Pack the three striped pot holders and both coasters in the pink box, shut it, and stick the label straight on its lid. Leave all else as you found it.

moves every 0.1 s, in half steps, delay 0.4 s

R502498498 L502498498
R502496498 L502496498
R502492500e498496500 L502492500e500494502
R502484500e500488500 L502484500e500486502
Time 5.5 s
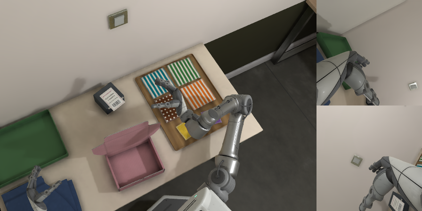C565 R525809403402483514513503599104t509490633i525612635m507613635r489613631e631858414 L413850321549483586585485449104t509510633i525388635m507387635r489387631e444929227

R502478498e500480500 L502478498e500480502
R502472498e498474500 L502472498e500474502
R502464498e498470500 L502466500e500466502
R502458498e498464500 L502458500e500460502
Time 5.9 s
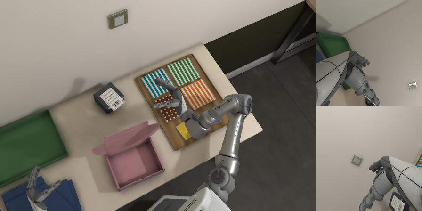C565 R525808403402483514513503599104t509490633i525612635m507613635r489613631e631857414 L413849321549483586585485449104t509510633i525388635m507387635r489387631e444929227

R502454498e498460500 L502452498e498456502
R502448498e496456500 L502448498e494452502
R502454498e496460500 L502454498e496456502
R502458498e498462500 L502456498e498458502
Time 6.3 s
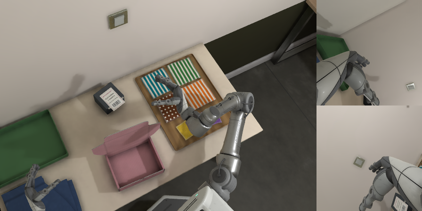C565 R525801403402483514513503599104t509490633i525612635m507613635r489613631e631851414 L413842321549483586585485449104t509510633i525388635m507387635r489387631e444923227

R502460500e498464500 L502458498e500460502
R502458498e498462500 L502458500e500460502
R502458498e498462500 L502458500e500460502
R502458498e498462500 L502456498e500458502
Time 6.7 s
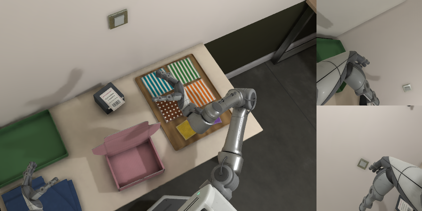C565 R525792403402483514513503599104t509490633i525612635m507613635r489613631e630841414 L413833321549483586585485449104t509510633i525388635m507387635r489387631e443913227

R502456498e500460500 L502456498e500458502
R504458498e500462500 L502458498e500460502
R504460498e500464500 L502460498e500462502
R502462500e498466500 L502460500e500462502
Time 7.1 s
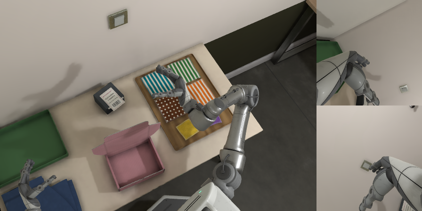C565 R525782403402483514513503599104t509490633i525612635m507613635r489613631e630832414 L413823321549483586585485449104t509510633i525388635m507387635r489387631e443904227

R502460500e498464500 L502460500e500462502
R502460498e498464500 L502460498e500462502
R502460498e498464500 L502460498e500462502
R502460498e498464500 L502460498e500462502
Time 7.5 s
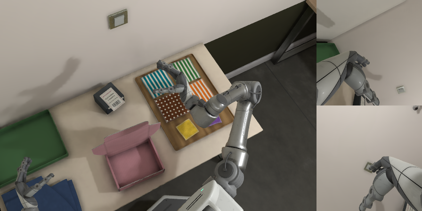C565 R525773403402483514513503599104t509490633i525612635m507613635r489613631e630824414 L413814321549483586585485449104t509510633i525388635m507387635r489387631e443895227

R502460498e498464500 L502460498e500460502
R502460498e498464500 L502460498e500460502
R502460498e498462500 L502458498e500460502
R502456498e498460500 L502456500e498458502
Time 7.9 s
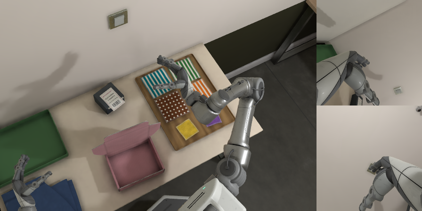C565 R525765403402483514513503599104t509490633i525612635m507613635r489613631e630815414 L413805321549483586585485449104t509510633i525388635m507387635r489387631e443887227

R504456498e498462500 L502456500e498458502
R504458498e498464500 L502458498e500460502
R502460498e498464500 L502460498e502462502
R502458498e498462500 L502458498e500460504
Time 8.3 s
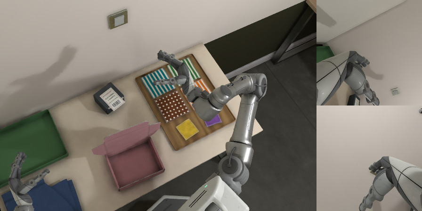C565 R525758403402483514513503599104t509490633i525612635m507613635r489613631e630807414 L413798321549483586585485449104t509510633i525388635m507387635r489387631e443878227

R502460498e500462500 L502458498e500460502
R502458498e498462500 L502458498e500460502
R502458498e498462500 L502458498e500460502
R502458500e498462500 L502458500e500460502
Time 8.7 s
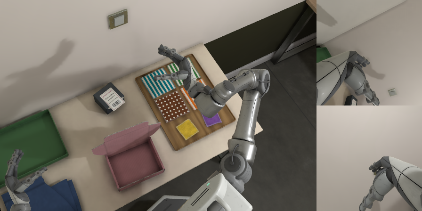C565 R525747403402483514513503599104t509490633i525612635m507613635r489613631e630798414 L413788321549483586585485449104t509510633i525388635m507387635r489387631e443869227

R504458500e498464500 L502458500e500460502
R504456498e498462500 L502456498e500458502
R502458498e498460500 L502456498e500458502
R502456498e498460500 L502456498e500458502
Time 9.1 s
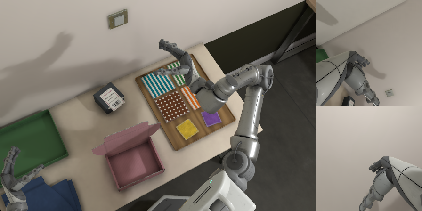C565 R525739403402483514513503599104t509490633i525612635m507613635r489613631e630789414 L413779321549483586585485449104t509510633i525388635m507387635r489387631e443860227

R502456498e498460500 L502458498e500460502
R502456498e498460500 L502456498e500460502
R504458498e498462500 L504456498e500458502
R504462498e500464500 L504460498e502460502
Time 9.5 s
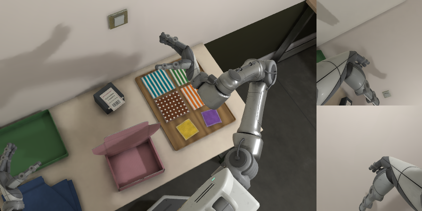C565 R525730403402483514513503599104t509490633i525612635m507613635r489613631e630780414 L413770321549483586585485449104t509510633i525388635m507387635r489387631e443851227

R502466498e500466500 L502468498e506466501
R502472498e500474500 L502474498e504472502
R502480498e500484500 L502480500e502480502
R502488498 L502488500
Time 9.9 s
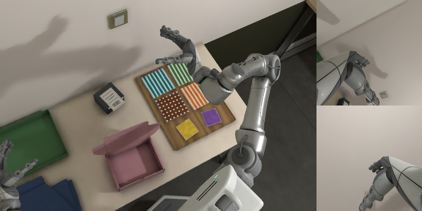C565 R525722403402483514513503599104t509490633i525612635m507613635r489613631e631771414 L413762321549483586585485449104t509510633i525388635m507387635r489387631e443842227

hold
L502496498
hold
R504496498
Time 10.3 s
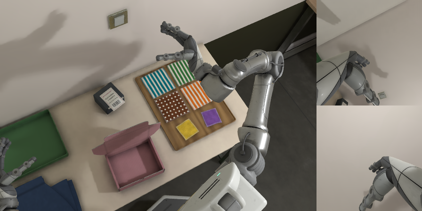C565 R525716403402483514513503599104t509490633i525612635m507613635r489613631e631764414 L413756321549483586585485449104t509510633i525388635m507387635r489387631e444836227

hold
B499499500
B494494500
B485485500
B476476500
B468468500
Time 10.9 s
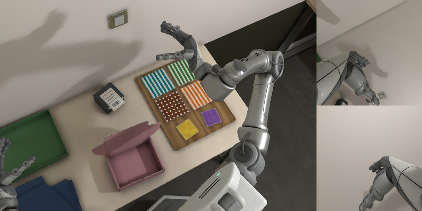C565 R525715403402483514513503599104t509490633i525612635m507613635r489613631e631764414 L413756321549483586585485449104t509510633i525388635m507387635r489387631e444836227

B461461500
B457458500
B457457500
B458458500
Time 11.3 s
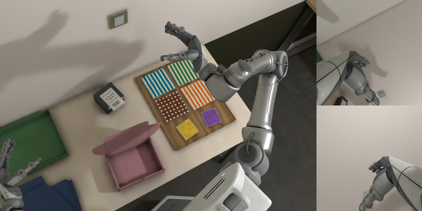C565 R531716402402483514513503599104t509490633i525612635m507613635r489613631e640764413 L419757321549482586585484449104t509510633i525388635m507387635r489387631e452836227

B462461500
B468468500
B475476500
B484485500
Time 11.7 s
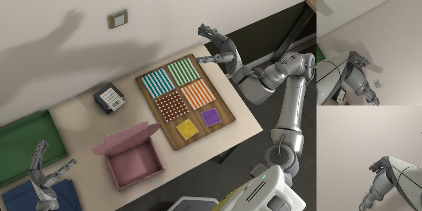C565 R560715401403482514514503599104t509490633i525612635m507613635r489613631e664764413 L447755320549483586585485449104t509510633i525388635m507387635r489387631e478836226

B494494500
hold
hold
hold
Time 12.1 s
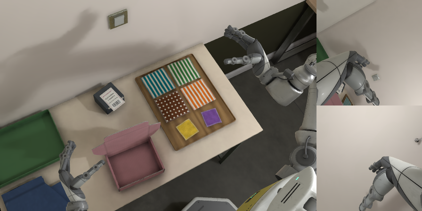C565 R580715401403482514513503599104t509490633i525612635m507613635r489613631e684764412 L468755320549483586585485449104t509510633i525388635m507387635r489387631e498835225

L512492495
hold
hold
hold
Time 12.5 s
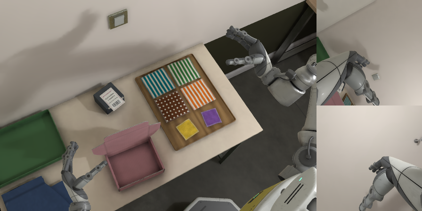C565 R580716401402483514513503599104t509490633i525612635m507613635r489613631e686764412 L468757319548483586585484449104t509510633i525388635m507387635r489387631e500835225

hold
hold
hold
Ri498500500m499491500r500498500
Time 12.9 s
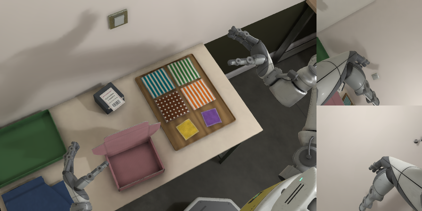C565 R582715400403483514513503599104t509490633i525612635m507613635r489613631e687764412 L469756319549483586585485449104t509510633i525388635m507387635r489387631e500835225

Ri496500500m498468493r499474500
Ri493500500m499444471r499442481
Ri494500500m501451453r500439454
Rm503473457r501464445
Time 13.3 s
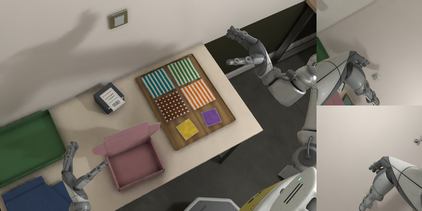C565 R581715400402483514513503599104t509490633i525612635m507613635r489613631e687764412 L468756319549483586585485449104t509510633i525388635m507387635r489387631e500835225

Rm502492477r501490463
Rm500498492
Rm500499497r501500496
hold
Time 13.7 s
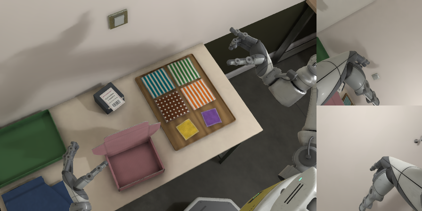C565 R581715400402483514513503599077t509490633i518612635m505555605r488553609e687764412 L469756319549483586585485449104t509510633i525388635m507387635r489387631e500835225

hold
hold
Lm500501500
Li497500500m499516499r500509501
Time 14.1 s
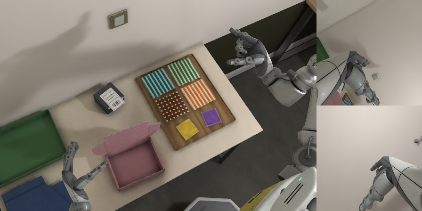C565 R581715400402483514513503599073t509490633i517612634m507547581r489543572e687764412 L469756319549483586585485449104t509510633i525388635m507387635r489387631e500835225

Li494500500m498543486r499540495
Li493500500m500557462r500565467
Li495500500m502543450r500553446
Lm502519464r502524454
Lr501504477
Lm500501495r501501493
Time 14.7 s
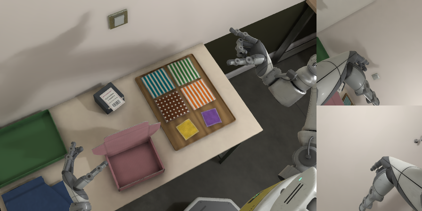C565 R581715400402483514513503599073t509490633i517612634m507547580r489543572e687764412 L469756319549483586585485449089t509510633i520388635m505422626r488418629e500835225

Lm500500498r500499495
hold
hold
hold
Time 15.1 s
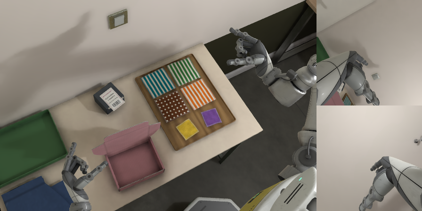C565 R581715400402483514513503599073t509490633i517612634m507547580r489543572e687764412 L469756319549483586585485449073t509510633i517388634m507453582r489457575e500835225

R502500498
R494510495494494501500
R483526491484488499500e500508502
R471542488472480498500e498506500
R460558481460474499500e498510502
R456574476448468498500e498520502
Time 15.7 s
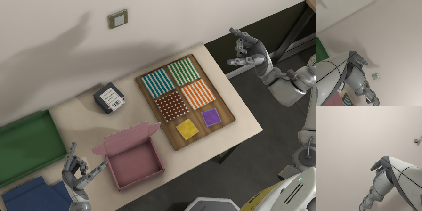C565 R581715400402483514513503599073t509490633i517612634m507547580r489543572e687764412 L469756319549483586585485449073t509510633i517388634m507453580r489456572e500835225

R453586468432464500500e502524502
R454594460416464501500e498522500
R460596455400466500500e500528500
R464592453382470500500e500532502
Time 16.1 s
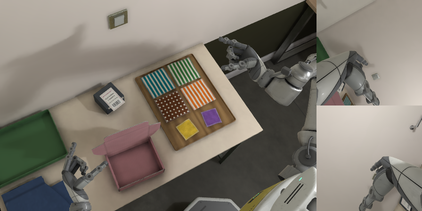C565 R574725398401485503500523597073t509490633i517612634m507547580r489543572e686765412 L469756319549483586585485449074t509510633i517388634m507453580r489456572e500835225

R468584457365478499500e502530500
R473574464353488498500e500534498
R474562482343500495500e500538498
R472556506333510492500e504542498
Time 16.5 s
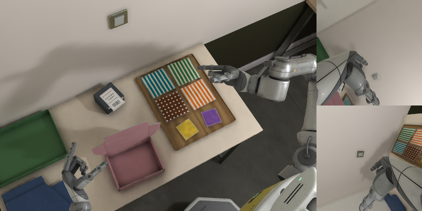C565 R564744389403480488478574563073t509490633i517612634m507547580r489543572e686771412 L469756319549483586585485449074t509510633i517388634m507453580r489456572e500835225

R471556535329522490500e502544496
R469564565326534489500e506550496
R472580593324544487500e507548493
R478604616328554484500
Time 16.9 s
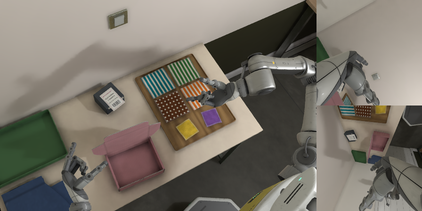C565 R557761383403476506476589462073t509490633i517612634m507547580r489543572e686777412 L469756319549483586585485449074t509510633i517388634m507453580r489456572e500835225

R489628631336562484500
R505656636346570485500
R525680634356578484500
R547692625372582485500
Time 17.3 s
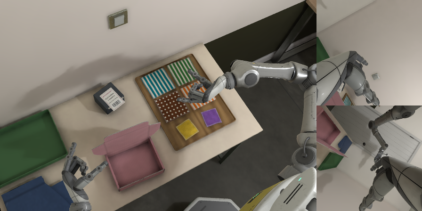C565 R550777397409519537461492408073t509490633i517612634m507547580r489543572e688785411 L469756319549483586585485449074t509510633i517388634m507453580r489456572e500836225

R567700609388584483500
R586696587404582484500
R594682566420578483500e507526489
R596662548434572481500e501516494
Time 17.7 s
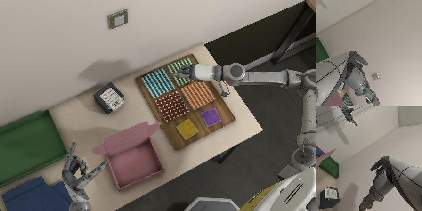C565 R551812425432570522427432493073t509490633i517612634m507547580r489543572e690794409 L469756319549483586585485449074t509510633i517388634m507453580r489456572e500836225

R593636532448562484500e503514494
R582610517463550485500e502512496
R563580511475538488500e498508498
R543548504483524491500e496506500
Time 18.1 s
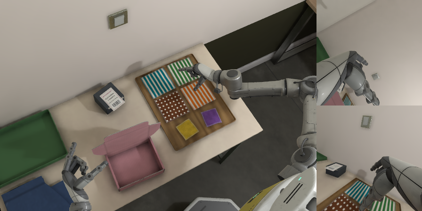C565 R568854444448585497443468575073t509490633i517612634m507547580r489543572e693801406 L469756319549483586585485449074t509510633i517388634m507453580r489456572e500835225

R520520500494512495500e496502500
Re494500502
hold
R502498498
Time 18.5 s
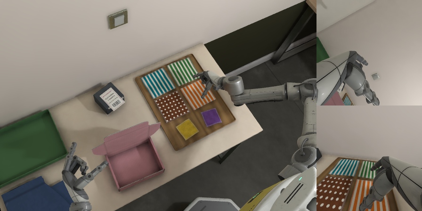C565 R584877449453587489472497596073t509490633i517612634m507547580r489543572e695804405 L469756319549483586585485449074t509510633i517388634m507453580r489456572e500835225

hold
hold
hold
R502496496
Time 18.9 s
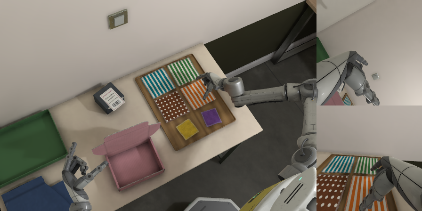C565 R588882449454588488480503598073t509490633i517612634m507547580r489543572e695804405 L469756319549483586585485449074t509510633i517388634m507453580r489456572e500836225

hold
hold
hold
hold
hold
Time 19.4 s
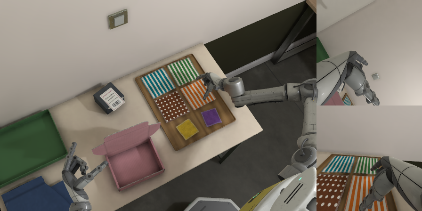C565 R588882449454588488480503598073t509490633i517612634m507547580r489543572e695804405 L469756319549483586585485449074t509510633i517388634m507453580r489456572e500835225

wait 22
R502500498t500502501i499498501
R502514498500502500500t501506501i500492501
R502532496500506500500t502509501i500488501
R502544496500506500500t502510500i500490500
R502548496500506500500
R500542496500504500500i500501499
R500534498t500498499i500499500
R502528498t500501500i500499500
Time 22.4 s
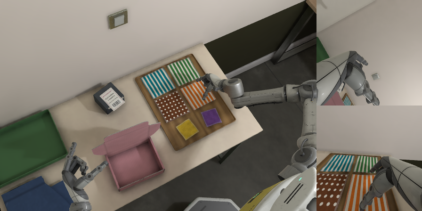C565 R588885449454588489482503598064t509495634i516603637m507547580r489543572e694807404 L469756319549483586585485449074t509510633i517388634m507453580r489456572e500835225

R502522498t500504500i500496500r500500499
R502512498t500510500i500491500m500500497r500500497
Rt500501500i500501500m500501500r500501500
Rt500504500i500495500r500500501
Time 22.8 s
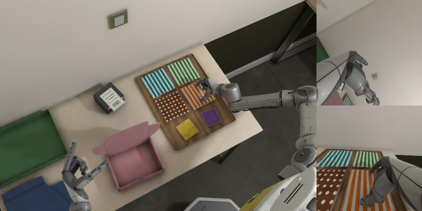C565 R588895449454588490484503599055t511502634i516599635m507547580r489543572e692815401 L469756319549483586585485449074t509510633i517388634m507453580r489456572e500835225

Rt500506500i500492500m500500498r500500498
Rt500505500i500494500
Rm500500497r500500497
Rm500500497r500501498
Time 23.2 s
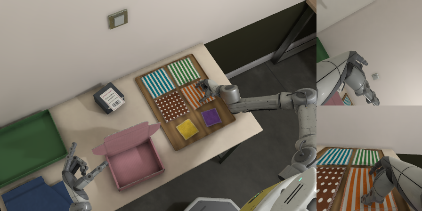C565 R588898448454588490484503599048t511507634i517595635m507547579r489544570e692817400 L469756319549483586585485449074t509510633i517388634m507453580r489456572e500835225

R502506498t500508500i500492500m500500498
R502508498t500515499i500485499m500500498r500501498
R502508498t501521498i501480498m500500497r500500497
Rt501520497i501481497m500500497r500500497
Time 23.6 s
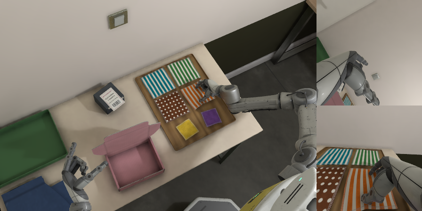C565 R588898449454588490484503599043t512509634i517591635m507547577r489544568e692817400 L469756319549483586585485449074t509510633i517388634m507453580r489456572e500835225

Rt501517497i501484497m500500497r500501497
Rt500513497i500488497m500500497r500501497
Rt500511498i501490498m500500497
Rt500509498i501492498m500501498r500501498
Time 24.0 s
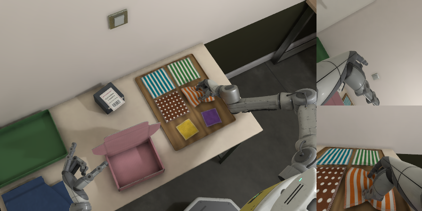C565 R588898449454588490484503599020t514525633i518574634m507547573r489545565e692817400 L469756319549483586585485449074t509510633i517388634m507453580r489456572e500835225

Rt500509498i501492498m500501498
R502502498t500510498i501490497
Rt500510498
Rt500511497i501489496
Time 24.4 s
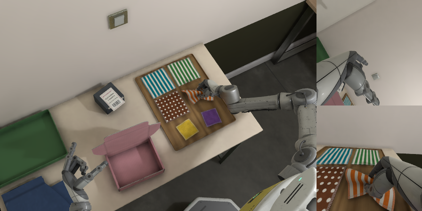C565 R588899449454588490484503599000t517538631i519562632m507547569r489546561e691818400 L469756319549483586585485449074t509510633i517388634m507453580r489456572e500835225

Rt500511496i501488496
Rt500511496
Rt500512496
Rt500513496i502487496
Rt500513496
Rt500513496
Rt501514496i502487495
R502502496t501515496i502486495
Rt501515496
R502502498t501515495
Rt501516494i503485494
R502502498t501516494
Rt501516495
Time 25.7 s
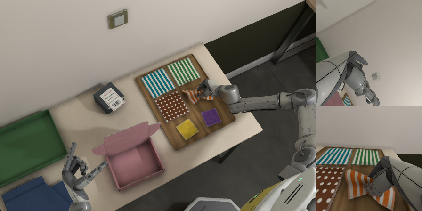C565 R588898449454588490484503599000t517539633i517561634m507548567r489546560e692818400 L469756319549483586585485449074t509510633i517388634m507453580r489456572e500835225

R502500498t501515495i502484494
Rt501516495
Rt501516495
R502500498t501516494
Rt502517494i503483494
R502500498t502517494
Rt501517494
Rt502518494i502482493
Rt502518494
Rt502518494
Rt502519493
Rt502519493
Rt502519493
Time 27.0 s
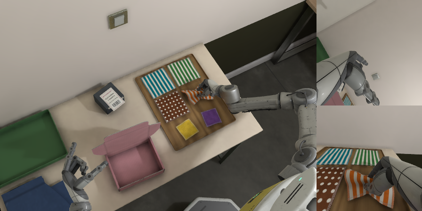C565 R588898449454588490484503599000t517539634i518560635m507548567r489546560e692817400 L469756319549483586585485449074t509510633i517388634m507453580r489456572e500835225

Rt502519493
R502500498t502519493
R502486498t502519493
R502468498t502519493e501474512
R500444496t502519493e505458518
R495426490t502519493e506450520
R491424485t502519493e505450518
R488428481t502519493
R488444481t502519493
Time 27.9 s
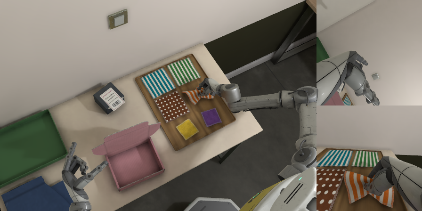C565 R588893449454588490485503599000t517539634i518560635m507548567r489546560e693815401 L469756319549483586585485449074t509510633i517388634m507453580r489456572e500835225

R491460485t502519493
R495478492t502519493
Rt502519493
Rt502519493
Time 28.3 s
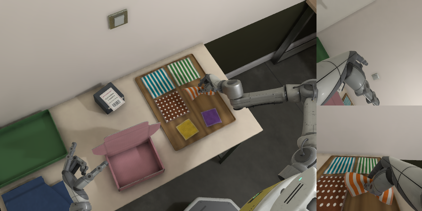C565 R586878445454588491485503599000t517539634i518560635m507548567r489546560e695804404 L469756319549483586585485449074t509510633i517388634m507453580r489456572e500835225

R502498498t502519493
Rt502519493
Rt502519493
Rt502519493
Rt502519493
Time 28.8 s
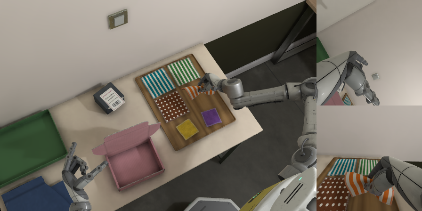C565 R585874444454588490484503599000t517539634i518560635m507548567r489546560e695801405 L469756319549483586585485449074t509510633i517388634m507453580r489456572e500835225

Rt502519493
Rt502519493
Rt502519493
Rt502519493
Rt502519493
Rt502519493
Rt502519493
Rt502519493
R500498498t502519493
R494496480t502519493
R488496455500502500500t502519493
R482494429t502519493e490516499
R474492408t502519493e484522499
R469492398500502500500t502519493e478532498
R469494394t502519493e471542494
R469494394t502519493e465542495
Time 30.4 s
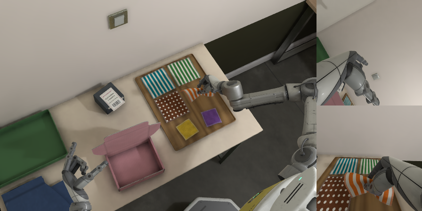C565 R584874440454588490485503599000t517539634i518560635m507548567r489546560e695803405 L469756319549483586585485449074t509510633i517388634m507453580r489456572e500835225

R471494394t502519493e457546494
R471494394500502500500t502519493e451550492
R471496394t502519493e445554489
R467494394t502519493e436558483
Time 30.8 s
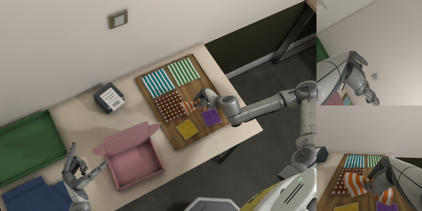C565 R578873419454588491487503599000t517539634i518560635m507548567r489546560e691809404 L469756319549483586585485449074t509510633i517388634m507453580r489456572e500835225

R465494397t502519493e428560478
R458494401498502500500t502519493e416558475
R446496406t502519493e403554472
R433498417t502519493e391546467
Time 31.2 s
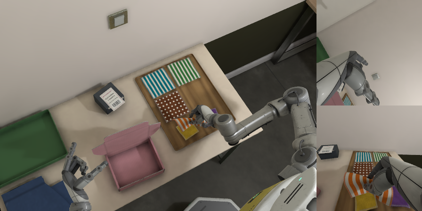C565 R572872399454588492488502599000t517539634i518560635m507548567r489546560e681820402 L469756319549483586585485449074t509510633i517388634m507453580r489456572e500835225

R422498430500502498500t502519493e387538463
R411496441t502519493e386526461
R405498450t502519493e390516461
R406498454500502502500t502519493e396508461
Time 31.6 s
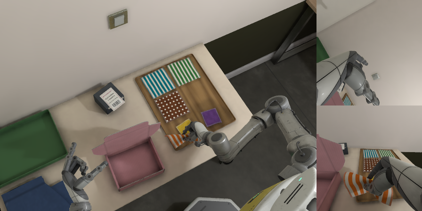C565 R561871374453588492489503599000t517539634i518560635m507548567r489546560e664833396 L469756319549483586585485449074t509510633i517388634m507453580r489456572e500835225

R404498456t502519493e400502458
R404498456t502519493e402496454
R404498458500502500500t502519493e407492450
R406506460t502519493e413488447
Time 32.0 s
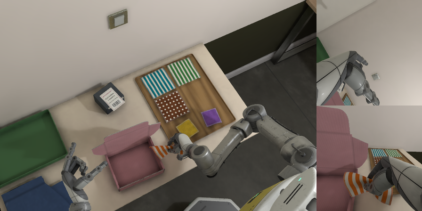C565 R542871361454589493490503599000t517539634i518560635m507548567r489546560e639839388 L468756319549483586585485449074t509510633i517388634m507453580r489456572e500835225

R408518462t502519493e421488444
R432546476t502519493e450498454
R463578495t502519493e483512467
R487588509t501515495i501486494m500500502r500500501e502520478
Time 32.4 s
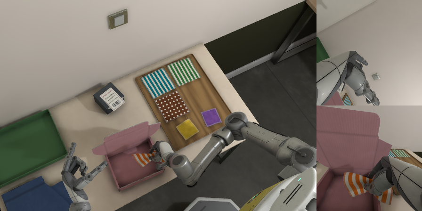C565 R520871351454589493491503600000t517539634i518560635m507548567r489546560e618839377 L468756319549483586585485449074t509510633i517388634m507453580r489456572e500835225

R499580512t500503498i500499498m500497504r500498505e509520483
R503564510t499492500i499510500m500499507r500498508e509516485
R504550506t499495501i499508501m500500510r500500507e505512486
R504530502t499495501r500499506e501508492
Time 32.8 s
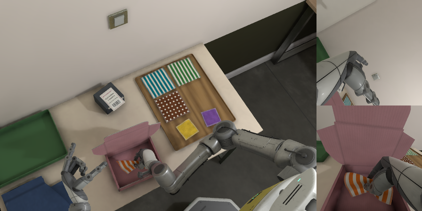C565 R505881345455589494492503600000t517539634i518560635m507548567r489546560e606839367 L468756319549483586585485449074t509510633i517388634m507453580r489456572e500835225

R504512500t499496500i499504500m500500505e500504496
Rt499494500i500506500m500500502e498500498
Rt499491500i500509500
Rt499490500i500510500
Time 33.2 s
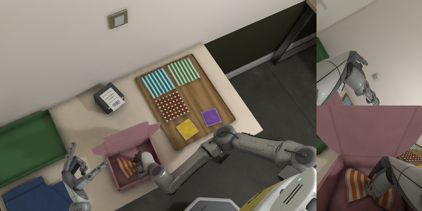C565 R504896347454589494491503600007t516533634i517568635m507547575r489545568e608842364 L469756319549483586585485449074t509510633i517388634m507453580r489456572e500835225

Rt498490500i499510500
Rt499493500
hold
Ri500501500
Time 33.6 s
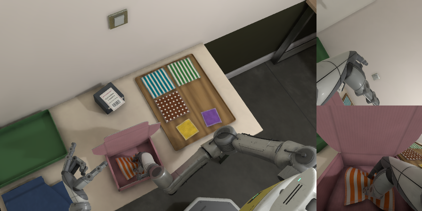C565 R504897347454588493491503600018t515526634i517575636m507547580r489544571e608843363 L468756319549483586585485449074t509510633i517388634m507453580r489456572e500835225

hold
hold
hold
hold
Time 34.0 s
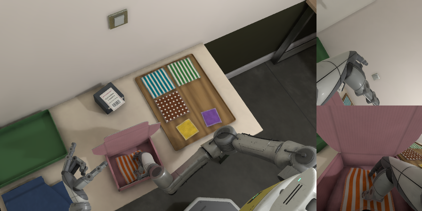C565 R504897347454588493491503600033t513516634i516585636m507547580r489544571e608843363 L468756319549483586585485449074t509510633i517388634m507453580r489456572e500835225

hold
hold
R504498502
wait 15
R502474502t500499500i500502500
R504446502t499495500i500505500
R508420501t499492500i501508500e494478525
R519408506t498490500i500510500e499474534
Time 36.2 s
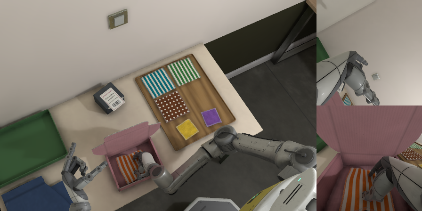C565 R504897347454588493491503600034t513516634i516585636m507547580r489544571e608843364 L468756319549483586585485449074t509510633i517388634m507453580r489456572e500835225

R544420522e522482546
R569442534e549494554
R588468543500498500500e571502556
R594488546e585504555
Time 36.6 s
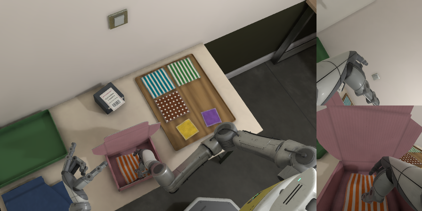C565 R505885348454588493491503600043t512510634i516592636m507547580r489544571e608840367 L468756319549483586585485449074t509510633i517388634m507453580r489456572e500835225

R596498548500498500500e591502551
R596500548500498500500e596498548
R595502554500498500500e598490546
R588502563500498500500e598482546
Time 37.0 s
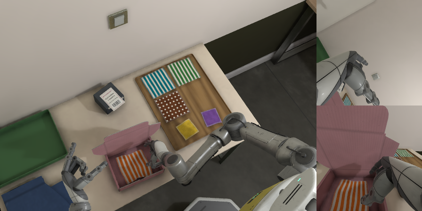C565 R520874355453588493491503600051t511505634i516597636m507547580r489544571e618839378 L468756319549483586585485449074t509510633i517388634m507453580r489456572e500835225

R567504579e588472545
R546504592500498498500e576462542
R520506599500496498500e553458536
R501506602e533460529
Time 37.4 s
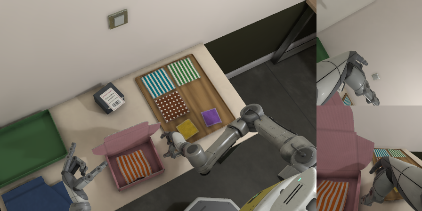C565 R538874365453588493489503599051t511505634i516597636m507547580r489544571e639838389 L468756319549483586585485449074t509510633i517388634m507453580r489456572e500835225

R489506603500498500500e518464525
R483504604500498502500e508466521
R483506604e500470520
R483506604e493474517
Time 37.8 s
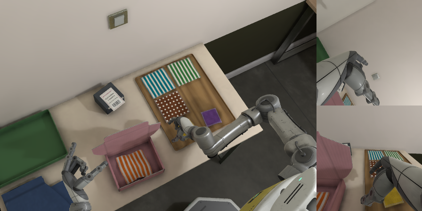C565 R548876387454588491487503599051t511505634i516597636m507547580r489544571e655831398 L469756319549483586585485449074t509510633i517388634m507453580r489456572e500835225

R483506604500498500500e489476513
R483504604e483476511
R483506604502498502500e477480508
R483506604502498502500e468484507
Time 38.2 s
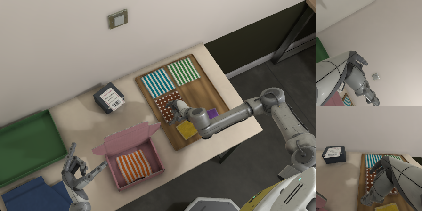C565 R544878410454588490486503599051t511505634i516597636m507547580r489544571e658823403 L469756319549483586585485449074t509510633i517388634m507453580r489456572e500835225

R482506602e462484505
R482504602
R482506600502498500500
R484506594
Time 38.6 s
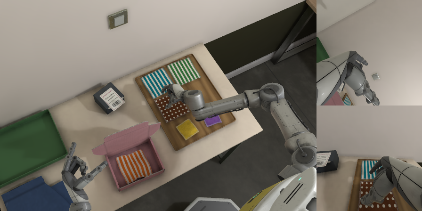C565 R540879430454588489484504599051t511505634i516597636m507547580r489544571e655818405 L469756319549483586585485449074t509510633i517388634m507453580r489456572e500835225

R486504573
R490502551
R496500524
hold
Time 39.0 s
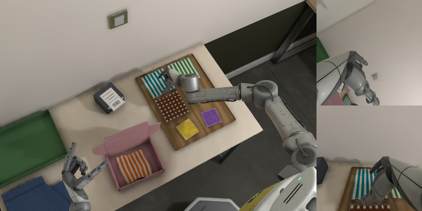C565 R535881455455588488482504598051t511505634i516597636m507547580r489544571e647814406 L469756319549483586585485449074t509510633i517388634m507453580r489456572e500835225

hold
hold
hold
hold
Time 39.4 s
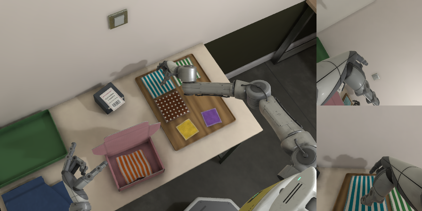C565 R533882465454588489482503598051t511505634i516597636m507547580r489544571e638813405 L468756319549483586585485449074t509510633i517388634m507453580r489456572e500835225

hold
R502500496
hold
hold
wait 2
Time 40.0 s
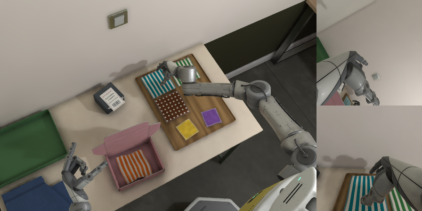C565 R533882464455588489482503598051t511505634i516597636m507547580r489544571e638813405 L469756319549483586585485449074t509510633i517388634m507453580r489456572e500835225

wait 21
R502524498500498502500
R502548498e470522482
R502556500
R500548500
R502542498
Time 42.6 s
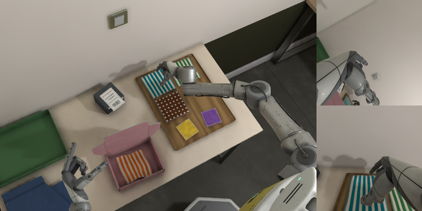C565 R533882464454588489482503598051t511505634i516597636m507547580r489544571e638813405 L469756319549483586585485449074t509510633i517388634m507453580r489456572e500835225

R504534498
R504522498t500503500i500496500
R504510498
Ri500496500
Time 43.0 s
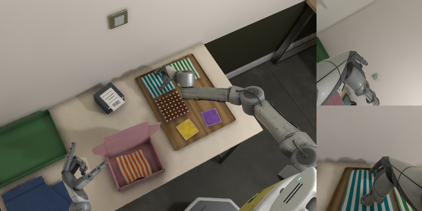C565 R533894464454588488481503598051t511505634i516597636m507547580r489544571e633819401 L468756319549483586585485449074t509510633i517388634m507453580r489456572e500835225

Rt501504500i500495500
hold
Ri500495500
Rt501505500i500494500
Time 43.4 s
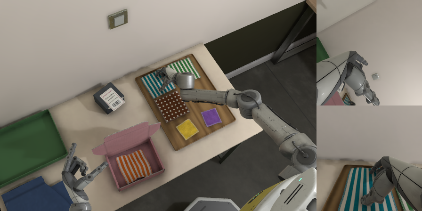C565 R533898464454588489481502598050t511505634i516596635m507547580r489544571e630821398 L469756318549483586585485449074t509510633i517388634m507453580r489456572e500835225

Ri499494500
Rt501505500i499494500
Rt501505500i499494500
Rt501505500
Ri500495500
Rt501505500i500495500
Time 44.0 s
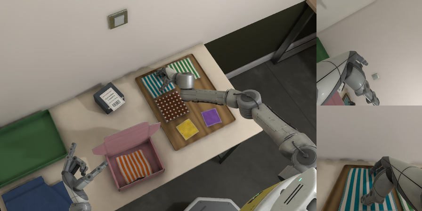C565 R533898464454588489481503598046t511507634i517591635m507547580r489544571e630821398 L469756319549483586585485449074t509510633i517388634m507453580r489456572e500835225

hold
Ri499495500
Rt501504500
Ri499495500
hold
R504506498t500504501i499495500
hold
R504504496
Ri500495500
Rt500502500i500495500
R504504498i500495500
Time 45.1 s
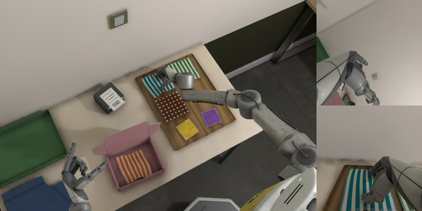C565 R533898464454588489481502598039t512511633i517586635m507547580r489544571e630822398 L469756319549483586585485449074t509510633i517388634m507453580r489456572e500835225

Ri500495500
R504502498t501503500i500495500
Ri500495500
Rt501504500i500495500
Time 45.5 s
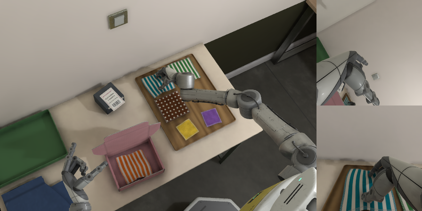C565 R533898464454588489481502598036t512513634i517583635m507547580r489544571e630821398 L469756319549483586585485449074t509510633i517388634m507453580r489456572e500835225

Rt501505500i499495500
Ri499494500
Rt501505500i500494500
Rt501505500i500493500
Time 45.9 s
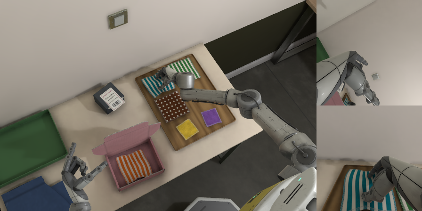C565 R533898464454588489481503598032t513514634i517578636m507547580r489544571e630821398 L469756319549483586585485449074t509510633i517388634m507453580r489456572e500835225

R504502496t501506500i500493500
Rt501506500i500492499
Rt501506500i500492499
Rt501506500i500493500
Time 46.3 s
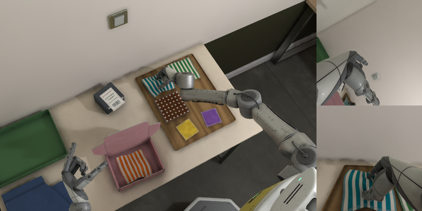C565 R533898464454588489481502598025t513518634i517573636m507547580r489544571e630821398 L469756319549483586585485449074t509510633i517388634m507453580r489456572e500835225

Rt501506500i501495500
Rt501506500i501494500
Rt501507500i501493500
Rt501507500i500493499
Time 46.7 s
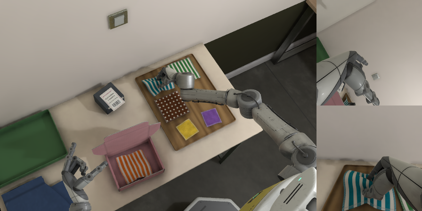C565 R533898464454588489481503598016t514524634i517564636m507547580r489544571e631821398 L469756319549483586585485449074t509510633i517388634m507453580r489456572e500835225

Rt501507500i501492498
Rt501508499
Rt501510497i501491497
Rt502517495i503484494m500500497r500500497
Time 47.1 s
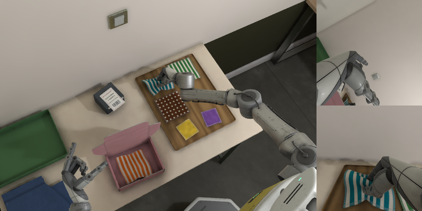C565 R533898464454588489481503598007t515530635i518559637m507547580r489544571e631821398 L469756319549483586585485449074t509510633i517388634m507453580r489456572e500835225

Rt502524492i504477490
Rt503523492m500500496r500500497
Rt502523493m500500497r500500497
Rt502523493m500500497r500500497
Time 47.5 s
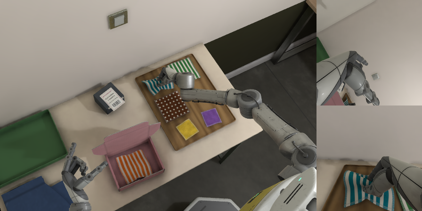C565 R533898464454588489481503598003t515532635i518556636m507547580r489544571e631821398 L469756319549483586585485449074t509510633i517388634m507453580r489456572e500835225

Rt502523493m500500497r500500497
Rt502522493m500500497r500501497
R504492498t502522493m500500497r500501497
R504476498t502522493m500500497r500501497
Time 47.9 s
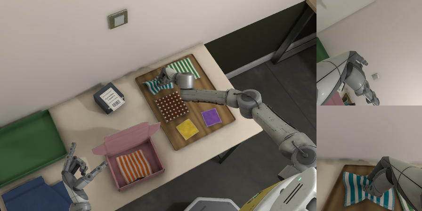C565 R533898464454588489481503598002t516533635i519555636m507547575r489544567e631821398 L469756319549483586585485449074t509510633i517388634m507453580r489456572e500835225

R502456498t502522493m500500497
R501434494t502522493m500501498r500501498
R501422486t502522493m500501498e527458530
R500424478t502522493m500501499r500501499e524456528
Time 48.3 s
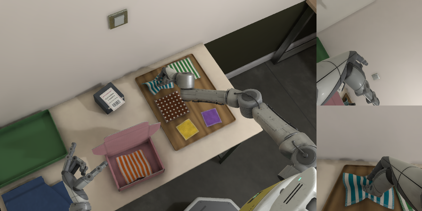C565 R533897464454588489481503598002t516533635i519555636m507547571r489545563e631821399 L468756319549483586585485449074t509510633i517388634m507453580r489456572e500835225

R498434476t502522493m500501499
R498452480t502522493
R501470486t502522493
R501486492t502522493
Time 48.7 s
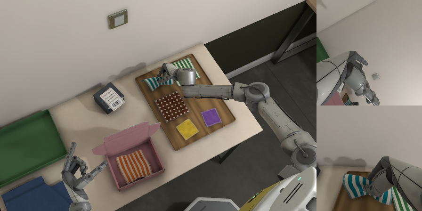C565 R532883462454588489482502598002t516533635i519556636m507548568r489546560e638815404 L469756319549483586585485449074t509510633i517388634m507453580r489456572e500835225

Rt502522493
Rt502522493
Rt502522493
Rt502522493
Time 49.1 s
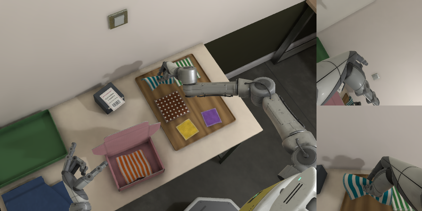C565 R532874459454588489481502598003t516533635i519556636m507549568r489546560e642810407 L469756319549483586585485449074t509510633i517388634m507453580r489456572e500835225

Rt502522493
Rt502522493
Rt502522493
Rt502522493
Rt502522493
Rt502522493
Rt502522493
Rt502522493
Rt502522493
Rt502522493
Rt502522493
R505496488t502522493
R513496465t502522493
R525496440t502522493
R535496417500502500500t502522493e548512502
R538494402t502522493e550512500
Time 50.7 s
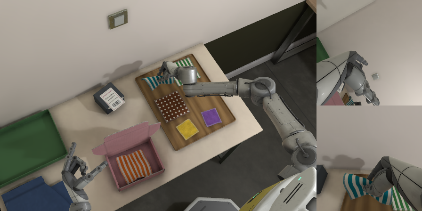C565 R532874458454588489481503598003t516533635i519556636m507549568r489546560e642809408 L469756319549483586585485449074t509510633i517388634m507453580r489456572e500835225

R537494396498502500500t502522493e544514496
R537496396t502522493e540516495
R537496396t502522493e534518493
R539498396t502522493e529520492
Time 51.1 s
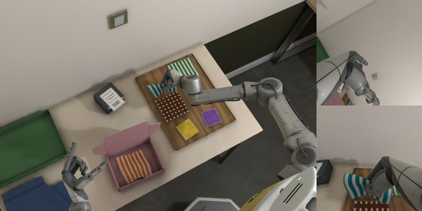C565 R537873444454588490483502598003t516533635i519556636m507549568r489546560e651811408 L469756319549483586585485449074t509510633i517388634m507453580r489456572e500835225

R539496396500502500500t502522493e523520490
R537496396t502522493e515524487
R537496394498502498500t502522493e511528485
R539496394t502522493e507530483
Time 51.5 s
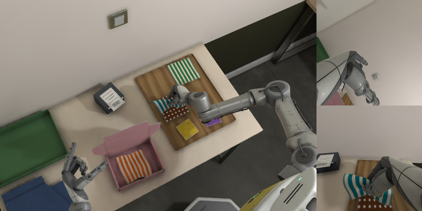C565 R545872422453588490484502599003t516533635i519556636m507549568r489546560e661815407 L469756319549483586585485449074t509510633i517388634m507453580r489456572e500835225

R537496394t502522493e502532482
R531498395500502500500t502522493e490538477
R519498394t502522493e472546472
R495498396498502498500t502522493e445550468
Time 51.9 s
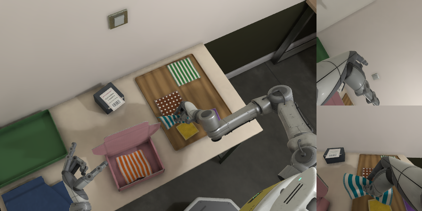C565 R554871400453588491486502599003t516533635i519556636m507549568r489546560e666820404 L469756319549483586585485449074t509510633i517388634m507453580r489456572e500835225

R462498405498502498500t502522493e415548463
R431500422500502498500t502522493e394538461
R413500439500502498500t502522493e388526461
R405500450t502522493e390516461
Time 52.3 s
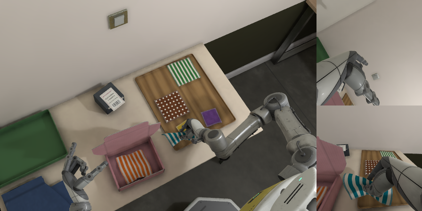C565 R559870377453588492487502599003t516533635i519556636m507549568r489546560e664828399 L469756319549483586585485449074t509510633i517388634m507453580r489456572e500835225

R404498454500502500500t502522493e394508459
R404498458t502522493e400500456
R404496458500502502500t502522493e404496452
R404500458500502502500t502522493e407492450
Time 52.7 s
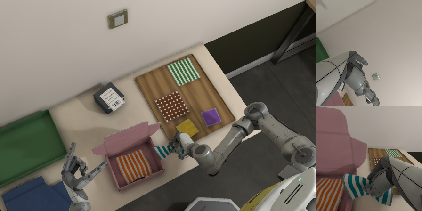C565 R543871362454588492489503599003t516533635i519556636m507549568r489546560e644837391 L468756319549483586585485449074t509510633i517388634m507453580r489456572e500835225

R404506460500502502500t502522493e413490445
R419528469500502502500t502522493e431494448
R447562486t502522493e464506459
R472582502t502520493i502480491m500500501r500500501e490516471
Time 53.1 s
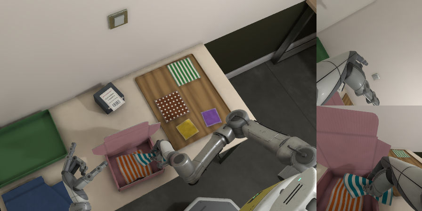C565 R524871353454588493490503599003t516533635i519556636m507549568r489546560e621838381 L468756319549483586585485449074t509510633i517388634m507453580r489456572e500835225

R491580511t501511497i500494497m500499505r500499504e504520478
R501568510t499499499i497511499m500498508r500498509e507518483
R502554506t499494500i497517499m500500507r500500508e505514488
R504538502t500503501i498506500m500500504r500499506e503510490
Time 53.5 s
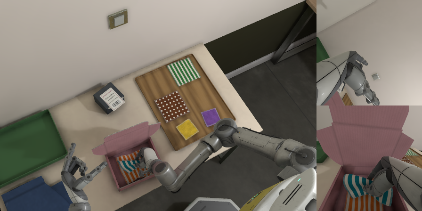C565 R505880347454589494491503600003t516533634i519556636m507549568r489546560e607837370 L468756319549483586585485449074t509510633i517388634m507453580r489456572e500835225

R504516502t500501500i498504500m500500502r500499503
Rt500499500i499504500m500500503
Rt499493500i499509500
Rt498490500i499513500m500500502
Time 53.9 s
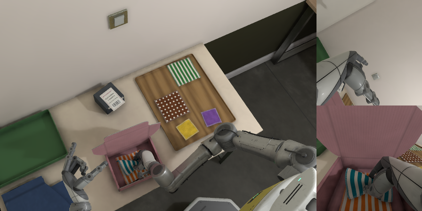C565 R504893348453588493491503600007t516532634i517565635m507547575r489545568e608841366 L469756319549483586585485449074t509510633i517388634m507453580r489456572e500835225

Rt498489500i499516499m500499501
Rt498489500i500517499m500499501
Ri501513499
hold
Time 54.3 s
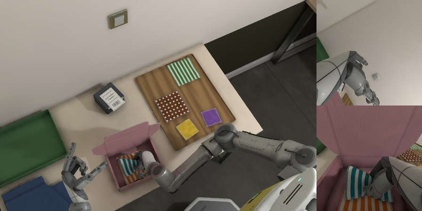C565 R504895348453588493491503600016t515529634i516574635m507548579r489544571e608841366 L468756319549483586585485449074t509510633i517388634m507453580r489456572e500835225

Ri500497501
Ri500493501
Rt500502500i500497501
Rt501509499i501494500m500500499r500500499
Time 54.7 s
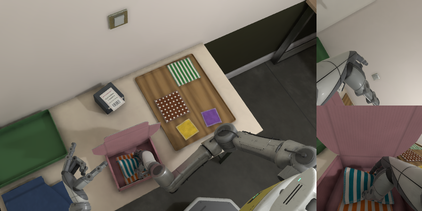C565 R504895348453588493491503600037t513517634i516593634m507547580r489544571e609841366 L468756319549483586585485449074t509510633i517388634m507453580r489456572e500835225

Rt501516497i501487499m500500497r500500497
Rt501520496i501481498m500500496
Rt501513498i501488499r500500497
Rt500505500i500495500m500500497r500500497
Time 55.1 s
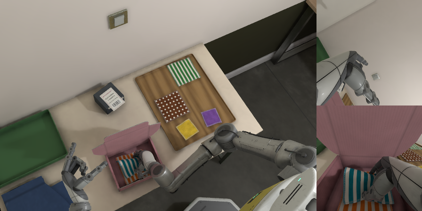C565 R504895348453588493491503600034t513518634i516589635m507547580r489544571e609841366 L468756319549483586585485449074t509510633i517388634m507453580r489456572e500835225

Rt499500501i499500500m500500497r500500497
Rt499499501i499501500m500500497r500500497
Rt499499501m500500497r500501497
Rt499499501i500502501m500501499r500501499
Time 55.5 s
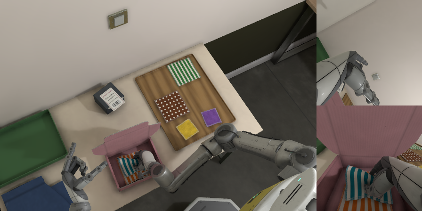C565 R504895348453588493491503600007t516536632i518572634m507547576r489544567e609841366 L468756319549483586585485449074t509510633i517388634m507453580r489456572e500835225

Rm500501501r500501501
R504498502t500499501m500500503r500500503
Rm500500503r500499503
Rm500500503r500499503
Rm500500503
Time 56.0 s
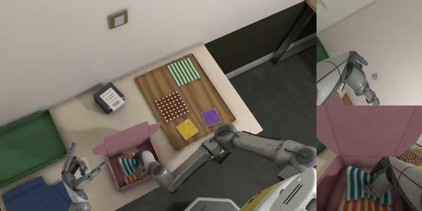C565 R504895348453588493491503600010t516534633i517574634m507547572r489545563e609841366 L468756319549483586585485449074t509510633i517388634m507453580r489456572e500835225

Rr500500502
Rr500500502
R502494500m500500501
R502474500t499494501i499505501m500500501
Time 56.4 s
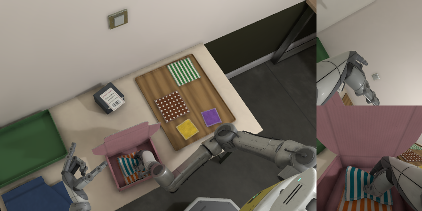C565 R505895349453588493491503600011t516533634i517575635m507547576r489544568e609841366 L468756319549483586585485449074t509510633i517388634m507453580r489456572e500835225

R504448500t497482501i499514501m499500502r500500501
R512422505t496474500i500520500m499500502r500500502e498478526
R527408512t496478498i500516499m500500502e505474540
R556424525e532484549
R581452537t499495499e561496555
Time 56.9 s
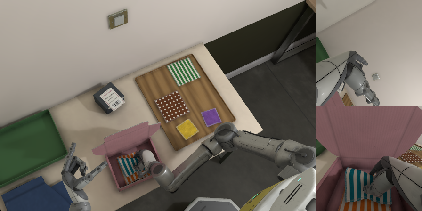C565 R505892349453588493491503600017t515530635i516578636m507547578r489544569e609841366 L468756319549483586585485449074t509510633i517388634m507453580r489456572e500835225

R596478544e581502555
R602494546500498500500e591504553
R602500548e597500550
R603502550500498498500e600494548
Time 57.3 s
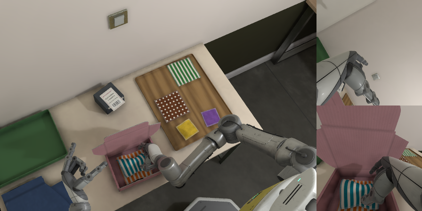C565 R513875353453588494491503600051t511505634i516597635m507547580r489544571e612837375 L468756319549483586585485449074t509510633i517388634m507453580r489456572e500835225

R597502558e602486546
R588504569e604476543
R573506584e598466542
R556506596500498500500e588458539
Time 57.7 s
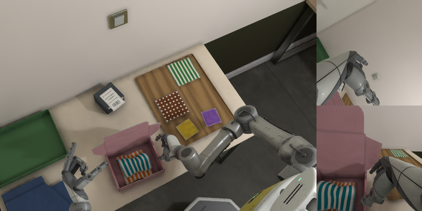C565 R534874363453588493490503599052t511504634i516597635m507547580r489544571e632838387 L469756319549483586585485449074t509510633i517388634m507453580r489456572e500835225

R541506603e573454534
R529506606e559454529
R521504609500498500500e546456524
R519504609e540458521
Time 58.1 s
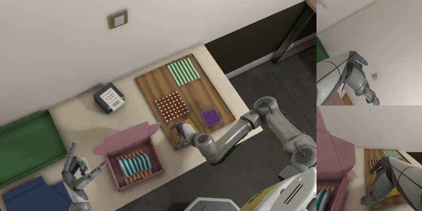C565 R550874376453588493489503599052t511504634i516597635m507547580r489544571e654833396 L469756319549483586585485449074t509510633i517388634m507453580r489456572e500835225

R521504607e532460517
R521506607500500500500e525466514
R519504609e519468512
R519504609e513472511
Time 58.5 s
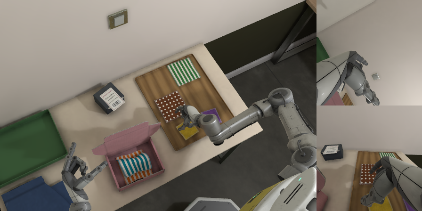C565 R556876403454588491487503599052t511504634i516597635m507547580r489544571e667823403 L468756319549483586585485449074t509510633i517388634m507453580r489456572e500835225

R521504609502498500500e507476509
R521506607e501478510
R519504607e491482509
R519504607500500502500e483484509
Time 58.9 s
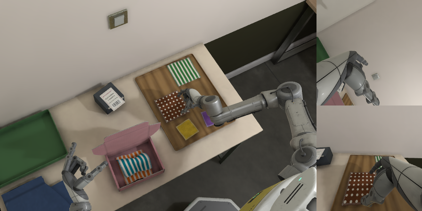C565 R560878427454588491487503599052t511504634i516597635m507547580r489544571e674815406 L469756319549483586585485449074t509510633i517388634m507453580r489456572e500835225

R519506609e477484508
R519506607502500500500
R519506605
R518506599502500500500
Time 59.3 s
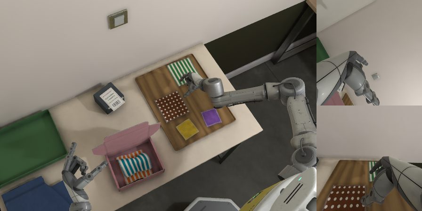C565 R564879450454588490486503599052t511504634i516597635m507547580r489544571e675809408 L469756319549483586585485449074t509510633i517388634m507453580r489456572e500835225

R513504579
R509502557
R504500528502500498500
hold
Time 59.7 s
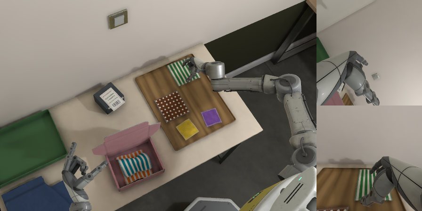C565 R568881474453588490485504599052t511504634i516597635m507547580r489544571e669806410 L469756319549483586585485449074t509510633i517388634m507453580r489456572e500835225

hold
R502498496500500500500
hold
hold
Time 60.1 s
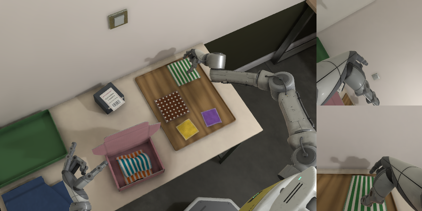C565 R570882485454588490484503599052t511504634i516597635m507547580r489544571e662804411 L469756319549483586585485449074t509510633i517388634m507453580r489456572e500835225

hold
hold
hold
R502498496
hold
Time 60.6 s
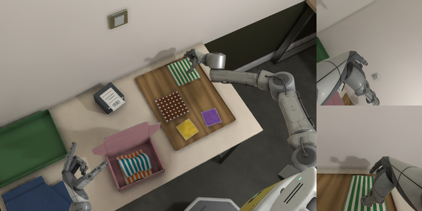C565 R570882485454588490484503599052t511504634i516597635m507547580r489544571e661804411 L469756319549483586585485449074t509510633i517388634m507453580r489456572e500835225

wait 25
R500516496500504500500
R498534494500506500500
R498546494500506500500
R500548496502506500500
R500542496502506500500e473534486
R502534496
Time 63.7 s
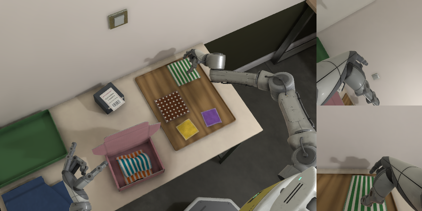C565 R570883484454588490485503599052t511504634i516597635m507547580r489544571e661805411 L469756319549483586585485449074t509510633i517388634m507453580r489456572e500835225

R500524498
R502522498t500502500i500497500
R502516498t501506500i500494500
R502510496i500494500
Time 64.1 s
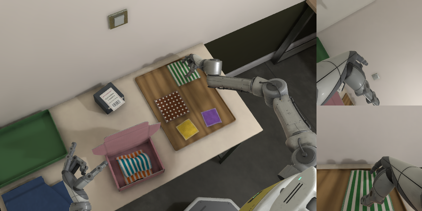C565 R569893484454588493490503599052t511504634i516597635m507547580r489544571e657813408 L469756319549483586585485449074t509510633i517388634m507453580r489456572e500835225

Rt501506500i500494500
Rt501506500i500493500
hold
Rt501506501i500493501
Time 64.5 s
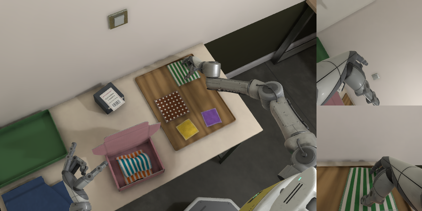C565 R569898484453588493490503599050t511505634i516596635m507547580r489544571e654816406 L469756319549483586585485449074t509510633i517388634m507453580r489456572e500835225

hold
hold
Rt500503500i499496500
hold
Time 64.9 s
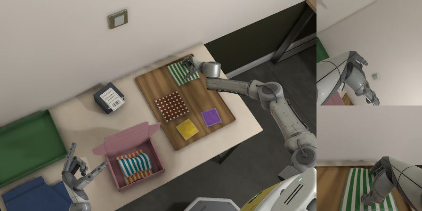C565 R569898484453588493490502599045t512508633i517591635m507547580r489544571e654816406 L469756319549483586585485449074t509510633i517388634m507453580r489456572e500836225

Ri499496500
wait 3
Ri499501499
hold
hold
R502508498t500503500
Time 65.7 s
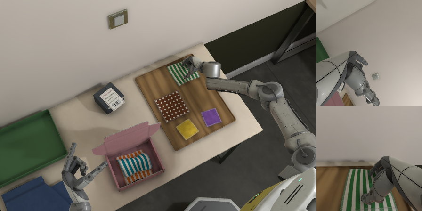C565 R569898484453588493490502599042t512509634i517588636m507547580r489544571e654816406 L469756319549483586585485449074t509510633i517388634m507453580r489456572e500836225

hold
R504506498t501503500
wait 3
R504504498t500499500
Rt500506500i500492500m500500499r500500499
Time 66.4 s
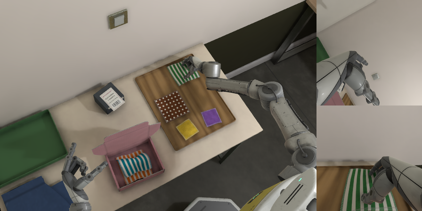C565 R569898484453588493490503599042t512510634i517589635m507547580r489544571e654816406 L469756319549483586585485449074t509510633i517388634m507453580r489456572e500836225

Rt501514499i501484499m500500496r500500497
Rt501521498i501479497
Rt501520498i501481497m500500497r500500497
R502500498t501516497i501486497m500500497r500500497
Rt500513498i501489498m500500497r500500497
Rt500511498i501490498m500500497r500500497
Rt500509498i501492498m500500497r500501497
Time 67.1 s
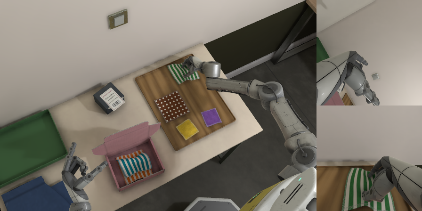C565 R569898484454588493490503599024t514521633i517575634m507547577r489544569e654816406 L469756319549483586585485449074t509510633i517388634m507453580r489456572e500835225

Rt500510498i501491498m500500497r500501497
Rt500510497i501490497m500500497r500501497
Rt500511497i501489497m500501497
Rt501512496i502488496r500501498
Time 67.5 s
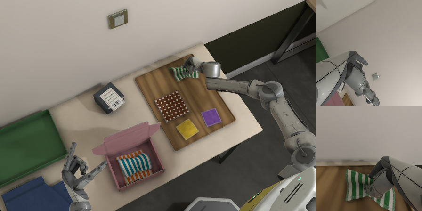C565 R569898484454588493490503599002t516536631i518561632m507547573r489544565e654816406 L469756319549483586585485449074t509510633i517388634m507453580r489456572e500835225

Rt501513496m500501499
Rt501514496i502488496r499501499
Rt501514496i502487496
R502490496t501515495
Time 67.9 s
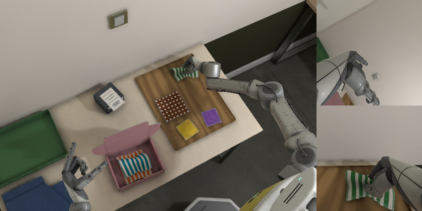C565 R569898484454588493490503599001t516537632i518560633m507547570r489545562e654816406 L469756319549483586585485449074t509510633i517388634m507453580r489456572e500835225

R502472496t501516495i502486495
R502452496t501516495i502486494
R499432492t501517495i502485494
R497422484t501517495e526450520
R494424478t501517495e524450518
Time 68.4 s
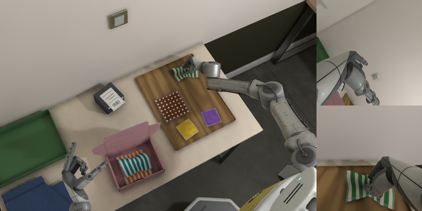C565 R569897484454588493490503599001t516536633i519560634m507548568r488546560e655816406 L469756319549483586585485449074t509510633i517388634m507453580r489456572e500835225

R494438476t501517495i502484494e517462513
R492454481t501517494e509474507
R495474488t501518494e500484504
R499490494t502518494i503483494
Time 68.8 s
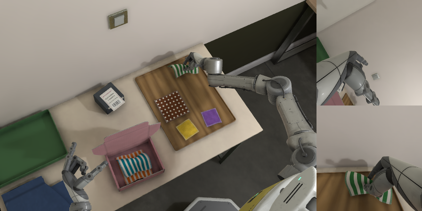C565 R568884483454588494490502600001t516537633i518560634m507548568r488546560e662808410 L469756319549483586585485449074t509510633i517388634m507453580r489456572e500835225

Rt502519494i503483493
Rt502519494
Rt502520494i502482493
Rt502520493
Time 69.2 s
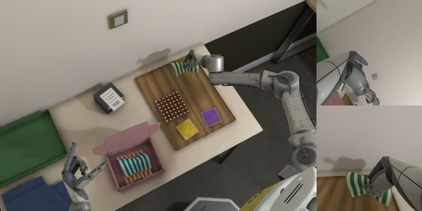C565 R567874479454588493490502600001t516536634i518559634m507548568r488546560e665802412 L469756319549483586585485449074t509510633i517388634m507453580r489456572e500835225

Rt502520493
Rt502521493i503482492
Rt502521493
Rt502521492
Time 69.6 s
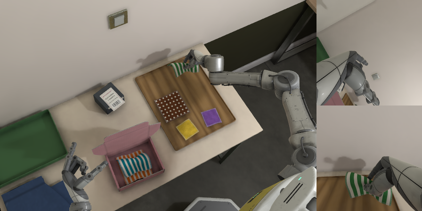C565 R567874479454588493490503599001t516536634i518559635m507548568r488546560e666801412 L469756319549483586585485449074t509510633i517388634m507453580r489456572e500835225

Rt502521493
Rt502521493
Rt502521493
Rt502521493
Rt502521493
Rt502521493
Rt502521493
Rt502521493
R503496486t502521493
R501496462t502521493
R500496434t502521493
R500496408t502521493
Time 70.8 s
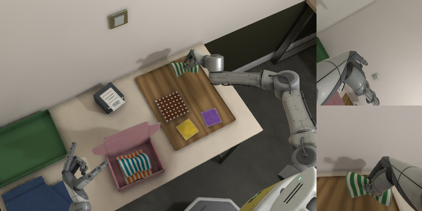C565 R567874479454588493490503599001t516536634i518559635m507548568r488546560e666801412 L469756319549483586585485449074t509510633i517388634m507453580r489456572e500835225

R497494394t502521493
R497496388t502521493e525512492
R497496388498500500500t502521492e519512492
R497496388t502521492e511514493
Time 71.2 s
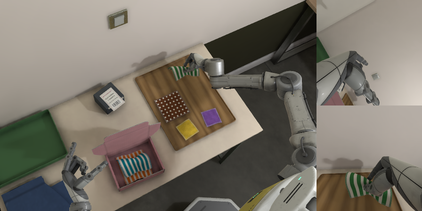C565 R567874471454588493490502599001t516536634i518559635m507548568r488546560e670802411 L469756319549483586585485449074t509510633i517388634m507453580r489456572e500835225

R496498386498500500500t502521493e505518494
R496496386t502521493e499522492
R496498386t502522493e493526491
R497496388t502522493e487528491
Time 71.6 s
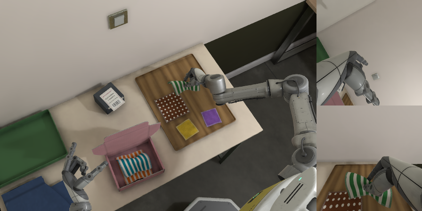C565 R566873448453588494491502600001t516536634i518559635m507548568r488546560e677805409 L469756319549483586585485449074t509510633i517388634m507453580r489456572e500835225

R497496388t502521493e481534490
R496498386t502521492i503481492e475538488
R497498388t502521492e469542485
R497498388t502521492e462546481
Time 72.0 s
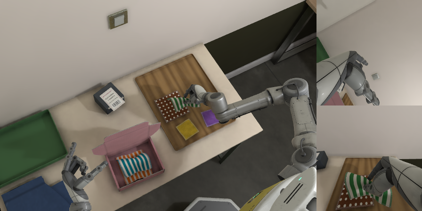C565 R565872424453588494491502600001t516536634i518559635m507548568r488546560e678810407 L469756319549483586585485449074t509510633i517388634m507453580r489456572e500835225

R492498386t502521493e452550478
R484498387t502522493e438554475
R469498394t502522493e419554471
R448498406500502500500t502522493e403550466
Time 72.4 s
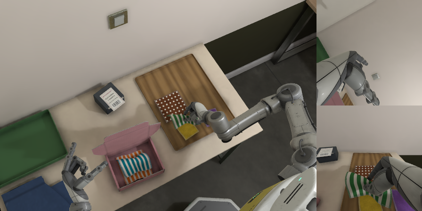C565 R564871400453588494491502600001t516536634i518559635m507548568r488546560e674818405 L469756319549483586585485449074t509510633i517388634m507453580r489456572e500835225

R427498420t502522492e390540461
R414500435t502522492e388528461
R405498446t502522492e390518461
R402498452t502522492e396510459
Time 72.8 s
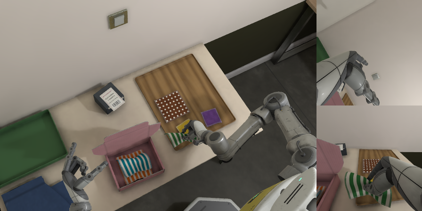C565 R562871379453588494491502600001t516536634i518559635m507548568r488546560e662829399 L469756319549483586585485449074t509510633i517388634m507453580r489456572e500836225

R402498454t502522492e400502456
R404498456t502522492e404496454
R404498458t502522492e408492452
R402500458t502522492e411488445
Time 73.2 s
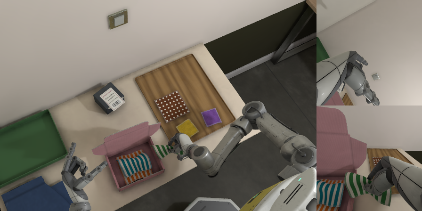C565 R542871361453588494492502600001t516536634i518559635m507548568r488546560e638836390 L468756319549483586585485449074t509510633i517388634m507453580r489456572e500836225

R411518465t502522492e427492446
R434552481t502522492e454502454
R460576497t502520493i503483493r501500501e479512466
R483578507t501510497i501494497m500500503r501498504e498518476
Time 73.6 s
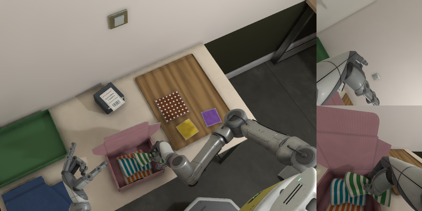C565 R520871351454588494492502600001t516536634i518559635m507548568r488546560e617836380 L468756319549483586585485449074t509510633i517388634m507453580r489456572e500835225

R497570510t499497499i498508500m500497507r500500507e505518484
R505556508t499491500i498514500m500499510r500498509
R504538504t500499500i499505500r500498507
R504516502t500499500i499503500m499501505
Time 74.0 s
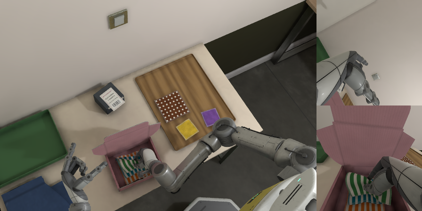C565 R504881346454588494492502600001t516536634i518559635m507548568r489546560e605836369 L468756319549483586585485449074t509510633i517388634m507453580r489456572e500835225

Rt499498500i499503500
Rt499493500i499509500
Rt498490500i499513500
Rt498489500i500516500
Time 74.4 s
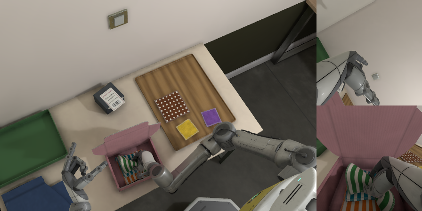C565 R504893347453588494492503600011t515531634i517569635m507547578r489544570e607839366 L469756319549483586585485449074t509510633i517388634m507453580r489456572e500835225

Rt498490500i500516500
Ri500507500
hold
Ri500498500
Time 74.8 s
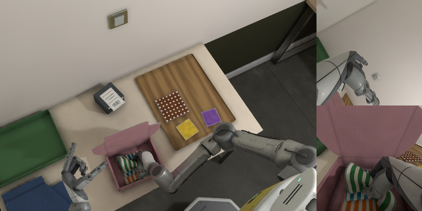C565 R504894347453588494492502600017t515528634i516574635m506547580r489543571e607840366 L468756319549483586585485449074t509510633i517388634m507453580r489456572e500835225

Ri500497500
Ri500497500
Rt500504499i500497500
Rt501510499i501492500m500500497r500501498
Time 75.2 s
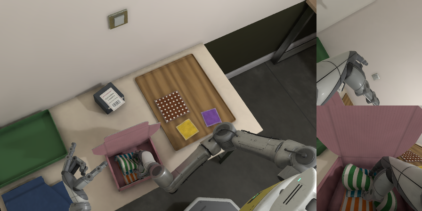C565 R504894348453588494492502600036t513516634i516589635m506547580r489543571e607840366 L468756319549483586585485449074t509510633i517388634m507453580r489456572e500835225

Rt501516498i501486499r500500497
Rt501511499i501489499m501500497r500500497
Rt500506499m501500497r500500497
R502500502t500502500i500498500m500500497r500500497
Rt499500501i499500501m500500497r500500497
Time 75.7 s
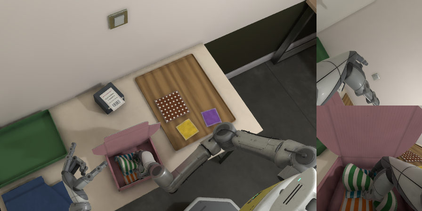C565 R504894348453588494492502600026t514522633i517582635m506547578r489544570e607840366 L468756319549483586585485449074t509510633i517388634m507453580r489456572e500835225

Rt499499501m500500497r500501498
Rm500500499
Rt500501500i500499500m500500501r500500501
Rm500500503r500500503
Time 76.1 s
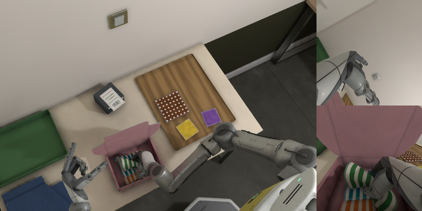C565 R504894348453588494492502600014t515531633i517574635m507547575r489544566e607840366 L468756319549483586585485449074t509510633i517388634m507453580r489456572e500835225

Rm500500503
Rm500500503r500500503
Rt500500501
Rm500500502
Rr500499501
hold
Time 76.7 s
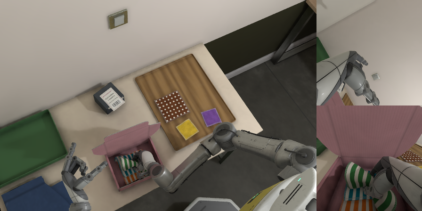C565 R504894348453588494492502600014t515530634i517574635m507547575r489544567e607840366 L468756319549483586585485449074t509510633i517388634m507453580r489456572e500835225

Rm500500501r500500501
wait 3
R504472500
R506444501t499497500i499502500r500500501e493482517
R517424507t498488500i499511500m500500501e501476532
R531416515500498500500t497481499i500517500m499500502e514476543
R558434527498494498500t497483499i500515500r500500501e543484555
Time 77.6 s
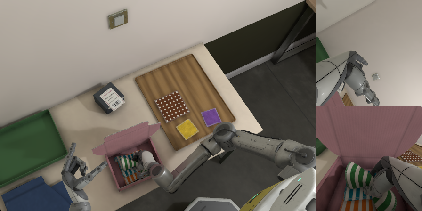C565 R504894348453588494492502600014t515530635i517574635m507547578r489544570e607840366 L468756319549483586585485449074t509510633i517388634m507453580r489456572e500835225

R582458539498492500500m500500501e569492562
R596482546500492500500e586498565
R598496548500492500500t500499500e593496560
R598500548498490498500e599492556
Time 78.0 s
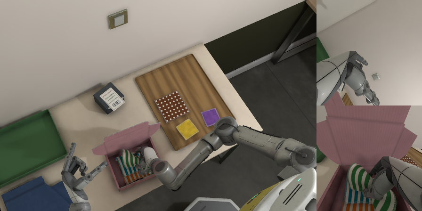C565 R506882349453588494492503600025t514522635i516581636m507547579r489544571e608836373 L468756319549483586585485449074t509510633i517388634m507453580r489456572e500835225

R598502546498490498500e605486551
R597504550500492500500e606480547
R591506557500492500500e608470543
R588510563498490498500e610464539
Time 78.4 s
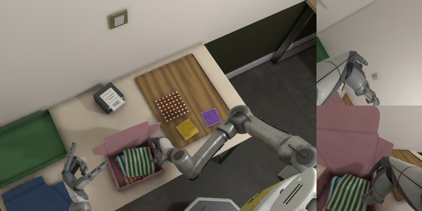C565 R523874357453588491486503599045t512509634i516593636m507547580r489544571e626835387 L469756319549483586585485449074t509510633i517388634m507453580r489456572e500835225

R582510569498490498500e609458533
R574514574498492500500e603454525
R571518578500492500500e596450520
R567520579500490500500e588448515
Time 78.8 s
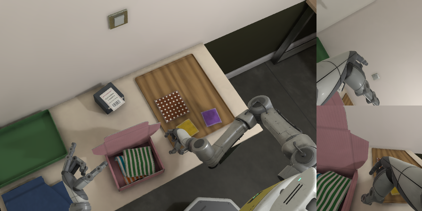C565 R546875370454588487479504598045t512509634i516593636m507547580r489544571e650830397 L468756319549483586585485449074t509510633i517388634m507453580r489456572e500835225

R561520575498492500500e577454508
R547514560498494500500e554464503
R536508541500496500500e536476501
R518504521e516488501
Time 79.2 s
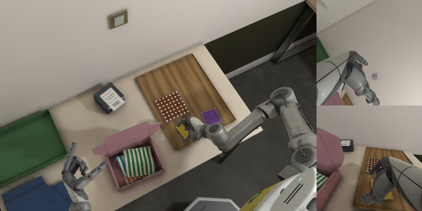C565 R560878384456588483473505596045t512509634i516593636m507547580r489544571e673820403 L469756319549483586585485449074t509510633i517388634m507453580r489456572e500835225

R506500505
hold
hold
hold
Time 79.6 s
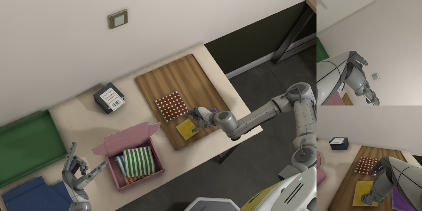C565 R573882399457588480467506594045t512509634i516593636m507547580r489544571e686812404 L469756319549483586585485449074t509510633i517388634m507453580r489456572e500835225

hold
R500498498
hold
R500500498
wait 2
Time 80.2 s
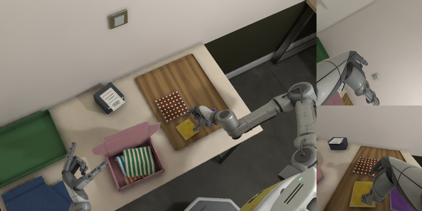C565 R573882400457588480467505594045t512509634i516593636m507547580r489544571e687812404 L469756319549483586585485449074t509510633i517388634m507453580r489456572e500835225

hold
hold
hold
hold
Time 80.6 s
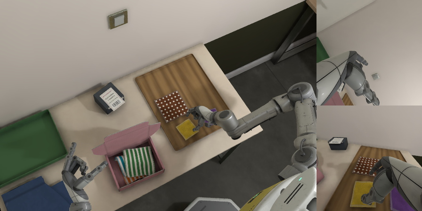C565 R573882400457588480467505594045t512509634i516593636m507547580r489544571e686812404 L469756319549483586585485449074t509510633i517388634m507453580r489456572e500835225

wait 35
R502516498500502500500
R502534500500504500500
R504546500500506500500
R502546500500506500500
R502542500500506500500e491528489
R502532500e491520493
R502528498e495518492
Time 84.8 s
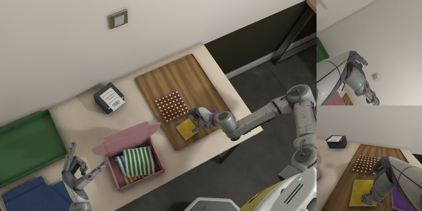C565 R573887400457588481469506595045t512509634i516593636m507547580r489544571e686815403 L469756319549483586585485449074t509510633i517388634m507453580r489456572e500835225

R502524498i500499500e495516492
R502514500t500504500i500496500e496510494
R504510498500500500500i500495500e496506498
R502510498
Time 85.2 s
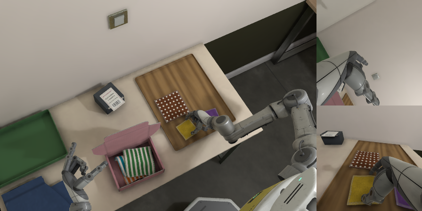C565 R573896400456588482472506596045t512509634i516593636m507547580r489544571e685821400 L469756319549483586585485449074t509510633i517388634m507453580r489456572e500835225

Rt500503500i499495500
Ri499495500
Ri499495500
Rt500503500i499494500
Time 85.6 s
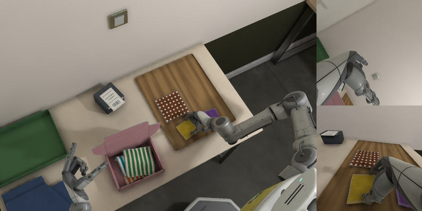C565 R573898400456588483472504596042t512511634i517591635m507547580r489544571e684823399 L469756319549483586585485449074t509510633i517388634m507453580r489456572e500835225

hold
Ri499495500
Ri499495500
Rt500503500
Ri499495500
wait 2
R504508498i499495500
Rt500502500
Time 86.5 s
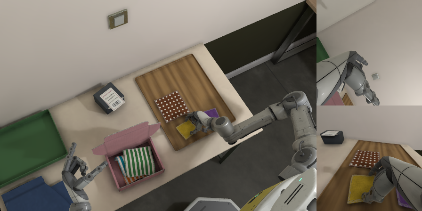C565 R573898400456588483472504596036t513514634i517586635m507547580r489544571e684823399 L469756319549483586585485449074t509510633i517388634m507453580r489456572e500836225

Rt501503500
Ri500496500
R504506498t501503500i500496500
Rt501504500i500496500
Ri500496500
Rt500504500
Rt500504500i499496500
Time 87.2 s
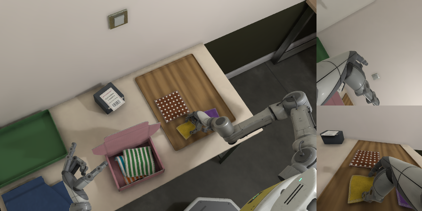C565 R573898400456588483472504596033t513516634i517582635m507547580r489544571e684823399 L469756319549483586585485449074t509510633i517388634m507453580r489456572e500835225

Rt501504500
Rt501504500i499497500
R504504500t501504500i500496500
Rt501504500
Rt501504500
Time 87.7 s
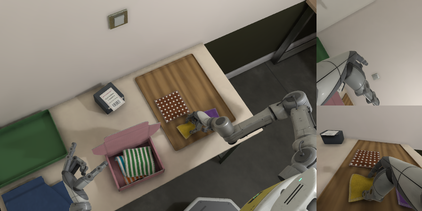C565 R573898400456588483472505596027t513519634i517578635m507547580r489544571e684823399 L469756319549483586585485449074t509510633i517388634m507453580r489456572e500835225

Rt500504500i499497500
Rt501504500
Rt501505500i500497500
Rt501505500i500497500
Rt501505500i500497500
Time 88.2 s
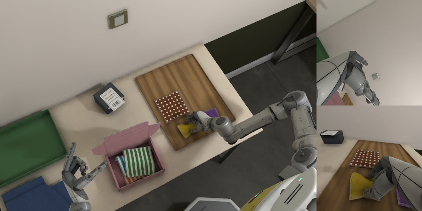C565 R573898400456588482472505596021t514523634i517574635m507547580r489544571e685823400 L469756319549483586585485449074t509510633i517388634m507453580r489456572e500835225

Rt501505500i500497500
Rt501505500i500497500
Rt501505500
Rt501505500i500497500
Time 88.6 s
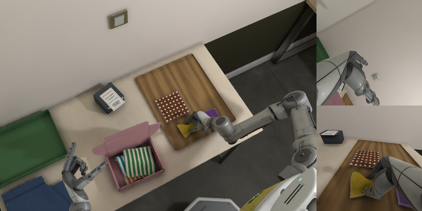C565 R573898400456588482472505596015t515528634i517571635m507547580r489544571e685823400 L469756319549483586585485449074t509510633i517388634m507453580r489456572e500835225

Rt501505500
Rt501505500i500497501
Rt501505500i500497501
Rt501505500i500496500
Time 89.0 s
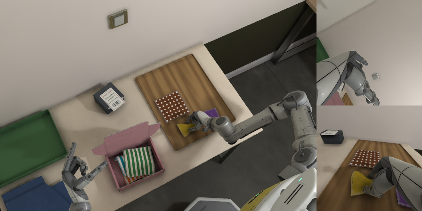C565 R573898400456588482472505596009t516533634i517568635m507547580r489544571e685823400 L469756319549483586585485449074t509510633i517388634m507453580r489456572e500835225

Rt501505500i500494500
Rt501506500i500494500
Rt501507500
Rt501509497i501491497m500500499r500500499
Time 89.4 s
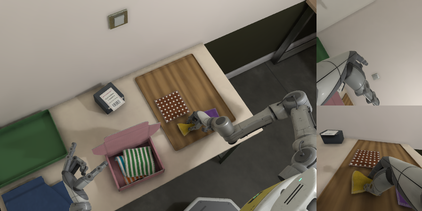C565 R573898400456588482472505596002t516538635i517565636m507547580r489544571e685823400 L469756319549483586585485449074t509510633i517388634m507453580r489456572e500835225

R502506498t502519494i503482494m500500497r500500497
Rt503526490i504474490m500500496
R502494498t503526490r500500497
R502476500t503525491i503475490m500500497r500500497
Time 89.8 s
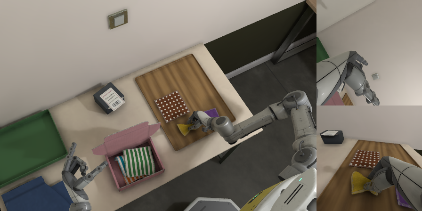C565 R573898400456588482472505596000t516539636i517562637m507547580r489544571e685823400 L469756319549483586585485449074t509510633i517388634m507453580r489456572e500835225

R500450498t503525491m500500497r500500497
R498430494t503525491m500500497r500500497e498460520
R491424489t503526491m500500497r500501497e490458523
R485426483t503526490m500500497r500501497e484466521
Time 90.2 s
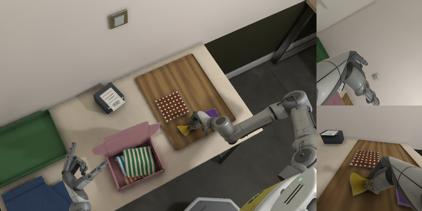C565 R573897400456588482472505596000t517540635i520560637m507547576r489544568e685823400 L469756319549483586585485449074t509510633i517388634m507453580r489456572e500836225

R485440483t503526490m500500497r500501497
R489456489t503526490m500500497
R493474493t503526490m500501498r500501498
Rt503526490m500501498
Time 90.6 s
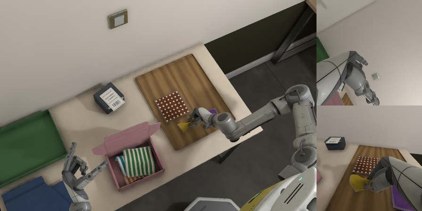C565 R572884399456588482472505596000t517540636i518560637m507547573r489544564e685815403 L469756319549483586585485449074t509510633i517388634m507453580r489456572e500835225

Rt503526490m500501499r500501499
Rt503526490m500501499
Rt503526490
Rt503526490
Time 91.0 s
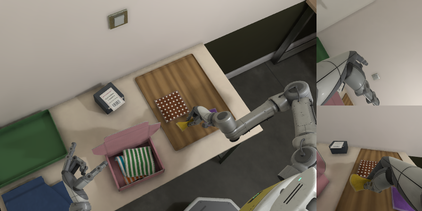C565 R569874396456588482472505596000t517540636i518560637m507548569r489546561e682812406 L469756319549483586585485449074t509510633i517388634m507453580r489456572e500835225

Rt503526490
Rt503526490
Rt503526490
Rt503526490
Rt503526490
Rt503526490
Rt503526490
Rt503526490
Rt503526490
Rt503526490
Rt503526490
R499496488t503526490
R495492466500502500500t503526490
R487490441500504500500t503526490e465526495
R477488420500506500500t503526490e447542490
R466486409502506500500t503526490e428556484
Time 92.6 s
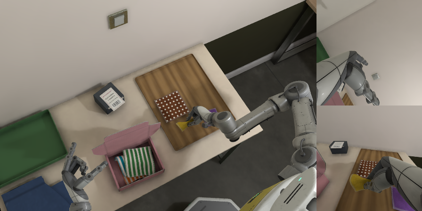C565 R569874396456588482472505596000t517540636i518560637m507549568r489546560e682812406 L469756319549483586585485449074t509510633i517388634m507453580r489456572e500835225

R454488410502506500500t503526490e410558479
R441490417500508500500t503526490e396552475
R430492428500508500500t503526490e389546469
R421492438502506500500t503526490e387536465
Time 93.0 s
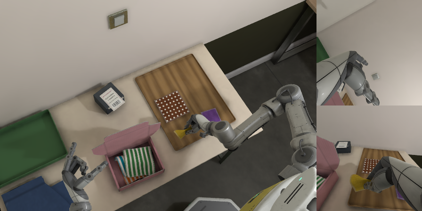C565 R566873385456588483474505596000t517540636i518560637m507549568r489546560e676818404 L469756319549483586585485449074t509510633i517388634m507453580r489456572e500835225

R413494447502506500500t503526490e389526463
R410496453500506500500t503526490e390518459
R410496455500506500500t503526490e396512457
R410496457500506502500t503526490e402506452
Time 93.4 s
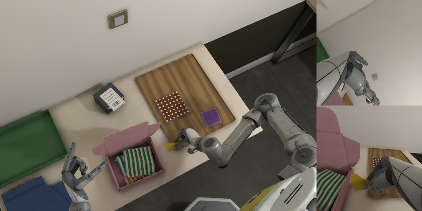C565 R554871367455588486480505598000t517540636i518560637m507549568r489546560e654829399 L469756319549483586585485449074t509510633i517388634m507453580r489456572e500835225

R410496455500506502500t503526490e405502448
R412494457502506502500t503526490e407496444
R412494457502508502500t503526490e411492439
R412502459500508502500t503526490e416490437
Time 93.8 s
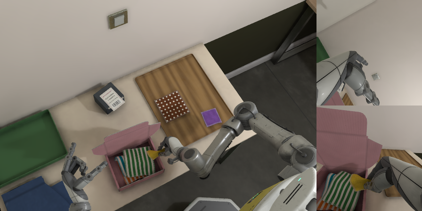C565 R531870355455588489484504599000t517540636i518560637m507549568r489546560e630834389 L468756319549483586585485449074t509510633i517388634m507453580r489456572e500836225

R417520463500506502500t503525490e428492436
R436542477t503525490e451500446
R466564497500502502500t503525490e481512463
R489572511t503523491i504478491m500500501r500500501e500518478
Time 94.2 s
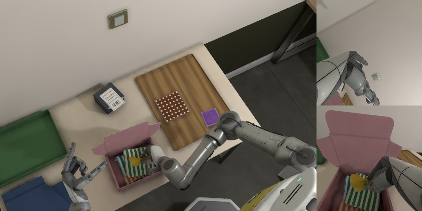C565 R511870346454588492490503599000t517540636i518560637m507549568r489546560e610833377 L468756319549483586585485449074t509510633i517388634m507453580r489456572e500835225

R498564518t501510496i501491496m500500503r500499504e507516487
R498550518t499495498i500507499m500497507r500499507e505510492
R498540518t498488499i499513499m500498510r500498509
R499528514t500501500i500499500r500498507
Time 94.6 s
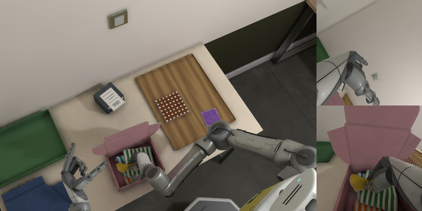C565 R499878342454588494492503600000t517540635i518560637m507549568r489546560e599833366 L468756319549483586585485449074t509510633i517388634m507453580r489456572e500835225

Rt500502500i500499500m500501505
Rt500501500i500500499
Rt499494500i499507500
Rt498490500i499510500
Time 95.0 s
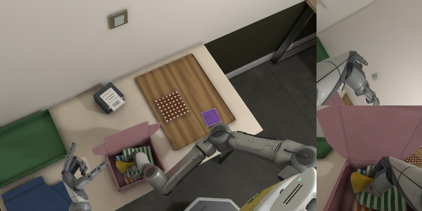C565 R497891346453588494492503600009t516532634i517568635m507546577r489544569e601836363 L468756319549483586585485449074t509510633i517388634m507453580r489456572e500835225

R502500500t498489500i499511500
Rt498489500i500511500
Rt498489500i500512500
Ri500510500
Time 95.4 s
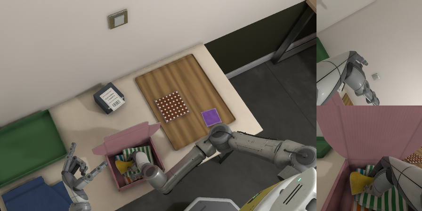C565 R497892346453588494492503600008t516534634i517568635m507547580r489543571e601836363 L468756319549483586585485449074t509510633i517388634m507453580r489456572e500835225

Ri500508500
Ri500505500
hold
Ri500501500
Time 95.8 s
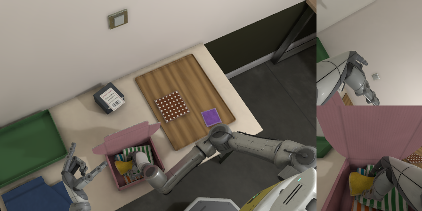C565 R497892346453588494492503600031t513518635i516583635m507547580r489543571e601837363 L468756319549483586585485449074t509510633i517388634m507453580r489456572e500835225

Ri500498500
hold
Ri500498500
Ri500498500
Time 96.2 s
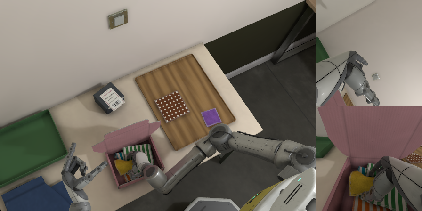C565 R497892346453588494492503600036t513515634i516589635m507547580r489543571e601837363 L468756319549483586585485449074t509510633i517388634m507453580r489456572e500835225

hold
hold
R504496500
R504496502
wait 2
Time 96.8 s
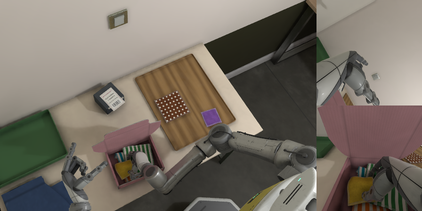C565 R497892346453588494492503600035t513515634i516586635m507547580r489543571e601837363 L468756319549483586585485449074t509510633i517388634m507453580r489456572e500835225

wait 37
R504472500t500497499i500504500
R506444501t499494499i500507500e494482519
R523424510e505478536
R544420520e522482548
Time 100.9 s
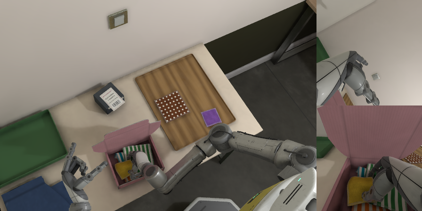C565 R497892346453588494492503600035t513515634i516585635m507547580r489543571e601837363 L468756319549483586585485449074t509510633i517388634m507453580r489456572e500835225

R571442536e547494558
R592472546500502500500e569504560
R601490550e583508557
R601498550e587508553
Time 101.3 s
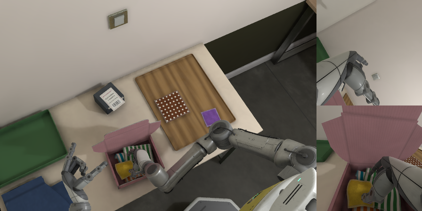C565 R498884347453588494492503600042t512511634i516591635m507547580r489543571e602834368 L468756319549483586585485449074t509510633i517388634m507453580r489456572e500835225

R601502550498502498500e591504551
R601502550e594500548
R601500552e600494544
R603502554e604490539
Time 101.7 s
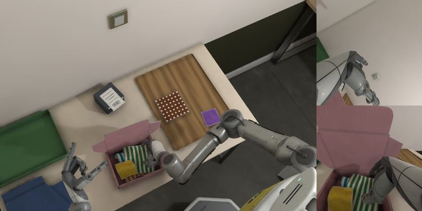C565 R517874356453588494493503600044t512509633i516592635m507547580r489543571e616834381 L469756319549483586585485449074t509510633i517388634m507453580r489456572e500835225

R599504558500502500500e606482537
R597506558e605476533
R594508562498502500500e607470527
R592510565e608464521
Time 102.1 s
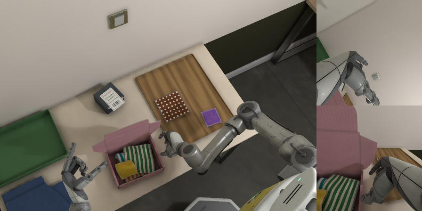C565 R538874367453588494494504600044t512509633i516592635m507547580r489543571e637834392 L468756319549483586585485449074t509510633i517388634m507453580r489456572e500835225

R590510567500502500500e604456517
R588510567e601452512
R586512567500502500500e597448508
R588512567
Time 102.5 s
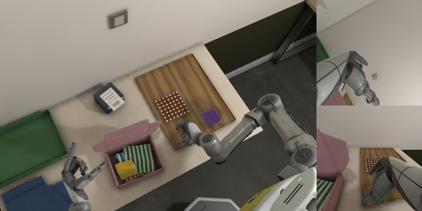C565 R558875380453588494495504600044t512509633i516592635m507547580r489543571e661829399 L469756319549483586585485449074t509510633i517388634m507453580r489456572e500836225

R588512569
R588510569500502500500e582440493
R586510567e572438492
R579510562498502500500e561444489
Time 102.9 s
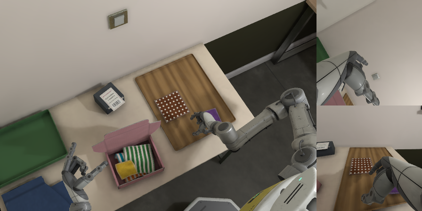C565 R577878395453588494496505600044t512509633i516592635m507547580r489543571e684819402 L469756319549483586585485449074t509510633i517388634m507453580r489456572e500835225

R564508549e547456490
R547504534
R524502518
hold
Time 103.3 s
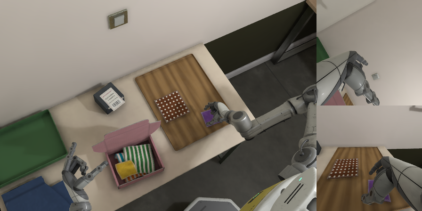C565 R596881410453588494497505600044t512509633i516592635m507547580r489543571e702806400 L469756319549483586585485449074t509510633i517388634m507453580r489456572e500835225

hold
hold
R502498498
hold
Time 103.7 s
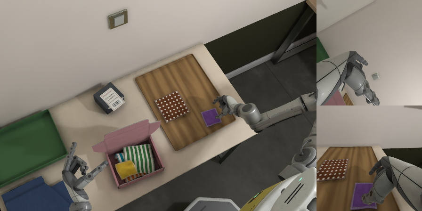C565 R606882418453588493497506600044t512509633i516592635m507547580r489543571e710799398 L469756319549483586585485449074t509510633i517388634m507453580r489456572e500835225

hold
hold
hold
hold
hold
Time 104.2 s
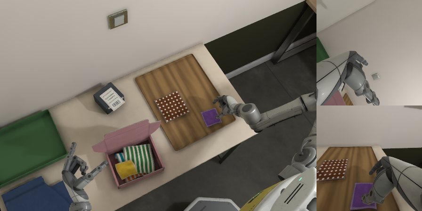C565 R606882418453588494497506600044t512509633i516592635m507547580r489543571e710799398 L469756319549483586585485449074t509510633i517388634m507453580r489456572e500835225

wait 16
R498516498
R496534496
R496544496
R496546498502500498500
R500540498e486530497
R500532498e488520499
R500528498
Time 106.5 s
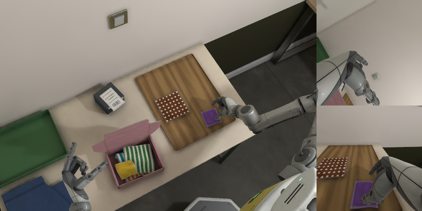C565 R605887418453588494497506600044t512509633i516592635m507547580r489543571e709802398 L469756319549483586585485449074t509510633i517388634m507453580r489456572e500835225

R502524498t501503500i500498500
R502514498t501506501i500495500
R502506498i500495500
hold
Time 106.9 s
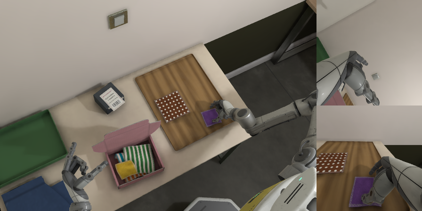C565 R605896418454588494497505600044t512509633i516592635m507547580r489543571e707809397 L469756319549483586585485449074t509510633i517388634m507453580r489456572e500835225

Rt500502500i499495500
Rt500501500i499495500
Rt499496500
Ri500495500
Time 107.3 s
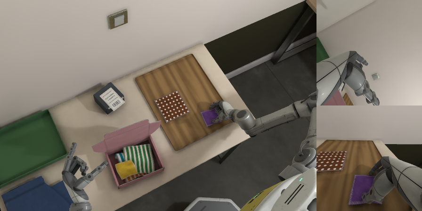C565 R605898418453588494497505600040t512512634i517589635m507547580r489543571e706811396 L469756319549483586585485449074t509510633i517388634m507453580r489456572e500835225

Ri500495500
Ri500495500
Ri500495500
Ri500495500
Ri500495500
Ri500495500
Ri500495500
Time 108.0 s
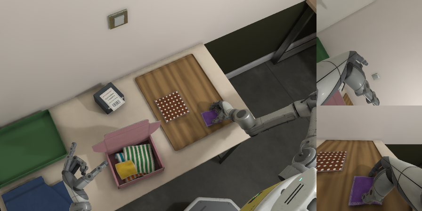C565 R605898418454588494497505600039t512511634i517585635m507547580r489543571e706811396 L469756319549483586585485449074t509510633i517388634m507453580r489456572e500835225

Ri500495500
Ri499494500
Ri499494500
Ri500494500
Ri500493500
R504504496i500492499
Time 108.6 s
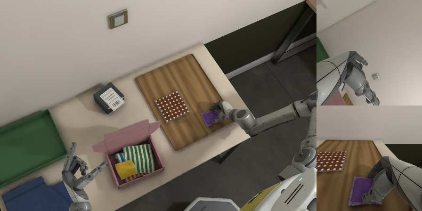C565 R605898418454588494497505600036t512511634i517580636m507547580r489543571e706811396 L469756319549483586585485449074t509510633i517388634m507453580r489456572e500835225

Ri500492499
Ri500493500
Ri500495500
R502502498i501494500
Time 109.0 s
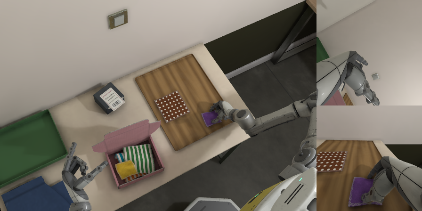C565 R605898418453588495497505600035t512510634i517576636m507547580r489543571e706811396 L469756319549483586585485449074t509510633i517388634m507453580r489456572e500835225

Ri501493500
Ri501494500
Ri501493500
Ri501493499
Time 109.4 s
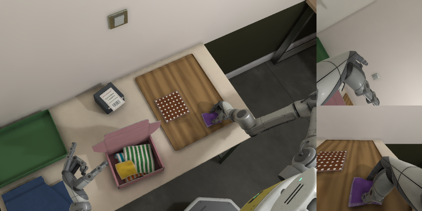C565 R605898418454588494497505600030t512511634i517567636m507547580r489543571e706811396 L469756319549483586585485449074t509510633i517388634m507453580r489456572e500835225

Ri501493498
Rt501507499
Rt502517498i502490496m500500498r500500498
Rt502525497i502486493m500500496r500500497
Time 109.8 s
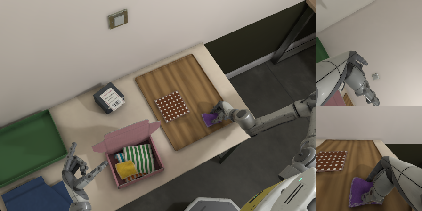C565 R605898418454588494497506600026t512511634i518559637m507547580r489543571e706811396 L469756319549483586585485449074t509510633i517388634m507453580r489456572e500835225

Rt502524496i502486492r500500497
Rt502520497i502488494m500500497r500500497
Rt501518496m500500497r500500497
Rt501519496m500500497r500500497
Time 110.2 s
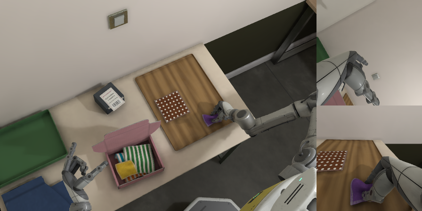C565 R605898418454588494497506600009t514520633i520543631m507547579r489543570e706811396 L469756319549483586585485449074t509510633i517388634m507453580r489456572e500835225

Rt502519496m500500497r500501497
Rt502520496m500500497r500501497
Rt502520495m500500497r500501497
Rt502520495m500500497
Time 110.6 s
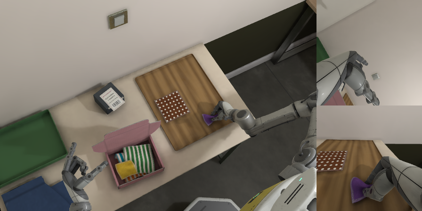C565 R605898418454588494497505600005t514524633i520545632m507548574r489543566e706811396 L469756319549483586585485449074t509510633i517388634m507453580r489456572e500835225

Rt502520495m500500497r500501498
Rt502520495m500501498
Rt502520495r500502499
Rt502520495
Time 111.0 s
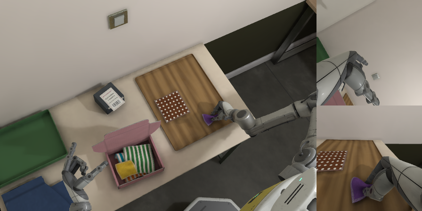C565 R605898418454588494497505600005t514525633i520545632m507548571r489545562e706811396 L469756319549483586585485449074t509510633i517388634m507453580r489456572e500835225

Rt502520495
Rt502520495
Rt502520495
R502490500t502520495
R502474500t502520495
R500452498t502520496
R496430494t502520496e503456516
R489422491t502520496e500452518
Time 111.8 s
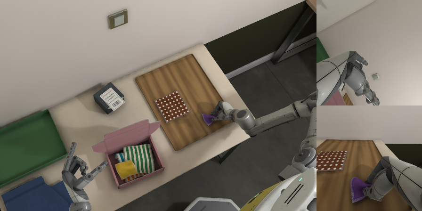C565 R605898418454588494497505600005t514525633i520545632m507549568r489547560e706811396 L469756319549483586585485449074t509510633i517388634m507453580r489456572e500835225

R483426485t502519495e495460516
R483438485t502519495
R487454489t502519495
R491472493t502519495
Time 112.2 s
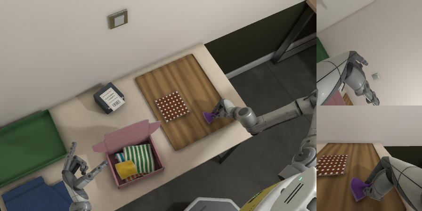C565 R605889418454588494497505600004t515527634i520546632m507549568r489547560e708805398 L469756319549483586585485449074t509510633i517388634m507453580r489456572e500835225

Rt502519495
Rt502519495
R502498498t502519495
Rt502519495
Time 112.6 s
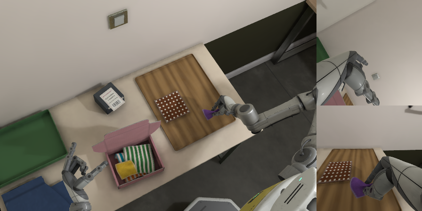C565 R601875415454588494497505600004t515527634i519546633m507549568r489547560e707798400 L469756319549483586585485449074t509510633i517388634m507453580r489456572e500835225

Rt502519495
Rt502519495
Rt502519495
Rt502519495
Rt502519495
Rt502519495
Rt502519495
Rt502519495
Rt502519495
Rt502519495
Rt502519495
Rt502519495
R498498496t502519495 Lt501496501i500506501
R484498481t502519495 Lt501493501i499509501
R469496461t502519495 Lt501491501i499511501
R451494440t502519495e451546510 Lt502490500i500510500
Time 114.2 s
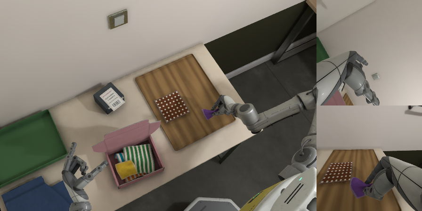C565 R601874415454588494497505600004t515527634i519546633m507549568r489547560e707798401 L469756319549483586585485449074t509510633i517388634m507453580r489456572e500835225

R436492427t502519495e433556514 Lt501491500i500510500
R429492422t502519495e421564511 Lt501491500i500510500
R429492422502498500500t502519495e416568503 Lt501491500i500510500
R431492420t502519495e409566498 Lt501491500i500511500
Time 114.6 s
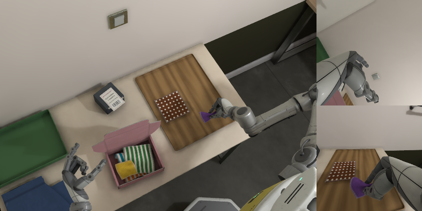C565 R596874409454588494497505600004t515527634i519546633m507549568r489547560e704801401 L469756319549483586585485449059t510501634i516399636m507453580r489456572e500835225

R431492420t502519495e403562494 Lt501491500i500511500
R427492424t502519495e397556491 Lt501492500i500511500
R424494428500498500500t502519495e394550483 Lt501492500i500510500
R418492437t502519495e392542479 Lt501493500i500506500
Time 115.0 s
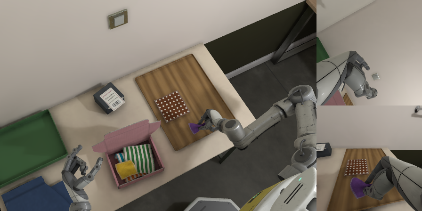C565 R581872392454588495497504600004t515527634i519546633m507549568r489547560e688815403 L469756319549483586585485449040t512489634i516413636m507453580r489456572e500835225

R415494443t502519495e392534475 Lt501492500i500504500
R411496449t502519495e391526473 Lt500498500
R408494456502498502500t502519495e395516471 Lt500492498i501511497m500500499r500500499
R406494460t502519495e399508468 Lt500498500i500501500m500499500r500501500
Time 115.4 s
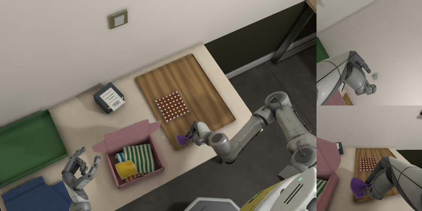C565 R566871378454588495496504600004t515527634i519546633m507549568r489547560e666827400 L469756319549483586585485449025t513480634i516425636m507453580r489456572e500835225

R406496462t502519495e403502464 Lt501496500
R406496462t502519495e404498462 Lt500494499i500504499m500500499r500500499
R407496464t502519495e408494460 Lt500499500i499499500m500501500r500499500
R405502466t502519495e414492455 Lt500500501
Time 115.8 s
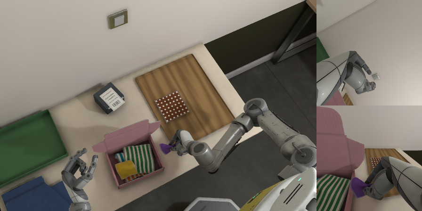C565 R544870366454588495495503600004t515527634i519546633m507549568r489547560e642833394 L468756319549483586585485449012t515471634i517434634m507453580r489456571e500835225

R411512469500498502500t502519495e424492454 Lm500500501r500500501
R439540487t502519495e455504464 Li500498500
R468566505t502519495i503486493e486516473
R489568515500500502500t501515497i501495497m500499502r500499502e503516484
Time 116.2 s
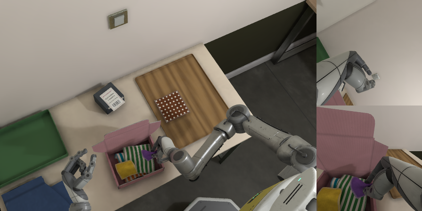C565 R522870357454589495495503600004t515527634i519546633m507549568r489547560e621833385 L468756319549483586585485449010t515468634i517432635m507453580r489456571e500835225

R498556518t500507499i498513502m500499506r500497507e505512492
R500544518t500501500i497524503m500499511r500499507
R499536516t501508501i498514502m500500509r500498507
R499520510t501503501i499510501m500499504r500499505
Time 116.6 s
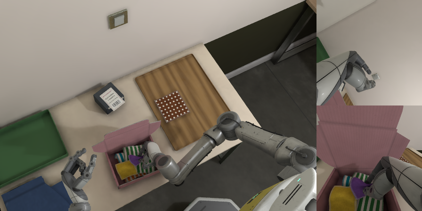C565 R510880355454589495494503600004t515527634i519547633m507549568r489547560e610834377 L468756319549483586585485449012t515469635i517430635m507453580r489456572e500835225

Rt500499500i499506500m499500502
Rt499492500i500508500
Rt498490500i499509500m500500501
Rt499489500i500510500
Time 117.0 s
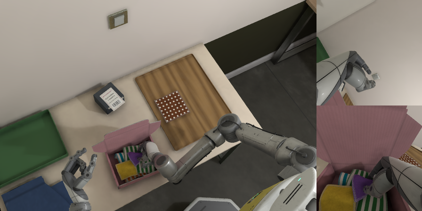C565 R509890358454588495494503600008t516533635i517566636m507547579r489544569e612836375 L468756319549483586585485449012t515469635i517430635m507453580r489456572e500835225

Rt499490500i500511500
Rt499493500
hold
hold
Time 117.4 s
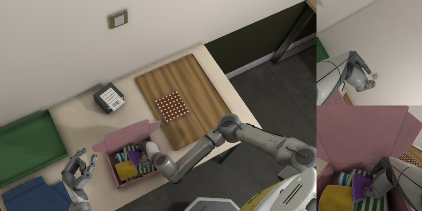C565 R509890358453588495494503600020t514525635i516576636m507547581r489544571e612837375 L468756319549483586585485449012t515469635i517430635m507453580r489456572e500835225

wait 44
L508496499
hold
L506496499
hold
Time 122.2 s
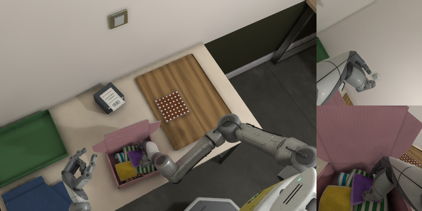C565 R509890358453588495494503600033t513517634i516585636m507547581r489544571e612837375 L468756319549483586585485449012t515469635i517430635m507453580r489456572e500835225

hold
R504474500t500501500i500499500
R504448500t501505500i500498500
R513436491500496500500t502508500i500495500e498476522
R526440480502490498500t502510500i500492500
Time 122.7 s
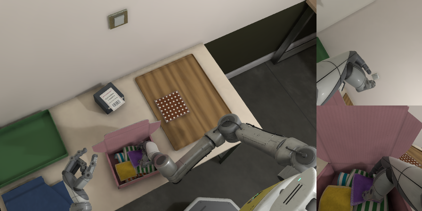C565 R509890358453588495494503600033t513517634i516585636m507547581r489544571e612837375 L469756319549483586585485449012t515469635i517430635m507453580r489456572e500835225

R549460462504480498500t502510500i500490500
R570484444502470498500t501504500i500494500e541502529
R581496437502466498500t501503500i500494500e545502528
R579500439504468498500t500504499i500494499m500500499e540502525
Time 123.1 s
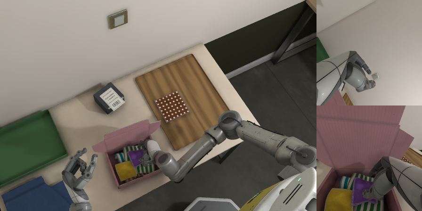C565 R510879357454588494492503600025t514523635i517582636m507547581r489544571e612834378 L469756319549483586585485449012t515469635i517430635m507453580r489456572e500835225

R562502451502474498500t500501500i499498500m499500500e531502515
R543502464502480498500i500499500e521500510
R524502480t500499500
hold
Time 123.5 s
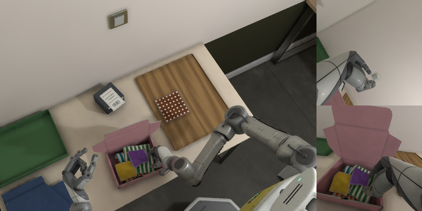C565 R525876345457589487471500596014t515530634i517572636m507547580r489544571e619833384 L469756319549483586585485449012t515469635i517430635m507453580r489456572e500835225

R504500500498500498500m501500500
hold
hold
hold
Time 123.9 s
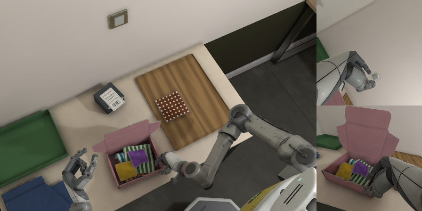C565 R533876339459590483460499592012t515531634i517571636m506547580r489544571e624834386 L469756319549483586585485449012t515469635i517430635m507453580r489456572e500835225

R502498500500498500500 B500500499
R500498498 B500501497
R500498498500498500500 B499503495
R500498496 L504498500 B499504493
R498498494500496502500 B499505491
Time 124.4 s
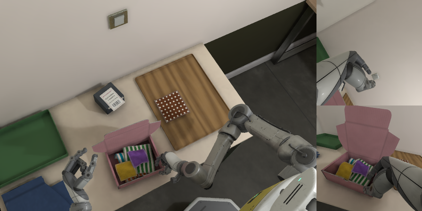C565 R533876339460590483460500592012t515531634i517571636m507547580r489544571e624834386 L469756319549483586585485449012t515469635i517430635m507453580r489456572e500835225

R498498494500494502500 B499506489
R498498496500494500500 B498507487
R498498494500494500500 B498507486
R495498490500494500500 B498508484
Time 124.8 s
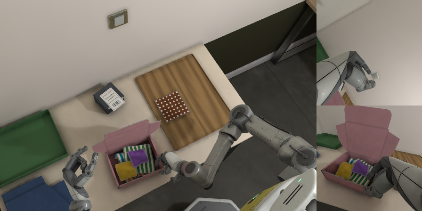C565 R533876339460590483460500592012t515531634i517571636m507547580r489544571e625834386 L469756320550483585584485447012t515469635i517430635m507453580r489456572e499835226

R495498490500494500500 B498509482
R493498493500492500500 B498510481
R493498491500492500500 B498510480
R493500491500492500500e490490505 B498511479
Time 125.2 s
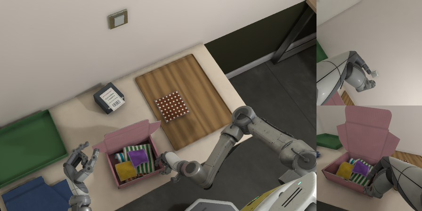C565 R533876339460590483460500592012t515531634i517571636m507547580r489544571e628833384 L470756324553483583582485444012t515469635i517430635m507453580r489456572e496835228

R495498490500492502500e490488505 B497511478
R493498489500490502500 B497512477
R493498487500490500500 B497512477
R493498489500490500500 B497512476
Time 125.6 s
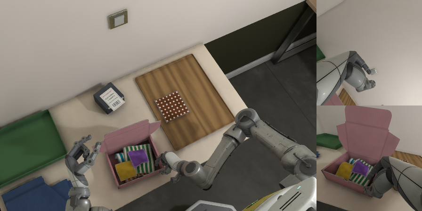C565 R533876339460590483460500592012t515531634i517571636m507547580r489544571e631832380 L471756330558483579578485439012t515469635i517430635m507453580r489456572e492835233

R493498489500490500500 B497512476
R493498489500490500500 B498512476
R491498489500490500500 B498512476
R491498491500492500500 B497512477
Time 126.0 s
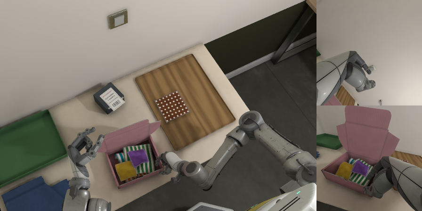C565 R533876339460590483460500592012t515531634i517571636m507547580r489544571e634830377 L473756337564483575574485434012t515469635i517430635m507453580r489456572e487835238

R493498491500492502500 B497512478
R495496488500492502500 B498512478
R495498488498492500500 B498511478
R493500491498492500500 B497510479
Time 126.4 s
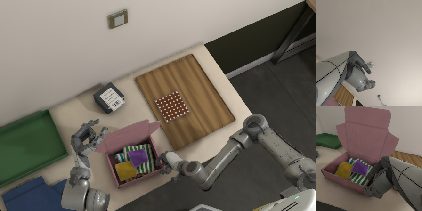C565 R533877339460590483460500592012t515531634i517571636m507547580r489544571e638829372 L476756343568483571569485429012t515469635i517430635m507453580r489456572e482835245

R495498492500492500500 B497510481
R497496490500492500500e493488507 B498509483
R495498490500494500500 B499508484
R496500494500494500500 B499507486
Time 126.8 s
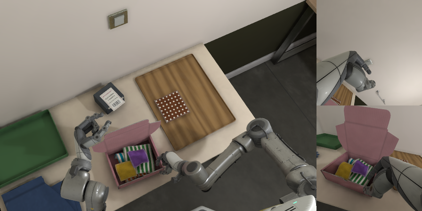C565 R533877339460590483461500592012t515531634i517571636m507547580r489544571e641829367 L479756350574483566564485424012t515469635i517430635m507453580r489456572e478835250

R498498494500494500500 B498507487
R498498494 B498506489
R499498492500496502500 B499505491
R499498494 B499503493
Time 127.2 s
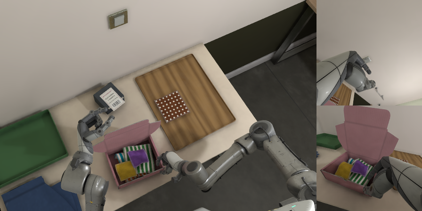C565 R534877339460590483461500592012t515530634i517571636m507547580r489544571e643827364 L481756354577483562560485421012t515469635i517430635m507453580r489456572e475835255

R500498498500498500500 B499502495
B500502497
hold
hold
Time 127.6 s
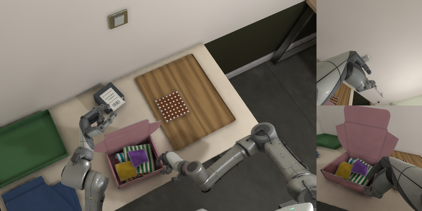C565 R534876339460590483460500592012t515530634i517571636m507547580r489544571e644827362 L483756357579483559557485419012t515469635i517430635m507453580r489456572e474835259

hold
hold
hold
L504502500500500502500
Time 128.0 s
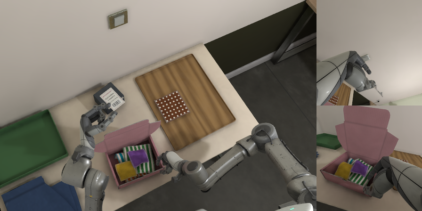C565 R534876339460590483460500592012t515530634i517571636m507547580r489544571e645827361 L483756358579483559557485419012t515469635i517430635m507453580r489456572e473835260

L505512508497502512500e489488491
L507532517492506525500e472472476
L508556525489508539500e459456461
L502580526486510549500e452440450
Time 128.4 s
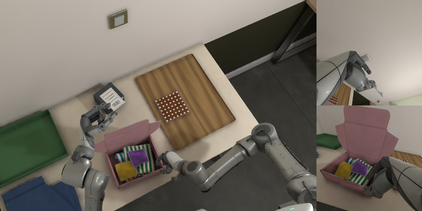C565 R534876339460590483460500592012t515530634i517571636m507547580r489544571e645827361 L483756358579483559557485419012t515469635i517430635m507453580r489456572e473835260

L488602521481512558500e447424440
L471620512479514562500e446410436
L454628498477514560500e452404436
L438626479477514556500e461400441
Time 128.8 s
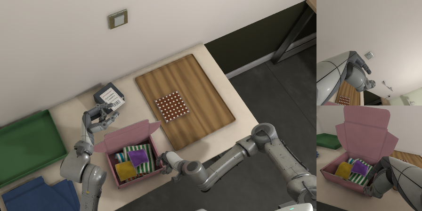C565 R534877339460590483460500592012t515530634i517571636m507547580r489544571e645827361 L484764362583500556556491417012t515469635i517430635m507453580r489456572e468830254

L431612466480512550500e472408448
L433590462483508542500e481420459
L447564464487506531500e488440473
L466536475490504521500e493462489
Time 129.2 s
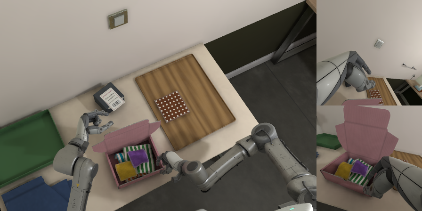C565 R534876339460590483460500592012t515530634i517571636m507547580r489544571e645827361 L476795364577548542547501412012t515469635i517430635m507453580r489456572e457812241

L487514489e496484502
hold
hold
hold
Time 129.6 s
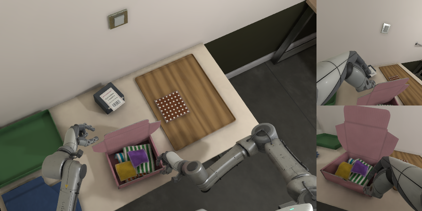C565 R534876339460590483460500592012t515530634i517571636m507547580r489544571e645827361 L462814356563571530541503409012t515469635i517430635m507453580r489456572e453795230

L516512503
R502500498 L531528509
R500514496 L540538517
R498528494 L542540519
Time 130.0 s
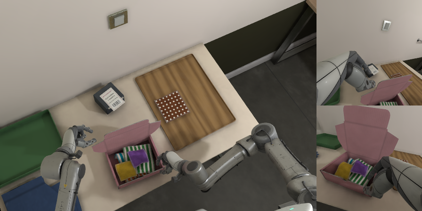C565 R534876339460590483460500592012t515530634i517571636m507547580r489544571e645827361 L460815355562573529540503408012t515469635i517430635m507453580r489456572e452793230

R500536496 L537538515
R502536498e501514490 L533532511
R502532498500500502500 L529528508
R502528498 L525522508
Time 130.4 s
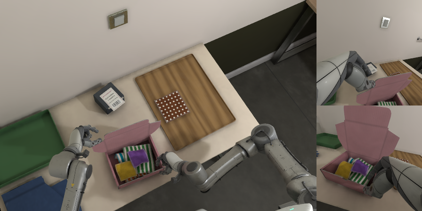C565 R533879339460590483460500592012t515530634i517571636m507547580r489544571e645828360 L466822358562573529540502408012t515469635i517430635m507453580r489456572e453796231

R504516500 L516512505
R504504500
hold
Rt500501500i499498500 Lt501496499i500501500
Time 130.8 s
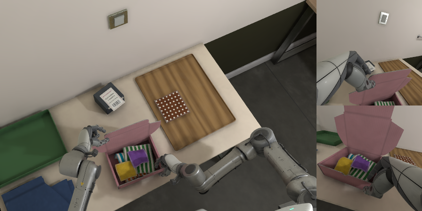C565 R533886339460590483460500592012t515530634i517571636m507547580r489544571e645831358 L473829361562573529540503409012t515469635i517430635m507453580r489456572e454802234

Rt501504500i500494500 L502498498t501493499i500504500
Lt501494500
Rt501504500i501494500 Li500504500
Rt501504500i501494500 Lt500497500i500504500
Ri501494500 Lt501496500i501504500
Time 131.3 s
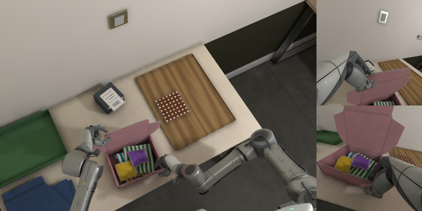C565 R533888339460590483460500592012t515531634i517571636m507547580r489544571e645833357 L474830361562573529540503409011t515469635i517430635m507453580r489456572e455804234

Rt501504500i501494499 Lt501496500i501504500
Ri500494499 Lt501496500i501504500
Rt500504501i500496500 Lt501496500i500504500
Rt501504500i500499500 Lt501496500i500504500
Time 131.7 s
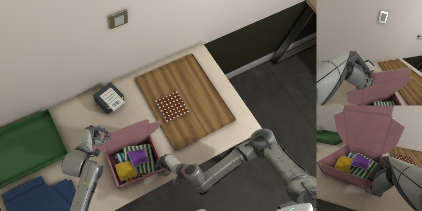C565 R533888339460590483460500592002t516536634i517563636m507547580r489544571e645833357 L474830361562573529540503409002t516462634i517435635m507453580r489456572e455804234

Rt500503499i500496499 Lt500501500
Rt501511495i502487495m500500498r500500498 Lt500492497i501508497m500500499r500500499
Rt502519492i504479491m500500496r500500497 Lt502483493i503515493m500500496r500500497
Rt502522491i504478489r500500497 Lt503476490i504520490r500500497
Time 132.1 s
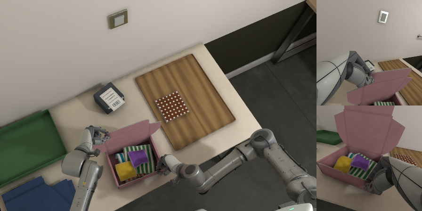C565 R533888339460590483460500592000t517539635i518557636m507547580r489544571e645833357 L474830361562573529540503409000t517457635i518440636m507453580r489456572e455804234

Rt502522491i504479490m500500497r500500497 Lt502478491m500500496r500500497
Rt502522491m500500497r500500497 Lt502479491m500500497r500500497
Rt502522491m500500497r500500497 Lt502479491m500500497r500500497
Rt502521491m500500497r500501497 Lt502479491m500500497r500500497
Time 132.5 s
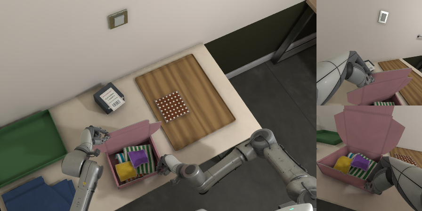C565 R533888339460590483460500592000t517541634i518555635m507547578r489544569e645833357 L474831361562573529540503409000t517456634i518442635m507453579r489456570e455804234

Rt502521491m500500497r500501497 Lt502479491m500500497r500499497
Rt502521491m500500497r500501497 Lt502479491m500500497r500499497
Rt502521492m500500497r500501497 L503498494508502503500t502479491m500500497r500499497
Rt502521492m500501497 L505498492515502507500t502479491m500500497
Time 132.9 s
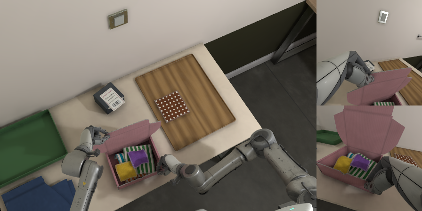C565 R533888339460590483460500592000t517541634i518554635m507547574r489544565e645833357 L474831361562573529540503409000t518455634i518442635m507453574r489456566e455804234

Rt502521492r500501499 L507498489519500508500t502479491m500499498r500499498
Rt502521491m500502499 L507500489521500508500t502479491m500499498
Rt502522491 L509502489525500510500t502479491r500498499
Rt502521491 L511504485529500512500t502479491
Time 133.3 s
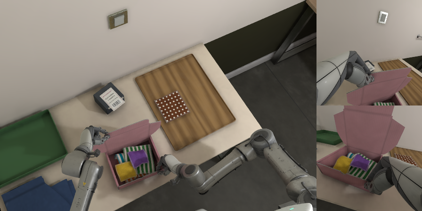C565 R533888339460590483460500592000t517541634i518554635m507547570r489545561e645833357 L474831361561573531540505408000t518455634i518442635m507453570r489455562e455805233

Rt502521491 L512506481533500513500t502480491
Rt502521491 L512510479535500515500t501480492i504521491
Rt502521492 L512512479533500515500t501481492
Rt502521492 L512516481533500513500t501482492i504522490
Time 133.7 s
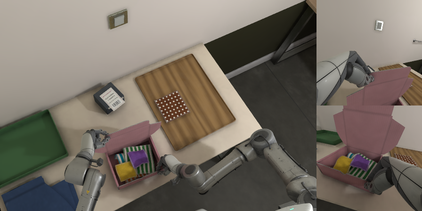C565 R533888339460590483460500592000t517541634i518555635m507549568r489546560e645833357 L474831360556571542539522410000t518455634i518442635m507451568r489454560e458810227

Rt502521492 L510522481533500513500t501483493i505524489
Rt502521491 L511526483531500513500t500484493i504523490
Rt502521491 L511532483531500513500t500485494
Rt502521492 L509536485531500513500t500487494
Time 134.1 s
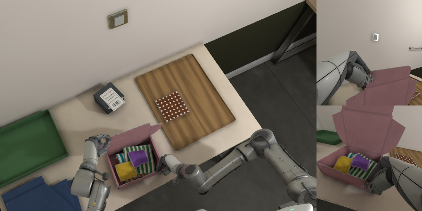C565 R533888339460590483460500592000t517541634i518555635m507549568r489546560e645833357 L476831356548565559535548419000t518453633i517440636m507451568r489453560e464821219

Rt502521492 L507540489531500513500t501485493
Rt502521492i504478490 L505544494531500513500t501487494
Rt502521492 L504544496531500513500t500488495
Rt502521492 L504544498529500514500t500490495i504529488
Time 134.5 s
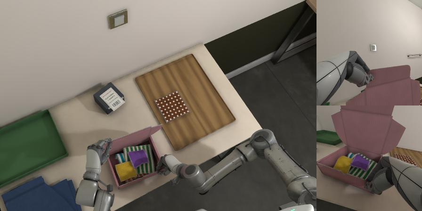C565 R533888339459590483460500592000t517542634i518555635m507549568r489546560e645833357 L477833353543554572530567432000t519451632i517438636m507452568r489453560e469826212

Rt502521491 L502540500527500514500t501488494
Rt502522491i504479490 L502534502525500512500t501487494i504528489
Rt502521491 L502530504521500510500t501484493i504526490
Rt502521491 L500526504517500509500t501484492
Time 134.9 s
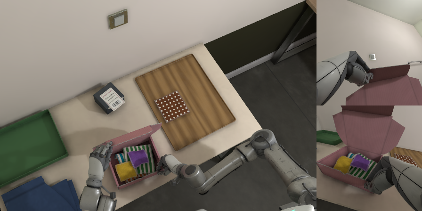C565 R533888338459590483460500592000t517542634i518555635m507549568r489546560e645833357 L478838351537536586520587455000t519447631i518434637m507452568r489453560e469826213

Rt502521491 L502512502502500502500t502483492
Rt502521492 L504494500488500495500t503482491i492524489
Rt502521491 L504480498477502492500
Rt502521491 L502472496471502490500t505480490
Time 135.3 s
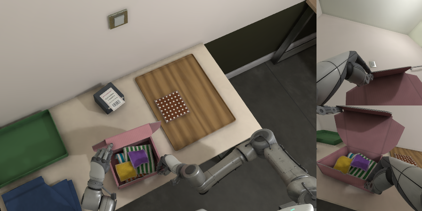C565 R533888339460590483460500592000t517541634i518555635m507549568r489546560e645833357 L478844351534521592512596474000t519450632i522435637m507452567r489453560e471832218

Rt502521492 L500472498467500489500t505480491i503522491
Rt502516494i503483493 L498474502467498489500t504484493i503516494
Rt501505498i501494498 L499476506471498488500t501495498i500506498
Rt500500499i500501500 L499476506473500488500t500501501i498500500
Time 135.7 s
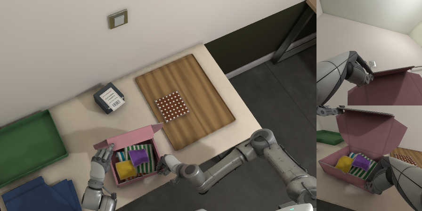C565 R533888339459590483461500592000t517542634i518555635m507549568r489546560e645833357 L478843351535524590514594469000t518452633i518437636m507452567r489453560e471831217

Rt500499500 L499478506475500490500t500502501i499500500
Ri500501500 L499482506479500492500t500502500
Rt500499500 L500486504483500493500i499500499
Rt500498500i500503500 L500488504486500495500t499503499i499498499
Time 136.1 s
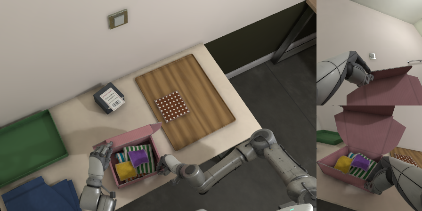C565 R533888339460590483460500592000t517541634i518555636m507549568r489546560e645833357 L478838352538540583522583449000t518451632i518436636m507452567r489453560e469826212

Rt499494500i499509499m500499503r500499503 Lt498510500i499494499m500501503r500502503
Rt498491500i498513500m500499504r500499506 Lt498514501i500492500m500501505r500503507
Rm500498508r500499506 Li499496500m500503506r500503507
Rm499500505r500499506 Lt499506501i500499500m500500507r500501506
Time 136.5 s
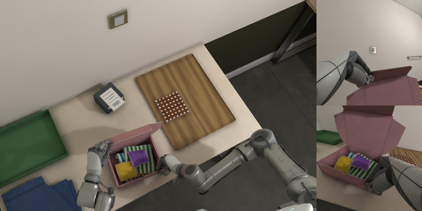C565 R533888339460590483460500592000t517539634i518557636m507549568r489546560e645833357 L477835353542551575528572436000t518454633i517436636m507452567r489453560e469826212

R502494500t500500501m499501504r500499505 L500496498500500500500r500500504
R502476500m500500502 L481494490496500496500m499499504r500500503
R504454500t500501500m500500502e495476516 L460490483491500493500
R506442503m500500502e500468524 L444494481483502489500m500500502
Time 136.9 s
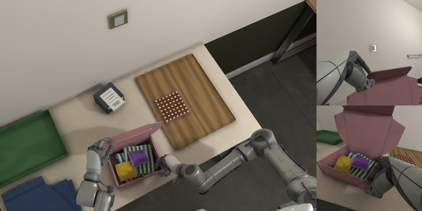C565 R533888339460590483460500592011t515531634i516569635m507548573r489545566e645833357 L477835353542553574528570434010t516467634i516429636m507453572r489456566e469826212

R511438515498500504500m500500502e512466525 L434500483475504486500m500500502
R525438538497500510500m500500502e543466529 L435504487470502482500
R541438561495500514500e571464528 L441504491468502483500
R550438572493500517500m500500501e586462525 L449508494468502483500
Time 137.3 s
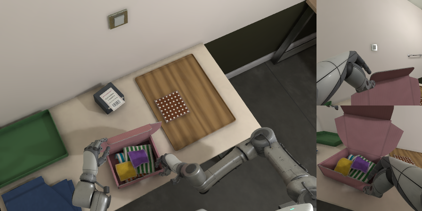C565 R533883339460590483460500592012t515530635i516571636m507547577r489544571e645830358 L473834351544554572530567432012t515469634i517429636m507453578r489456571e465817211

R552440574494502519500e590460519 L455514496468502483500
R550442574494502519500 L466526497468502483500
R549442576494502519500 L476534502468502483500
R537446583492502519500 L489540509470502480500
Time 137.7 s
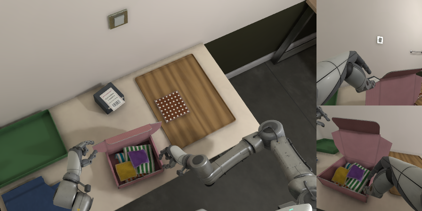C565 R538870347454587481461499592012t515531634i516571636m507547579r489544571e654823364 L459836349553561559536547420012t515469634i517429636m507453580r489456571e453782220

R522454589492500521500e552470502 L499542514470502482500
R494468591494500521500e516486503 L503536514477502488500
R469482585494502521500e484504503 L505524510483500491500
R463492565495502516500e470516501 L502512502
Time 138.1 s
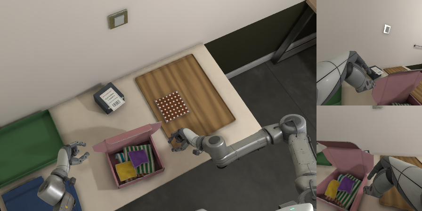C565 R548857363443579478462499592012t515531634i516571636m507547580r489544571e674815367 L450841348562565544539523411012t515469634i517429636m507453580r489456571e451773230

R471498543497502510500e472514500
R486500519e482510500
Re490508499
hold
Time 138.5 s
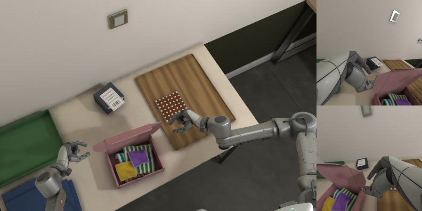C565 R546849383432568473462499593012t515531634i516571636m507547580r489544571e679811368 L450848350570564532540503408012t515469634i517429636m507453580r489456571e450774240

hold
hold
hold
hold
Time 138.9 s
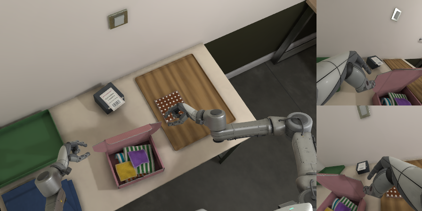C565 R542849388429565472463499593012t515531634i516571636m507547580r489544571e675812368 L450849350570564532540502408012t515469634i517429636m507453580r489456571e450774240

R502498498500500502500 L502498500
hold
hold
L502498498
hold
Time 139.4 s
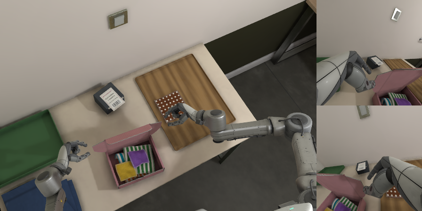C565 R542849388429565473463498593012t515531634i516571636m507547580r489544571e675813368 L450849350570564532540502408012t515469634i517429636m507453580r489456571e450774240

R494502499 L510500501
R480506496 L523506508
R471508490500498500500e466504503 L531510513
R469508487e464504503 L533508515
R473506488 L533504513
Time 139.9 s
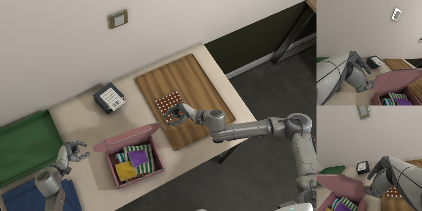C565 R541849388428564473463498593012t515531634i516571636m507547580r489544571e675813368 L450849351570564532540502408012t515469634i517429636m507453580r489456571e450774241

R477506486 L531504509
R483502489 L523500506
L512498501
hold
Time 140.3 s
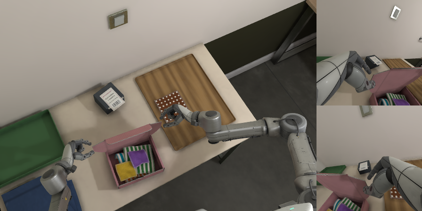C565 R535851387429564472462498593012t515531634i516571636m507547580r489544571e670815368 L455851353570564532540502408012t515469634i517429636m507453580r489456571e450776242

hold
Rt500503500i500495500 Lt501497500i500504500
Rt501505500i501494500 Lt501495500i500505500
Ri501494500 Li500505500
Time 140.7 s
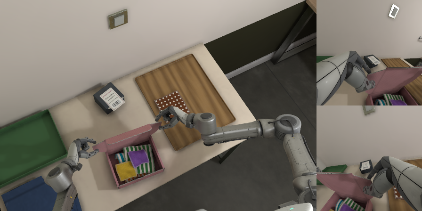C565 R531852385429564472462498593012t515531634i516571636m507547580r489544571e666817367 L459852355570564532540502408012t515469634i517429636m507453580r489456571e450778242

Rt501504500i501494500 Lt500496500i500506500
Rt501504500i501494500 Lt501496500i501506500
Rt501504500i501494500 Lt501496500i501506500
Rt501504500i501494499 Lt501496500i501506500
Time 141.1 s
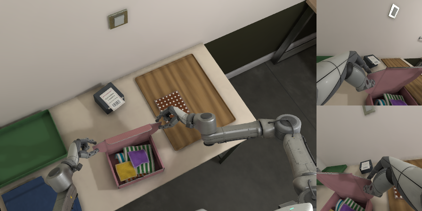C565 R531852385429564472462498593006t516534634i517566636m507547580r489544571e666817367 L459852355570564532540502408006t516465634i517433636m507453580r489456571e450778242

Rt500504500i500495499 Lt501496500i501506499
Rt501504500 Lt500496500i500504499
R502498498t500504499i500495499 Lt500497499i500505499
Rt501512496i502487495m500500497r500500498 Lt501489496i502513496m500500498r500500498
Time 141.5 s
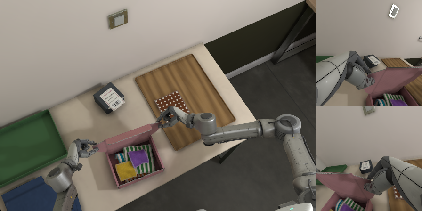C565 R531852385429564472462498593000t517538634i518560636m507547580r489544571e666817367 L459852355570564532540502408000t517461634i518439636m507453580r489456571e450778242

Rt502520492i504479490r500500497 Lt502481492i504521491m500500496r500500497
R504500496500506500500t502521491i504479490m500500497r500500497 L506500496500494500500t502478491i504523489r500500497
R505502490500518500500t502522491i504478490m500500497r500500497 L507502491500484500500t502477491m500500497r500500497
R507504483500526500500t502522491m500500497r500500497 L511502487502474500500t502478491m500500497r500500497
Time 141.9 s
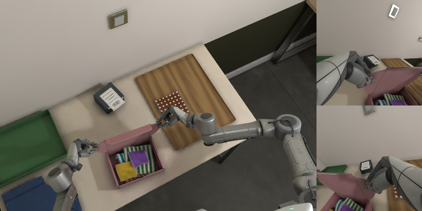C565 R531852385429564472462498593000t517541635i518557636m507547580r489544571e666817367 L459852355570564532540502408000t517459634i518443636m507453580r489456571e450777242

R506504481500530500500t502521492m500500497r500500497 L517504485500470498500t502478491m500500497r500500497
R504502480500532500500t502521491m500500497r500501497e476546474 L521504484500468498500t502478491i503523490m500500497r500499497
R500502480500534502500t502521491m500500497r500501497e468544473 L519502486500466500500t502479491m500500497r500499497
R496502478500536502500t502521491m500500497r500501497e457546469 L517502485500464500500t502480492m500500497r500499497
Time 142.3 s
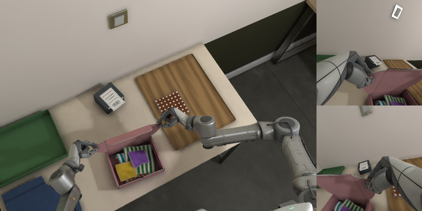C565 R532852384426564478470498595000t517543634i518556635m507547575r489544567e665820366 L460852355567564537547502412000t517458634i519445636m507453575r489456567e450778239

R496502476500538502500t502520492i504477489m500500497e449544466 L519502486502462498500t502480492i504524489m500500497
R494502474500538502500t502520492m500501497r500501498 L523502486502462498500t502479492m500499498r500499498
R491504469500538502500t501520492 L529502486504462500500t502479492m500499498
R489504465502536502500t501520492r500501499 L533504485506462501500t502480492m500499499r500499499
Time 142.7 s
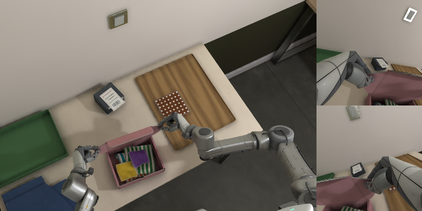C565 R533852382423564497494498600000t517543634i519556636m507548571r489545563e662830360 L462853352556565552567501426000t517457634i518444636m507453571r489455563e454796223

R485504463504536504500t501519492e428532458 L537504485506464499500t502480492e568606496
R483506465504534504500t501519492e426526460 L537504489506466499500t502480492r500499500e567592504
R483506465504528504500t501520492e435522461 L539506491508472501500t502480492e567582506
R483508463504522504500t501520492e445518463 L541506490508478501500t502480492e565572507
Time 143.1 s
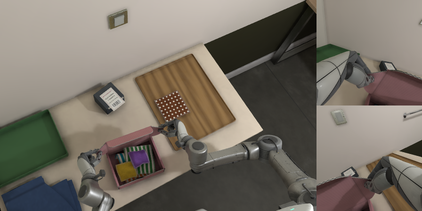C565 R533852378425563519522498597000t517544633i518556636m507548568r489546560e652839352 L464853348539564566585502447000t517456634i518443636m507452568r489454560e465819213

R481508463504518504500t501520492 L542506492506484499500t502480492
R479508466504514502500t501521492 L542508494506486499500t502479491
R481512467502508502500t501521491 L542510494506490499500t502479491
R483514467502504502500t501521491i505475489 L540514493504496500500t502479491
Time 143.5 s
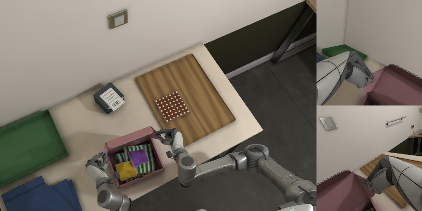C565 R531853372429560536542496590000t517543634i518556636m507549568r489546560e639845344 L469853346523561576594505467000t517457634i518443636m507452568r489453560e479839212

R485516469502502502500t501521491 L536514493504500500500t502479491
R486514473502498502500t501521492 L532514495t501480492i505528488
Rt502522491i505473488 Lt501480492
R489506493t502522491 L517506507t502479491
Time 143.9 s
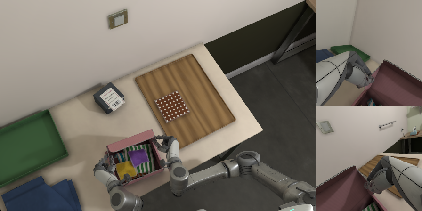C565 R528855365433557547553494584000t517542634i517558636m507549568r489546560e630848337 L476855343513558581598506480000t517457634i517441637m507452568r489453560e491850213

Rt502522491 Lt502478491
Rt502522491 Lt502478491
Rt502522491 Lt502478491
R491506493498494502500t502522491 L514504505502506498500t502478491
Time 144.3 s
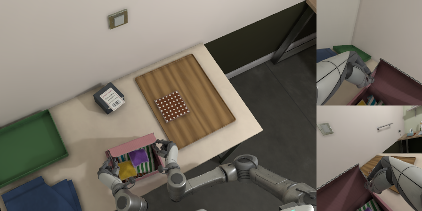C565 R527856362434556550556492583000t517542634i517561637m507549568r489546560e628850333 L479857341511556582598508482000t517458634i517439637m507452568r489453560e497854211

R491512489t502521491 L518510498502502498500t502478491
R495518484500492502500t502521491e509514485 L521516492504496498500t502478491e526514494
R498524478502492502500t502522491e514522473 L523524486504492498500t502478491
R502530472502492504500t502522491 L525530482506490498500t502478491
R505536469504494504500t502522491 L524536480506490498500t502479491
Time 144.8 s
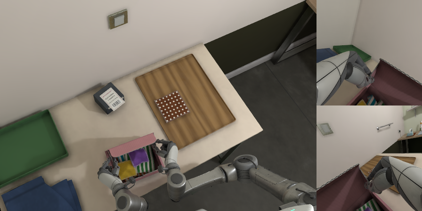C565 R527857362434556550556492582000t517542634i517561637m507549568r489546560e628850333 L479857341510556582598508482000t517457634i517439637m507452568r489453560e498854211

R507538469504494504500t502522491e520526470 L522538478506488498500t502479491
R508540473502494502500t502522491e523530462 L518540478508488497500t502479491
R510540477502494502500t502521491 L514540479508488497500t502480492
R512534481502494502500t502521491 L511536483506490498500t502480492
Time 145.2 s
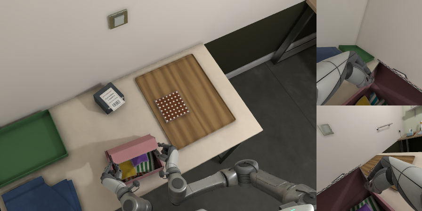C565 R528860359433554551556490583000t517542634i517561637m507549568r489546560e630854328 L481860338504554584599509490000t517457634i518439637m507452568r489453560e508859208

R513528487502492502500t502521491 L509530487504494498500t502479491
R511520493t502521491 L505520490502496500500t502479491i504527488
R510512495t502521491 L501512494t502478491
R506506498498496500500t502522491 L502506498t503478491
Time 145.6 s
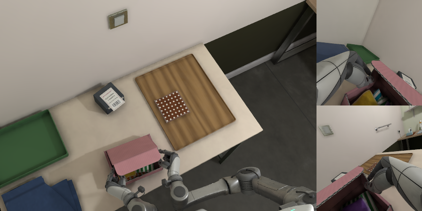C565 R531868353432550553555487582000t517543634i518561637m507549568r489546560e634859321 L483868332493548587600508504000t517457634i518440637m507452568r489453560e525864205

Rt502522491i504474489 Lt503478490i504525489e490498499
Rt503522491 Lt503477490
Rt503522491 Lt503477490i504524489
R502500498t502515495i502483494 Lt503481493i504521492
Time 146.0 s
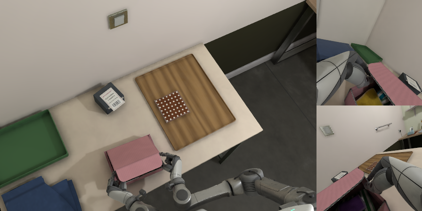C565 R533873351430548553553486583000t517542634i518559637m507549568r489546560e638860321 L483873329489546588599508509000t517457634i519442636m507452568r489453560e531865203

Rt500504499i500496499 Lt502485494i503518493
Rt500499500i500501500 Lt502487495i503515494
Lt502488496i502512496
Rt500499500i501500500 Li502510496
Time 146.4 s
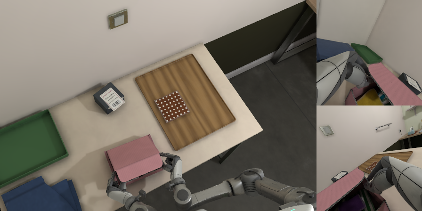C565 R534873351430548553553486584000t517541634i518559637m507549568r489546560e638860321 L483873329489546588599508508000t517457634i518443636m507452568r489453560e530864203

Lt502489496
Rt500497500i500502499 Lt502490497
Rt499493500i498510499m500499504r500498504 Li501511496
Rt498490500i498512497m500500505r500499506 Lt502491497
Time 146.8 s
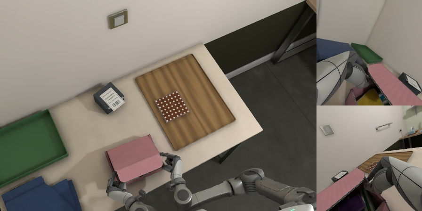C565 R534873351429548552553487584000t517540634i517562637m507549568r489546560e639860321 L483873329489546588599508508000t517459634i518443636m507452568r489453560e530864203

Rt499492500i499510496m500497506r500499506 Li501510497
Ri499503499m500499507r500499506
Rt500499500i500499501r500499505
Rt500501500i500497502m500501504r500499504
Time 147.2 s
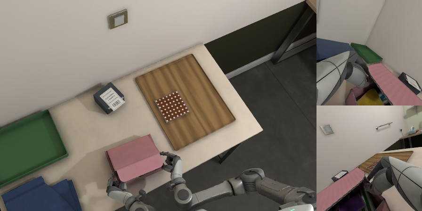C565 R534873351429549551552487584005t516536634i517566637m507548569r489546561e639860321 L483873329489546588599508508000t517458634i518442636m507452568r489453560e530864203

Rt500501500
Ri500498500m500500502 Lt503491497
Lt503491497
R505500494t500497500i500502500
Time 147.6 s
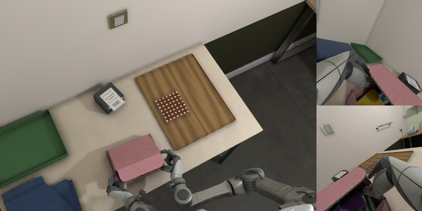C565 R533873351429549551552487584015t515529634i516575635m507546577r489544569e639860321 L483873329489546588599508508000t517458634i518442636m507452568r489453560e530864203

R516506477t499494500i500506500
R532506471502496496500t499494500i500506500e532516475
R556494495501488488500e564512497
R570476518500482480500t500499500i499500500e579496533
R554454522500478474500t500497500i500503500e559480553
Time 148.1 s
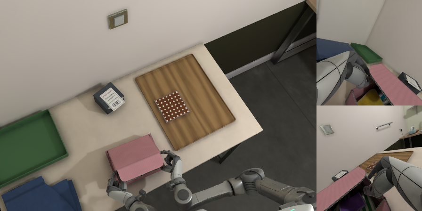C565 R533873351429549551552487584013t515530634i516572635m507546580r489543571e639861321 L483873329489546588599508508000t517458634i518442636m507452568r489453560e530864203

R527434516502476472500t499494500i500506500e527470558
R507422509502476472500t498491500i500509500e501466556
R496418504502478472500t499492500i500507500e483464556 Lt503491497i501508497
R490422501500478472500e470462555 Lt503490497
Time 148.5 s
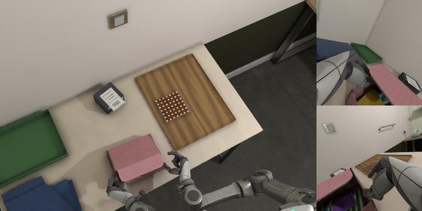C565 R542873348430553547546483587023t514523634i516578635m507547580r489543571e651862321 L483873329489546588599508508000t517458634i518443636m507452568r489453560e530864203

R482432498500476472500i500502500e460460552 Lt503490497
R465448491502476472500e447460543 Lt503490497
R447464484502476472500e432460532 Lt503491497
R430482480500476472500e422462523 Lt503490497
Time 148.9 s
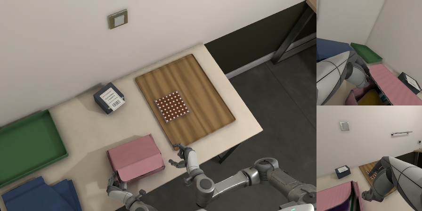C565 R547857351436569534523475594035t513515634i516587636m507547580r489543571e653855334 L483873330489546588599508508000t517459634i518443636m507452568r489453560e530864203

R420494475500476472500e415462513 Lt503490497
R415498473500478472500e412458507 Lt503491497
R413498471500478472500e414456501 Lt503491497
R415498471500476474500e416454499 Lt503491497
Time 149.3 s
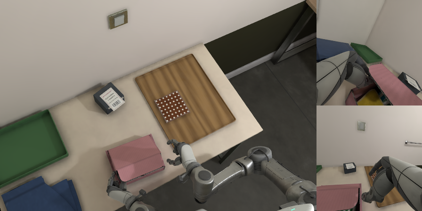C565 R540847349447582524500472596039t512513634i516589636m507547580r489543571e642846343 L483873330489546588599508508000t517458634i518442636m507452568r489453560e530864203

R424498474500478476500e424442508 Lt503491497
R442498481500484482500e441436517 Lt503491497
R463498487499488490500e463446517 Lt503491497
R485498493500494496500e485472511 Lt503491497
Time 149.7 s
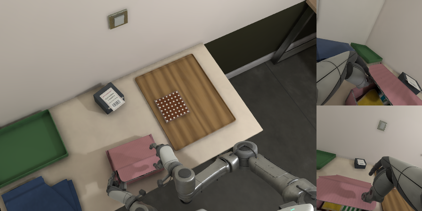C565 R524847344461591517480474594039t512513634i516589636m507547580r489543571e622838344 L483873330489546588599508508000t517458634i518442636m507452568r489453560e530864203

Lt503491497
Lt503490497
R502498500 Lt503490497
R504502502 Lt503490497
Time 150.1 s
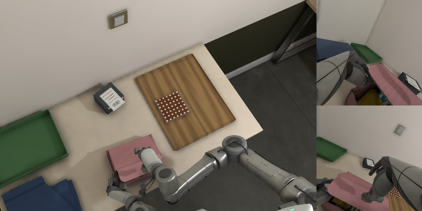C565 R509847339476596512462479590039t512513634i516589636m507547580r489543571e609825347 L483873329489546588599508508000t517458634i518442636m507452568r489453560e530864203

R510514503 Lt503491497
R514526505 Lt503491497
R510530503500502500500 Lt503491497
R506524501 Lt502494498i501506498
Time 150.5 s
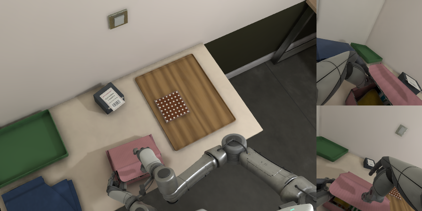C565 R508847339476596512461479590039t512513634i516589636m507547580r489543571e609824347 L483873329489546588599508508000t517458634i518442636m507452568r489453560e530864203

R502512500 Lt500499500i500501500
Lt500501500i500499500
hold
Lt500501500i500499500
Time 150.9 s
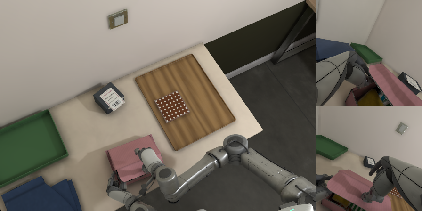C565 R510852340476596512461479590039t512513634i516589636m507547580r489543571e611827347 L483873329489546588599508508000t517458634i518442636m507452568r489453560e530864203

Li500499500
Rt500500499 Lt499504500i499496500
Lt499507500i499491499m500500502r500502504
Lt499510500i499489499m500501508r500503507
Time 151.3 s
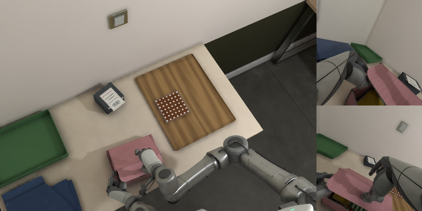C565 R510854340476596512461479590038t512513634i516589636m507547580r489543571e611828347 L483873329489546588599508508000t517460634i517441636m507452568r489453560e530864203

Lt499508500m500500506r500503507
R504498498t500501500 Lt499504500m500500502r500501506
Lt500501500m500500502r500500504
L503500494
Rt500500501 L508506473
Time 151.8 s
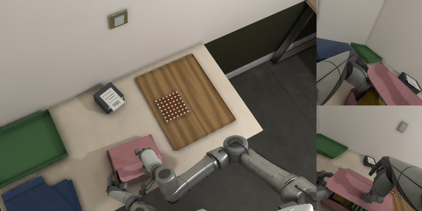C565 R510854340476596512462479590039t512513633i516589636m507547580r489543571e611828347 L483873329490546588599508508008t516467634i517433635m507452572r489455564e530864203

L500508458500506500500m500500502r500500501
L464502457500516498500m500500502e447462444
L434498473500526498500m500500502e397446450
L438496503498534500500m500500502e381444474
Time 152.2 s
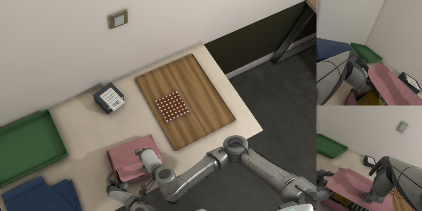C565 R510854340476596512462479590038t513513633i516589636m507547580r489543571e612828347 L483873329490546588599508508014t515471634i516429635m507453575r489456570e531864203

L458496528498536500500m500500502e384448500
Rt500499500 L473494542498538498500e387450516
L480492546496538498500e392448527
L482492546496538500500e397446537
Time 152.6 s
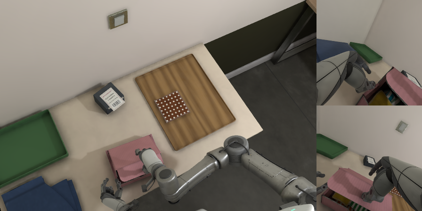C565 R510853340476596512462479590038t512514634i516589636m507547580r489543571e612828347 L477875322500547588600507497014t515471634i516428635m507453578r489456571e521856192

L482496548498538500500e403444544
L480496550498538498500e408446556
L480498552496538498500
L483500556496538500500
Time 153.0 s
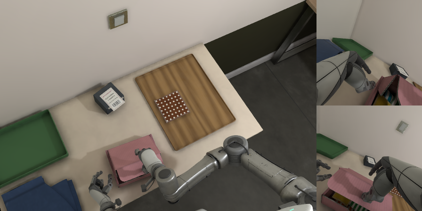C565 R510854340476596512462479590038t512513634i516589636m507547580r489543571e612828347 L470874330525548584595506469014t515471634i516428635m507453580r489456571e497846194

L485500561496538500500
Rt500500499 L488504571496538500500
L491510579498538500500
L495514585498538500500
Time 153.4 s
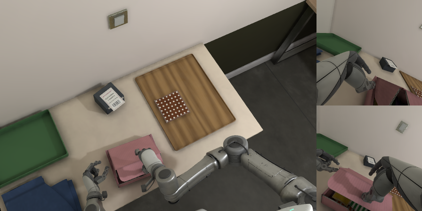C565 R510854340476596512462479590038t512513634i516589636m507547580r489543571e612828347 L466874340548549573582504443014t515471634i516428635m507453580r489456571e478835205

L503518588496538500500
L522522590496536500500
L545528584496532502500
Rt500501500 L572532566496522502500e538526599
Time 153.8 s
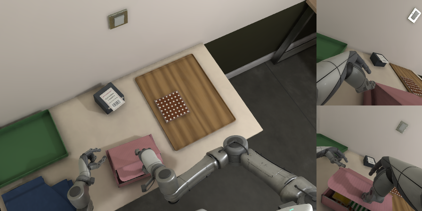C565 R510854340476596512462479590038t512513633i516589636m507547580r489543571e612828347 L464876355567549555562503422014t515471634i516428635m507453580r489456571e466827227

L586532547498512502500e537532561
L585530531500508502500
Rt500502501 L570522518500506500500
L546512502
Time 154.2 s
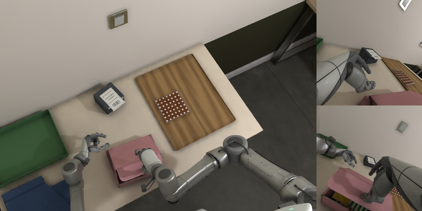C565 R510854340476596512462479590039t512513633i516589636m507547580r489543571e612828347 L468882374580549534539501408014t515471634i516428635m507453580r489456571e467827258

Rt500501500 L527504490
hold
hold
hold
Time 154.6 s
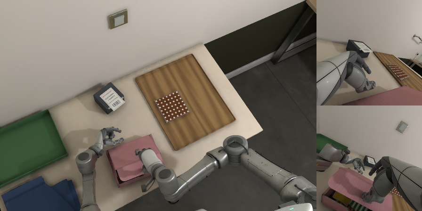C565 R510853340476596512462479590037t513514633i516589636m507547580r489543571e612828347 L485888381582550527531500405014t515471634i516428635m507453580r489456571e473832267

hold
L504498498
R502500500
R502504500502500502500
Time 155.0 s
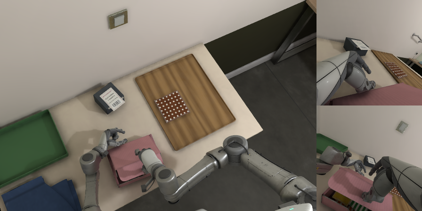C565 R510853340476596512462479590037t513514634i516589636m507547580r489543571e612828347 L488889380583550527531500405014t515470634i516428635m507453580r489456571e473833265

R502510500504500502500
R502520500504500502500
R502526502504500504500e506504499
R501528506504500504500 Lt500501500
R499528508506500501500
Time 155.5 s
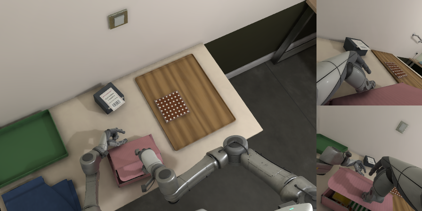C565 R510854340476596513462478590037t513514633i516589636m507547580r489543571e612828347 L489889380583550527531500405013t515470634i516428635m507453580r489456571e473833265

R499528506506500501500
R500526504506500503500t500503500 Lt500502500
R502526502508500505500
R502528502508500505500t501505500 Lt500503500
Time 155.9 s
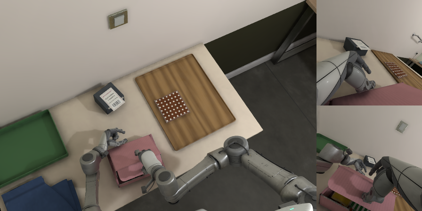C565 R510860341474595516462475589038t512513633i516589636m507547580r489543571e613829346 L489889380583550527531500405013t515469634i516428635m507453580r489456571e473833265

R502530500508500503500t501506500
R504528496508500503500e502508496 Lt499504501
R505528494506500503500t501507500e502508496 Lt499505501
R505528494506500503500e501510492 Lt499505501
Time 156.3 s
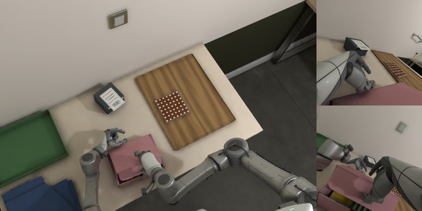C565 R509865342473594520462471588040t512511633i516589636m507547580r489543571e614831345 L488889380583550527531500405012t515468634i516428635m507453580r489456571e473833265

R505528494506500503500t501508500
R505528492
R505524492504500504500t501508500e496502494 Lt499505500
R505520490502500502500t501504500i500504500e494494501
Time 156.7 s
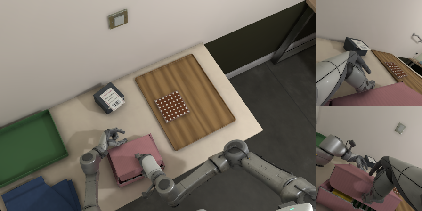C565 R510872341471592524463465586039t512512633i516589636m507547580r489543571e615834344 L488889380583550527531500405013t515469634i516428635m507453580r489456571e473833265

R503514492492500497500t500498501i500507500e496496502
R503510494481500492500t499495501i500508500e500500502
R505506492477500490500t499494501e502500502
R507508489479500492500t499494500i500503500e502500500 Lt500502501
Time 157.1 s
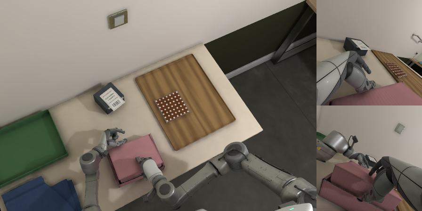C565 R511877339469591527463462585037t513515634i516589636m507547580r489543571e615836342 L488889380583550527531500405013t515470634i516428635m507453580r489456571e473833265

R507512489483500493500t499495499
R505514490490500495500
R505516492i500498500 Lt500499500
R505516494t500499500 Lt501497499
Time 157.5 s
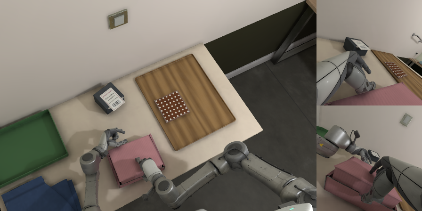C565 R511880337474595517462474589046t512510635i516598635m507547580r489543571e615835342 L488889380583550527531500405016t515473634i516428635m507453580r489456571e473833265

R504516496i500496500
R502514496
R502508498i500496501 Lt500499500
Ri501496501
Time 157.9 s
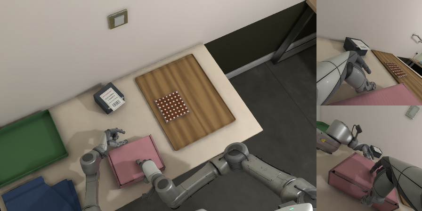C565 R512883335477597509461482590052t511505634i516600635m507547580r489543571e616836341 L489889380583550527531500405017t515474635i516428635m507453580r489456571e473833265

Ri501495501
R502504500i501495501
R504496500i501494501 L500492502t500498500i500502500
R506474503496500500500 L497470510500500502500
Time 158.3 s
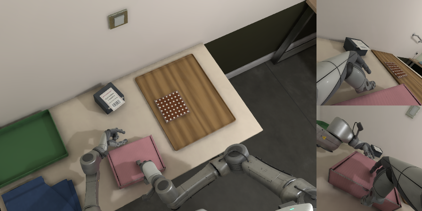C565 R512885335477597510461482590053t511504634i516600635m507547580r489543571e616838340 L489889380582550527531500405014t515471634i516428635m507453580r489456571e473833265

R513454517492500505500t501503500i500497500e518484529 L496452520501496506500t500498499
R532454549485498515500t501506500i499498499e561484551 L499452530505488516500
R553464580478496522500t501509500i499495499e601490560 L501460536510482523500t500502500i500498500
R562472593474496526500t502510500i500492500e619494554 L505474534510480527500t499504501
R562478595474496528500t502511500i500491500e620492544 L505482532510480529500
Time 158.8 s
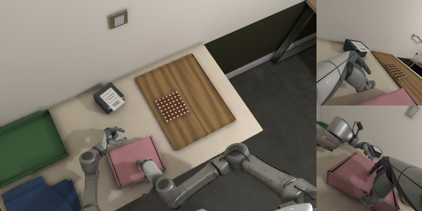C565 R513882335476597508461483591050t511504634i517594636m507547580r489543571e617837341 L488885382582550528532500405012t515469634i517430635m507453580r489456571e472832265

R560480593476496526500t501509500i500490500e615488534 L505490530510478529500i500499500
R555482584478496524500t501508500i500490500e600484524 L505492530510478529500
R544486565482498520500t501507500i500490500e575486514 L505496530510478529500
R530490544487498515500t501507500i500489500e547490508 L507498530512478529500
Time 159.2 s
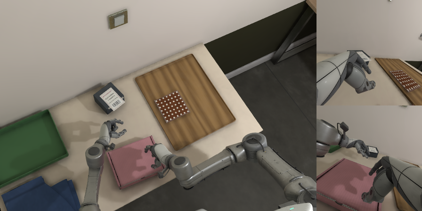C565 R523875352461592492461492592036t513515634i516588635m507547580r489543571e636835353 L487879390568562540542512410014t515471634i517428635m507453580r489456571e469829264

R516494521t501508500i500489500 L508502529512480529500
Rt501509500i500495500 L507506530510480527500
Rt500499500 L507506532510478527500
Rt500502499i501494498m500500499r500500499 L509508531510478529500e555542533
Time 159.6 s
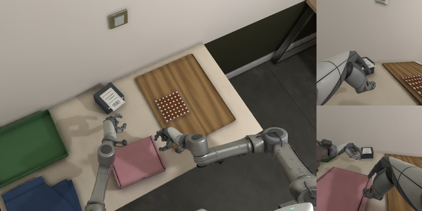C565 R532871368448582477460499591019t514525634i516575635m507547580r489543571e657832358 L486878398545570555552529420016t515472634i517428635m507453580r489456571e471831265

Rt500500501i500498500m499500500r499500500 L509508531510478529500e559540535
Rt500503501r500500501 L507508530510480525500e559536535
Rt501503501r500500501 L506508522508486519500
Rt501505499i501496499r500500499 L505504514505490514500
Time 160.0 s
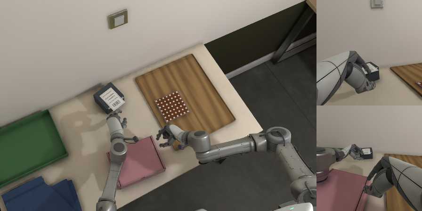C565 R533871369446581476459500591010t515531634i516568635m507547580r489543571e660831359 L486880405521573566555547431016t515472634i517428635m507453580r489456571e480840269

Rt500502500i500499500r500500499 L504506504
Ri500501500
Rt500499500
hold
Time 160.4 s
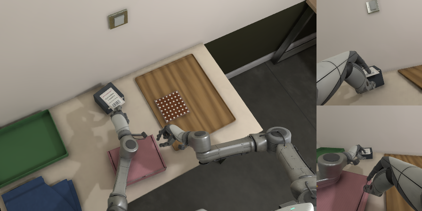C565 R534871369446581476459500591005t516534635i517566635m506547580r489543572e660831359 L486881411499570572554561442016t515472634i517428635m507453580r489456571e491846275

hold
hold
R498500502
R498502502
hold
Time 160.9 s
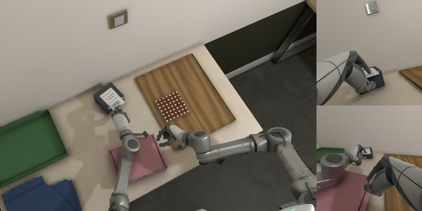C565 R534871369446581476459500591004t516535634i517565635m506547580r489543571e660831359 L486881412497569572554562443016t515472634i517428635m507453580r489456571e492847277

hold
L491516509
L482524520498498500500
L474522522
L472518522
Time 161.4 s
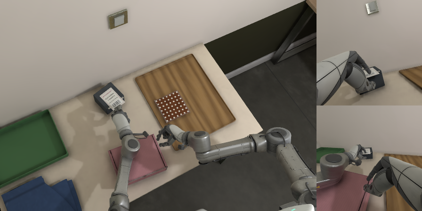C565 R533871369446581476459500591004t516535634i517565635m506547580r489543571e660832359 L486881412497569572554562443016t515472634i517428635m507453580r489456571e492847277

L472514520
L475512516t500497500i499501500
L485508507498500500500t501494500i500504500
L492504499t501494500i500504500
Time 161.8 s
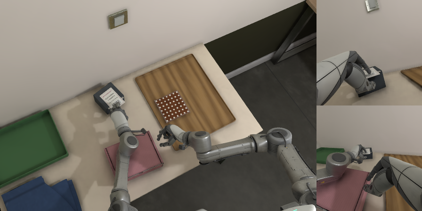C565 R534871369446581476459499591004t516535634i517565635m506547580r489543571e660831359 L484883416497569572554562443016t515472634i517428635m507453580r489456571e494846282

L498500496t501495500i500505500
L498500496t501495500i500505500
Lt501496500i501505500
L502502496t501496500i501505500
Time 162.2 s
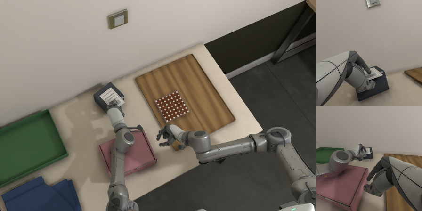C565 R533871370446581476459500591004t516535634i517565635m506547580r489543571e660832359 L479884420497570572554562443011t515468634i517430635m507453580r489456571e494843287

Lt501496500i501505500
Lt501496500i500505500
Lt501495500i499500500
Lt501494499
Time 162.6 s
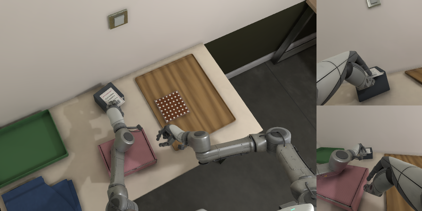C565 R533871369446581476459500591004t516535634i517565635m506547580r489543571e660832359 L478883420497570572554562443002t516462634i517436636m507453580r489456571e494843286

L502504498t500495498i501507498
L498494502t500493497i502513496m500500498r500500497
L496482504t500491497i503517495m500500496
L494474504t500491497i502513496r500500497
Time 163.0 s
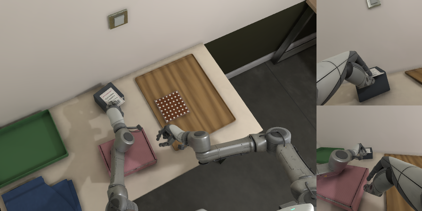C565 R533871369446581476459500591004t516535634i517565635m506547580r489543571e660831359 L478883420496570572554562443000t517461635i517437636m507453580r489456571e494843286

L496466504t501491497m500500497r500500497
L500450502t500493497i501507497m500500497r500500497e488486503
L502434498t500494498i501506498m500500497r500500497e478482498
L511418489t500496499i501505498m500500497r500499497e465476489
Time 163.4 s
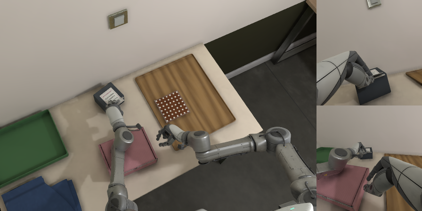C565 R533871370446581476459500591004t516535634i517565635m506547580r489543571e660832359 L477881421497570571554561442000t518456633i518442635m507453577r489456569e493843286

L520414480t500499500i501503499m500500497e458472483
L522430478t500498500i501504499r500499498e467476487
L520454480t500496499i501505498r500499499e479484492
L513476489t500497499i500504499e492492499
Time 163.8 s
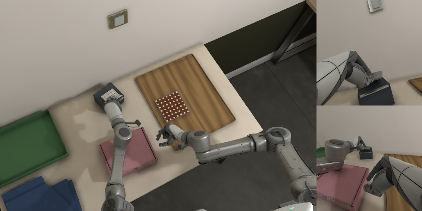C565 R533871370446581476459500591004t516535634i517565635m506547580r489543571e660831359 L477870422497570571554561442000t518455633i518442635m507453573r489456565e490840285

Lt500498499i500503499e500498504
Lt500498499m500500501r500500501
hold
L503498494
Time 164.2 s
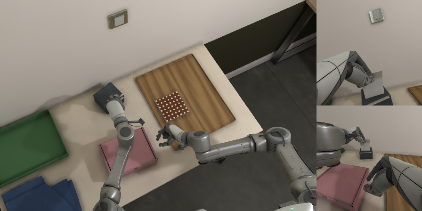C565 R533871370446581476459500591004t516535634i517565635m506547580r489543571e660831359 L481857417497570571554561442000t518455634i518442635m507453571r489455563e482835281

L512498475500504500500
L520496450500508500500
L526496424500512500500e469502436
L532496407500514500500t500496499i500504499e465498421
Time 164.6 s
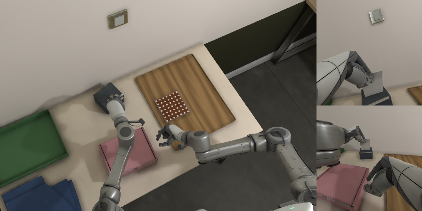C565 R533871370446581476459500591004t516535634i517565635m506547580r489543571e660831359 L481857417497570571554561442000t518456633i518442635m507453572r489455563e481835280

L536498401500516500500t501495498i501505498m500500499e469496414
L538498398500518500500t500494498i501507498m500499498r500500499e473494412
L538500398500518500500t500493498i501507497r500499498e475492412
L538500400500516500500t501492498i502509497m500499498e481490413
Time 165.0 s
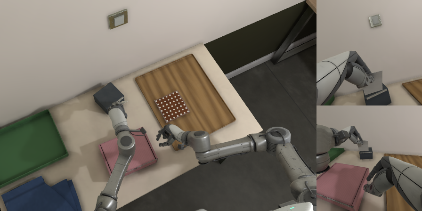C565 R533871370446581476459500591004t516535634i517565635m506547580r489543571e660832359 L485856405501570571550561439000t518456633i518442635m507453572r489455563e477835271

L538500400500516500500t501491497m500500498r500499498e487490413
L538502400502518500500t501491497e492492410
L536510401500518498500t501491497i501510496
L534514407500516498500t501491497
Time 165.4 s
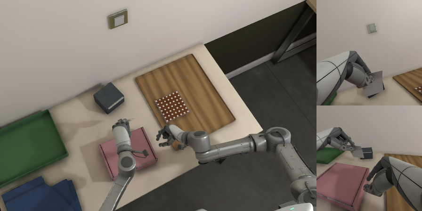C565 R533871370446581476459500591004t516535634i517565635m506547580r489543571e660831359 L493856383509570571543561433000t518455633i518443635m507452570r489454562e470834251

L528514427500514500500t501491497
L520514450500510500500e514506455
L510508475
Lt501493497i501508497
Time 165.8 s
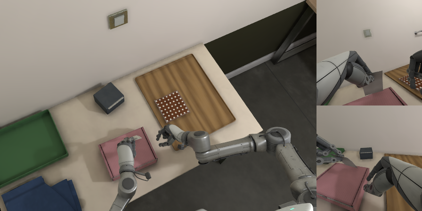C565 R533871370446581476459500591004t516535634i517565635m506547580r489543571e660831359 L501857365517570569536561429000t518455633i518443635m507452568r489453561e469832231

Lt501496499i501504499
Lt500497499i500503499m500500502r500501501
L502496500r500501502
L491490507500498500500m500501503r500501503
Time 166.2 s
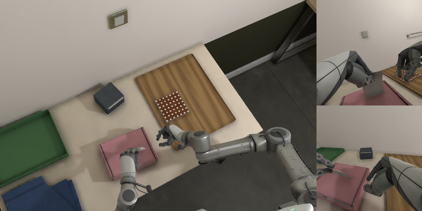C565 R533871370446581476459500591004t516535634i517565635m506547580r489543571e660831359 L505860353522570568531561427000t518455633i518443635m507452568r489453560e471833220

L477484516500496500500
L462486525502494500500
L454492530502492500500
L462502525500492500500
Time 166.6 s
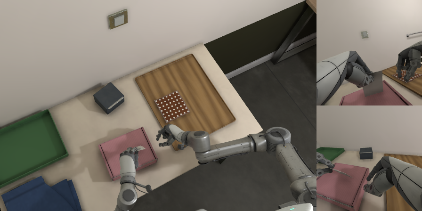C565 R533871370446581476459500591004t516535634i517565635m506547580r489543571e660831359 L505860353522570568531561427000t518455634i518442635m507452570r489454562e471833220

L473506516500494500500
L489502507
hold
L504498500m500500501
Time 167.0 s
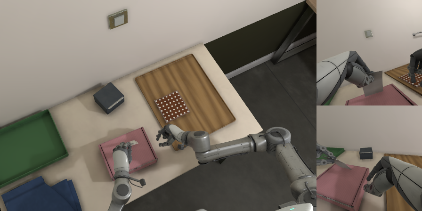C565 R533871370446581476459500591004t516535634i517565635m506547580r489543571e660831359 L495858359519570569535561429000t518455634i518442635m507453572r489455564e470832223

Le497496506
hold
hold
L502508496500498500500
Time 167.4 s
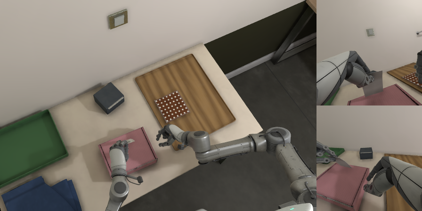C565 R533871370446581476459500591004t516535634i517565635m506547580r489543571e660831359 L493859361518570570536561430000t518455634i518442635m507453572r489455564e471833225

L503518494500496502500
L509522487
L512522481500498500500
L516526475
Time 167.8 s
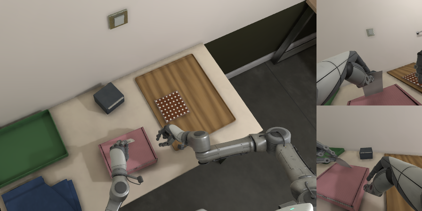C565 R533871370446581476459500591004t516535634i517565635m506547580r489543571e660831359 L493859361517569570536561430000t518455634i518442635m507453572r489455564e470832225

L516530471
L516534471e538532473
R498498498 L514534475e540534475
R478502498 L510536481e546538480
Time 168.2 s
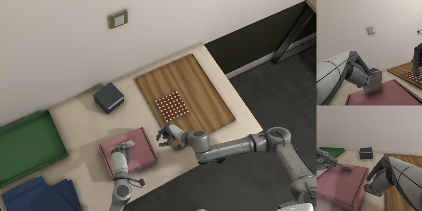C565 R533871370446581476459500591004t516535634i517565635m506547580r489543571e660831359 L494865358516570570537561431000t518455634i518442635m507453572r489455564e474837222

R453506496 L509536485e553540484
R429510494 L507530489e555540489
R411514491500498500500 L503526492e549536492
R403514492 L502516496e528520498
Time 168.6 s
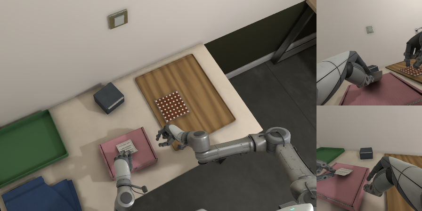C565 R532871370446581476459500591004t516535634i517565635m506547580r489543571e660831359 L497872352516570570537562431000t518455634i518442635m507453572r489455564e482844216

R401514492 L504504498
R405512492
R417514491502500500500e409492470
R445518491e438496473
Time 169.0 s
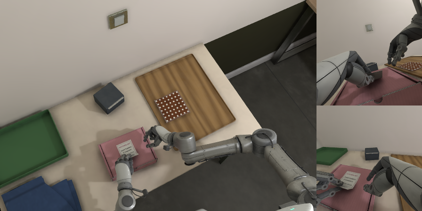C565 R515874368447581475458500591004t516535634i517565635m506547580r489543571e645832357 L498879350516570570537561431000t518455634i518442635m507453572r489455564e494852212

R475524490500500502500e466506477
R494524495
R502518496
R504510498
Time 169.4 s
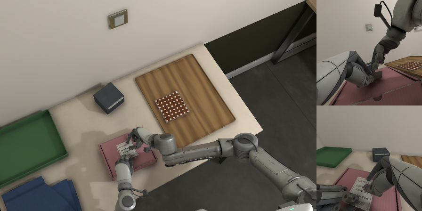C565 R495878367447581475457500591004t516535634i517565635m506547580r489543571e624831351 L498879350516570570537561431000t518455634i518442635m507453572r489455564e495852212

Lt501495498i501505498m500500499
R502508502 Lt501494498i501506498r500500499
Lt501493498i501507498m500499498r500500498
Rt500498501 Lt501494498i501506498
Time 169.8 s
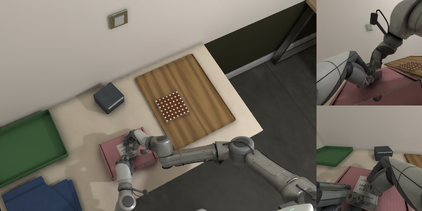C565 R493882366447581474457500590003t516536634i517565635m506547580r489543571e620832348 L498879350516570570537561431000t518455634i518442635m507453572r489455564e495852212

Rt500498501 L500496500t500498499i500502499m500501500r500500501
Rt499497501 L498494502t500501500i500499500m500501501
L498494502
L498492502t500501500i500498500
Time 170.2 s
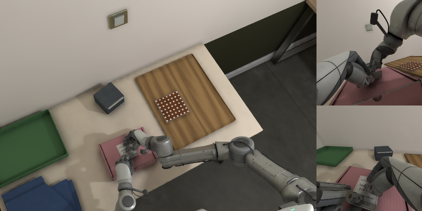C565 R493882366447581474457501590003t516537634i517565635m506547580r489543571e619833347 L498879350516570570537561431000t518455634i518443635m507452571r489455562e495853212

L500492504498500498500
Rt499497501 L502494502494500497500t500501499i499496500
L502496500487500493500t499504499i499494500m500500502r500501502
R504508500502500500500 L502496500481500490500t499505499m500500505r500501505
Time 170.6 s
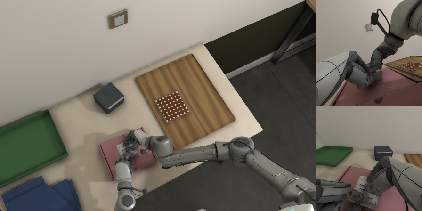C565 R493882366447581474457501590003t516536634i517565635m506547580r489543571e619833347 L498879351516570570537561431000t517458634i518442635m507453571r489455563e494852213

Rt499496501 L500498498477500490500t499504500m500500505r500501505
L502500496475500488500t500502500i500498501m500500505r500501505e421416545
L502498496475502488500
L502496496475502488500m499500502
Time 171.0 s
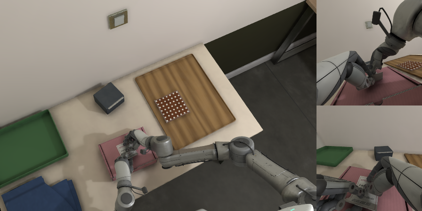C565 R493882366447581474457501590003t516536634i517565635m506547580r489543571e619833347 L498878352519573565540555427002t516463634i517437635m507453573r489455565e483844216

L502496496475500488500m499500502
L504498496477500490500m500500501
L503498494481500492500
L503498494483500491500t500501500i500498499
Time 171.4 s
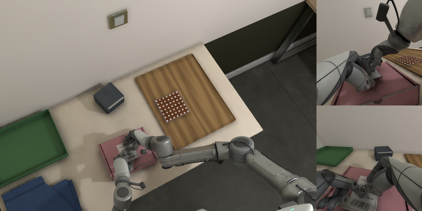C565 R493882366447581474457500590004t516536634i517565635m506547580r489543571e620833348 L498879351526582551544537418006t516466634i517434636m507453579r489457571e467828225

L504498496485500493500t499504500i499494499
L504498496485500493500i499494500
Rt499496501 L504498496487502493500
Ri499501501 L504498496488502495500
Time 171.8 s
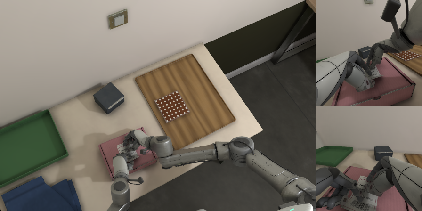C565 R493882366447581475457500590004t516536634i517565635m506547580r489543571e620833347 L498879350532586540546522414006t516466634i517434636m507453580r489457571e459816232

L505498494488500495500
L505500492488500495500
Ri499502500 L503500494
Ri499503500 L502498496498500498500
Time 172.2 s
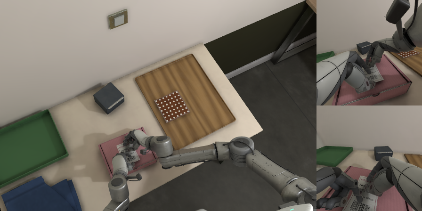C565 R493882366447581475457500590004t516536634i517565635m506547580r489543571e620833347 L499880348538588530547509412013t515470634i516429636m507453580r489457571e456809236

L502498498
hold
hold
Ri499503500
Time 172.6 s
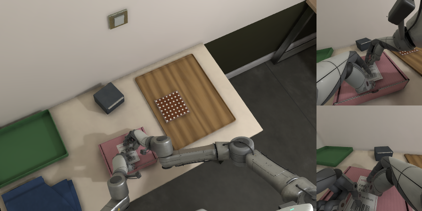C565 R493882366446581475457500590004t516535634i517564635m506547580r489543571e620833347 L499880347541588524547502412013t515470634i516429636m507453580r489457571e454804239

L504498500498502500500
Ri499503501 L508500499492506497500
L508502499490508495500
L506508499494506497500
L504514498496504498500
Rt499496501 L504516498e501504510
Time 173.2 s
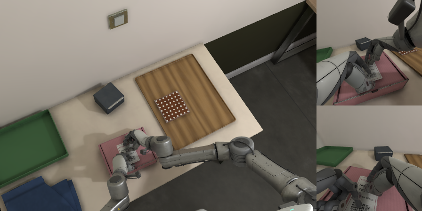C565 R493882366447581475457500590004t516536634i517566635m506547580r489543571e620833347 L500880346542588522546500411013t515470634i516429636m507453580r489457571e454804239

L504512500e503508508
L504512498e502508504
Le502506504
Rt499495501 Li499497500
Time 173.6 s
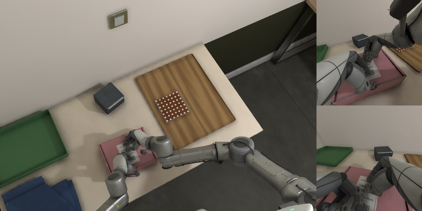C565 R493882366446581475457500590004t516536634i517565636m506547580r489543571e620833347 L501882346545588516542495410013t515470634i516429635m507453580r489457571e454801242

hold
R508506495 L507508491i499496501
R515504485 L514506481
R520504474 L522506472
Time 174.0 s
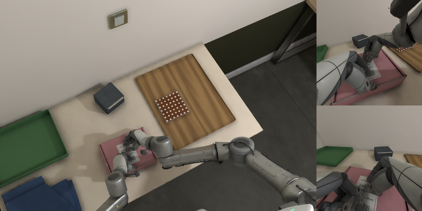C565 R493882366446581475457500590004t516536634i517566636m506547580r489543571e619833347 L501883346544588517542496409012t515470634i517430635m507453580r489457571e454801243

R522504472 L523506468
R522504472 L522506470i498498501
R520504474 L520506472
R516504481t499497501 L514506479
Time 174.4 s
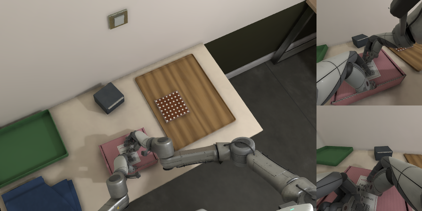C565 R495882364446581475457500591006t516535635i517567636m506547580r489543571e621834347 L502882344545588516542496409013t515470634i517429635m507453580r489457571e454801242

R509504489i499500500 L509508487
Rt500498500
Ri500499499
Rt500498500 Li499500500
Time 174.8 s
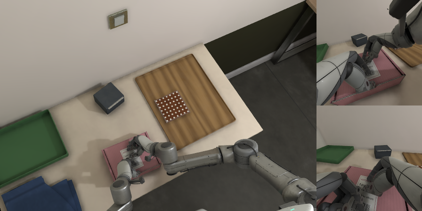C565 R498882359446581475458499591007t516534635i516567636m506547580r489543571e625837346 L506882339544588517542496409014t515470634i516428636m507453580r489457571e454802238

R504492498t500499500i500499499e499492510 L502496496
R504470500e500482520 L502474496
R519446506t499496500i499505501 L485450491t500503500i500497499
R546434518t499494500i499508501 L462434479t499507500i500494499
R568438526t499492499i500511500 L441438467e489410465
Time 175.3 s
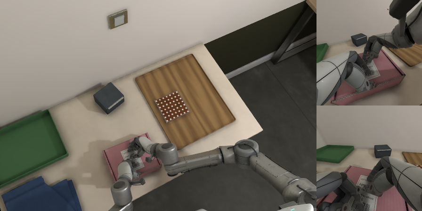C565 R499882358446581475458500591006t516534634i517566635m506547580r489543571e626838346 L507882338545588517542496409014t515470634i516427636m507453580r489457571e454803237

R583450533t499493500i500509500 L427450462i500497500e494412458
R588460539t499495500e544484524 L418460461e500418458
R586466539e579472535 L418466461e505426459
R575470532e571466536 L429470466e505442469
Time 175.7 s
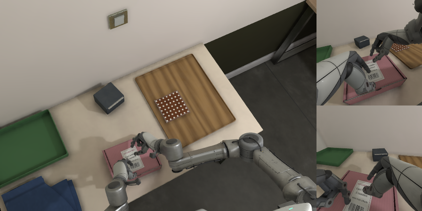C565 R505871360447581475458500591014t515529635i516571636m506547580r489543571e631834352 L500872335545588516542495410021t514475634i516423635m507453580r489457571e452793234

R556478523e550474524 L450478474e506460479
R533486515 L470484482
R514494505 L489494491
hold
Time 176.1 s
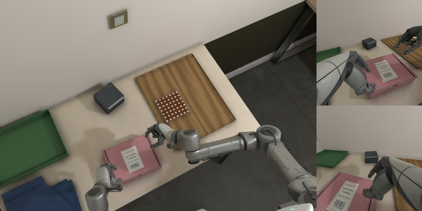C565 R523863369447581476458499591023t514523634i517578636m506547580r489543571e648829360 L483863327545588516542495410024t514477634i516421635m507453580r489457571e452774224

hold
hold
R504498500
hold
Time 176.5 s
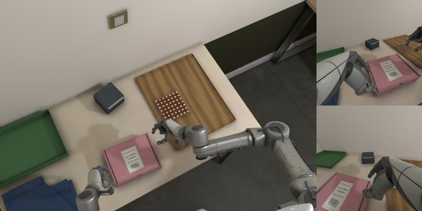C565 R529860371447581475457500591024t514523634i517578636m506547580r489543571e656825363 L477861324545588516542495410024t514477634i516421635m507453580r489457571e453768221

R506496498
hold
hold
hold
hold
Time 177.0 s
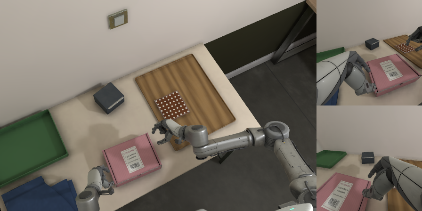C565 R529860371447581475457500591024t514523634i517578636m506547580r489543571e656825363 L477861324545588516542494410024t514477634i516421635m507453580r489457571e453768221

hold
hold
hold
hold
hold
hold
R504498500
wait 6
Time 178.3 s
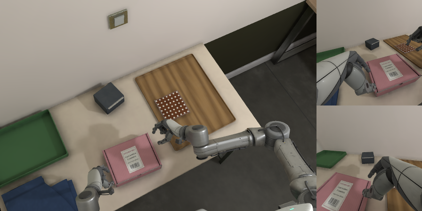C565 R529860371447581475457500590024t514523634i517578636m506547580r489543571e656825363 L477861324545588516542494410024t514477634i516421635m507453580r489457571e453768221

hold
hold
hold
hold
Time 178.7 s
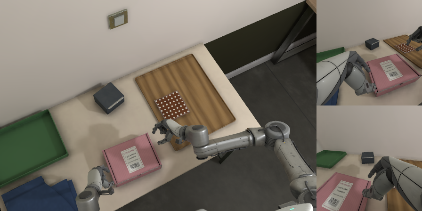C565 R529860371447581475457500590024t514523634i517578636m506547580r489543571e656825363 L477861324545588516542494410024t514477634i516421635m507453580r489457571e453768221

done
